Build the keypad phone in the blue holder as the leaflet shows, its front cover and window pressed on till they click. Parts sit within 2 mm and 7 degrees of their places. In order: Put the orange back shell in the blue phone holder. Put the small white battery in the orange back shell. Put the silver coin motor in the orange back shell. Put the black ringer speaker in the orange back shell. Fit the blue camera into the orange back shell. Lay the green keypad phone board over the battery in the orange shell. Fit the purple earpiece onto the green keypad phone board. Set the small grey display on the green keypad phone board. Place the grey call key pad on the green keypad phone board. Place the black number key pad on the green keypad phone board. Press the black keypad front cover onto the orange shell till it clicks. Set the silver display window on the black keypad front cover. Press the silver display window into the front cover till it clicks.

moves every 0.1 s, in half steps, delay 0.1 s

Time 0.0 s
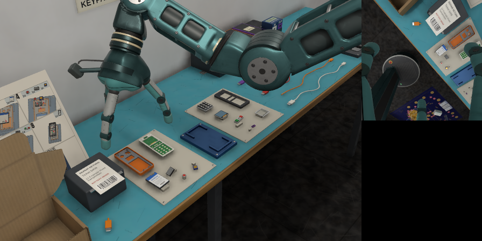C534 R472615424494600503541500591148t500416653i573542653m427542653e541580416

hold
R502500507501502501500
R507500517503506503500
R515500537505514507500
R524502561506520511500
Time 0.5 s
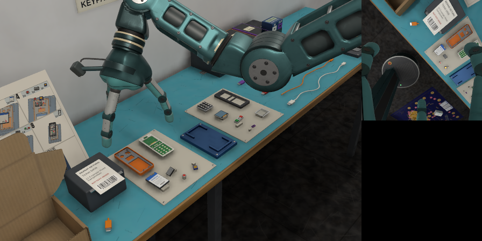C534 R473615427492600505544499590148t500416653i573542653m427542653e542581417

R532502582508524512500
R537502594509526514500
R539502601509528514500
R539504601508528515500
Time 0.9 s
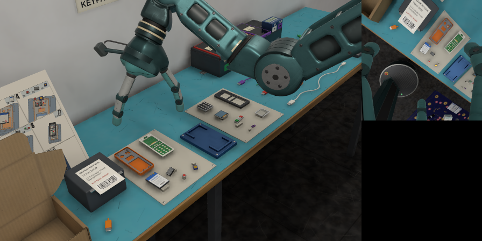C534 R480616445484598512559499580148t500416653i573542653m427542653e550587421

R537504603508526515500
R537502603507526517500
R539502601508526518500
R539504601508526518500
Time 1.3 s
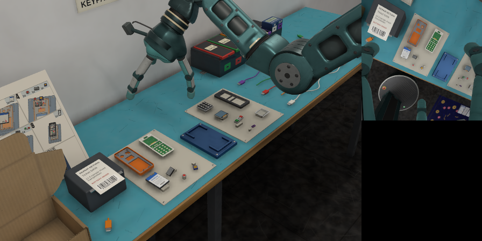C534 R487616468476595521574504567148t500416653i573542653m427542653e559590428

R537504600505526518500
R537504600504526520500
R537502603506524521500
R537502603504524520500
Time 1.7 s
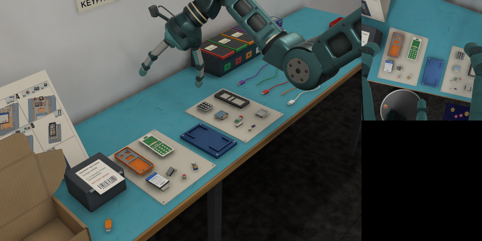C534 R495617490468590530584513552148t500416653i573542653m427542653e567592434

R536502596504524520500
R532504584504522520500
R525504562504518517500
R515500540502514513500
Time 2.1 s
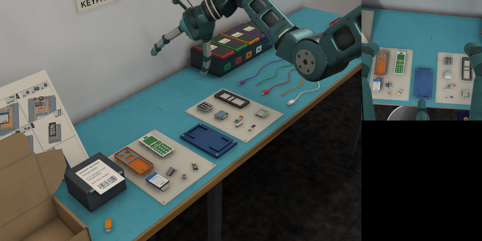C534 R502617510461584538589525538148t500416653i573542653m427542653e573591440

R507500519
R502500507
hold
R500500500
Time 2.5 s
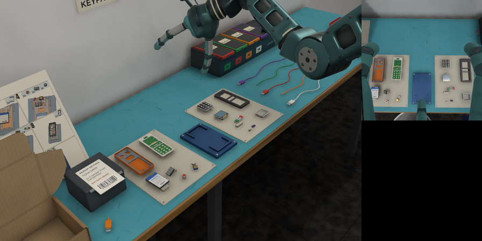C534 R503617514459582540590528534148t500416653i573542653m427542653e575591441

hold
R501500499
B501500500
R501500496 B502500500
R501500493 B503500500
R501502493 B504500500
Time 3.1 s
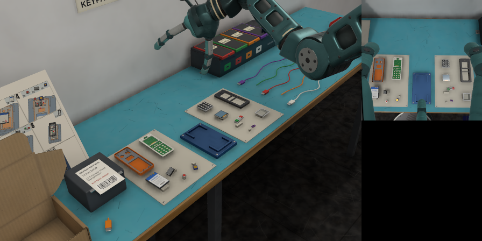C534 R503617514459582540590528534148t500416653i573542653m427542653e575591441

R504500493 B505500500
R505500491 B506500500
R505500488 B507500500
R505500486 B507500500
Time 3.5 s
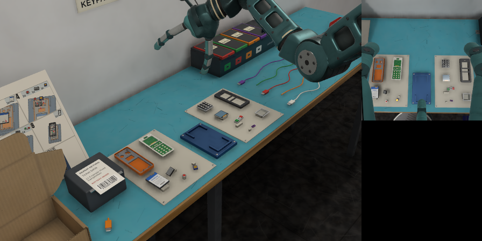C534 R503617514459582540590528534148t500416653i573542653m427542653e575593442

R505500486 B508500501
R506500484 B509500501
R506500481 B510500500
R506502481 B511500500
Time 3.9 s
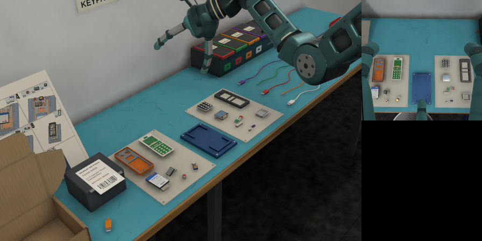C534 R503617514459582540590528534148t500416653i573542653m427542653e575595443

R509500481 B512500500
R509500478 B513500501
R509500478 B513500500
R508500475 B513500500
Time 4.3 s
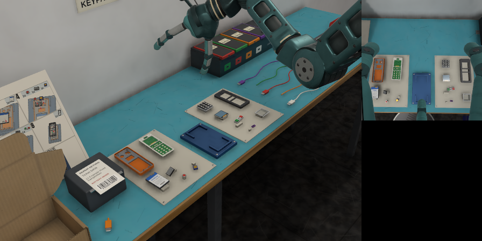C534 R503617514459582540590528534148t500416653i573542653m427542653e575598444

R510500474 B514500500
R510500474 B515500501
R508502473 B515500501
R508502473 B516500501
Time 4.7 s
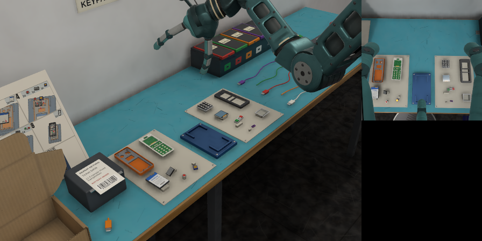C534 R503617514459582540590528534148t500416653i573542653m427542653e574601445

R511500472 B516500500
R514500472 B517500500
R512500471 B517500500
R512500471 B517500501
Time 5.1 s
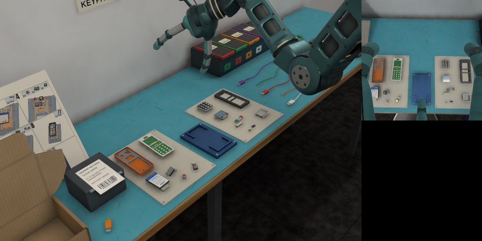C534 R503617514459582540590528534148t500416653i573542653m427542653e574604447

R512500471 B517500501
R512500468 B517500501
R511500470 B517500500
R511500470 B517500500
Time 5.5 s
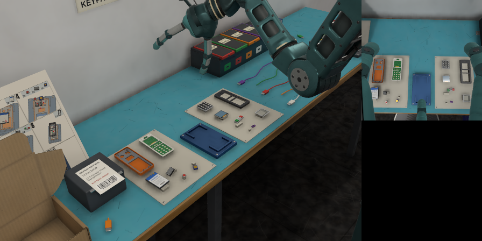C534 R503617514459582540590528534148t500416653i573542653m427542653e574606449

R512500468 B518500500
R511500470499502501500 B518500501
R511500470 B517500501
R512500471500500500500 B517500500
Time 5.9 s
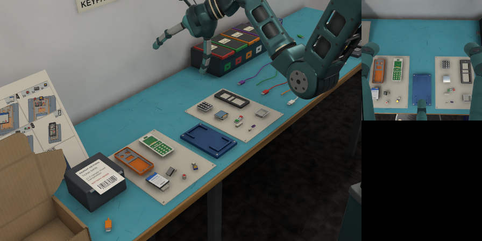C534 R502617515459582540590529534148t500416653i573542653m427542653e574609451

R512500471 B517500500
R511500470 B517500500
R510500471 B516500501
R511500472 B516500501
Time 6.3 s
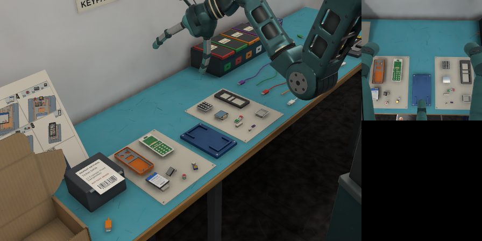C534 R502617515459582540590529534148t500416653i573542653m427542653e574610453

R511500472 B515500501
R510500474 B515500500
R510500474 B514500500
R510500477 B514500500
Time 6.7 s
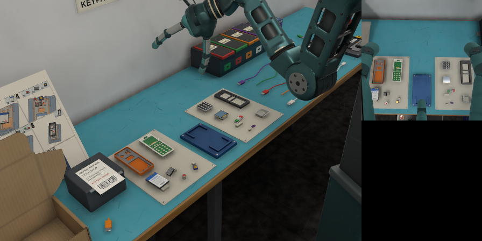C534 R502617515459582540589529534148t500416653i573542653m427542653e575611454

R509500478 B513500500
R509500478 B512500500
R509500478 B512500500
R507500480 B511500501
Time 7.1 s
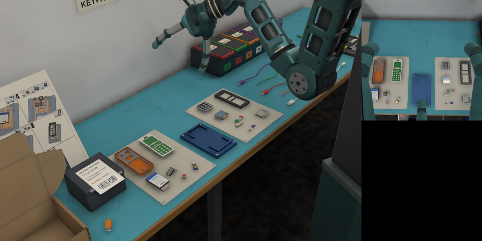C534 R502617516459582540589529534148t500416653i573542653m427542653e575612456

R506500481 B510500501
R505500483 B509500500
R506500484 B509500500
R506500487 B508500500
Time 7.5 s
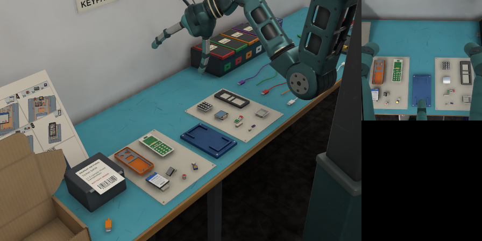C534 R501617516459582540589529534148t500416653i573542653m427542653e576613457

R506500490 B507500500
R504500490 B506500500
R504500490 B505500500
R504500493 B504500500
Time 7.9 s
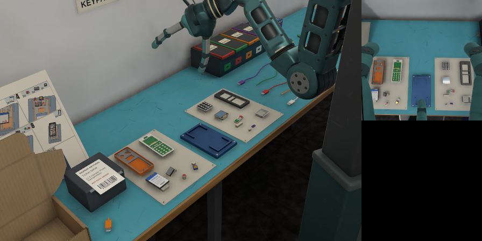C534 R501617516459582540589529534148t500416653i573542653m427542653e576613458

R502500494 B503500500
R501500496
B501500500
hold
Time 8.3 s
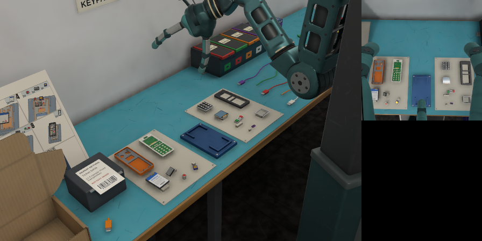C534 R502618516459582539589529534148t500416653i573542653m427542653e576613458

hold
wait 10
R499502499t500505500i496498500m504498500
R496506496500498497500t500510500i491495500m509495500
R491514492497496495500t500511500i490494500m510494500
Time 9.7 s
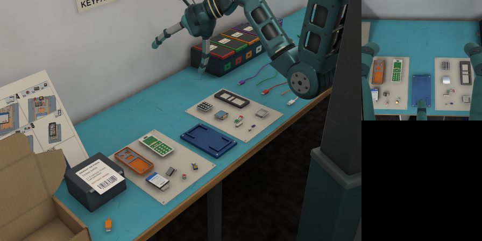C534 R501618516459582540589529534148t500417653i572541653m428541653e576613458

R487520488497496492500t500509500i491495500m509495500
R483526483496494489500t500507500i491495500m509495500
R479532479496492489500t500505500i491495500m509495500
R475538477495490488500t500505500i491495500m509495500
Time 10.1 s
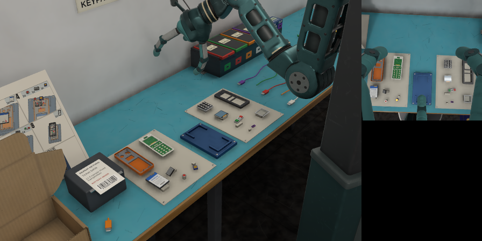C534 R499622513462585537590524537122t500430653i560534653m440534653e575613459

R470542473495490488500t500506500i491495500m509495500
R470546471495490488500t500508500i490494500m510494500
R470546471494490489500t500508500i490494500m510494500
R470546471492490488500t500508500i490494500m510494500
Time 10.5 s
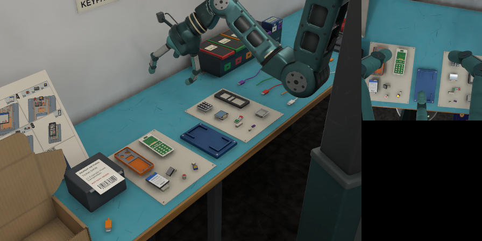C534 R493631508468590531589517543100t500438653i549528653m451528653e573613460

R470546471492490488500t500508500i496498500m504498500
R467546471494490489500t500508500i496498500m504498500
R470546471494490489500t500508500
R470546471494490489500t500503500i494496499m506496499
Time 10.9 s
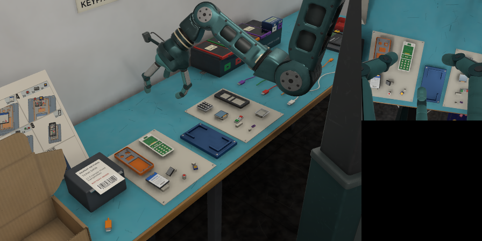C534 R487641501475594524587511548081t500448653i541523653m459523653e568612462

R470546471494490489500t500517497i476486493m524486493
R469546472494490489500t500504500i500500499m500500499
R470546471492488491500t500501500i506504501m494504501
R470546471491488489500
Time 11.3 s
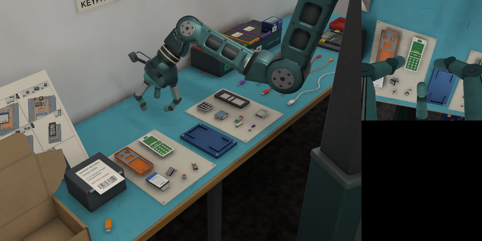C534 R480652494482597519584505554050t500461652i526515650m474515650e563611463

R469546472491490489500
R469544472492490491500
R470546471492490491500
R468546469492488491500
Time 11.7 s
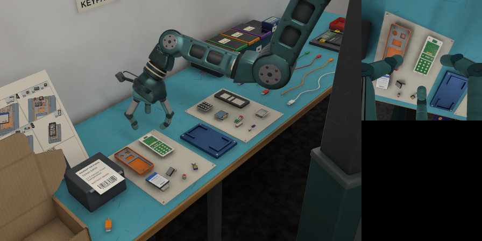C534 R474662488489599511579502561072t500456652i538522652m462522652e555609466

R469544472492488491500
R473540476491490492500
R476534479491490492500
R482528481493492493500
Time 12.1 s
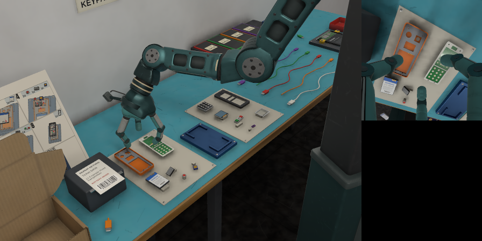C534 R468672482495600505574500567072t500456652i538522652m462522652e545605468

R485520487494494495500
R491514492496496496500
R494508495
R500504497500498500500
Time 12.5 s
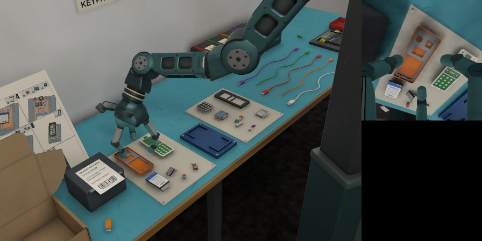C534 R464676478500600500571500571072t500456652i538522652m462522652e537600470

R500500500
hold
hold
R497512500
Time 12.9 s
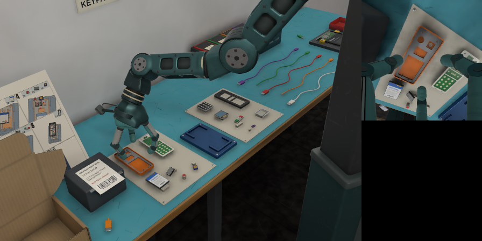C534 R464677478500600500570500571072t500456652i538522652m462522652e536600470

R496522499
R499524499
R500520500
R500514500
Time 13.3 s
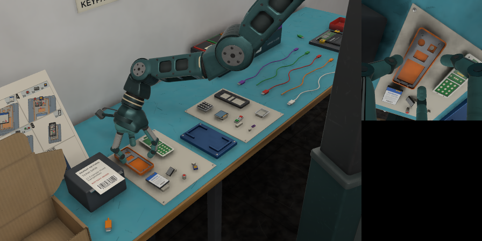C534 R464681478500600500570500571072t500456652i538522652m462522652e534598470

R500508500
hold
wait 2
Rt500505500i496498500m504498500
hold
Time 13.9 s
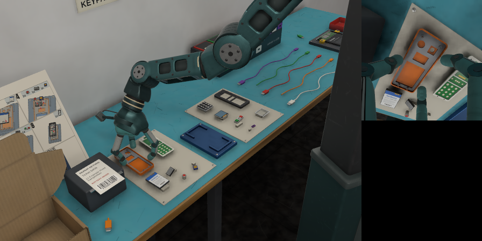C534 R463683478500600500570500571072t500456652i538522652m462522652e533598471

Rt500505500i496498500m504498500
Rt500505500i496498500m504498500
Rt500505500i496498500m504497500
Rt500505500i496497500m504497500
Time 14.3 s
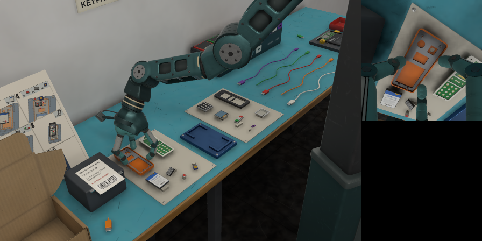C534 R464683478500600500570500571062t500462652i534520652m466520652e533598471

Rt500501500i496497500m501500500
Ri495497500
Ri498499500
Rt500505499i496498499m505497499
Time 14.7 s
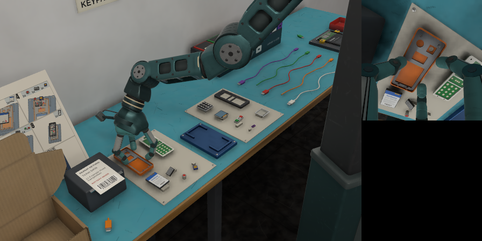C534 R464683478500600500570500571057t500462653i531518653m468519653e533598471

Rt500508498i493496498m508495498
hold
R500498500
R500494500
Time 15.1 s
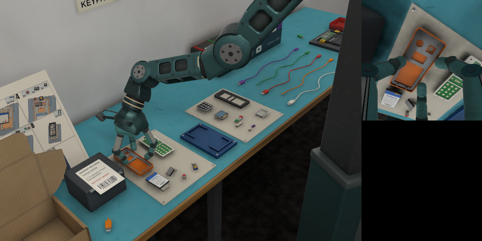C534 R464683478500600500570500571054t500461653i529517653m471517652e533598471

R500490500i495497498
R501486501t500505499i496498499m504498499
R506480502t500499501i501500501m499501501
R510480504t500502502i499499502m501499502
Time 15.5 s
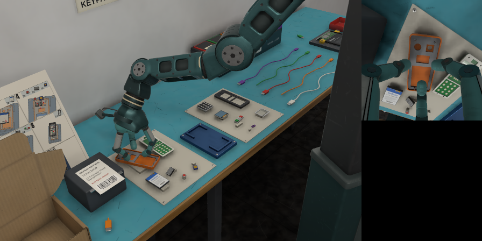C534 R464680478500600500570500571039t500471651i523513651m476514651e534598470

R509488502i499499502
Rt500504501i497498501m503498501
R499500501t500506500i495497500m504498500
Rt500506500i495497500m505497500
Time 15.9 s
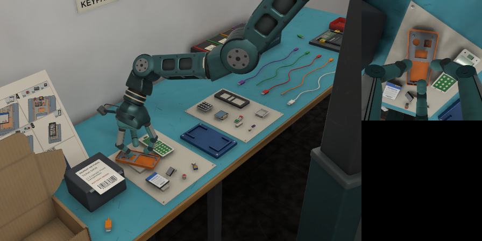C534 R465678478500600500570500571036t500473653i522513653m477513653e537600470

Rt500506500i495497500m505497500
Rt500506500i495497500m504497500
Rt500506500i495497500m505497500
Rt500506500i495497500m505497500
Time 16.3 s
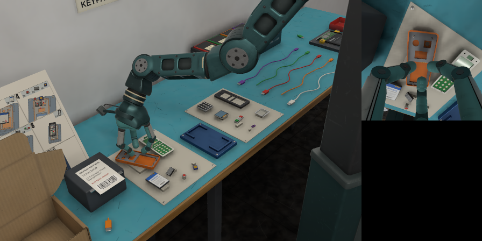C534 R465678479500600500570500571022t500481653i516509653m483510653e537600470

Rt500506500i495497500m505497500
Rt500506500i495497500m505497500
Rt500506499i494497499m505497499
Rt500506499i494497499m505497499
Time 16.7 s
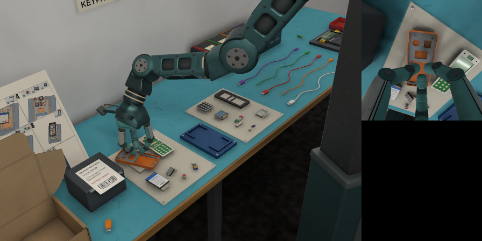C534 R465678479500600500570500571008t500489653i510506653m488507653e537600470

Rt500494500i505503500m497502500
R500500500500502500500t500487500i511506500m490506500
R500500500500504500500t500482500i516509500m485508500
R501500499500504500500t500482500i517510500m484509500
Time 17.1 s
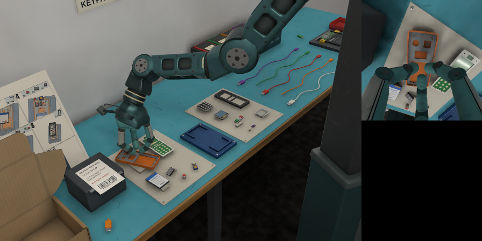C534 R465678479500600500571500570018t500482653i514508653m485509652e537600470

R500500497500506500500t500482500i517510500m484509500
R499500499500510500500t500482500i517510500m483510500
R499500499500512500500
R500500497500514500500m493504500
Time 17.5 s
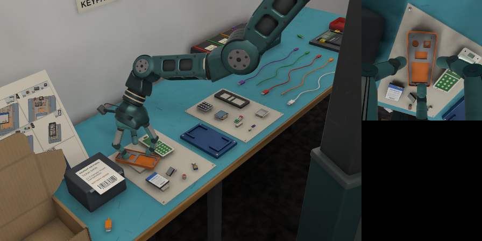C534 R465678478500600500575500566063t500460653i534520653m466520652e537601469

R500498497500516500500
R498498496500516500500
R498500496500516500500
R497500497500516500500
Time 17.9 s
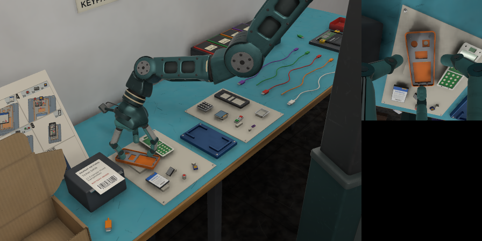C534 R464678478500600500582500557072t500456653i539522653m462522652e539602468

R497498497500516500500
R498500496500516500500
R498500496499516501500
R498498496500516503500
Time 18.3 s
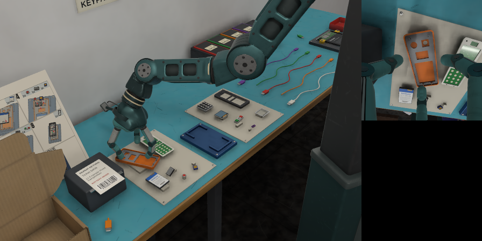C534 R464678477500600500588500547072t500456653i539522653m462522652e540603467

R498498496501516501500
R498500496500516500500
R497500497500516500500
R500500497500516500500
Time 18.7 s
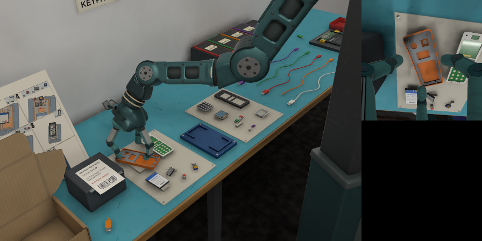C534 R463678476499600500593501536072t500456653i539522653m462522652e542604465

R500498497500516500500
R498498496500516500500
R497500497500514500500
R499500499500514500500
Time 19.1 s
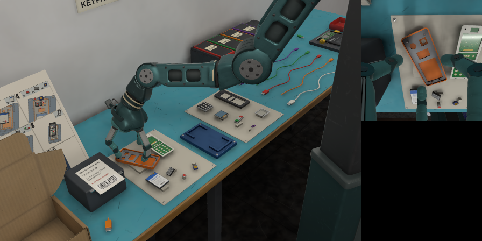C534 R463677475499600500597501524072t500456653i539522653m462522652e543604464

R499500499500512500500
R500500500500508500500
R501500499500506500500
R501500499500504500500
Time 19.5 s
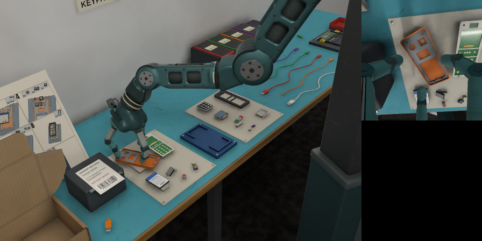C534 R463677475500600500599500517072t500456653i539522653m462522652e543605463

hold
hold
R500510500
R501520501501502499500
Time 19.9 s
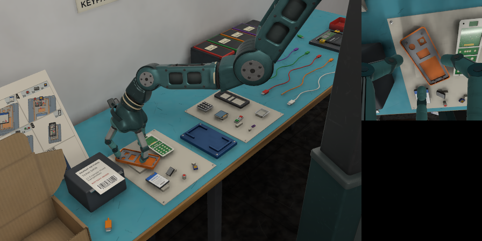C534 R463678475500600500599501515072t500456653i539522653m462522652e543605463

R501522501
R500518500
R500514500
R500508500
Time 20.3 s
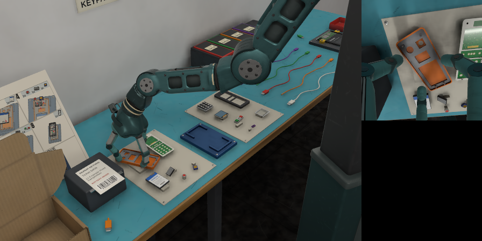C534 R463682475500600500599500514072t500456653i539522653m462522652e542604463

R500504500
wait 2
Rt500503500i497499500m502499500
Rt500505500i496497500m504498500
Rt500505500
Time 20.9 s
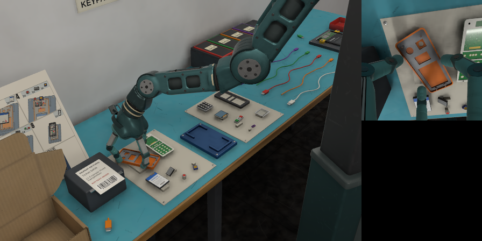C534 R463683475500600500599500514070t500457653i538522653m463522652e541604463

Rt500505500i495497500m504498500
Rt500506500i495497500m504498500
Rt500506500i495497500m504498500
Rt500506500i499500500m499500500
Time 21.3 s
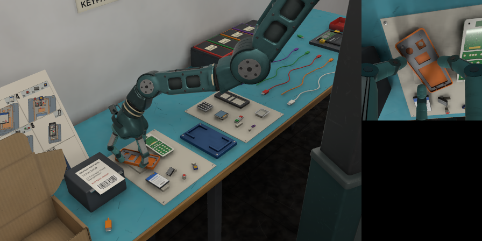C534 R463683475500600500599500514060t500463653i534520653m466519652e541604463

Rt500506499
Rt500507499m499501500
Rt500504498i494497498m505497499
Rt500505498i490494497m509495498
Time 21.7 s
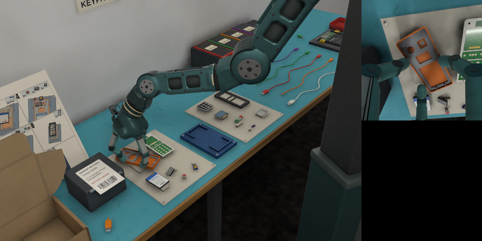C534 R463683475500600500599500514058t500468653i535520653m466520652e541604463

hold
hold
hold
R500496500
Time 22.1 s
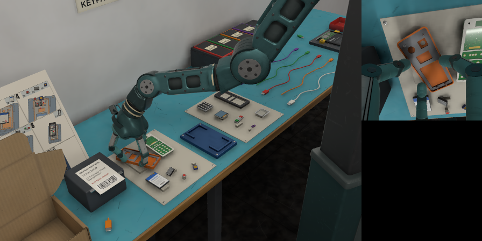C534 R463683475500600500599500514054t500470652i536521653m470517652e541604463

R500492500
R500488500
R501484501
R507476504500502500500
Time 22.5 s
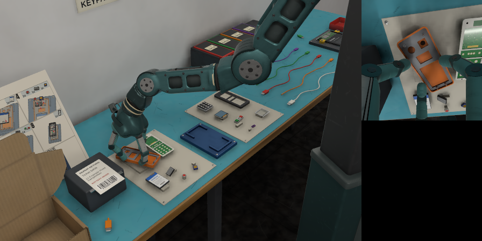C534 R463681475500600500599500514054t500470652i536521653m470517652e542604463

R517474507500504500500
R536480513500508500500
R555490522500514500500
R574498531500516500500
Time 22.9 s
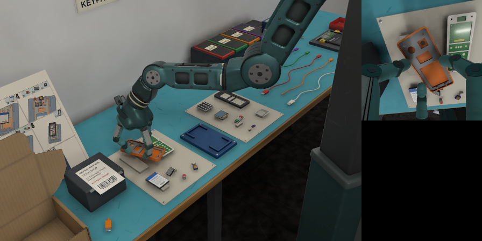C534 R469676477500600500600500510054t500470652i536521653m470517652e548607463

R586500536500518500500
R592500538499518499500
R592500538501518499500
R593500540501518499500
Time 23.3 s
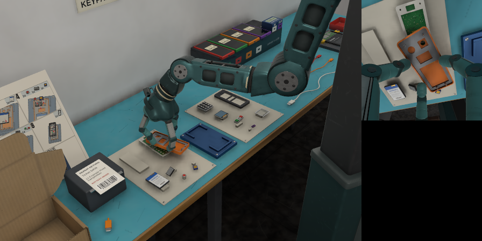C534 R487676485500600500600500497054t500470652i536521653m470517652e564611461

R592500538501518499500
R587500537500518500500
R580502533500518500500
R564506527501514499500
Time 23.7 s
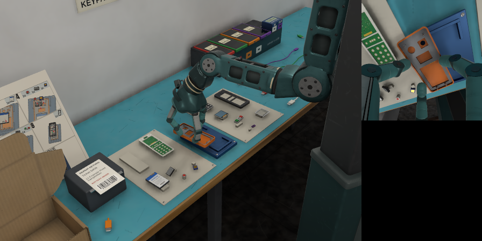C534 R506676494499600500599501483054t500470652i536521653m470517652e578613456

R547508520501510499500
R526512510500506497500
R510512504
R503508503501502499500
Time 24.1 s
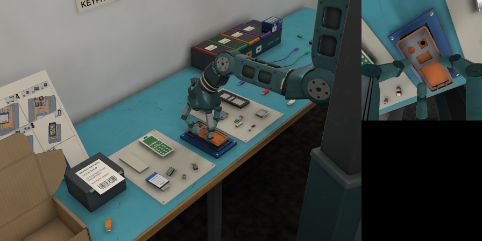C534 R515678497500600500597500476054t500470652i536521653m470517652e583613452

hold
hold
hold
R497504500501500496500
R496508499502500494500
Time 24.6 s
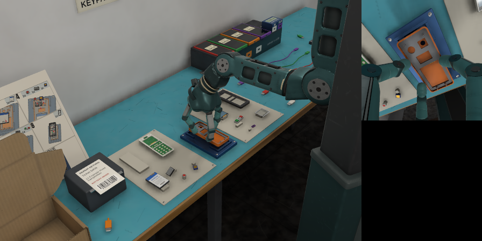C534 R515679497500600500597500476054t500470652i536521653m470517652e583613452

R496510499
R499510501501500499500
R500508500
R500506500
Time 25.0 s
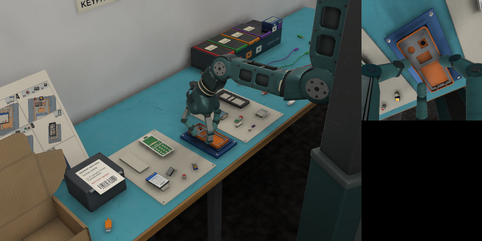C534 R515681497504600502597497476054t500470652i536521653m470517652e582613453

hold
hold
hold
R500504500
R500506500
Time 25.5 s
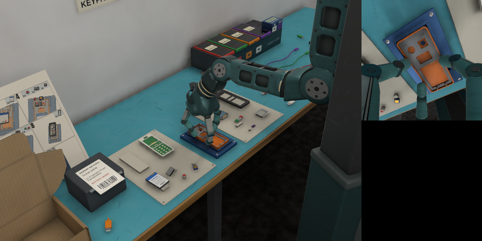C534 R515682497504600502597497476054t500470652i536521653m470517652e582613453

R500504500t500499500i492495498m501499500
Rt500491501i498499499m495503501
Rt500486501i503501500m491505501
Rt500487501m490506501
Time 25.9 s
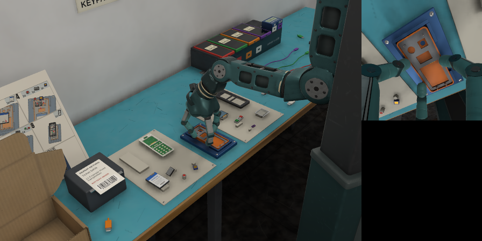C534 R515683497504600502597497476056t500468652i536521653m470518652e582613453

Rt500491500i504502500m494504500
Rt500497500
hold
R500498500
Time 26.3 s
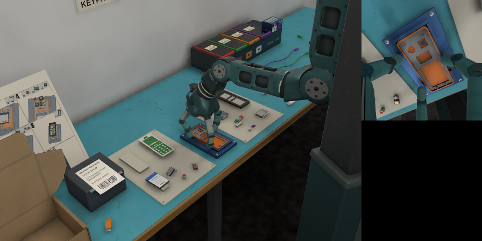C534 R515683497503600502597497476075t500454653i539523653m461523653e582613453

R500486500499500501500
R500474500497500503500
R501470501498500506500i499500500
R501470501
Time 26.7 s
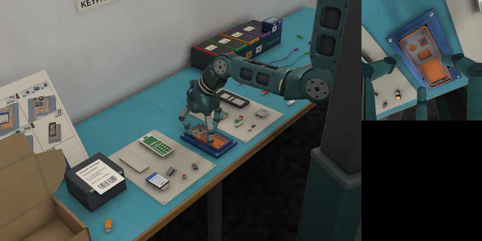C534 R515679497502600501597499476075t500455653i540523653m461523653e582613452

R501482499499500501500
hold
R500500500
hold
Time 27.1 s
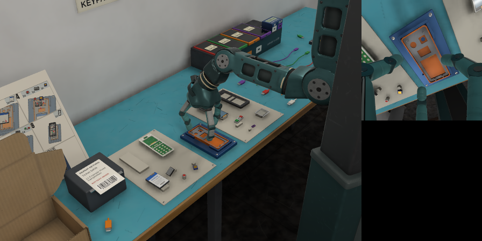C534 R515676497500600500597500476074t500455653i539523653m461523653e583613452

hold
Rt500494501i505503501m495503501
Rt500482503i516509503m485509503
Rt500474502i527515501m474515501
Rt500470499i528516498m472516499
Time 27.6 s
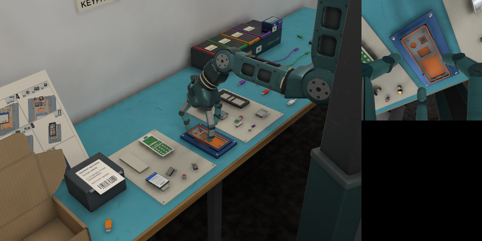C534 R515676497500600500597500476088t500448654i545526654m455526654e583613452

Rt500480498m481511497
Rt500487498
Rm497502499
Rt500498499
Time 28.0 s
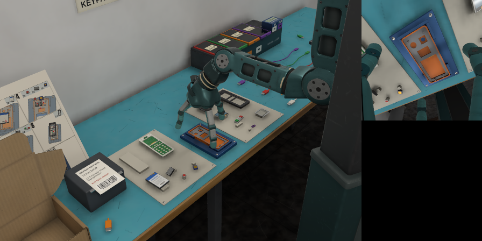C534 R515676497500600500597500476148t500418653i572541653m428541653e583613452

hold
Rt500504499i498499500m502499500
R499500499500498500500t500509500i493496500m507496500
R497500495500494500500t500512500i490494500m510494500
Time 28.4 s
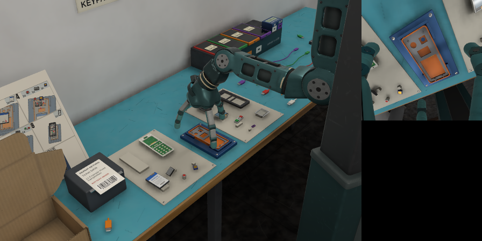C534 R515676497500600500597500476148t500417653i572542653m428542653e583613452

R492500491500488500500t500510500i490494500m509495500
R489500488500482500500t500507500i491495500m509495500
R485500484500478500500t500505500i490494500m509495500
R483500480500474500500t500505500i490494500m509495500
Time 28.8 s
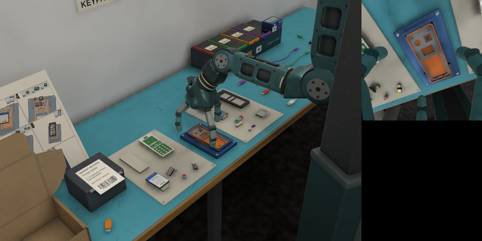C534 R513676496500600500599500484123t500430653i560535653m439535653e583613452

R479500476499474501500t500506500i490494500m509495500
R477500474499474501500t500507500i490494500m509495500
R479500476500472500500t500508500i490494500m509495500
R480500474500472500500t500508500i490494499m510494500
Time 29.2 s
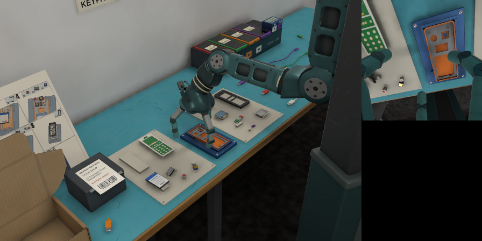C534 R509676491500600500600500503101t500437653i548528653m450529653e581613454

R479500473500474500500t500508500i490494494m510494499
R477498474500474500500t500508500i490494489m510494494
R479498476499472499500t500508499i495497493m511494488
R479500476497472500500t500511496i496498493m505497493
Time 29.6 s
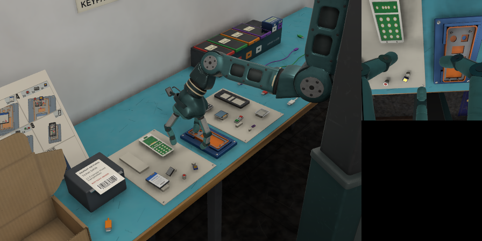C534 R505676485500600501597500523074t500447653i534520647m462522651e578613455

R477500474499474501500t500512492i498499496m503498494
R479500473500474500500t500510491m502499496
R477500474500474500500
R479500476500474500500t500504496i499500500m499500500
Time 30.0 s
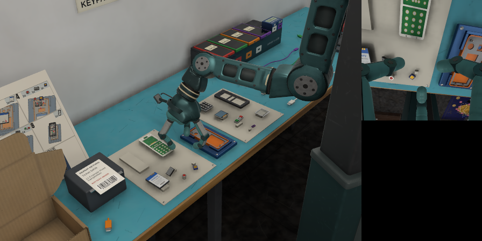C534 R500676479500600500590500543056t500462645i530518640m469518641e574613457

R479500476500472500500t500502501i496498498m503498499
R477500474499472501500t500499501i500500499m500500499
R479500473497474500500t500500499i500500499m501500500
R479500476499474499500t500501497i502501501m499501500
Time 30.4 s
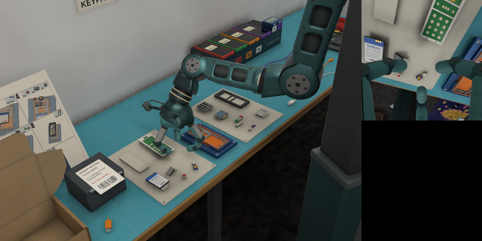C534 R495676474500600500580500560051t500464643i528516639m471517640e570613459

R479500476500474500500t500501497
R479498476500472500500
R480500474500472500500t500500499
R477500474500474500500
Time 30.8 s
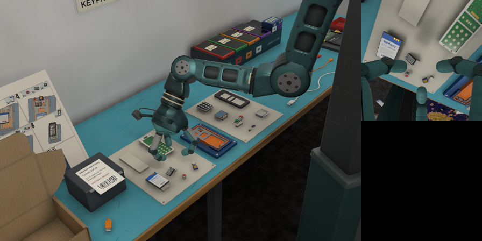C534 R491676468500600500566500575053t500465640i530517640m470517640e564612460

R479500473499474499500
R477498474497474500500
R477500474499472501500
R479500476500474500500
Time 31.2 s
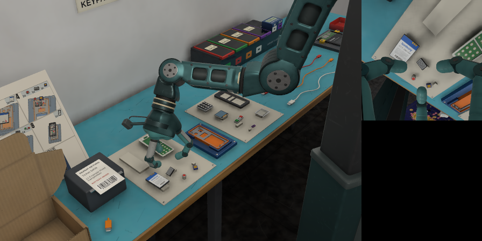C534 R486676463501600500550500587053t500465640i530517640m470517640e557610461

R480502477500474500500
R482504478500474500500
R486512480500476500500
R486518485500480500500
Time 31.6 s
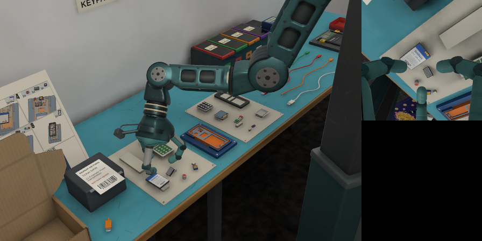C534 R482676458500600500531500595053t500465640i530517640m470517640e551608461

R491524489500486500500
R494526495500492500500
R499520499
R500512500499498501500
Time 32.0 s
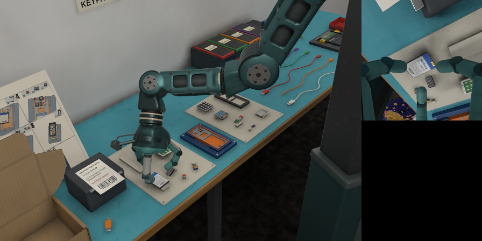C534 R479681455501600500520499598053t500465640i530517640m470517640e545606461

hold
R501500501500500500500
hold
R500500500
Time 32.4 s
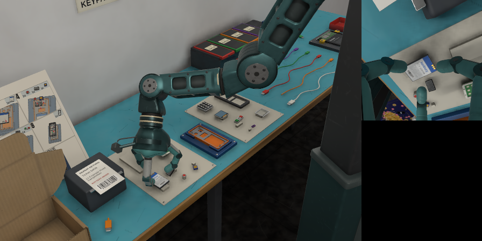C534 R479683455500600500519500598053t500465640i530517640m470517640e545606461

R500502500
R500510500
R499520499
R499522499
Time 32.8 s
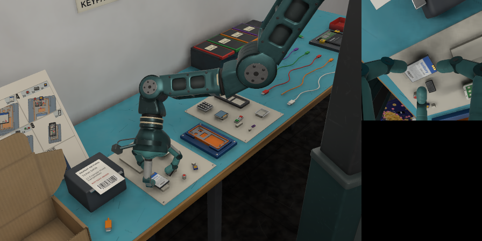C534 R479684455500600500519500598053t500465640i530517640m470517640e544605461

R500518500
R500514500
R500508500
R500504500
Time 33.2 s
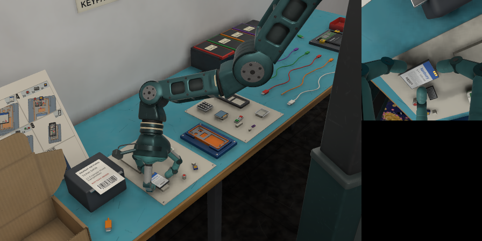C534 R479688455500600500520500598053t500465640i530517640m470517640e542605461

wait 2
Rt500502498i498499497m502499497
Rt500505497i496498497m504498497
Ri496498497
Ri496498499m503498499
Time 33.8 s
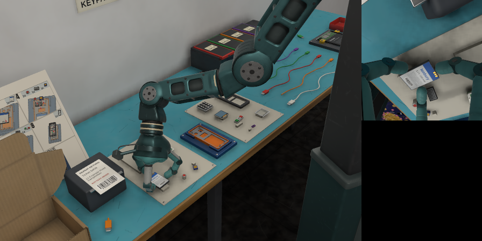C534 R479688455500600500520500598047t500469638i528516637m473516637e542604461

Ri496498499m505497499
Rt500501500i496497500
Rt500497501i496498500m501500500
Rt500500499i498499499m502499498
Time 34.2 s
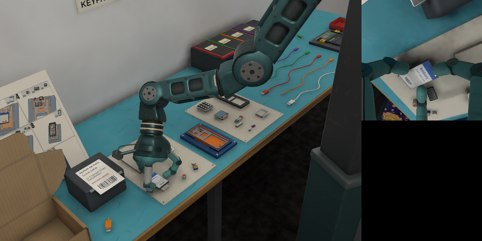C534 R479688455500600500520500598042t500469637i524514637m475514637e542604461

Rt500501499m503498498
R500496500t500502498i499499498m503498498
R500492500i499499499m503498499
R500486500
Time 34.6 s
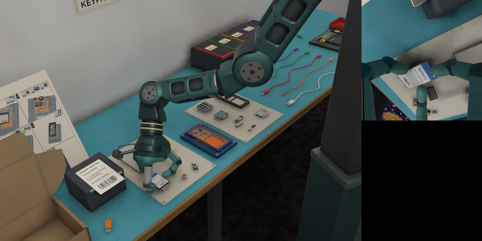C534 R479688455500600500520500598040t500468637i522513635m476514636e542604461

R501482501
R507470507
R516460515
R530460529500502500500
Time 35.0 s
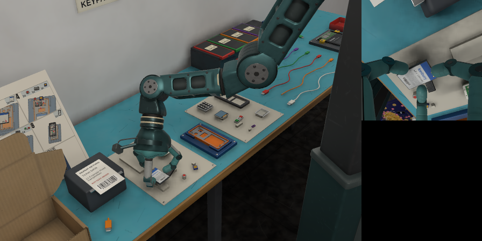C534 R480682456500600500520500598040t500468637i522513635m476514637e545606461

R545468545
R559480560500504500500
R568492568
R574498571
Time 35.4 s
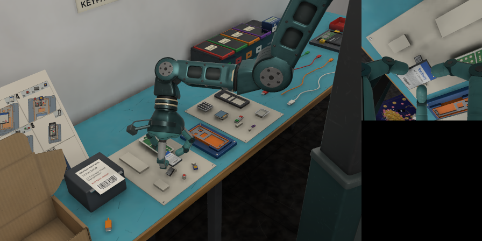C534 R490676466500600500522500598040t500468637i522513635m476514637e555609462

R574500573501502499500
R572500572501504499500
R571502571
R569506569501502499500
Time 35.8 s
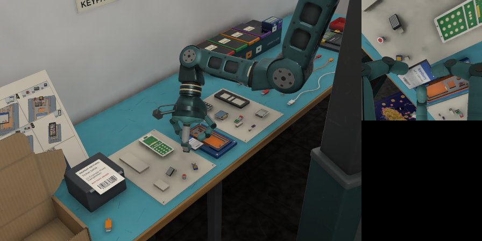C534 R506676482499600500523500597040t500468636i522513635m476514637e565611464

R566514567501502499500
R551526554501502499500
R538534539501502499500
R521530521
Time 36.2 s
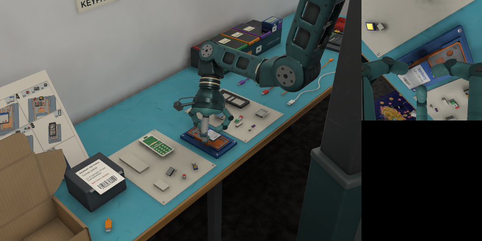C534 R519680495500600500525501597040t500468636i522513635m476514637e569612465

R508520509
R500510503
hold
hold
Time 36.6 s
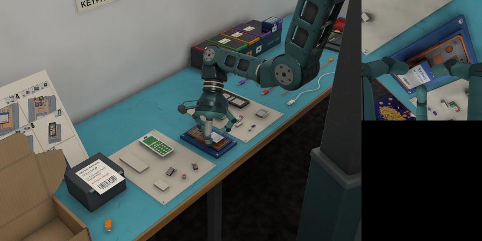C534 R521684497500600500525500597040t500468636i522513635m476514637e569612467

hold
R501502499499500499500
R504506498
R503508500
R500508500
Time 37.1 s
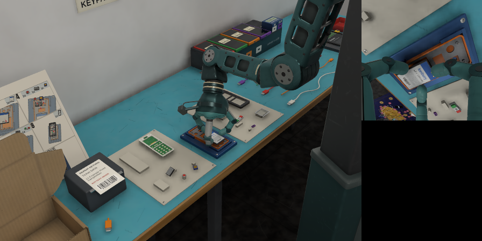C534 R521685497500600500525500597040t500468636i522513635m476514637e568612467

R500506500t500502500m504497498
R500506500
hold
hold
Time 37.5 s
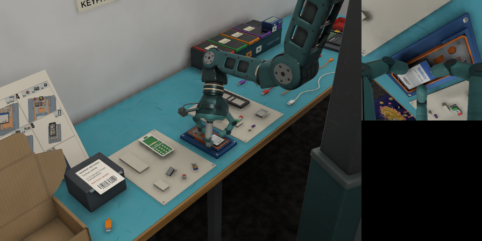C534 R521686497500600499525500597040t500468637i522513635m476514636e568611467

hold
R500498500
R501498501
hold
R500502500
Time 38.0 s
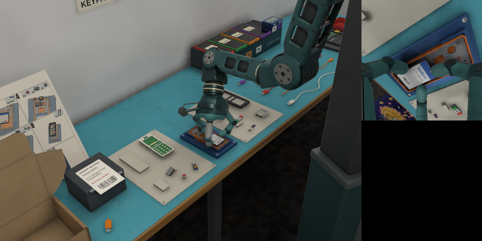C534 R521686497500600500525500597040t500468637i522513635m477513636e568612467

R500502500
hold
hold
R500498500
R501498501501502499500
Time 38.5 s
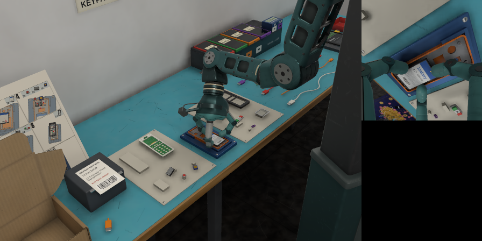C534 R521686497500600500525500597040t500468637i522513635m477513636e568611467

hold
R500502500
Ri500499500m502498498
hold
hold
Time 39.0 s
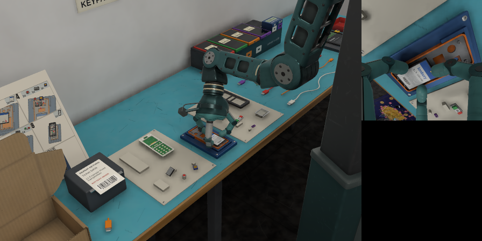C534 R521686497501600500526500597040t500468637i522513635m477514636e568612467

Rt500501499m501499499
Rt500499500m500500501
Rt500499502i501501500m499500501
Rt500499502i502501500m498501500
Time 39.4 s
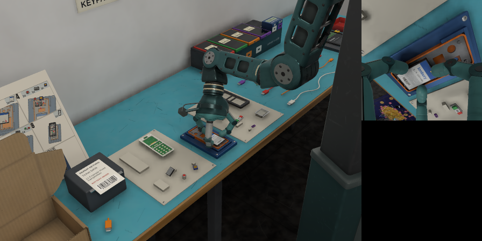C534 R521686497501600500526500597040t500467637i522513635m476514636e568612467

Rt500498503
Ri502501500
hold
Rt500497502
R500498500
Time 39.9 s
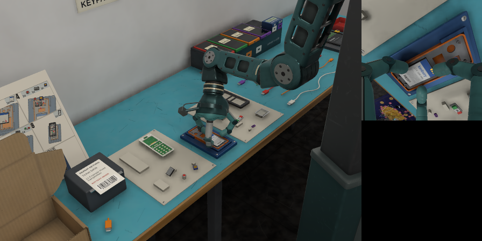C534 R521686497501600500526500597044t500467639i524514636m475515636e568611467

R500492500t500497501
R498480496t500498500
R495466490500502500500t500501499i503502501m497502501
R487464478500506500500t500508497i496498501m505497500
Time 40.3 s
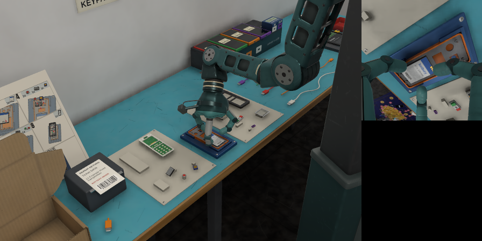C534 R521683497501600500526500597046t500465640i525514636m474515636e569612466

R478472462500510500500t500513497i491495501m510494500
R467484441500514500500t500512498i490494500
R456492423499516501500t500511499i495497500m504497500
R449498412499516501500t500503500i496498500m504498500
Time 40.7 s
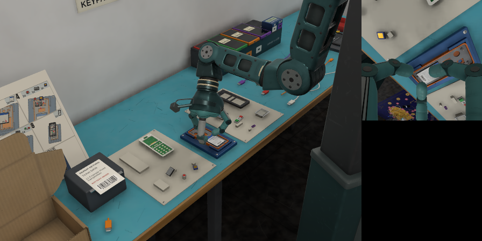C534 R515678487501600500534499594025t500478637i517510637m483510636e571612462

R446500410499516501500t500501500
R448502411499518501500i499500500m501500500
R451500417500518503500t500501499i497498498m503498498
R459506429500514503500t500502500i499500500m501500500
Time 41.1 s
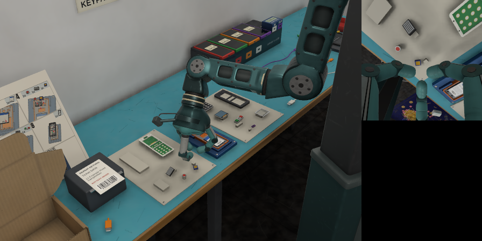C534 R505678468501600500546499589020t500480637i515509637m485509637e572613458

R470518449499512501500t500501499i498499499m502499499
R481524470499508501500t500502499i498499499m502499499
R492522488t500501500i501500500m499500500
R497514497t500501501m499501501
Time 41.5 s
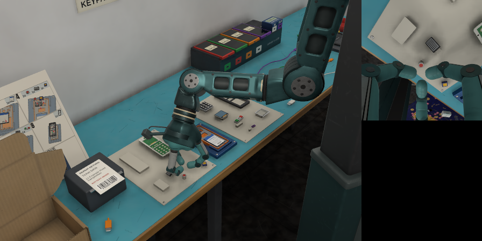C534 R499681458501600500552500585016t500482635i513508635m487508635e571613457

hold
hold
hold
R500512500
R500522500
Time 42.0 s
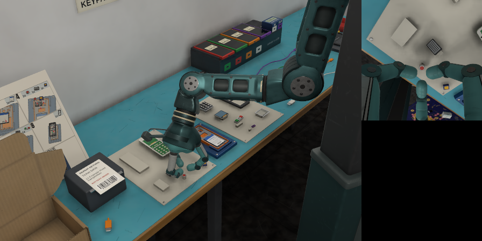C534 R499682458500600500552500585018t500483637i515508636m485508636e571613457

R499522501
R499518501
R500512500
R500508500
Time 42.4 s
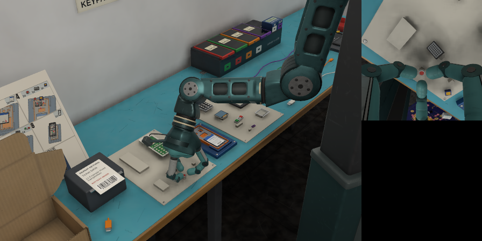C534 R499687458500600500552500585018t500483637i515508636m485508636e570613457

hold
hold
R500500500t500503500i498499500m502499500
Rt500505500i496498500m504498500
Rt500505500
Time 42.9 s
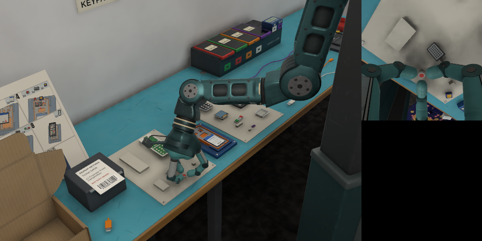C534 R499688458500600500552500585017t500483637i514508636m486508636e569613457

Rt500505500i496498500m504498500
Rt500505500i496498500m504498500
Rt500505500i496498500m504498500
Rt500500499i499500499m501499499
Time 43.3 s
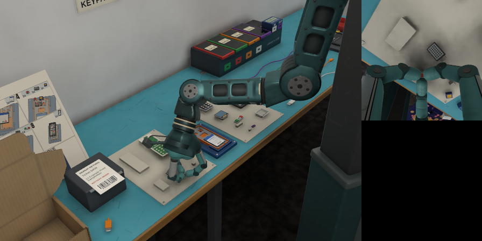C534 R499688458500600500552500585006t500490637i510506636m490506637e569613457

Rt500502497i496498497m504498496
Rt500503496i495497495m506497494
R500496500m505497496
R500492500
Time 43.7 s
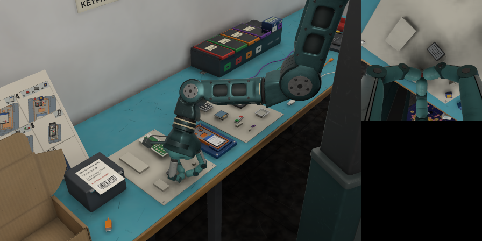C534 R499688458500600500552500585006t500490637i510506637m490506636e569613457

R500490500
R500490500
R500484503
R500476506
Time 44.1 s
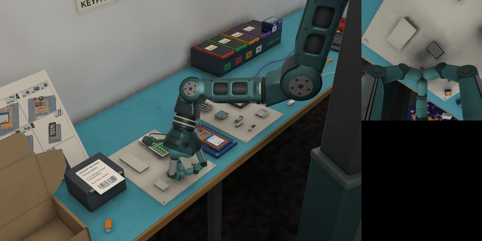C534 R499686458500600500552500585006t500490637i510506636m490506636e570613457

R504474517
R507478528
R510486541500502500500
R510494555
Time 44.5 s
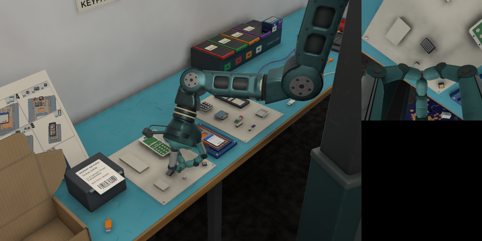C534 R499681461500600500552500585006t500490637i510506636m490506636e571613457

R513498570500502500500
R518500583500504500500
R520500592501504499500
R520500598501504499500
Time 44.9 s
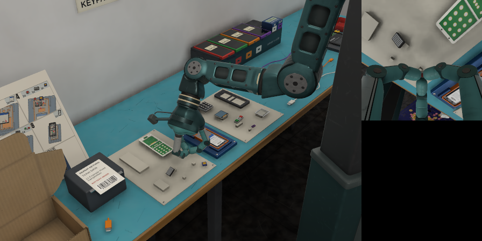C534 R502680476499600499554501584006t500490637i510506636m490506636e569612460

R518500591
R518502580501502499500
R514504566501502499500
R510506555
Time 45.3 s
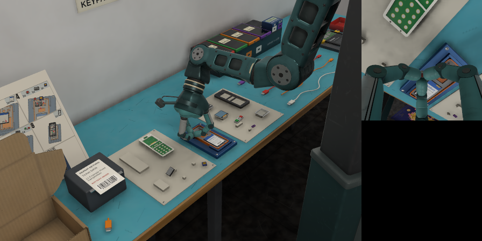C534 R506681495500600499556501583006t500490637i510506636m490506636e565611467

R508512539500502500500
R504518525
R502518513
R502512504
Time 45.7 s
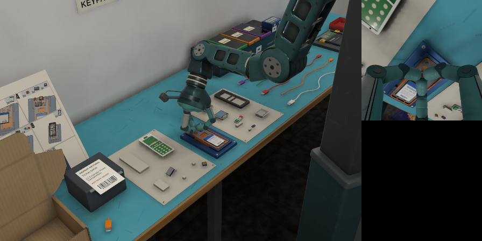C534 R508683504500600499557501582006t500490637i510506636m490506636e562609473

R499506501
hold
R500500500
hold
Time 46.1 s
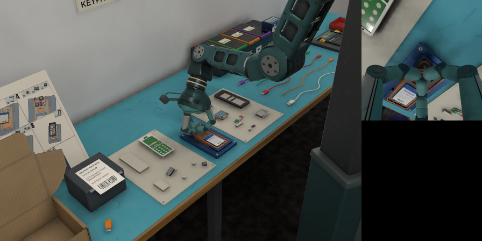C534 R508685505500600499557501582006t500490637i510506636m490506636e561609474

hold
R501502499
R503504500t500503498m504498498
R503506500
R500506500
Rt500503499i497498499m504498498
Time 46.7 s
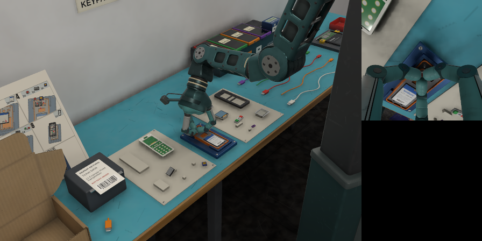C534 R508686505500600499557501582002t500491636i508505635m492505636e562609473

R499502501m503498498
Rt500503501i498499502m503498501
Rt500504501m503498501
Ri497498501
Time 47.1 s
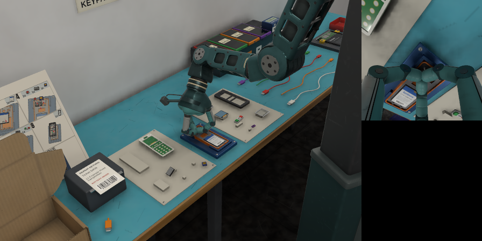C534 R508686505500600499557501582000t500492636i507504635m493504636e561609474

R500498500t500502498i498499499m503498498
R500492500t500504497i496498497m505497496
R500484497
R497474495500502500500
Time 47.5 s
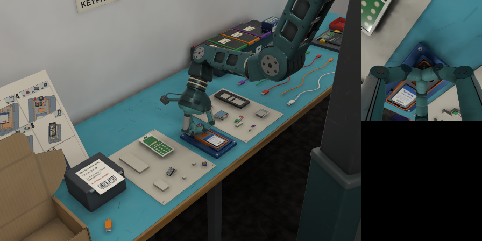C534 R508685505500600499557501582000t500493638i507504637m493504638e562609474

R493472486500508500500t500503497i497498498m504498497
R487482470500518500500t500497498i502501499m499501498
R479494455500526500500t500489499i509505500m491505499
R469498438500532500500t500485501i513507500m487507500
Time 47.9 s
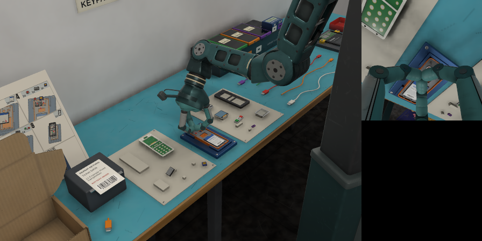C534 R506681500500600500564500577002t500491637i508504636m492504637e564610470

R464500426500536500500t500488500
R461500420500536500500m493504500
R460500419500536500500
R460500419499536501500
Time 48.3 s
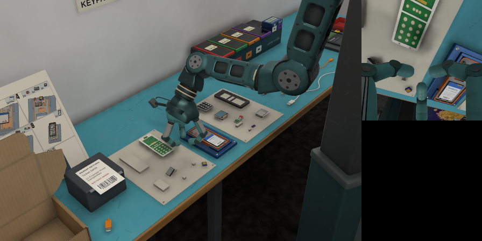C534 R498680485501600500582499557028t500477636i519511636m481511637e568612462

R461500423500536503500
R467500431499536501500
R474500445499530501500
R482498463499522501500
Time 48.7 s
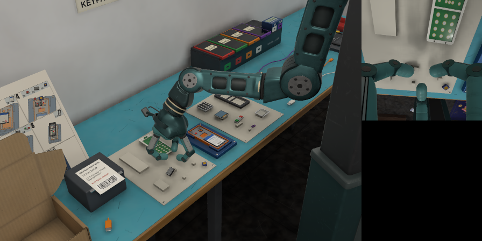C534 R491681469500600500594500534030t500477636i520511637m480512636e570613458

R490500478500512500500
R497504492500506500500
R499508499
hold
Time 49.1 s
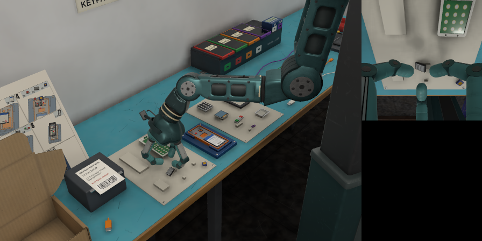C534 R489681465500600500597500526030t500477636i520511637m480512636e570613457

hold
hold
R500502506
R501506514
R499510523
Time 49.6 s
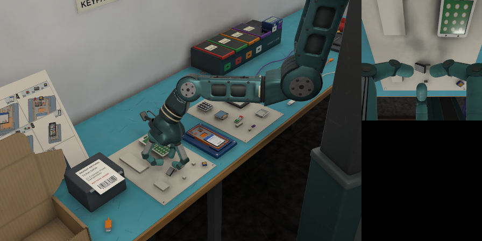C534 R489682465500600500597500526030t500477636i520511637m480512636e569613457

R499514528
R499512526
R501510517
R501512508
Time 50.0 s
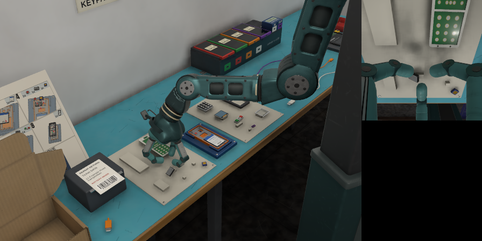C534 R488684470500600500597500526030t500477636i520511637m480512636e568612458

R500516503
R500516500
R499512499
R496506496
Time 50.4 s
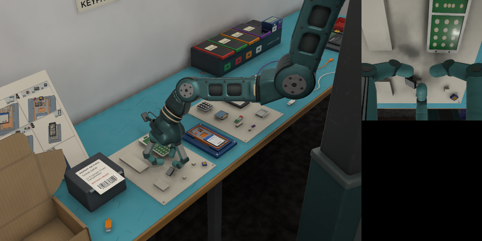C534 R488687471500600500597500526030t500477636i520511637m480512636e567612458

R493502493
R494500492
R492500491
R492500491
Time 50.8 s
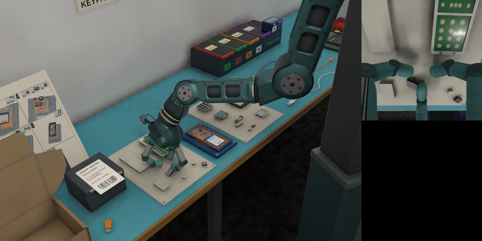C534 R487688470500600500597500526030t500477636i520511637m480512636e566612458

R491500492
R491502492
R491504492
R492510491
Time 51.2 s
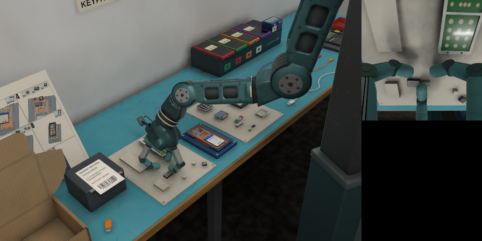C534 R485688468500600500597500526030t500477636i520511637m480512636e564612458

R494512492
R497510495
R499504499
R500498500
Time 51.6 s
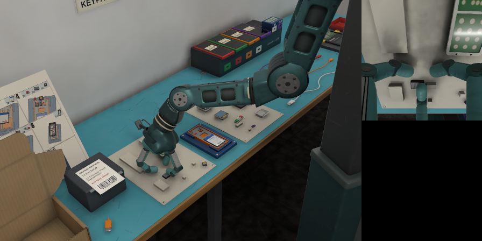C534 R484690467500600500597500526029t500477636i520511637m481511635e562611458

R501492501m499501502
R500486500
R501480499
R505470486
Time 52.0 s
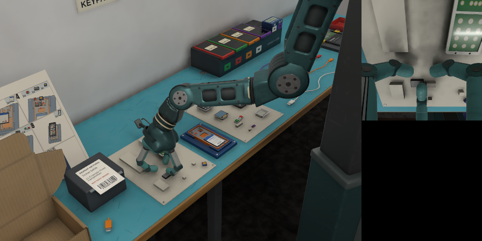C534 R484689467500600500597500526030t500477636i520511637m480512637e563611458

R507460474
R507464474
R507476483
R502488491
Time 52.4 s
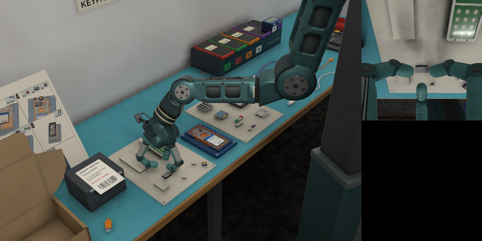C534 R485681463500600500597500526030t500477636i520511637m480512637e566612457

hold
R499500501
hold
R500502500
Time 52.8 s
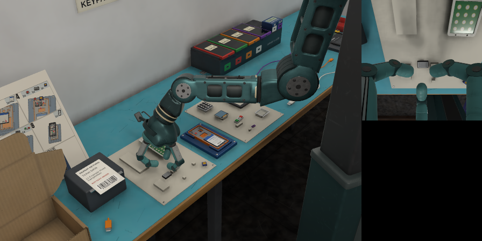C534 R485680462500600500597500526030t500477636i520511637m480512637e567612456

R501518501
R500534503500498500500
R502536504
R500528503500498500500
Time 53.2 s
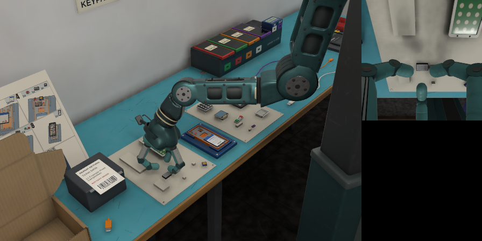C534 R486684462500600500596500527030t500477636i520511637m480512637e566612457

R501522501
R500518500
R500512500
R500508500
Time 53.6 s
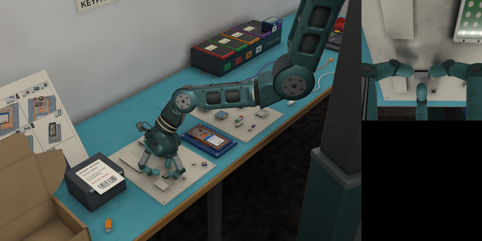C534 R486689462500600500596500527030t500477636i520511637m480512637e565612457

hold
hold
Rt500503500i498499500m503498500
Rt500505500i496497500m505497500
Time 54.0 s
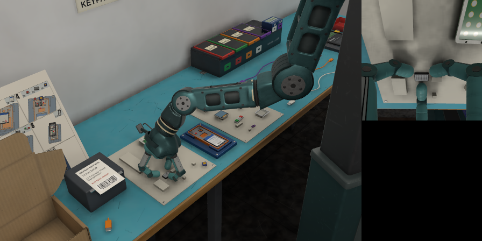C534 R486690462500600500596500527030t500477636i520511637m480512637e565612457

hold
Rt500504500i496497500m505497500
Rt500503500i496497500m505497500
Rt500503500i496497500m505497500
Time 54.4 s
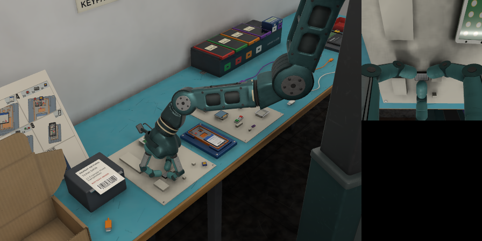C534 R486690462500600500596500527019t500482636i516509637m485509637e565612457

Rt500500499i497498498m503499498
Rt500502498i496497496m504498496
Rt500502497
R500496500m503498497
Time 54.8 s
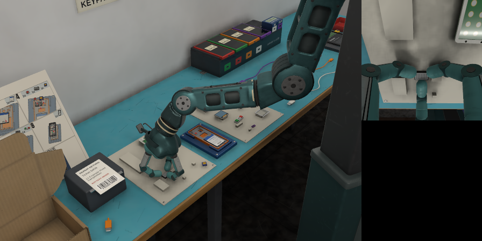C534 R486690462500600500596500527019t500482637i515509637m486508637e565612457

R500492500
R500488500
R501482501t500502499
R506470508
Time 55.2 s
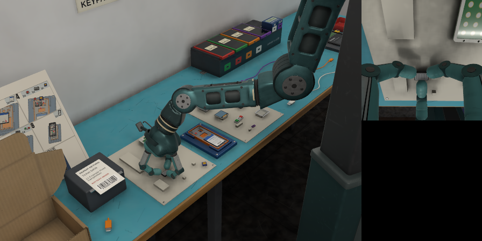C534 R486688462500600500596500527019t500481636i515509637m486508637e565612457

R514464518
R526468537
R537478557
R550488573
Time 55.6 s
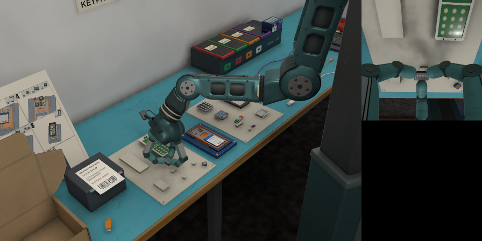C534 R490681468500600500596500527019t500481636i515509637m486508637e569612457

R556496582
R559500587
R559502587501502499500
R556502584
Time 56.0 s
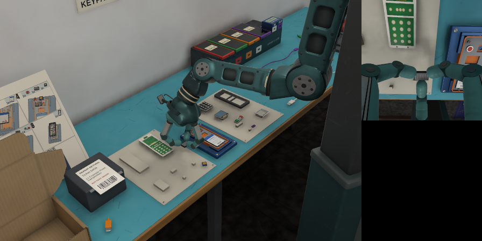C534 R501680486499600500596501527019t500481636i515509637m486508637e574613457

R553502579
R542506564
R533512548i496496497m503498498
R519516527i496496497
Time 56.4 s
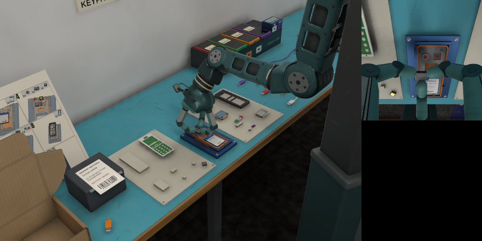C534 R512681501500600500596500527019t500481636i515509637m486508637e575613459

R508516512i496496497
R500510503i496496497m502498498
Ri497496497m502498498
Ri497496497m502498498
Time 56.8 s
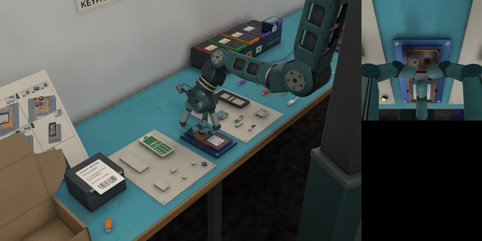C534 R513684504500600500596500527019t500481636i515509637m486508637e574613461

Ri497497497m502498499
R501500499i497497498m501498499
R503504500i497497498m501498499
R504508498i498497498m501498499
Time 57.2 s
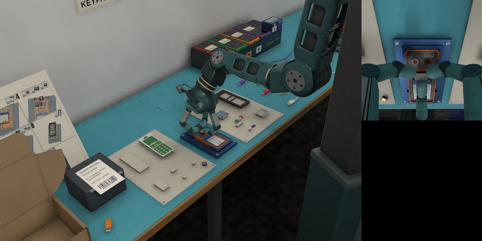C534 R513684504500600500596500527019t500481636i515509637m485508637e574613461

R503510500i498497498m501498499
R501510499
R499508501
R499506501
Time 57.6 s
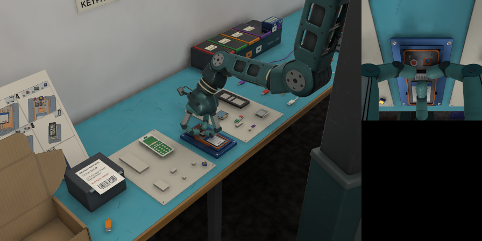C534 R514686504500600500596500527019t500481636i515509637m485508637e574613461

hold
hold
R501500499
hold
hold
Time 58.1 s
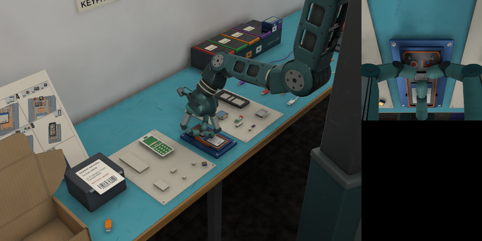C534 R514687504500600500596500527019t500481636i515509637m485508637e574613461

Ri498497498m501498499
Rt500501499i499499499m501499499
Rt500501500i499500500m501500500
Rt500499500i501501500m499501500
Rt500498500i502501500m498501500
Rt500497500i503502500m497502500
Rt500497500i504502500m496503500
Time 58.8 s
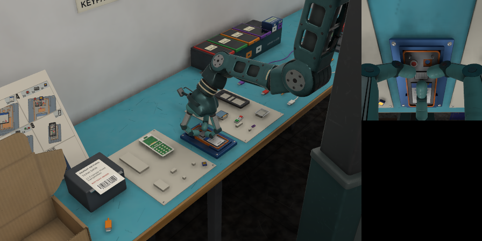C534 R514687504500600500596500527022t500480636i516509637m484509637e574613461

hold
hold
hold
hold
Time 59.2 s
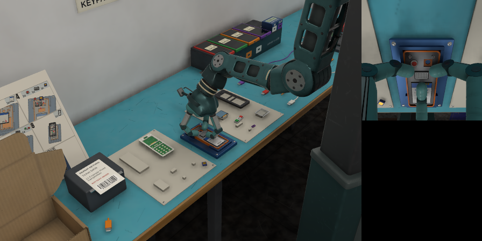C534 R514687504500600500596500527028t500478636i520511637m481511637e574613461

R500496500
R500488500
R500482500500498500500
R500476497500494500500
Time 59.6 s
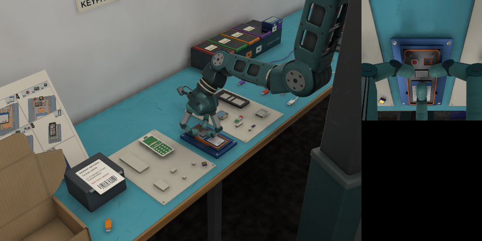C534 R514685504500600500596500527029t500478636i520511637m480511637e574613461

R499478492500488500500t500501500i499499499m501499499
R496488486500478500500t500504499i496498498m504498498
R494496479500470500500t500503500i498499500m502499500
R493500472500466500500t500501500i499499500m501499500
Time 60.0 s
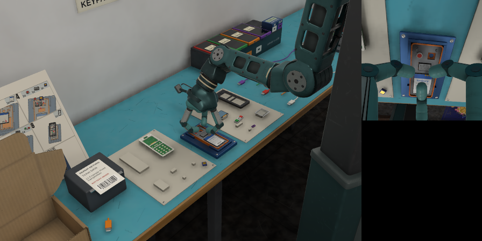C534 R514682501500600501592500538024t500480636i518510636m482510636e574613460

R492500469500464500500t500502499i498499499m503498499
R492500469499462499500t500499500i499500500m501500500
R494500468497462500500t500502499i497498498m503498498
R492500466499462501500t500499501i500500501m499500501
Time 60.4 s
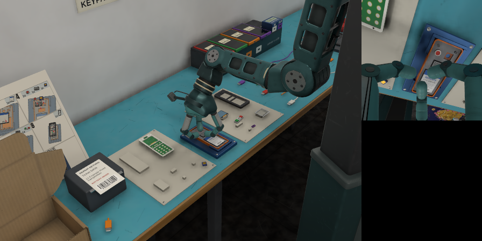C534 R512681495500600500578499562021t500481636i517510635m484509636e573613461

R492500466500462500500t500500501
R494500468500462500500
R494500468499464499500
R492500466499462499500
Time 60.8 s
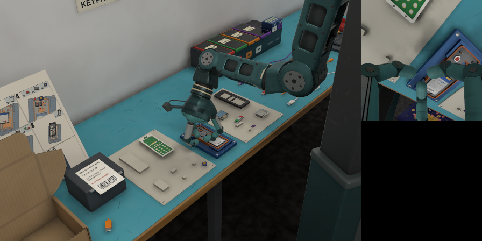C534 R511682488500600500558500582021t500481636i516509636m484509636e572613461

R492500466500462500500
R494500468500462500500
R494500468500462500500
R494500468499464499500
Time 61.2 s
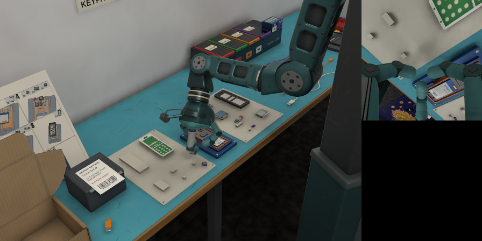C534 R509682480500600501532499595021t500481636i516509636m484509636e570612461

R494500468497464500500
R492500469499462501500
R494500468500462500500
R495500469500464500500
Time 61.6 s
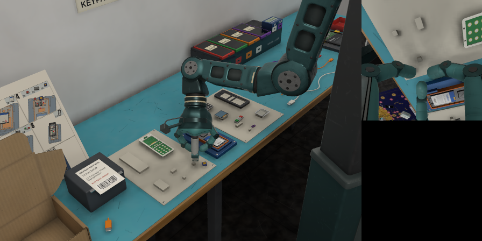C534 R508682473500600500504500600021t500481636i516509636m484509636e567612461

R496500475500468500500
R495504482499474499500
R496508489499482499500
R498512496
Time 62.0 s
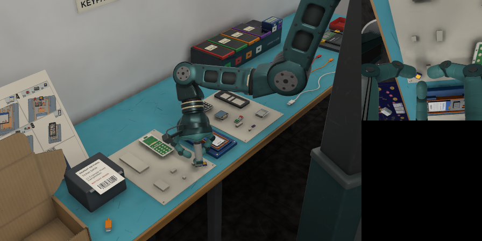C534 R507682468500600500482500598021t500481636i516509636m484509636e564611461

R501512499
R500506500
hold
hold
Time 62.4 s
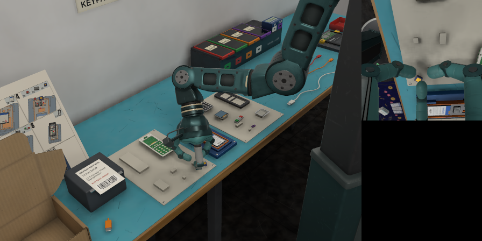C534 R507684468500600500481500598021t500481636i516509636m484509636e563611461

R500500500500504500500
R501500501500512500500
R504500501500522500500
R507500504500530500500
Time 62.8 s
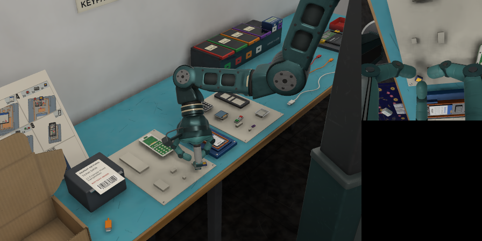C534 R507684468500600500487500599021t500481636i516509636m484509636e563611461

R510500504500536500500
R509500502500538500500
R509500502501536501500
R507498504501536501500
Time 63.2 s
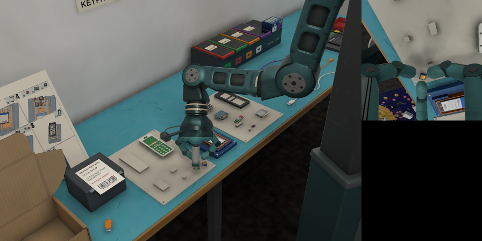C534 R509684469500600500513500599021t500481636i516509636m484509636e569612460

R509500505500538500500
R510500504500538500500
R510500504500538500500
R510500504500538500500
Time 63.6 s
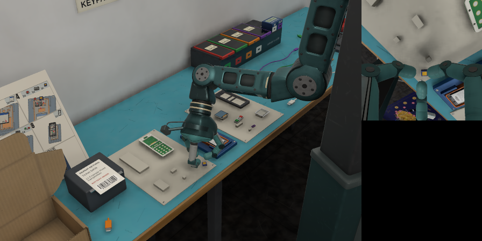C534 R511684470500600500540500592021t500481636i516509636m484509636e574613457

R507500504500536500500
R507500504501536501500
R507500504501536501500
R509500502500534500500
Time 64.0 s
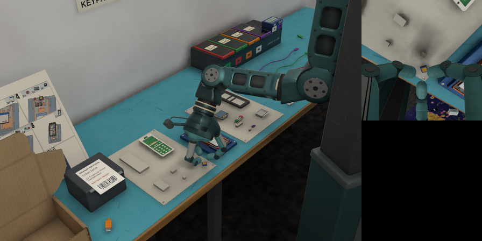C534 R512684471500600500564500577021t500481636i516509636m484509636e580613454

R504500501500524500500
R501500501500516500500
hold
hold
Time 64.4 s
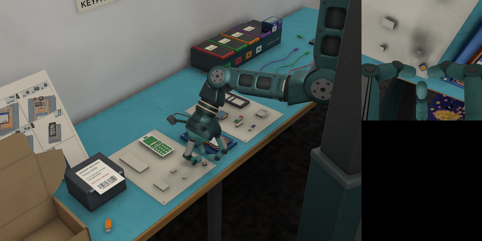C534 R513684471500600500576500565021t500481636i516509636m484509636e583613452

hold
R501510501501502501500
R501520501501504501500
R501524501
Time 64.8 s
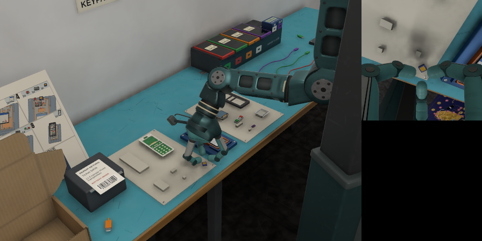C534 R513685471500600500576500564021t500481636i516509636m484509636e584613452

R499520501
R499514501
R500508500
hold
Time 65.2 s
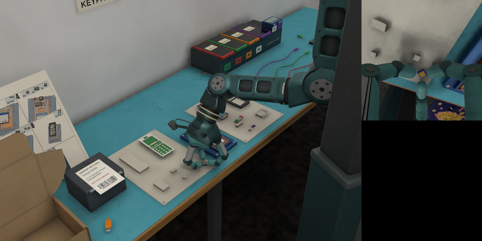C534 R513689471500600500577500564021t500481636i516509636m484509636e583613453

hold
Rt500503500i498499500m502499500
Rt500505500i496498500m504498500
Rt500505500m504497500
Rt500504500i496498500m504497500
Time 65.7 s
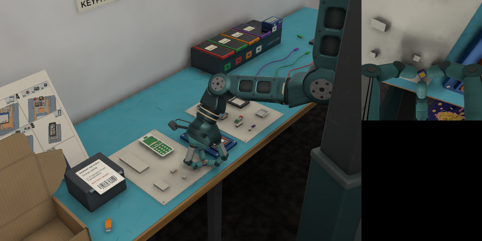C534 R513689471500600500577500564018t500483637i515509636m485509637e583613453

Rt500504500i496498500m504497500
Rt500504500i496498500m504497500
Rt500501499i498499499m502499499
Rt500502497i496498496m504498496
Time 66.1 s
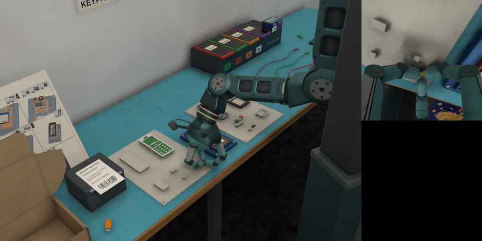C534 R513689471499600500577500564011t500487637i512507637m488507638e583613453

hold
R500498500
R500492500
R500488500
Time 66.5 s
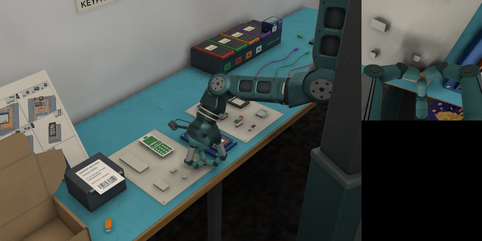C534 R513689471500600500577500564011t500487636i512507636m488507637e583613453

R500484500
R500474506499496499500
R500466516500492500500
R499468534500484500500
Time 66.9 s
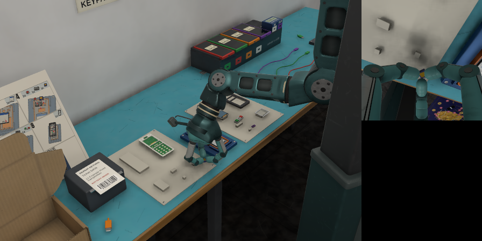C534 R513685472500600500576500565011t500487636i512507636m488507637e583613452

R500478548500474500500
R498488565500468500500
R497496575499466499500
R497500582500466497500
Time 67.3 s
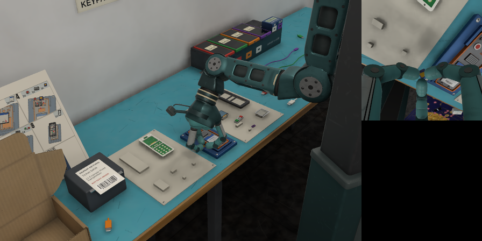C534 R513680481499600500564501577011t500487636i512507636m488507637e577613456

R498500584501466499500
R499500579501466499500
R497500572500466500500
R498506557500470500500
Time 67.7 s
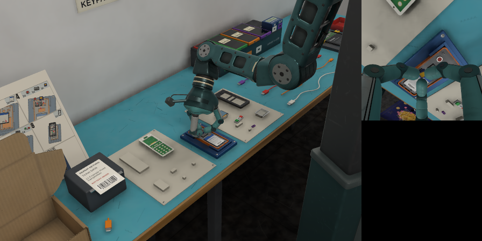C534 R513680499500600500542500591011t500487636i512507636m488507637e566611469

R498512541501478499500
R499514523501488499500
R499512510
R501508501500498500500
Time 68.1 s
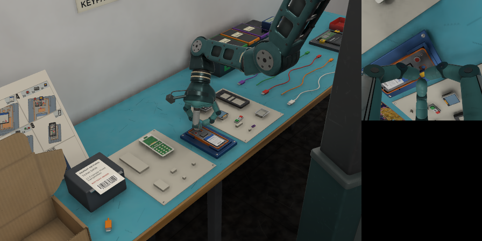C534 R512682508500600500526500597011t500487636i512507636m488507637e559607478

hold
hold
R500500500
hold
R500504500500502500500
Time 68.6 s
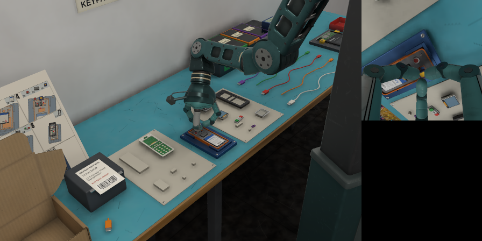C534 R512684509500600499525501597011t500487636i512507636m488507637e558607479

R500506500
R500508500
R500508500
R500508500
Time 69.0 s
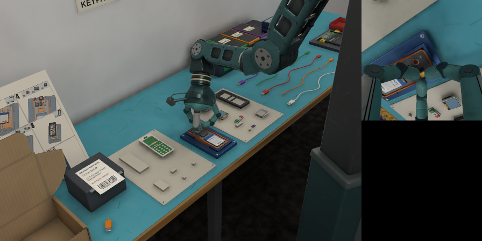C534 R512685509500600499526501597011t500487636i512507636m488507637e558607479

hold
Rt500502499
hold
hold
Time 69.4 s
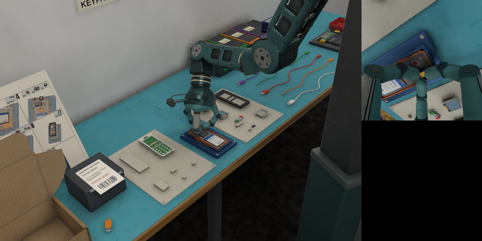C534 R512686509500600500526501597011t500487636i512507636m488507637e558607479

R501500499
R501498499
R501500499500502500500
hold
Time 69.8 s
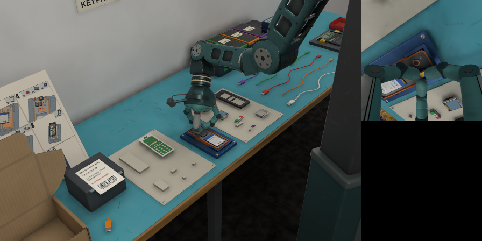C534 R512685509500600500526501596011t500487636i512507636m488507637e558607479

hold
hold
R499500501500498500500
R500498503
hold
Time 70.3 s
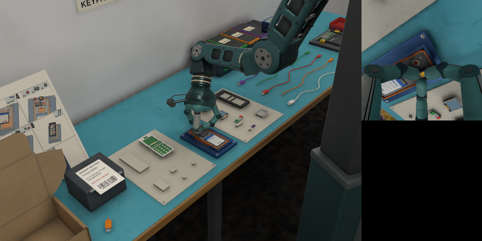C534 R512686509500600500526501597011t500487636i512507636m488507637e558607479

R500502500
hold
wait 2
Rt500501500i498499499m502499499
Rt500501500i499500500m501500500
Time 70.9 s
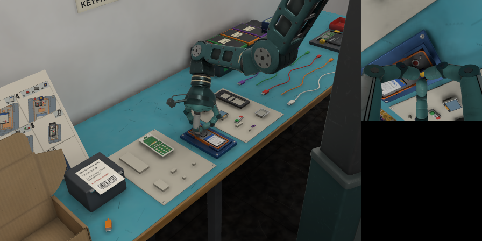C534 R512686509500600500526501597011t500487636i512507636m488507637e558607479

Rt500499500i501501500m499501500
Rt500498500i502501500m498501500
Rt500497500i503502500m497502500
Rt500496500m497502500
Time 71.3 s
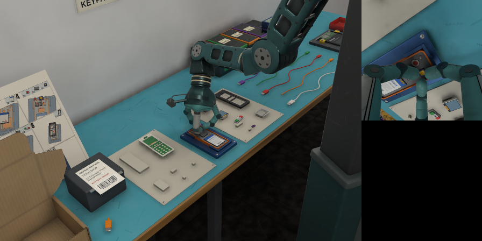C534 R512686509500600500526501597012t500486637i513507636m488507637e558607479

Ri502501500
hold
hold
hold
R500496500
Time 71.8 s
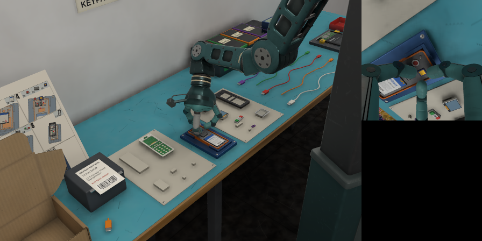C534 R512686509500600500526501597019t500482637i516509636m485509637e558607479

R500486500
R500472500
R500460500
R500458500
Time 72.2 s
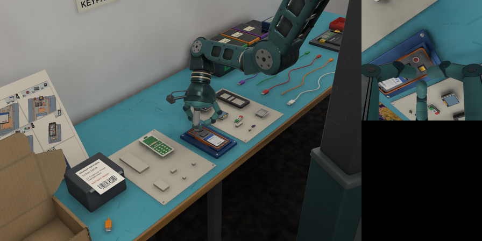C534 R512682509500600500526500597019t500482637i516509636m485509637e559607478

R500468500
R501480499
hold
hold
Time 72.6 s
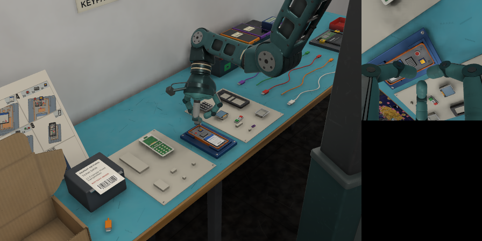C534 R512675509500600500526500597019t500482637i516509636m485509637e560608477

hold
Rt500497502i502501502m497501502
Rt500483512i514508512m486508512
Rt500466517i535520518m465520518
Rt500446513i549528513m451528513
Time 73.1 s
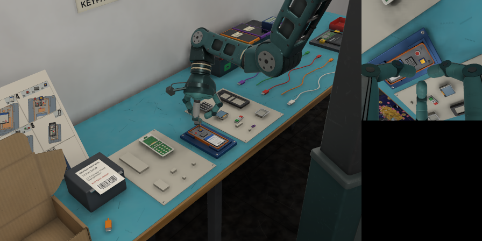C534 R513676509500600500526501597028t500477641i519511640m481511641e560608477

Rt500453505i544525504m456525504
Rt500468498
Rm489506497
hold
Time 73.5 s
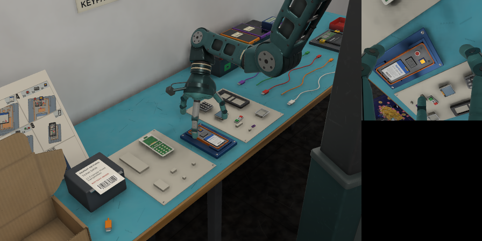C534 R512676509500600500526501597144t500420654i570540654m430540654e560608477

hold
hold
R497500500t500511500i495497500m505497500
R496500499500502500500t500514500i491495500m510494500
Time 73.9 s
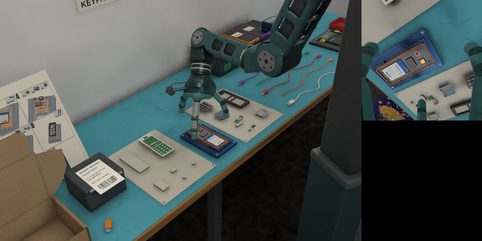C534 R512676509500600500526500597148t500415652i573542653m427542652e560608477

R494500498500504500500t500512500i491495500m510494500
R491500498500506500500t500507500i491495500m509495500
R488500495500506500500t500505500i491495499m510494499
R484500494500508500500t500504500i491495500m510494500
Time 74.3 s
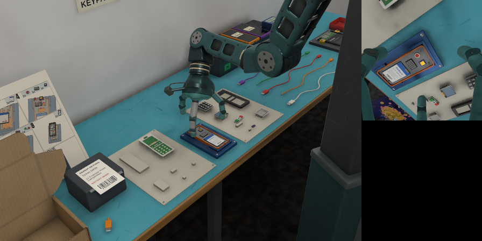C534 R511676508500600500529500596126t500430653i562536653m438536653e560608477

R480500493501510501500t500505500i491495500m510494500
R478498491500512500500t500506500i490494500m511494500
R475500492500514500500t500507500i490494500m510494500
R471500490500514500500t500508500i490494500m510494500
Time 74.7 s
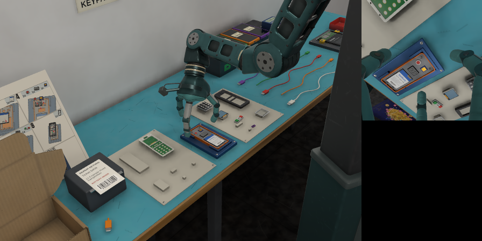C534 R507676507500600500536500593103t500437653i551530653m451528653e559608476

R468500488500514500500t500508500i490494500m510494500
R467500486500514500500t500508500i490494500m504498500
R465500488500514500500t500508500i496497500m504497500
R465498488500514503500t500510500i496498500m503498500
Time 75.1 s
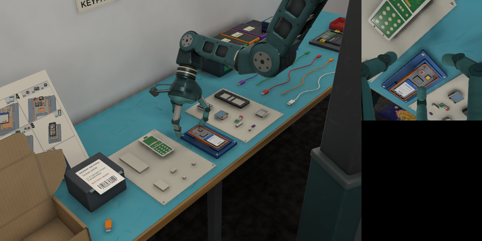C534 R501676504501600500545500589079t500446653i539523653m462522652e556607476

R465498488500514503500t500501500m502499500
R467500486500514500500t500503499i492495498m507496498
R467500486500514500500t500504500i499500500m501499500
R465500488500516500500
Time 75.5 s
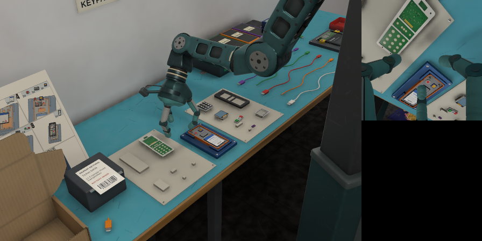C534 R493676501500600500554500584069t500452652i535520652m465520652e553606476

R467500489499516501500t500505501
R470500489499514501500t500503500
R474500490500514500500
R477500490501512501500
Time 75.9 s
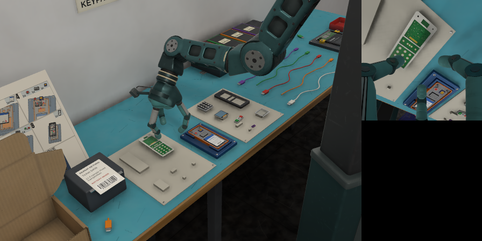C534 R486676499500600499564500577065t500459653i535520653m465520652e550605475

R480500493501510501500
R481500494500510500500
R486502495500508500500
R490506496500506500500
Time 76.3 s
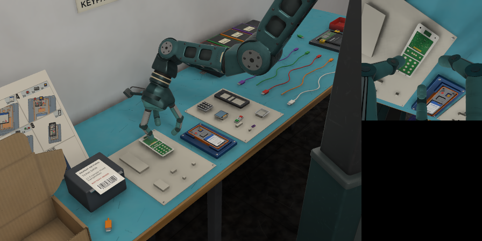C534 R481676497500600500570500571064t500460652i535520653m465520652e548605475

R493510496500504500500
R494510498499504501500
R499510499
R499508501
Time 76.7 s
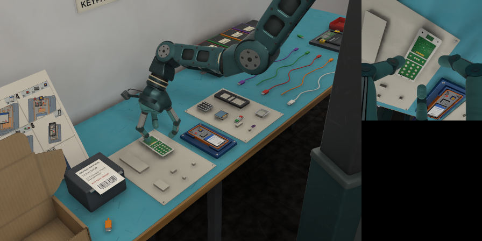C534 R480678496500600499573500569064t500460652i535520653m465520652e547604475

hold
R500502500
hold
hold
hold
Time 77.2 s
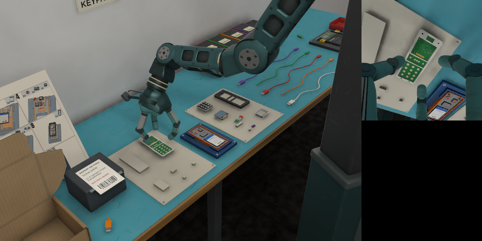C534 R479679496500600499573501568064t500460652i535520653m465520652e546604475

R500512500
R500522500503500500500
R500522500
R500518500
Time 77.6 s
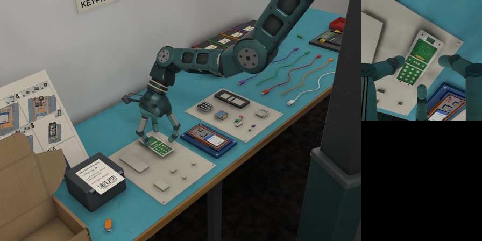C534 R479682496500600500573500569064t500460652i535520653m465520652e546604475

R500514500
R500510500
hold
hold
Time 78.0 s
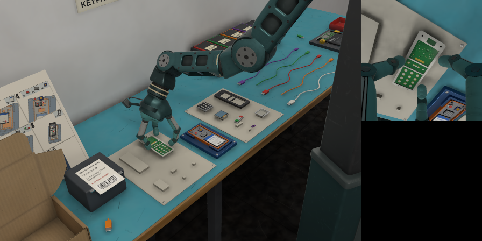C534 R479685496500600501573500568064t500460652i535520653m465520652e545603476

Rt500503500i497498500m502499500
Rt500505500i495497500m504497500
Rt500505500
Rt500505500i495497500m504497500
Rt500505500i495497500m504497500
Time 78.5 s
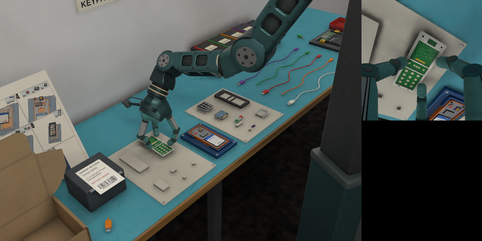C534 R479684496500600501573500568056t500464653i531518653m469518653e545603476

Rt500505500i495497500m504497500
Rt500505500i498499500m505497500
Rt500501500m505497500
Ri500500499
Rm506496499
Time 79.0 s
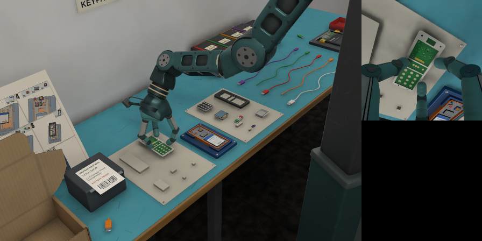C534 R479684496500600500573500569050t500466653i528516653m472516653e545603476

Rt500505499i496498499m504498499
Rt500509498i492495498m507496497
Rt500509497i491495497m507496496
R500498500m507496497
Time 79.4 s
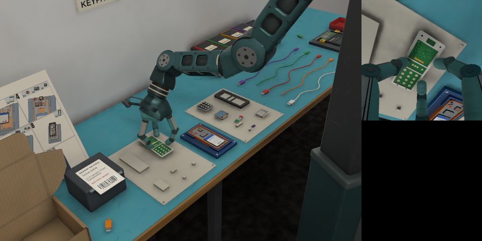C534 R479684496500600500573500568047t500465653i527516653m474515653e545603476

R500492500
R500486500
R501482501
R511474502
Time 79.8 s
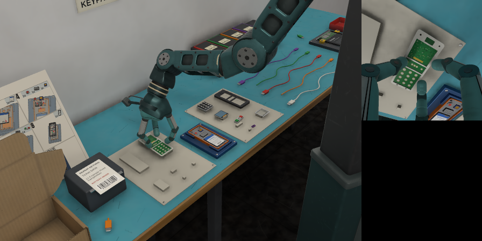C534 R479683496500600500573500568045t500464653i524514651m476514652e546603475

R524468503
R549474506500498500500
R571486510
R591496511499498499500
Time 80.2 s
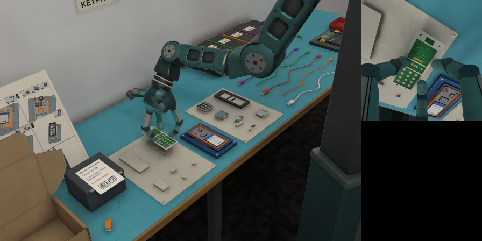C534 R485677497500600501573500569045t500464653i524514651m476514652e552607473

R603498514499498499500
R603500514
R597502514501498499500
R579504511
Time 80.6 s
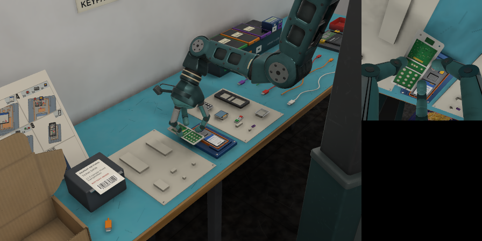C534 R506676500499600500572501570045t500464653i524514651m476514652e566611467

R560508508
R534512504
R514514502
R503510503
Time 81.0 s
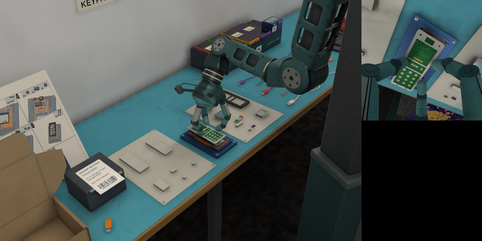C534 R519678502500600500571500570045t500464653i524514651m476514652e573612463

hold
hold
hold
R501502501497498503500
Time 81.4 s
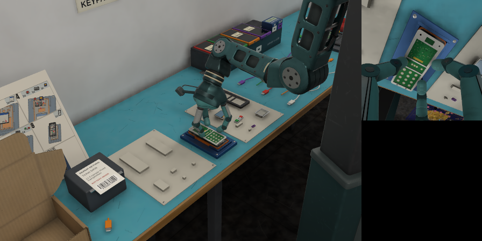C534 R519679502500600500571500570045t500464653i524514651m476514652e573612463

R504504504493498505500
R505504507493500505500
R503506505496500504500
R501508501
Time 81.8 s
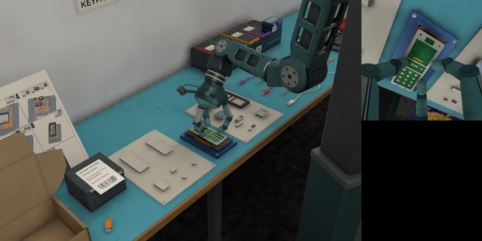C534 R520680503498600497571504571045t500464653i524514651m476514652e572612464

R501510499
R500510500
R500506500
hold
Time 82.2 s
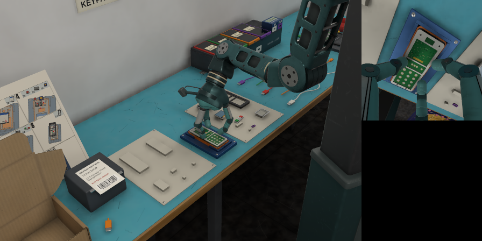C534 R520682503496600496570505571045t500464653i524514651m476514652e572612465

R500502500
hold
hold
hold
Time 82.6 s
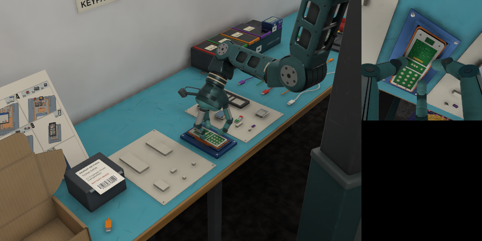C534 R520682503496600496570505571045t500464653i524514651m476514652e572612465

Rt500507498i498499499m502499499
Rt500501499i505503501m495503500
Rt500497499i509505501m491505501
Ri510506501m490506501
Rm492505501
R500500500
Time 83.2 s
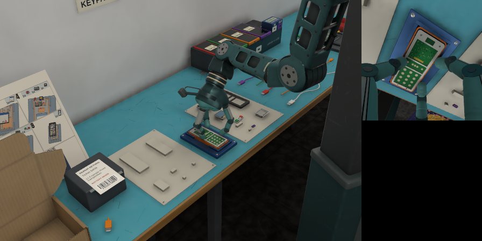C534 R520682503496600497570505571056t500462652i531518652m469518652e572612465

Ri501500500m499501500
R500498500
R500494500
R500486500
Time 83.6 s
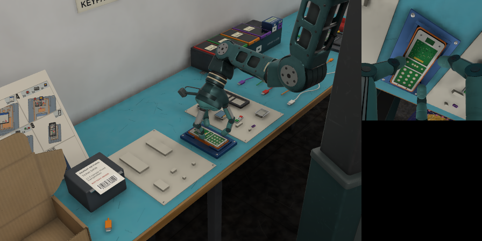C534 R520682503496600497570505571063t500461652i534520652m465520653e572612465

R500476500501500499500
R500472500503500497500
R501478499504500496500
R500486497505500494500
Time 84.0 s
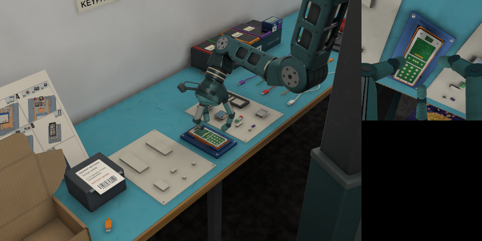C534 R520677503498600498571503571063t500461652i534520652m465520653e573612464

R499494499
hold
hold
Rt500497501i502501501m499501501
Rt500487503i511506503m490506503
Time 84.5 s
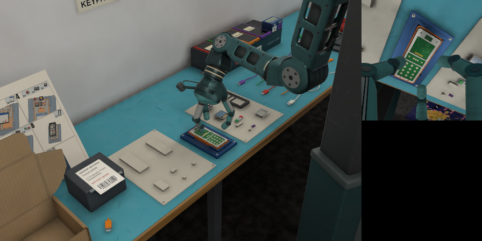C534 R520676503500600500571500571063t500461652i534520652m465520653e573612463

Rt500474504i525514503m476514503
Rt500462500i533519500m467519500
Ri528516497m472516497
Rt500481496
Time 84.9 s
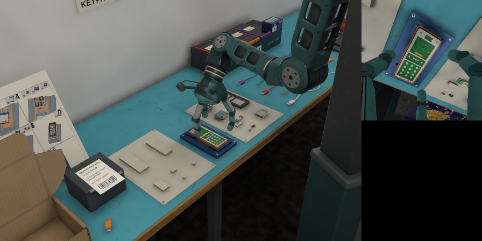C534 R520676503500600500571500571114t500435656i557533656m444533656e573612463

hold
hold
hold
hold
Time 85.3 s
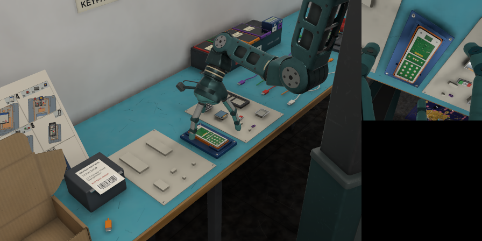C534 R520676503500600500571500571148t500416653i572542653m428542653e573612463

Rt500510500i496497500m504498500
R501500501t500513500i491495500m509495500
R504500501500502500500t500511500i490494500m509495500
R504500501t500507499i491495499m508495499
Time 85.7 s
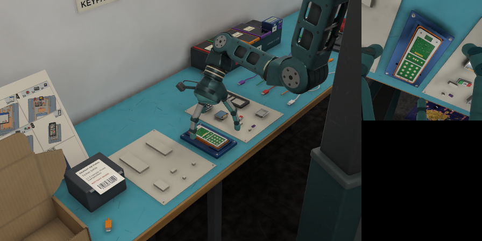C534 R520676503500600500571500571139t500425653i568539653m432539653e573612463

R506500502500504500500t500505500i491495499m508495499
R507498504500504500500t500504500i491495500m509495500
R509498502500506500500t500505500i490494500m510494500
R510500504500506500500t500507500i489494500m510494500
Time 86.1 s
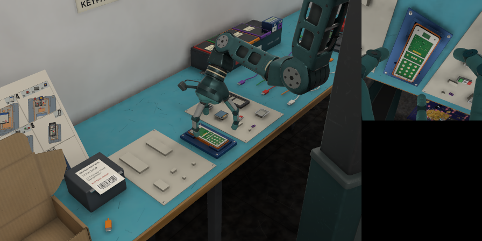C534 R521676503500600500572500569116t500433653i556532652m443533653e573613463

R512500505500506500500t500508500i490494500m510494500
R512500505500508500500t500508500i490494500m510494500
R514500505500508500500t500508500i490494497m510494499
R516500506500510500500t500508500i490494493m510494494
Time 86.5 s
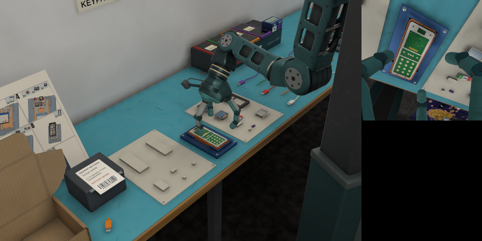C534 R524676504500600500576500565091t500441653i544525652m455526653e574613462

R517500507500510500500t500508500i490494489m510494489
R517500507501510499500t500510499i489494487m511494485
R520500507501510499500t500512493i490494490m510494489
R522500509500510500500t500512489i491495495m510494494
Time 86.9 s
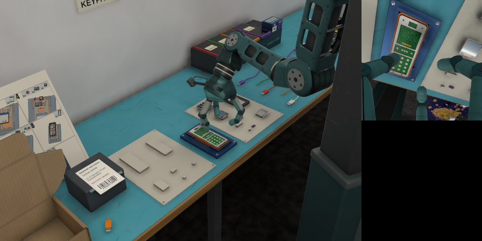C534 R527676506500600500580500559063t500452652i530517641m469518642e576613460

R522500509500510500500t500511487i492495499m509495499
R522500509500510500500t500512490i491495500m510494500
R522500509500510500500t500509495i495497500m504497500
R522500509500510500500t500507498i496497500m505497500
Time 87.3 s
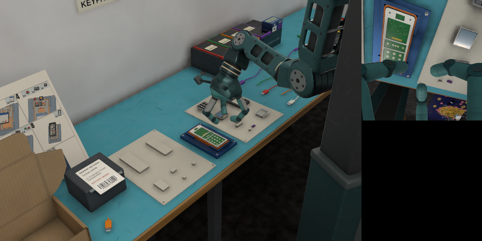C534 R532676508500600500585500553035t500468638i520511637m480511637e577613459

R522500509501510499500t500505500
R522500509501510499500t500505500m502499500
R522500509500510500500t500507500
R522500509500510500500
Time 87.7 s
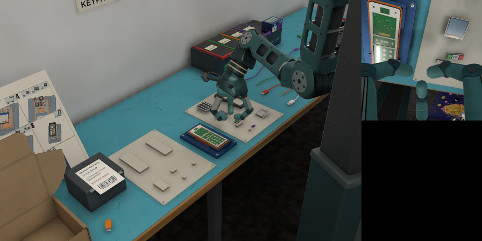C534 R537676510500600500588500547023t500476637i516509637m485509637e578613457

R522500509500510500500t500501499i498499499m502499499
R522500509500510500500t500501498i496497497m504498497
R523500510500510500500t500502500i500500499m500500499
R523500510500508500500i501501501m499501501
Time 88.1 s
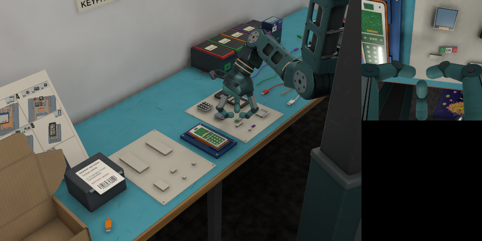C534 R542676512500600500592500540018t500480636i514508636m486508636e579613456

R523502507501508499500
R523504507501510499500
R520504507500510500500
R520504507500510500500
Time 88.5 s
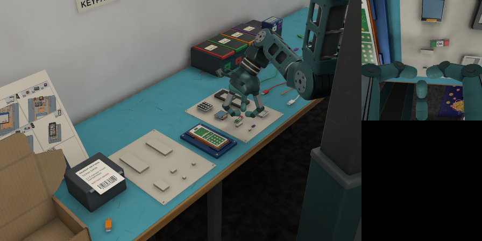C534 R547676513500600500594500533018t500483636i515509637m485509637e579613455

R517506507500510500500
R516508506500510500500
R516510506500510500500
R514510505499508499500
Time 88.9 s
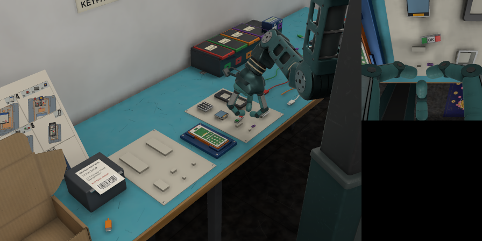C534 R550677515499600500597500526018t500483636i515509637m485509637e579613455

R513510506500508500500
R512512505501508499500
R510514504501506499500
R509514502500504500500
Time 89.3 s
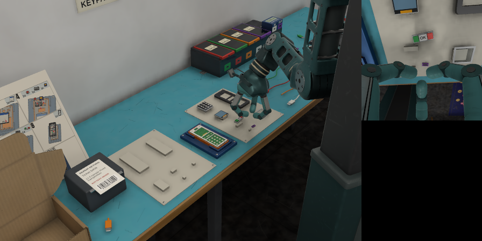C534 R553680516500600500598500520018t500483636i515509637m485509637e579613455

R506512502500504500500
R506512502500504500500
R503510503
R501508501
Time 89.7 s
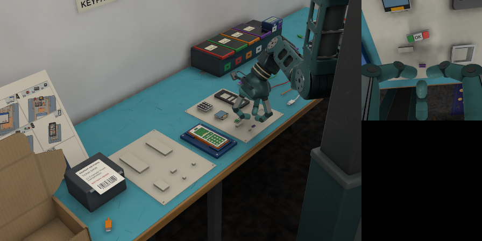C534 R555683517500600500599500517018t500483636i515509637m485509637e579613455

R501508501
R501506501
R500504500
R500504500
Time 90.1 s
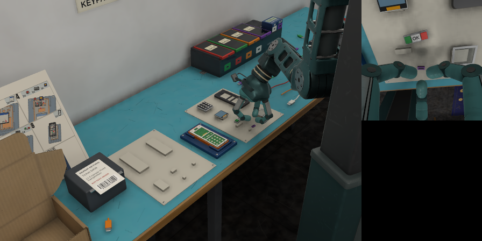C534 R555684517500600500599500517018t500483636i515509637m485509637e579613456

hold
R500502500
hold
hold
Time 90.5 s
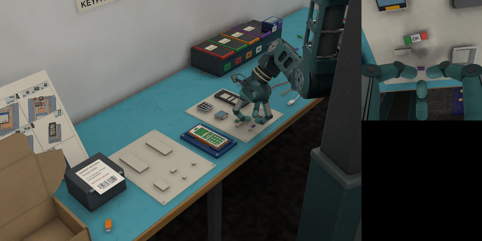C534 R555685517500600500599500517018t500483636i515509637m485509637e579613456

hold
R499510499
R497520500
R499522501
R499518501
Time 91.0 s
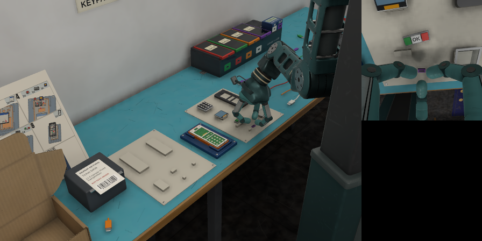C534 R555687517500600500599500517018t500483636i515509637m485509637e579613456

R500514500500502500500
R500510500
hold
hold
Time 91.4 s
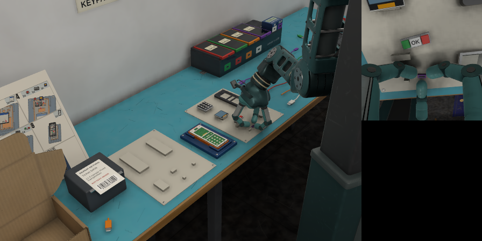C534 R555690517500600500599500516018t500483636i515509637m485509637e579613457

Rt500503500i497498500m503498500
Rt500505500i495497500m505497500
Rt500505500
Rt500505500i495497500m505497500
Rt500504500i495497500m505497500
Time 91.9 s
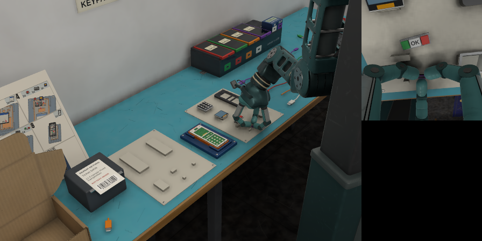C534 R555690517500600500599500516009t500487636i511506637m489506637e579613457

Rt500500499i499499499m501499499
Rt500502497i496498496m503498496
Rm503498496
hold
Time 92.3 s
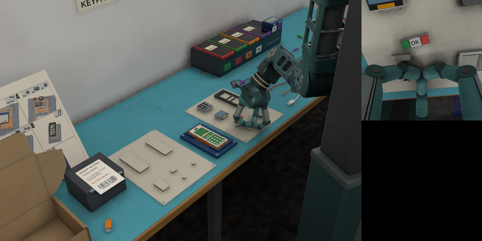C534 R555690517500600500599500516007t500488637i510506638m490506637e579613457

R500496500t500502499m503498498
R500492500
R500486500
R497482500
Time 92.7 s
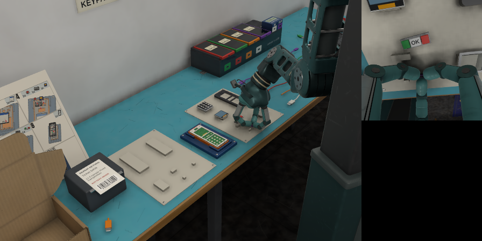C534 R555690517500600500599500516007t500488636i510506637m490506637e579613457

R491472498500498500500
R481464497
R460466494500498500500
R437474490500496500500
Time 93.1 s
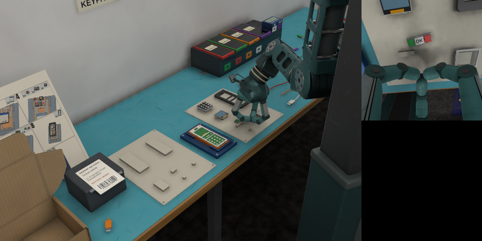C534 R553684517500600500599500517007t500488637i510506637m490506637e579613455

R417486488500494500500
R404496487499494501500
R400500486499494501500
R399500488
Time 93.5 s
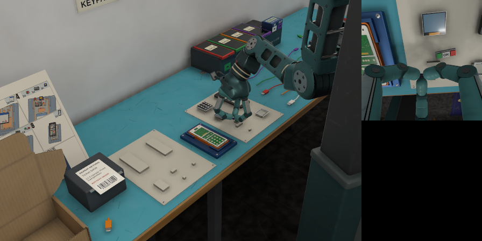C534 R537680514501600500598499520007t500488637i510506637m490506637e578613457

R401500488500496503500
R408500486500494503500
R427506489499494501500
R447510493
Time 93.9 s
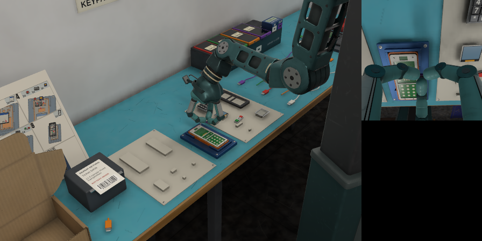C534 R516680511500600500597500524007t500488637i510506637m490506637e572612464

R470514498
R487514499501498501500
R497508500
hold
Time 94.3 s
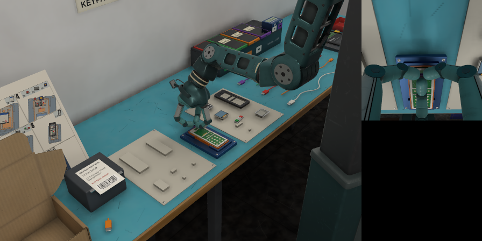C534 R508683510500600500597500526007t500488637i510506637m490506637e568612467

hold
R503504500500502500500
R503506500
R503508500500502500500
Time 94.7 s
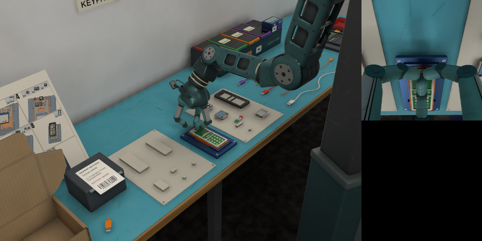C534 R508684510500600500597500526007t500488637i510506637m490506637e568612467

R500508500
R500506500
R500504500
R500502500
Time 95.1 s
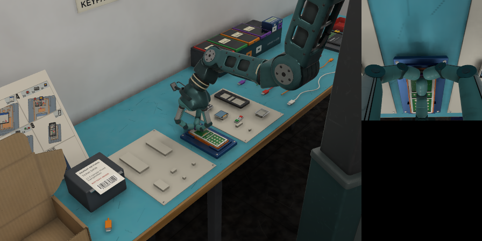C534 R508685510500600500597500525007t500488637i510506637m490506637e568612467

hold
hold
Rt500501499i498498498m501499499
Rt500501500i499500500m501500500
Rt500499500i501501500m499501500
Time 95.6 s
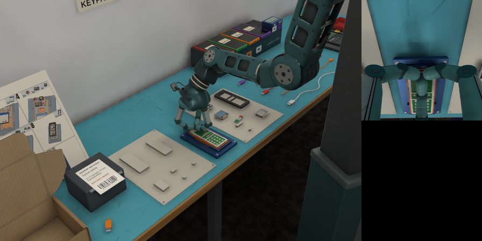C534 R508685510500600500597500525007t500488636i510506637m490506637e568612467

Rt500498500i502501500m498501500
Rt500497500i503502500m497502500
hold
hold
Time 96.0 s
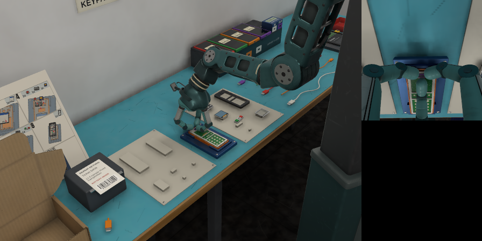C534 R508685510500600500597500525012t500485637i512507637m488507637e568612467

hold
R500498500
R500494500i500500499
R500488500
R500482500
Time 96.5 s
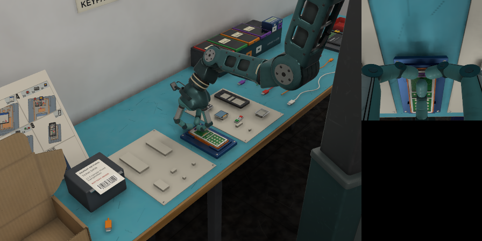C534 R508685510500600500597500525014t500485637i513508637m487508637e568612467

R504482504t500495500i504503500m496503500
R512490511t500490500i509505500m491505500
R520496520t500485500i513508500m487508500
R529498531500498500500t500488500i512507500m488507500
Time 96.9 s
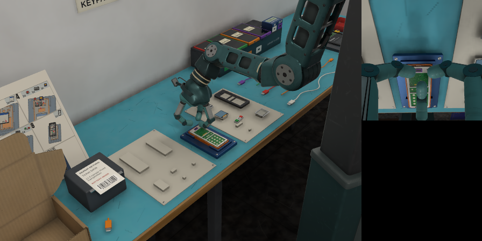C534 R510682511500600500597500525027t500478637i518511636m482511637e569612466

R539500543
R548500551500498500500t500497500
R553500555499496499500
R553500555
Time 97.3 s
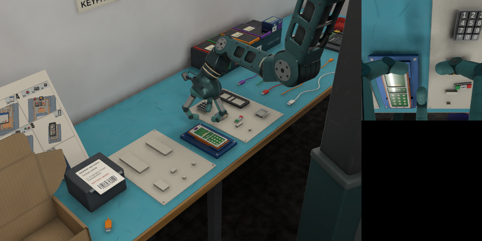C534 R519682521500600500596500527049t500468637i528516636m472516637e570611469

R547500550500498500500
R538500542500498500500
R529500531
R518500519
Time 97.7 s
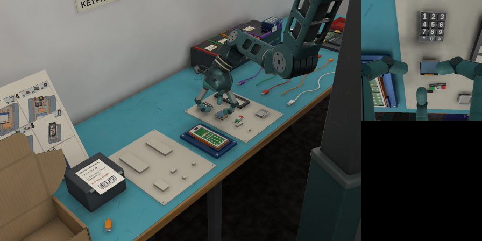C534 R528682531499600499596501528049t500467637i529516636m472516637e570610476

R510504509
R504508504
R500508500
hold
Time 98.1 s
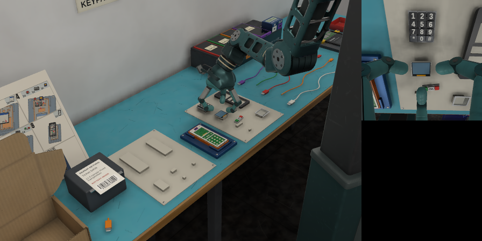C534 R530683533500600499596501528049t500467637i529516636m472516637e570609478

hold
hold
R499510501
R497520500501498499500
R497522500
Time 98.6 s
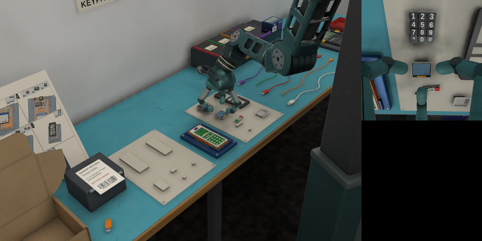C534 R530684533500600500596500528049t500467637i529516636m472516637e570609479

R500518500
R500514500
R500510500
hold
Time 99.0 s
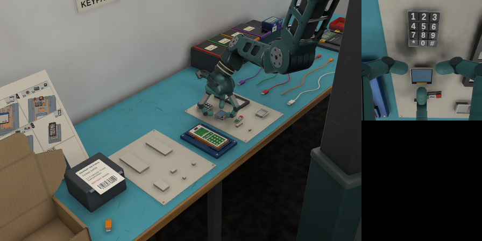C534 R530688533500600500596500529049t500467637i529516636m472516637e569609480

hold
Rt500503500i497498500m503498500
Rt500505500i495497500m505497500
hold
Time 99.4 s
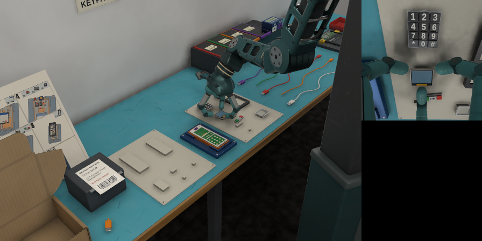C534 R529688533500600500596500529046t500469637i527516636m473516637e569609480

Rt500503500i496497500m505497500
Rt500506500i496497500m505497500
Rt500502500i499500500m501500500
Rt500502498i497498498m503498498
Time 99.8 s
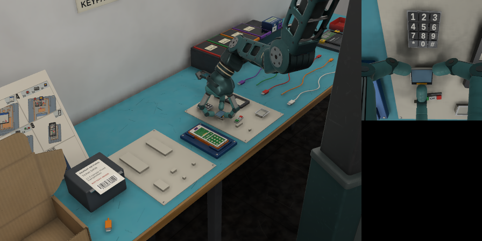C534 R529688533500600500596500529038t500473638i524514637m477513638e569609480

Rt500503497i495497497m504498497
hold
R500496500i496497497
R500492500
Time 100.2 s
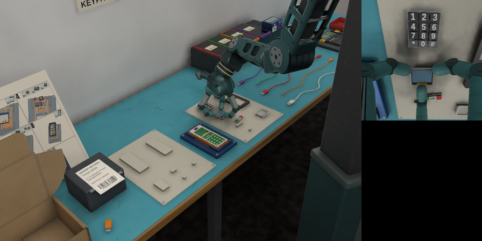C534 R529688533500600500596500529038t500473637i524514637m477513637e569609480

R500488500
R501486499
R497476495
R491470486
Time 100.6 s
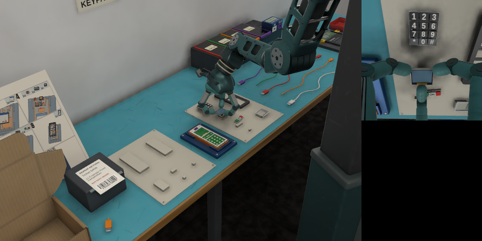C534 R530686533500600500596500529038t500473637i524514637m477513637e570609479

R480472471500502500500
R469482457
R458492439499502501500
R450498427499502501500
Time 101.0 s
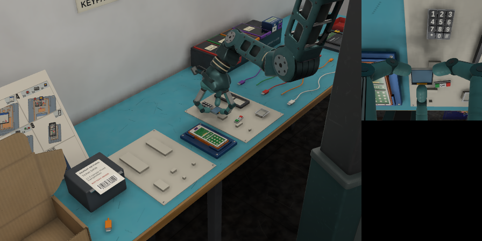C534 R525680526500600500596499528038t500473637i524514637m477513637e570611473

R450500427500502500500
R453500432500502500500
R464506447
R474512463500502503500
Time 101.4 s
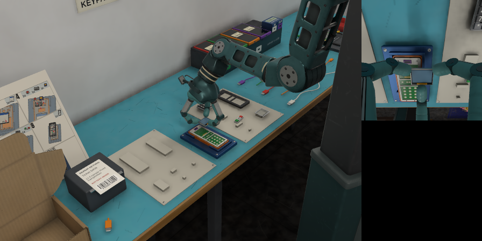C534 R514680510501600500596499527038t500473637i524514637m477513637e572612465

R486514480
R495514490
R499508499
hold
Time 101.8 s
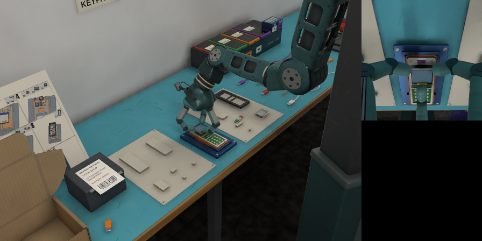C534 R512683506500600500597500526038t500473637i524514637m477513637e572612463

hold
R500500500
hold
R501502499499500499500
R501506499498498496500
R501508499
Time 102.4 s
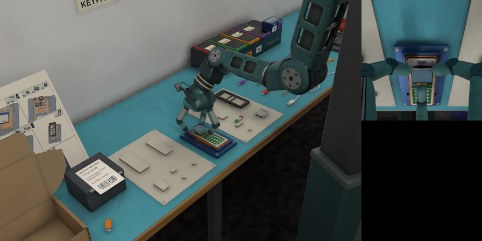C534 R512684506500600500597500526038t500473637i524514637m477513637e572612463

R500508500
R500506500
R500504500
hold
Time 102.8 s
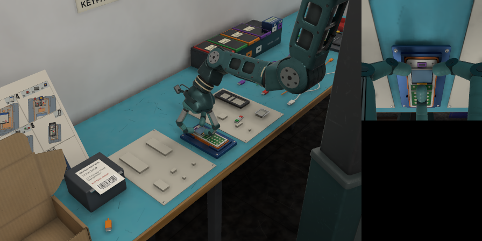C534 R512685506501600500596499527038t500473637i524514637m477513637e571612463

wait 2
Rt500501499i498499499m502499499
Rt500501500i499500500m501500500
Rt500499500i501501500m499501500
Rt500498500i502501500m498501500
Rt500497500i503502500m497502500
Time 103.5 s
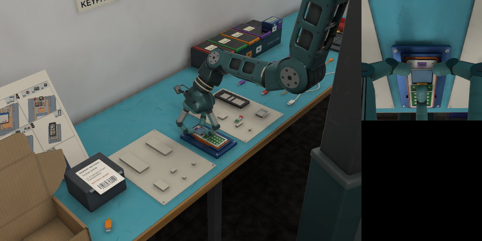C534 R512685506501600500596499527039t500472637i525514637m476514637e571612464

Rt500497500m496502500
hold
hold
hold
hold
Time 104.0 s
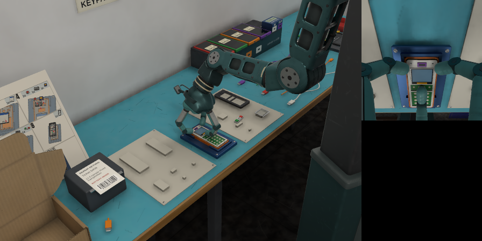C534 R512685506501600500596499527047t500469637i527516637m472516637e571612463

R500496500
R500490500
R501486501
R503482503
R513484509t500504500i495497500m504498500
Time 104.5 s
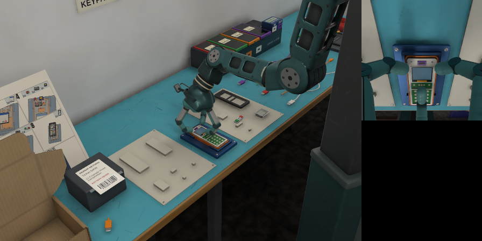C534 R512684506501600500596499527047t500469637i527516637m472516637e572612463

R528492517500496500500t500508500m508495500
R547498528500494500500t500506500m505497500
R563500540500492500500t500504500i495497500m505497500
R574500549500490500500t500500499i497498498m502499498
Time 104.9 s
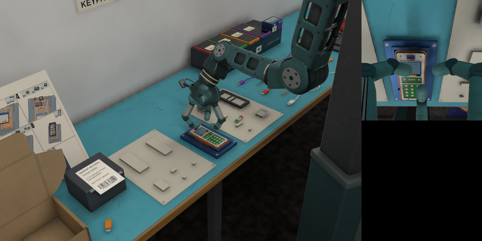C534 R518682510501600500596499529035t500475637i523513637m478513637e573612463

R580500555500490500500t500501499i496498498m504498498
R580500552500492500500t500498500i499500500m501500500
R572502545500492500500t500500499i498499499m503499499
R558502538501492499500t500501501i500500501m500500501
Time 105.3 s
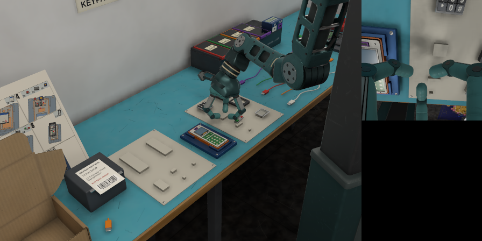C534 R534682521500600500593500536029t500476636i519511635m481511636e575612467

R541506526501494499500t500502500i499499500m501499500
R525510517t500503499i497498499m503498499
R510512506500498500500t500501500i501500500m499500500
R501510501i501501501
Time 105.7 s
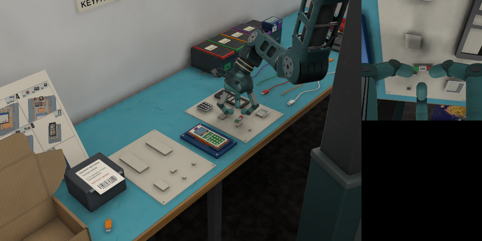C534 R544683527500600500592500540027t500477636i518510636m482510636e575611471

hold
R500502500
hold
hold
R497510500500502500500
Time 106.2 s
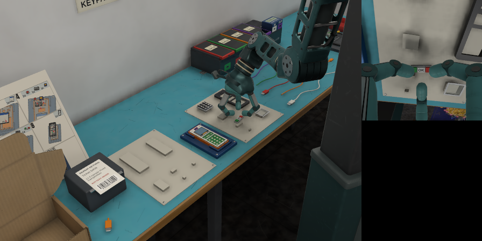C534 R544684527500600500592500540028t500478636i519511636m481511636e575611472

R496520502500504500500
R497522500
R499518501
R500514500
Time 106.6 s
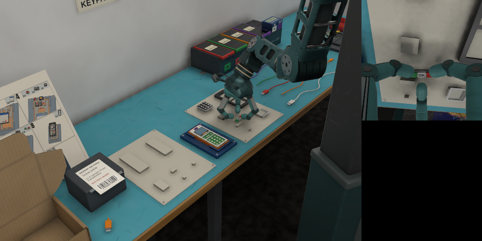C534 R544688527500600500592500539028t500478636i519511636m481511636e575611473

R500508500
hold
R500502500
Rt500503500i498499500m502499500
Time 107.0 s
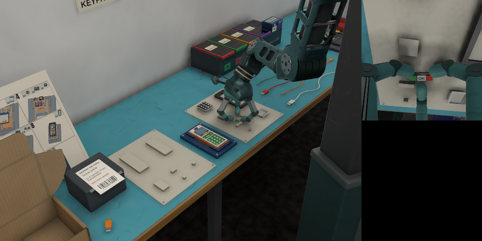C534 R544690527500600500592500539028t500478636i519511636m481511636e575611473

R500500500t500505500i496498500m504498500
hold
Rt500504500i496497500m504498500
Rt500503500i496497500m504498500
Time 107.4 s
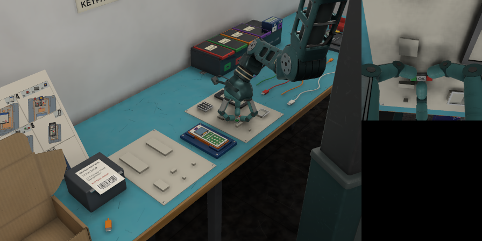C534 R544690527500600500592500539020t500482636i516509636m484509636e575611473

Rt500503500i496497500m504498500
Rt500504500i496497500m504498500
Rt500504500i500500499m500500499
Rt500504500i501500499m500500499
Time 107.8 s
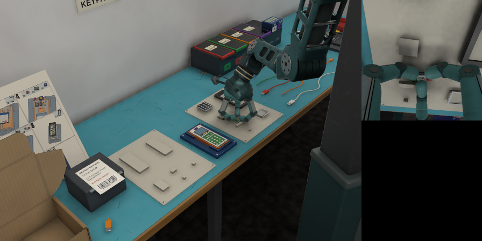C534 R544690527500600500592500539014t500486637i512507637m486508637e575611473

Rt500500499i499499499m502499499
Rt500501498i496498498m505497497
Ri495497498m506497497
hold
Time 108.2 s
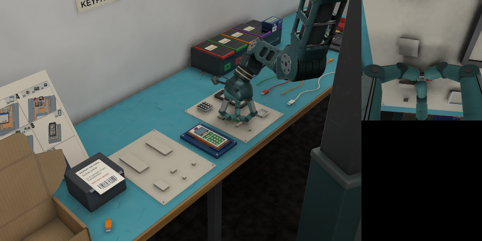C534 R544690527500600500592500539013t500487636i512507636m485509637e575611473

R500496500t500502499
R500492500
R500488500
R499484499
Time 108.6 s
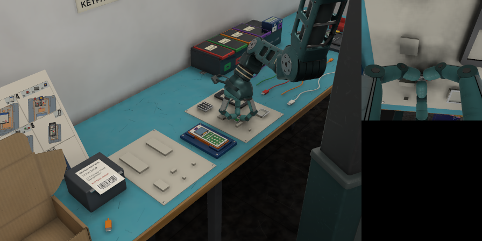C534 R544689527500600500592500539011t500488635i510506636m485509638e575611473

R493472493
R484464485500502500500
R470468471500506500500
R455478455500508500500
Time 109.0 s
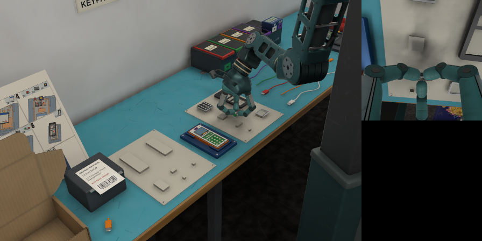C534 R541682525500600500593500537011t500488635i510506636m485509638e575612470

R438488443500508500500
R428496434500508500500
R428500431500510500500
R432502435499510501500
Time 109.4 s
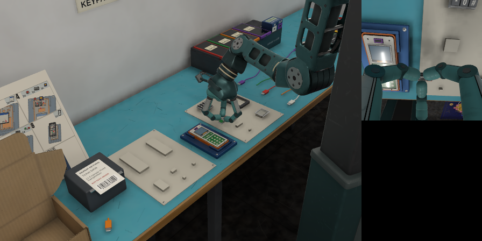C534 R528680512501600500595499532011t500488635i510506636m485509638e576613462

R446504449499508501500
R461506463499506501500
R478510480
R491514492
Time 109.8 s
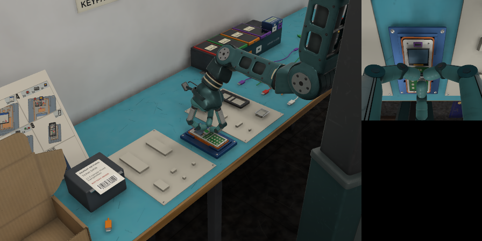C534 R517681502501600500596500526011t500488635i510506636m485509638e577613458

hold
hold
R500500500
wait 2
R499504501497500497500
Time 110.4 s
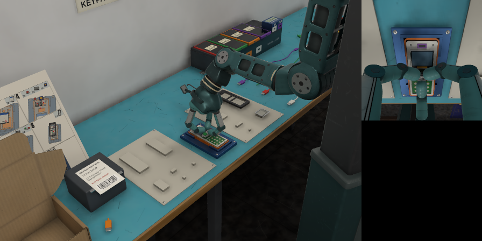C534 R517683501500600500596500526011t500488635i510506636m485509638e577613458

R499506501494498495500
R499508501
R500508503
R500506500
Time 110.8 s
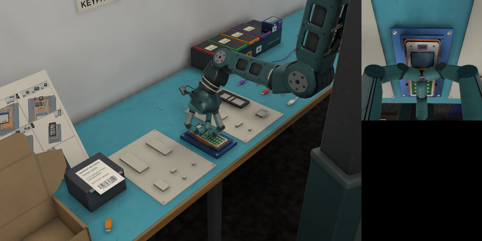C534 R516684501502600497596498527011t500488635i510506636m485509638e575613460

R500504500
hold
hold
hold
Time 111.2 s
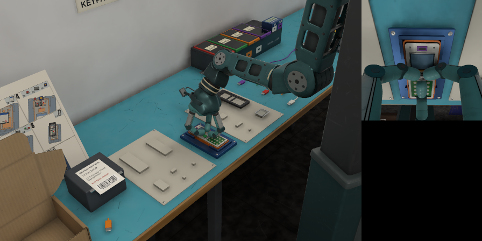C534 R516685501502600497596498527011t500488635i510506636m485509638e575613460

hold
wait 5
Rt500498500i500500499m504498497
Rt500494501i504503500m500500498
Rt500492501i507504501m498501499
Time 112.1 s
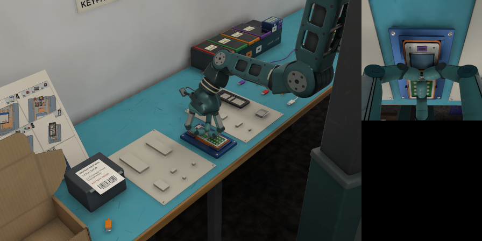C534 R516685501502600497596498527012t500487635i511506636m485509637e575613460

Rt500493501i507504501m497502500
Rm497502500
hold
hold
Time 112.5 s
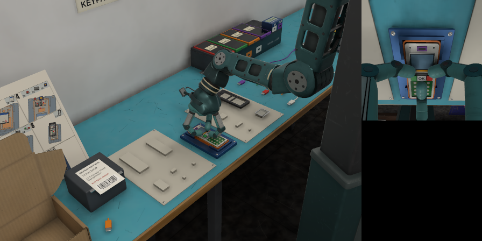C534 R516685502502600497596498527025t500479637i518510637m482510636e575613460

hold
R500492500
R500484500
R500482506
R501484514t500498500i502501500m498501500
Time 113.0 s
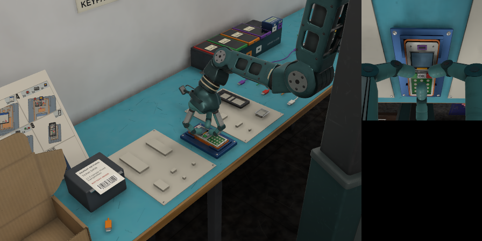C534 R516683502502600497596499527026t500479637i518510637m482511636e575613460

R501490535t500492500i507504500m493504500
R501496559t500487502i512507503m489507503
R502500585501500501500t500488504i511506504m489506505
R502500600
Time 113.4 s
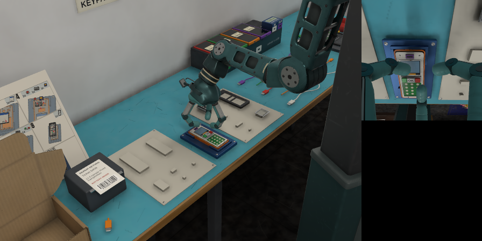C534 R517681511502600497596499527044t500469638i526515638m474515638e572612464

R502500609501500501500
R502500609504502501500
R502498598504502501500
R501498584
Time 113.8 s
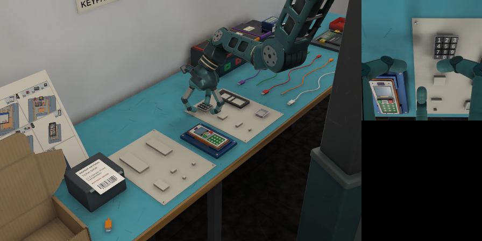C534 R517681534501600499596500526054t500465641i531518641m469518641e565608481

R501498559501500501500
R502500537
R501504517
R500506506503500500500
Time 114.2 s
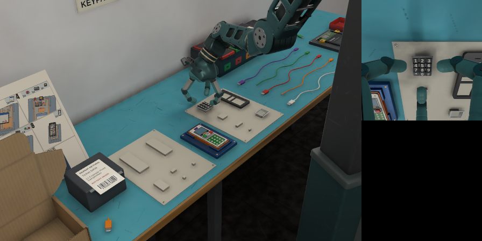C534 R517681546500600499596500526055t500464641i531518641m469518641e561601494

hold
R500502497
hold
hold
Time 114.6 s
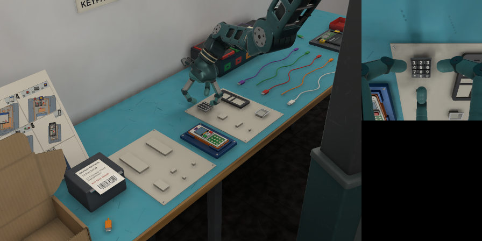C534 R517682546500600500596500526055t500464641i531518641m469518641e560601495

R497512500
R497522500
R499522501
R500518500
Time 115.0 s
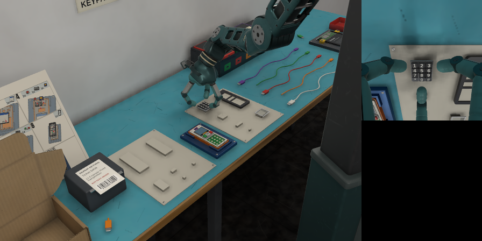C534 R517685546500600500596500526055t500464641i531518641m469518641e560600496

R500514500
R500508500
hold
hold
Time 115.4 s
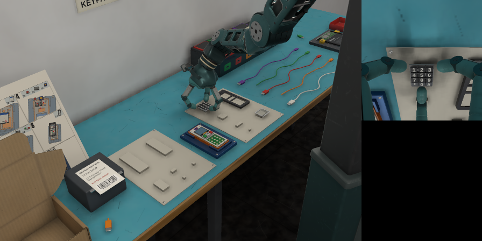C534 R516688546500600500596500526055t500464641i531518641m469518641e559599498

R500500500t500502498i497499496m502499496
Rt500506496i496497496m504498495
Rm504498496
Rt500503498i496498499m504498499
Ri496498499m504498499
Ri495497500m505497500
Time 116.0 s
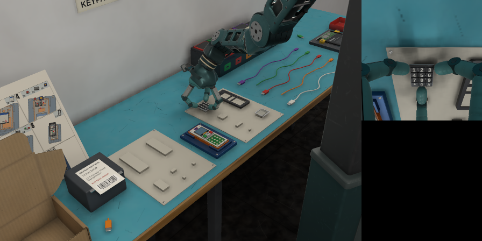C534 R516688546500600500596500526045t500470637i527515637m473515637e559599498

Rt500502500i496497500m505497500
Rt500498501i499500500m501500500
Rt500501499i497498498m502499498
Ri497498497
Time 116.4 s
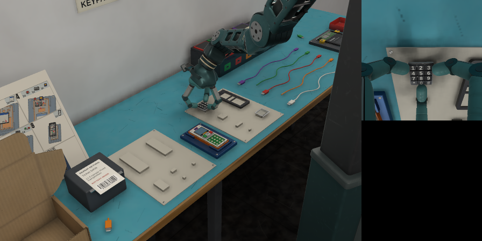C534 R516688546500600500596500526040t500469637i524514637m477513637e559598498

Rt500502498i496498498m503498498
R500496500
R500492500m502499499
R500486500m501499500
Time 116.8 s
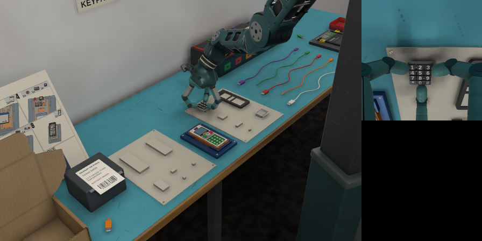C534 R516687546500600500596500526039t500468637i523513636m478512635e559599498

R501482499
R502470489
R503460476
R506462451
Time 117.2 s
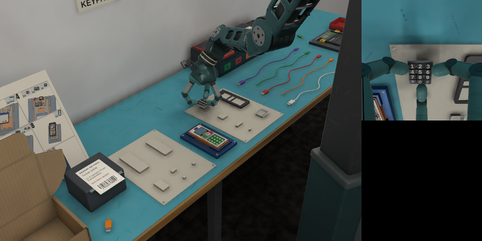C534 R517683545500600500596500526038t500468637i523513636m479512636e560601494

R510470429
R513484407
R514494397
R512500393
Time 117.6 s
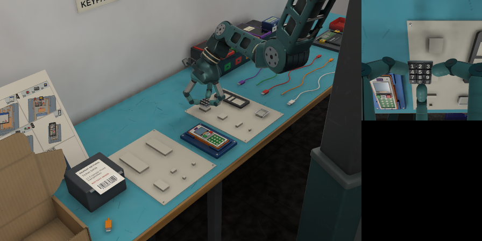C534 R519676531500600501596500526038t500468636i523513636m479512636e567609478

R513500394
R514502397
R512506401
R509516420t500503499i497497498m500499500
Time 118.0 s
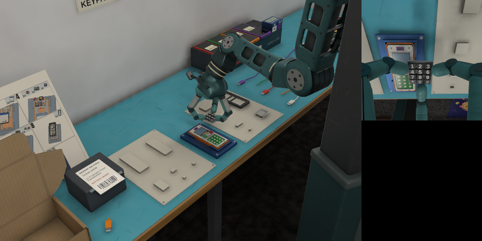C534 R522676508500600501596499526038t500468636i523513636m479512636e577613459

R508524443i497497498m500499500
R505524467i497497498m500499500
R502520486i497497498m501499499
R500512497499500501500
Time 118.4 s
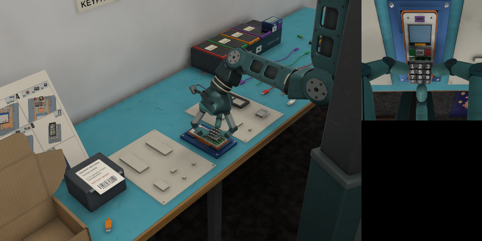C534 R524680495500600501596499526038t500468637i523513636m479512636e583613450

Ri497497498
R500500500i497497498
Ri497497498
Ri497497498
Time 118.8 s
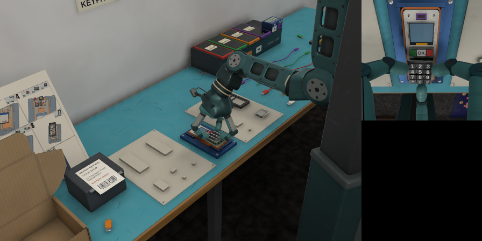C534 R524682494500600500597500526038t500468637i523513636m479512635e584613450

R500504503502498504500i497497498
R502508504505498507500i497497498
R504510501505498507500i497497498
R503510500i497497498
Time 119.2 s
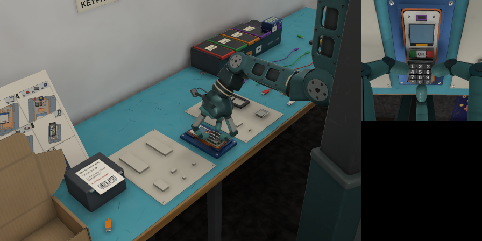C534 R524683495497600502596502527038t500468637i523513636m479512635e584613449

R500510500i497497498
R500508500i497497498
Ri497497498
R500500500i497497498
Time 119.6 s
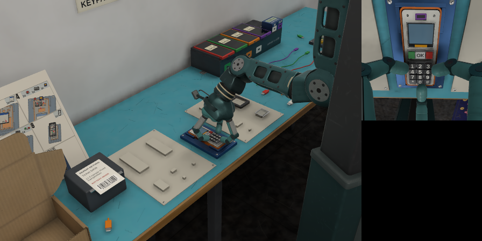C534 R524685495496600503596504528038t500468637i523513636m479512635e584613449

Ri497497498
Ri497497498
Rt500502499i498498499
Rt500501500i499499500m500499500
Rt500499501i501500500m499500500
Rt500499502i501501500m499501500
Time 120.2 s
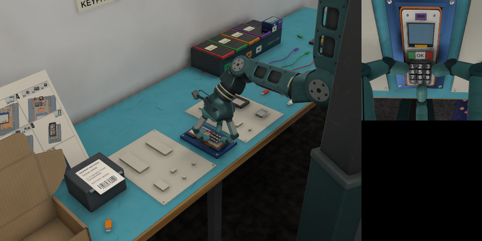C534 R524685495496600503596504528038t500468637i523513636m479512635e584613449

Rt500497504i502501500m498501500
Rt500499501i505503500m494504501
Rt500500499
Rt500501497m495503501
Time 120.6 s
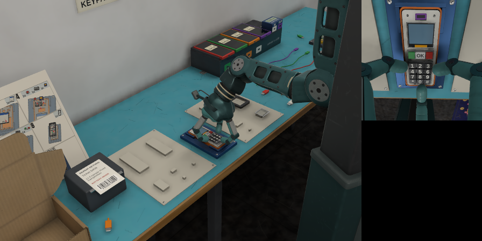C534 R524685495496600503596504528043t500466640i525514637m477513636e584613449

Rt500501498i502501501
R500492500499500499500
R500482500498500496500
R500470500498500496500
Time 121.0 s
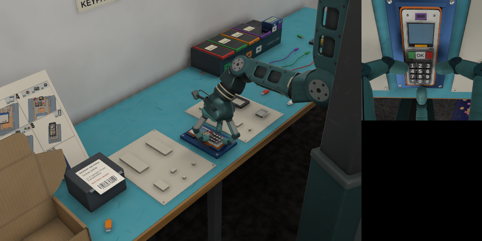C534 R524684495496600502596503528049t500467637i528516637m472516637e584613449

R500462500497500495500
R500466500
R497476500497500497500
R500488500
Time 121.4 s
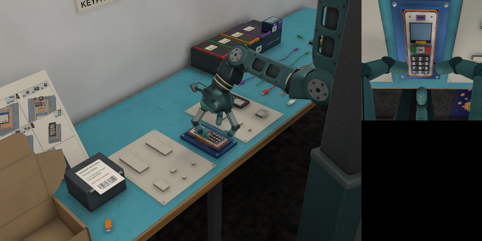C534 R524677495499600501596501528049t500467637i529516637m472516637e584613449

hold
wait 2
Rt500498502i502501502m498501503
Rt500487510i511506510m489507511
Rt500469516i527516516m473516516
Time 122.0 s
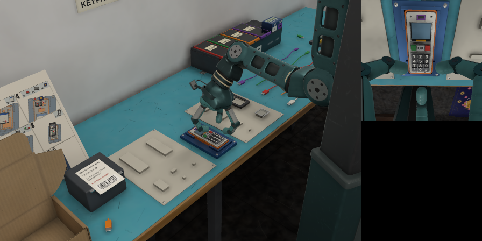C534 R524676495500600500596500528050t500467637i529517638m471517637e584613450

Rt500456513i536521513m464521513
Ri532518505m468518505
Rt500478499i519511499m480511499
hold
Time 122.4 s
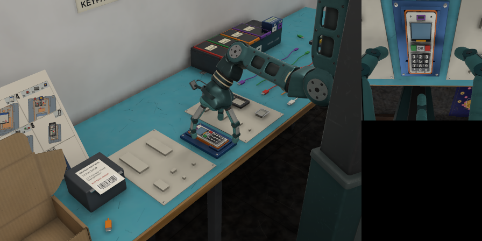C534 R524676495500600500596500528133t500425654i565537654m436537654e584613450

Ri503502499
hold
hold
hold
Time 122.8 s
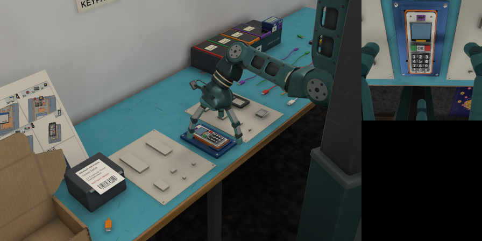C534 R524676495500600500596500528148t500416652i573542652m427542652e584613450

R500500503t500509500i495497500m505497500
R502500507500502500500t500513500i490494500m510494500
R504500514500506500500t500512500i490494500m511494500
R506500521500508500500t500508500i491495500m510494500
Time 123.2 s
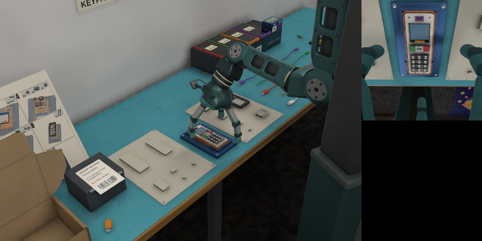C534 R524676496500600500596500527133t500426653i565538653m435538653e583613450

R506500529500508500500t500505500i490494500m510494500
R511500536500510500500t500504500i490494500m510494500
R513500543500512500500t500505500i490494500m510494500
R513500549501512499500t500507500i490494500m510494500
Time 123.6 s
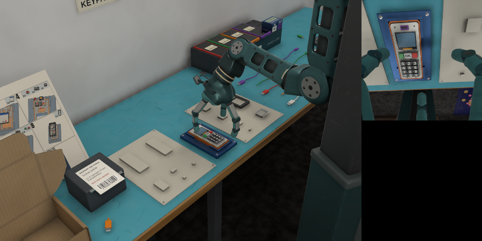C534 R526676503500600500598500520110t500433653i554531653m447531652e581613452

R513498554501514499500t500508500i490494500m510494500
R515500556500514500500t500508500i490494500m510494500
R516500557500512500500t500509500i496498500m504497500
R516500557501512499500t500509500i496497500m504498500
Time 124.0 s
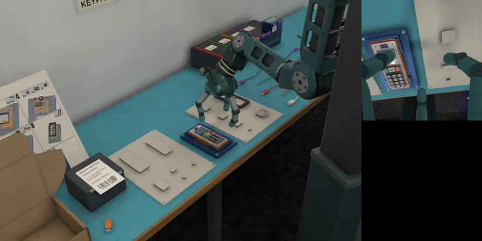C534 R529676514500600500600500510086t500443653i542524653m459524652e578613457

R516500554501514499500t500509500
R516500554500514500500t500500499
R515498556500512500500t500503499i493496499m507496499
R513498557501512499500t500502500i499499500m501500500
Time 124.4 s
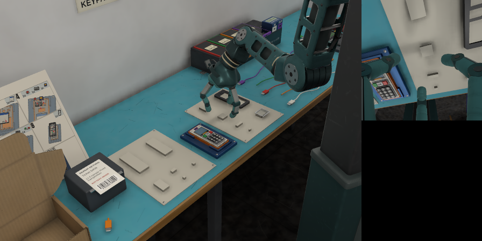C534 R532676526500600500600500500077t500450652i539523653m461523652e575612465

R515500556503514500500t500505500
R516500557501514501500t500501500i500500499m499500500
R518500556500512500500t500502500i501501500m499501500
R515498556501512499500
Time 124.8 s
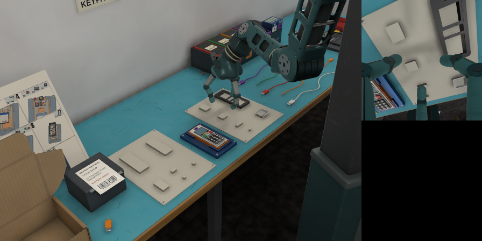C534 R536676539500600500600500490072t500454652i537521652m462522652e573611473

R513500552501514499500
R513500549500514500500
R511500542500512500500
R509500535500510500500
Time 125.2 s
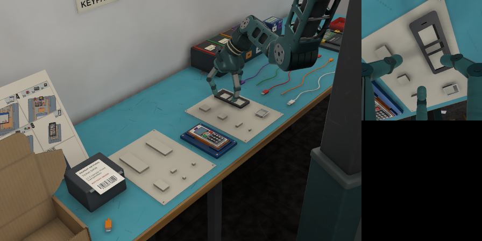C534 R538676550500600500598500480072t500455652i538522653m462522652e572608482

R509506526501508499500
R507508519503506500500
R504512511
R500514506500502500500
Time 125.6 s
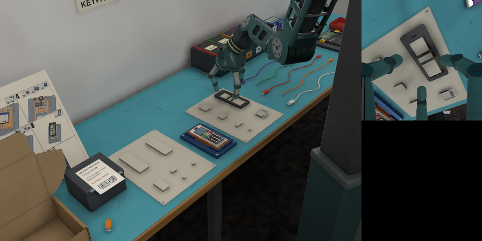C534 R540677555500600501597500475072t500455652i538522653m462522652e572606487

R499512501
R500506500
R500502500
hold
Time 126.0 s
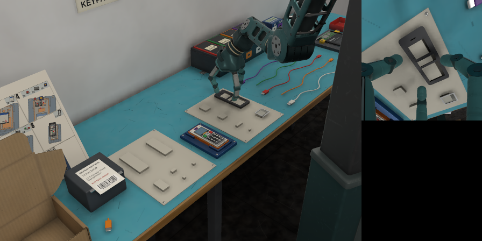C534 R540679556501600500597500474072t500455652i538522653m462522652e571606488

hold
R500510500
R500520500
R499522501
R499520501
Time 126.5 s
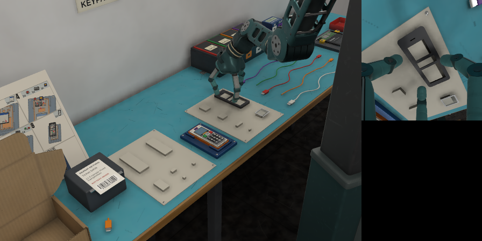C534 R540681556501600500597500474072t500455652i538522653m462522652e571606489

R499514501
R500508500
hold
R501502499499500501500
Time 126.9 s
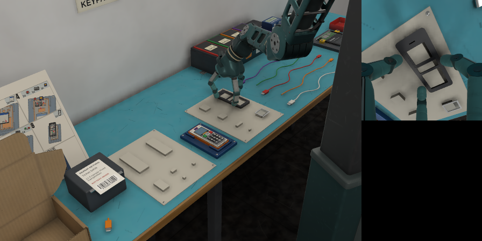C534 R540684556501600500597500474072t500455652i538522653m462522652e571605491

Rt500502500i498499500m502499500
R500500500t500505500i496497500m504498500
hold
Rt500505500i496497500m504498500
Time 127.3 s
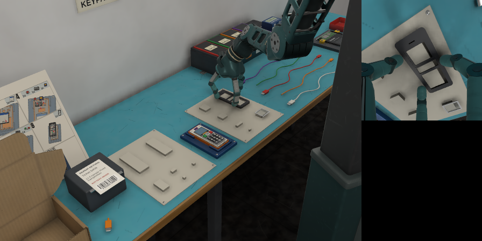C534 R540685556500600500597500475069t500457652i537521653m463521652e571605491

Rt500505500i495497500m504498500
Rm504498500
Rt500505500i495497500m499500500
Rt500505500i499500500
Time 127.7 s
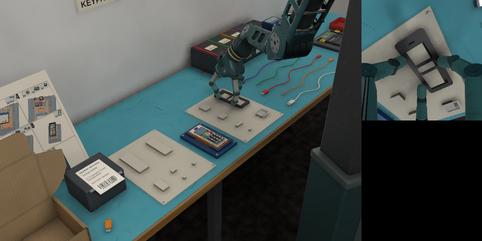C534 R540684556500600500597500474061t500462652i534519653m466519653e571605491

Rt500505500
R500502500500500500500t500506500
Rt500502499i495497498m503498499
Rt500505498i491495497m508495498
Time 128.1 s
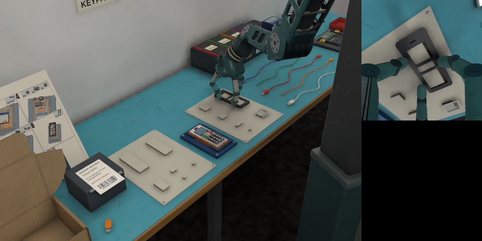C534 R540684556500600500597500474060t500465653i534520653m465520652e571605491

Ri490494497
R500498500
R500492500
R500486500
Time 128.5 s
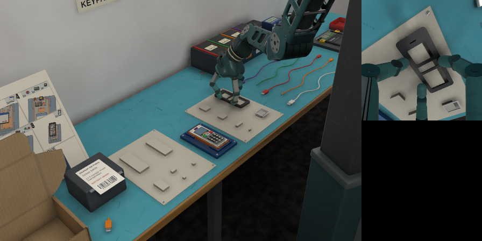C534 R540684556500600500597500475057t500467652i535520653m468518652e571605491

R499482499
R496472489
R490464478
R482472457
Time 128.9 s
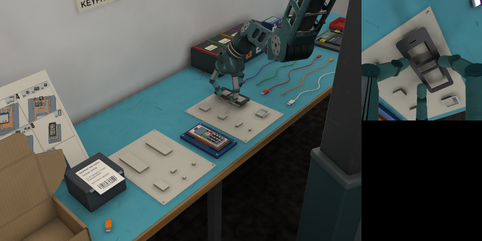C534 R539680555500600500597500474057t500467652i535520653m468518652e571606488

R471484437
R464494417
R459498408
R459500402
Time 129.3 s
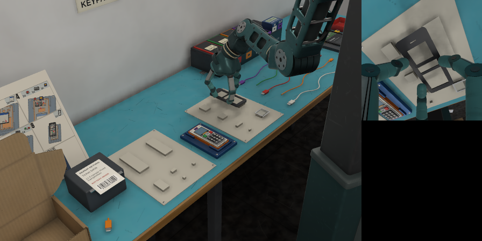C534 R534676542500600500597500474057t500467652i535520653m468518652e572610475

R457500403
R459500402
R459500405
R460500406
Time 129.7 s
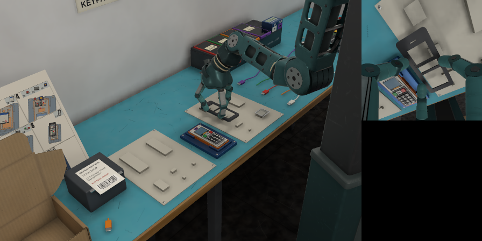C534 R525676521500600500597500474057t500467652i535520653m468518652e576613460

R461500412
R469500427
R477502448
R487504470
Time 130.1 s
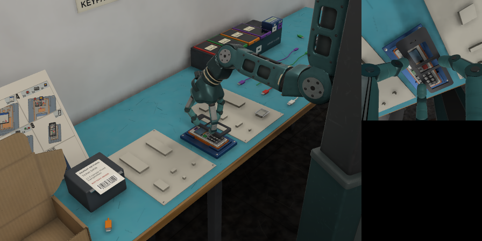C534 R517676502500600500597500474057t500467652i535520653m468518652e582613452

R493508486
hold
hold
hold
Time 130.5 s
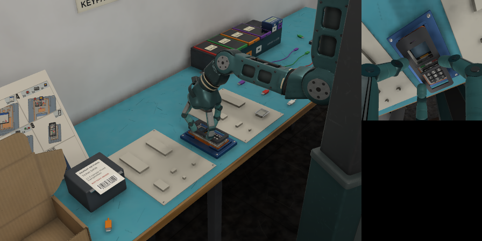C534 R515677498500600500597500474057t500467652i535520653m468518652e583613452

R499504501504500498500
R497508500507498495500
R497512500
R500514500
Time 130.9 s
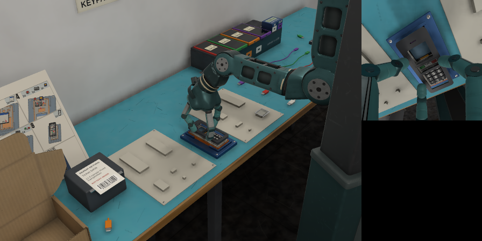C534 R515678498502600503597499475057t500467652i535520653m468518652e583613452

R500512500
R500508500
hold
hold
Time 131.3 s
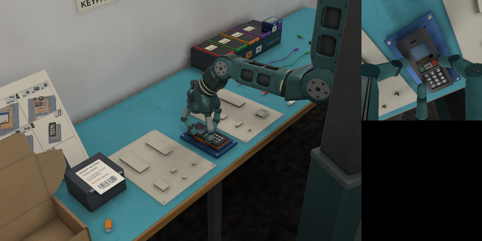C534 R515680498502600503597499475057t500467652i535520653m468518652e583613452

hold
R499504501t500507498i485492496m509495497
R500508500t500509497i482490495m512493496
R500510500
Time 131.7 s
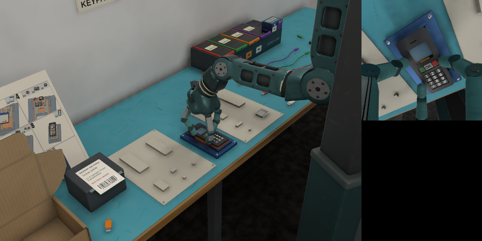C534 R515681498502600503597499475056t500467652i535520653m469518651e583613452

R501514501
R501516501
R501518501
R500520503
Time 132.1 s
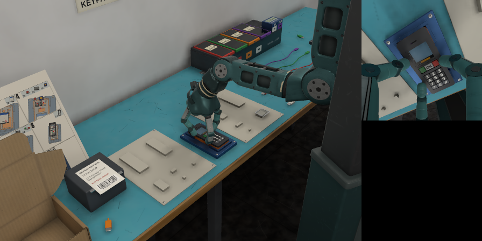C534 R515681498502600504597499475055t500468651i536521653m471517651e582613452

hold
R503520503
hold
hold
R501510501
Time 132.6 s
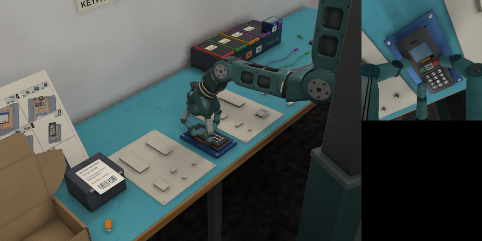C534 R515681498502600505597499475055t500468651i536521652m471517651e582613452

R500504500
R501502499t500503499i486492497m505497499
R501502499497500500500t500493501i496498499m496502501
Rt500487501i503502500m490506501
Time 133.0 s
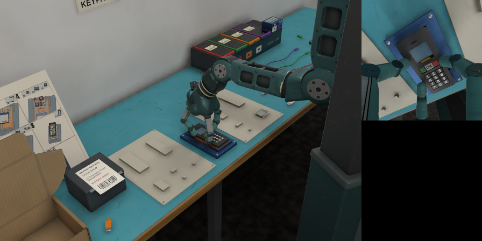C534 R515681498503600504597499475055t500468651i536521653m471517651e583613452

Rt500485501i504502500m488507501
Rt500489501i505503500
R500502500t500496500i505503500m496502500
Rt500500501i504502500
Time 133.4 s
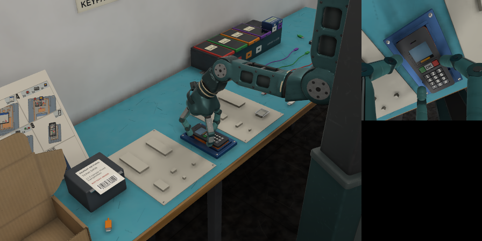C534 R515681497503600503597498475074t500454652i538522652m461523652e583613452

Rt500501500i501500500
R500492500t500501500
R500486500i499499500
R503482503
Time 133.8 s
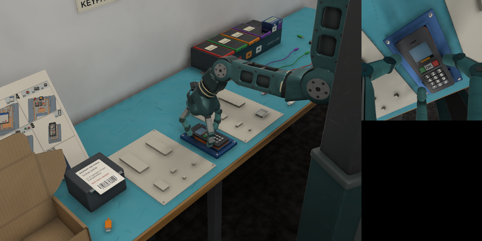C534 R515681498503600503597498475077t500454653i541524652m460523652e583613452

R509482505500498500500t500503500i498499500m502499500
R521488516500492500500t500509500i493496500m507496500
R537496527499486501500t500512500i490494500m510494500
R556500542497482500500t500513500i490494500m510494500
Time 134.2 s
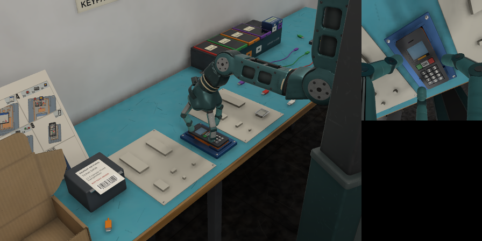C534 R517678499502600503597498477071t500457653i539522652m462522652e583613451

R570500551499480499500t500506500i490494500m509495500
R577500558500478500500t500505500i496498500m504498500
R580502560500476500500i496498500m504498500
R583502560499478499500t500505499i497498499m503498499
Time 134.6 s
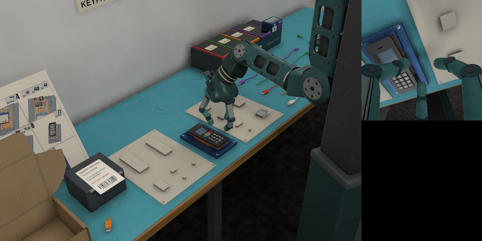C534 R531677509501600502600499492047t500469653i527516652m472516652e582613451

R583500560499478499500t500501500i498499500m501499500
R582500562499478499500m501500500
R582500562499478499500
R576500556499478499500t500499500
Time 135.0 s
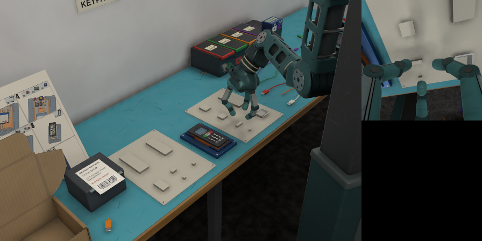C534 R548678522500600501600500508042t500472652i525515652m474515652e579613459

R567500548499478499500
R550500537499482499500
R533502524500488500500
R516506512
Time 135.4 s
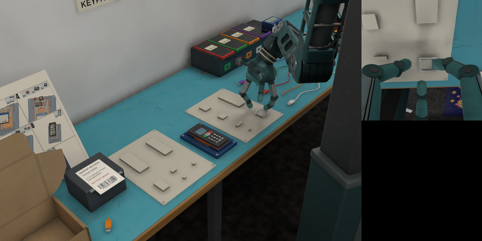C534 R563678533499600500597501524042t500471653i525515652m475515652e579611472

R504508504
R500506500500500497500
hold
hold
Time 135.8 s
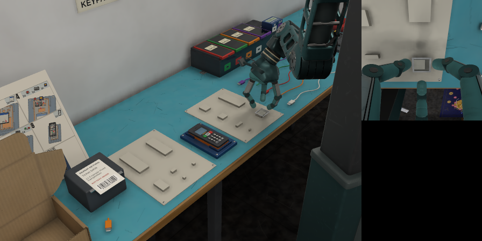C534 R565679534500600500597500526042t500471653i525515652m475515652e580611474

R499512501
R497522500
R497522500
R500518500
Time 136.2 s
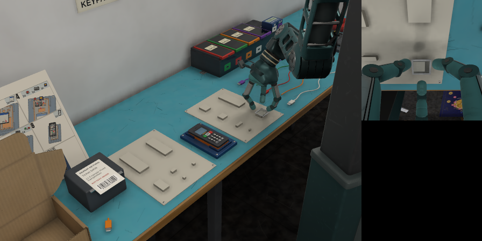C534 R564681535500600500597500526042t500471653i525515652m475515652e580611475

R500514500
R500508500
R499504501
hold
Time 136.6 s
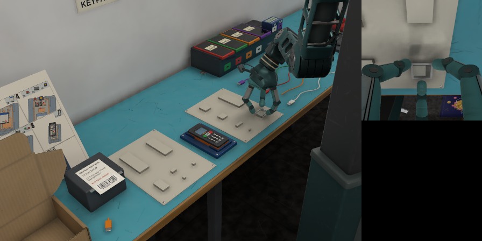C534 R564684535500600500597500526042t500471653i525515652m475515652e580611475

R500500500
Rt500503500i498499500m502499500
Rt500505500i496498500m503498500
Rt500505500
Rt500505500i496498500m503498500
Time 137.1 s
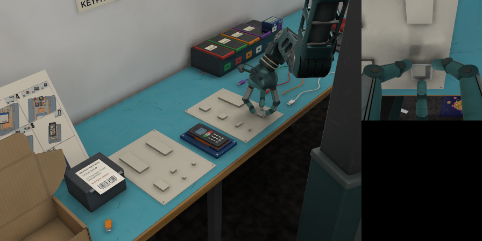C534 R564685535500600500597500526038t500473653i524514652m476514652e580611475

Rt500505500i496498500m503498500
Rt500505500i496498500m503498500
Rt500501500i499499500m501500500
Rt500503498i496497498m504498498
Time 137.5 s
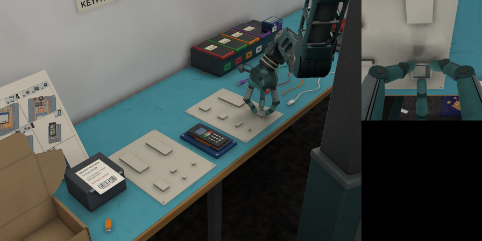C534 R564685535500600500597500526031t500478653i521512653m478513653e580611475

R500500500
R500496500
R500492500
R500488500
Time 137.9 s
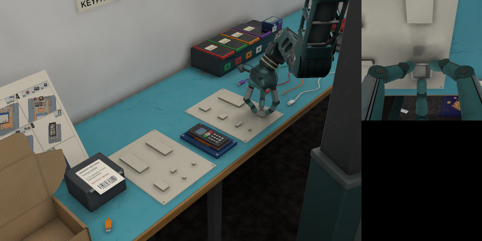C534 R564684535500600500597500526031t500478652i521512653m478513652e580611475

R499482499
R491474495
R481468491
R462474480
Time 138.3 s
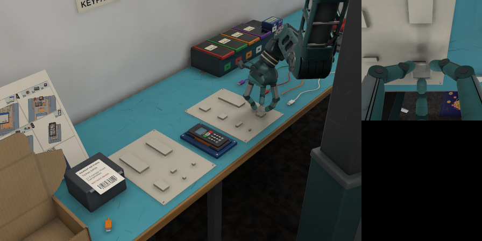C534 R563680534500600500597500526031t500478652i521512653m478513652e580611474

R443484468
R425494461501498501500
R414498456
R408500450
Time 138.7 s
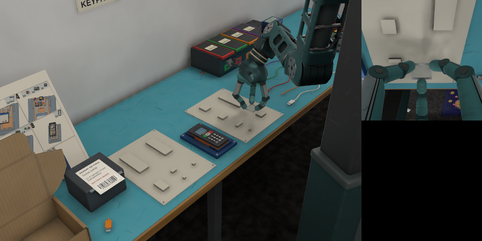C534 R552676528500600500596500527031t500478652i521512653m478513652e578612468

R408500450499500501500
R409500452
R411500453
R414500453
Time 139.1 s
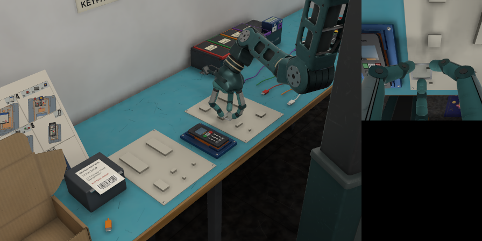C534 R532676517501600500596499527031t500478652i521512653m478513652e576613462

R417500455499498501500
R433502464
R452504476
R474506487
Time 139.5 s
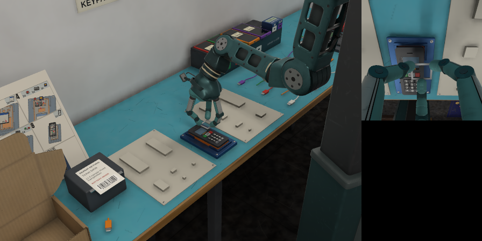C534 R515677508501600500596499528031t500478652i521512653m478513652e573613462

R488510495501500501500
hold
hold
hold
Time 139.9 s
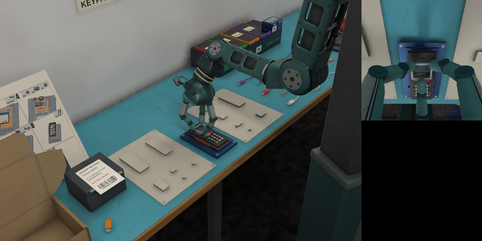C534 R512678506500600500596500528031t500478652i521512653m478513652e573613462

R500502500
R500506500
R500508500
R500508500
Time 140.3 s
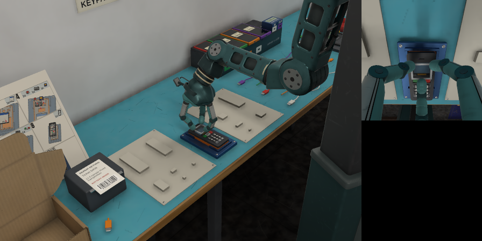C534 R512679506500600500596500528031t500478652i521512653m478513652e573613462

hold
R500502500
R500502500
hold
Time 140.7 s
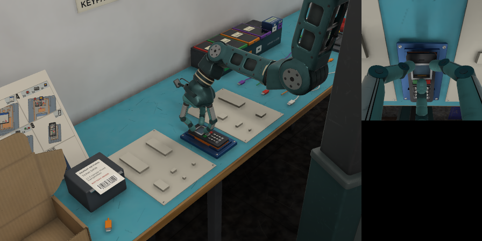C534 R512680506500600500596500528031t500478652i521512653m478513652e572613462

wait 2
Rt500502499i496498498m503498499
Rt500498500i500500499m501500500
Rt500494500i503502499m498501500
Rt500493500i505503500m497502500
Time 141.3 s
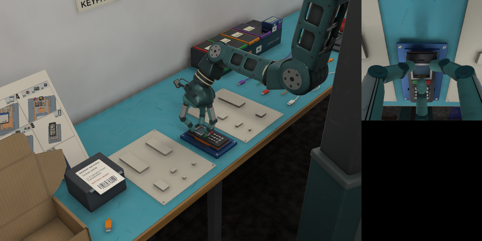C534 R512680506500600500596500528032t500477652i521512652m478513652e572613462

hold
hold
R500498500
R500494500
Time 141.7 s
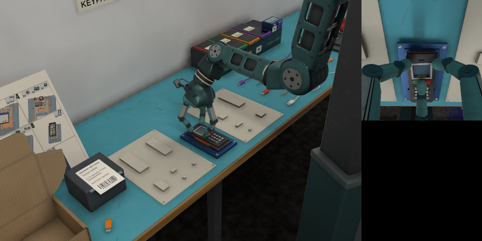C534 R512680506500600500596500528042t500471652i525515652m475514652e572613462

R500494500t500505500i495497500m505497500
R500496500t500510500i491495500m509495500
Rt500502500i496498499m504498499
Rt500501500i499499500m501499500
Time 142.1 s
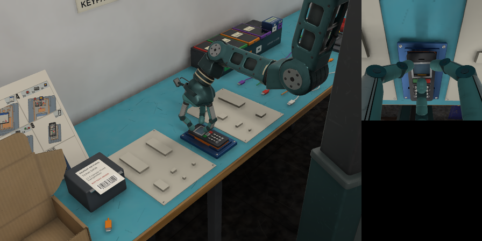C534 R512679506500600500596500528029t500477652i520512653m480511652e573613462

Rt500503500i497498500m503498500
Rt500504499i496498499m504498499
Rt500501500i499499500m501499500
Rt500501500i499500500m501500500
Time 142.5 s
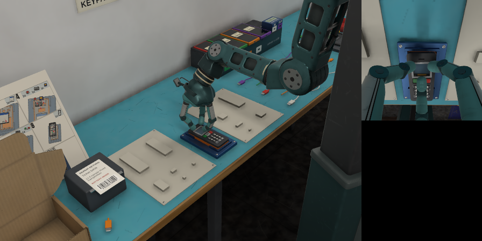C534 R512679506500600500596500528023t500480652i517510652m483510652e573613462

Rt500502499i497498499m503498499
Rt500501501i499500501m501500501
Rt500501500i498499500m502499500
Rt500502500i497499499m502499499
Rt500501500i500500501m499500500
Ri501501501
hold
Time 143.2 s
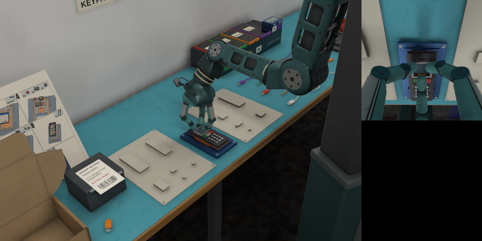C534 R512679506500600500596500528020t500481652i516509653m485509652e573613462

hold
R503502497
R504504496
R503506497
R501506499500502500500
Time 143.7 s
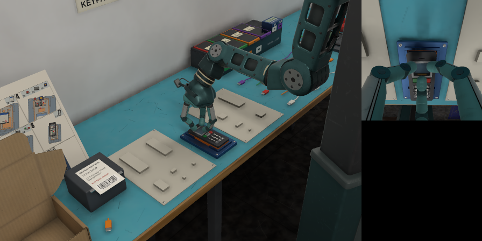C534 R512680505500600500596500528021t500481652i516509653m484509652e573613462

R500504500500504500500
R500502500500506500500
hold
hold
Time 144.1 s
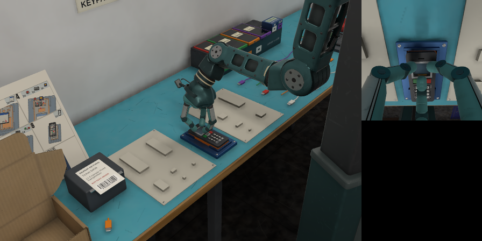C534 R512680505500600500597500525021t500481652i516509653m484509652e573613461

R500506500
R500510500
R501514499i501500500
R501516499
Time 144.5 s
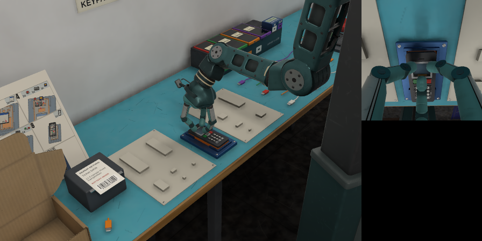C534 R512680505500600501597500525021t500481652i516509652m484509652e573613461

R500518500m500500501
R500520500
R501522499t500502499i497498499m503498499
R500522500t500506497i492495496m508495496
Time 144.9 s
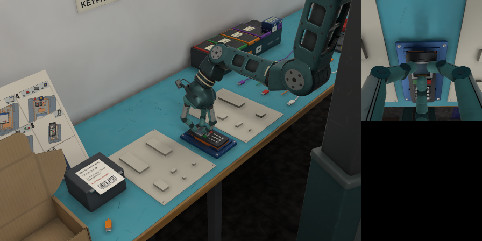C534 R512681505499600501597501525021t500481652i516509652m484509652e573613462

Rt500510496i487492494m513493494
hold
Rm506497497
Rt500493504i510506505m491505505
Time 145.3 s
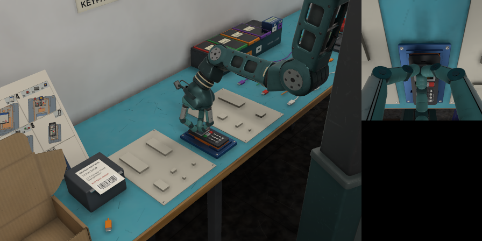C534 R511681505498600500597502525002t500488649i506504648m493504647e573613462

Rt500491505
Rt500490505
Rt500491505i508505504m492505504
Rt500491505i508505504m492505504
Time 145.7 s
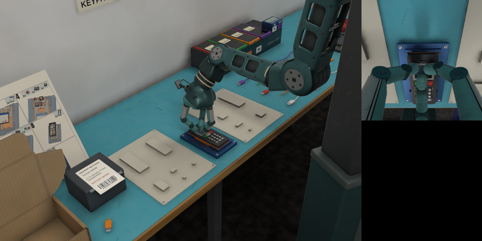C534 R511681505498600500597502525011t500485650i512507650m489506650e573613462

Rt500490505i509505504m491505504
Ri509505504m491505504
Rt500489505i509505504m490506504
Rt500488505i510505504
Rt500488505m490506504
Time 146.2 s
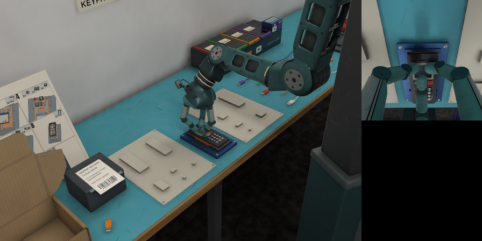C534 R512681505498600501597501525014t500484651i513508651m487508651e573613462

Rt500487505i510506505m490506505
Rm489506505
Rt500486505i510506505
Rt500486505i511506505m489507505
hold
Rt500486505i512507505m488507505
Rt500486504m488507505
hold
Rt500486505
Ri512507505m487507506
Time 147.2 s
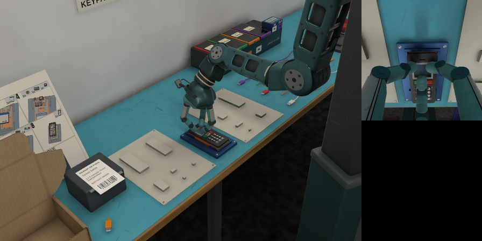C534 R512680506499600501597501525019t500481653i515509652m485509652e573613462

Ri513507505
Rt500487504m487508505
Rt500488504
Ri512507504m486508505
Rt500489503
Rt500490503
Ri512507504m485508505
Rt500491503
Rt500492503
Rm485509505
hold
Rt500493502
Rm484509505
Rt500494502
R501520499t500489502i517510503m479512504
R499512499t500482501i523513502m472516503
R499504499t500477500i529517500m466520501
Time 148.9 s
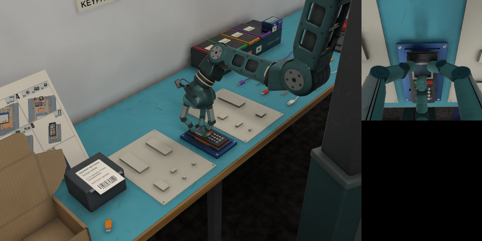C534 R511680506499600501597501525025t500478653i518510653m483510652e573613462

R500500497t500475498i527516498m464521498
R502488494t500487499i518511497m464521495
R503468497t500491499i506503498m479512495
R501452499505500507500t500492500i503502500m496503499
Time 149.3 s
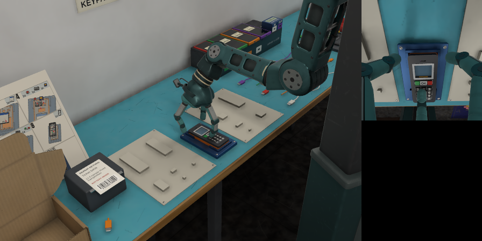C534 R511679506500600500597500525094t500450653i548528652m448530652e573613462

R503442500509500511500t500487500i505503501m503498502
R504438498515500516500t500484500i510506501m500500503
R504438498521500519500t500483500i513507500m494504502
R504446498524500521500t500482500i515508500m489506501
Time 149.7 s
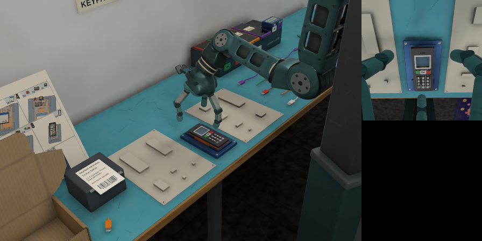C534 R512667505493599507597506525113t500437653i555532653m442534651e577613457

R505458497524498524500t500486500i514508499m488507500
R507470498524498524500t500490500i509505500
R506484500523498523500
R503494500519500517500
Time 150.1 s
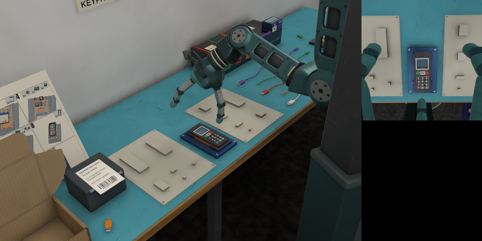C534 R512657505476594524594517528148t500417653i572542652m428542652e586613447

R501500499512500511500
R501500499506500505500
R501502501503500503500
hold
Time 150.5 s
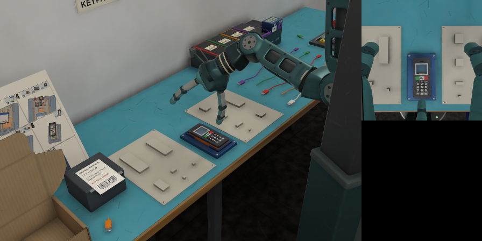C534 R513656505467589533592523530148t500415653i573542653m427542652e591611441

hold
hold
hold
hold
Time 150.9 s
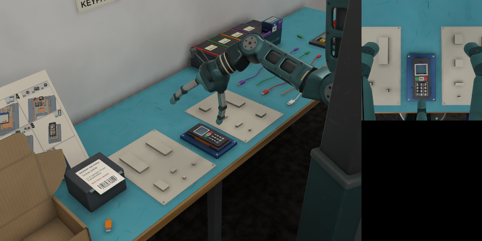C534 R513656506467588533592523530148t500415653i573542653m427542652e591611441

hold
hold
hold
hold
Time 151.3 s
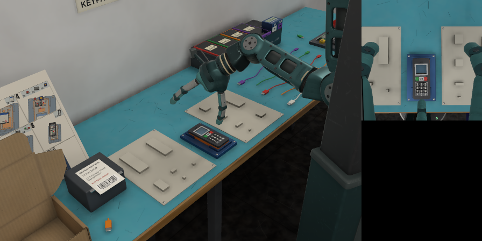C534 R513656506467588533592523530148t500415653i573542653m427542652e591611441

done
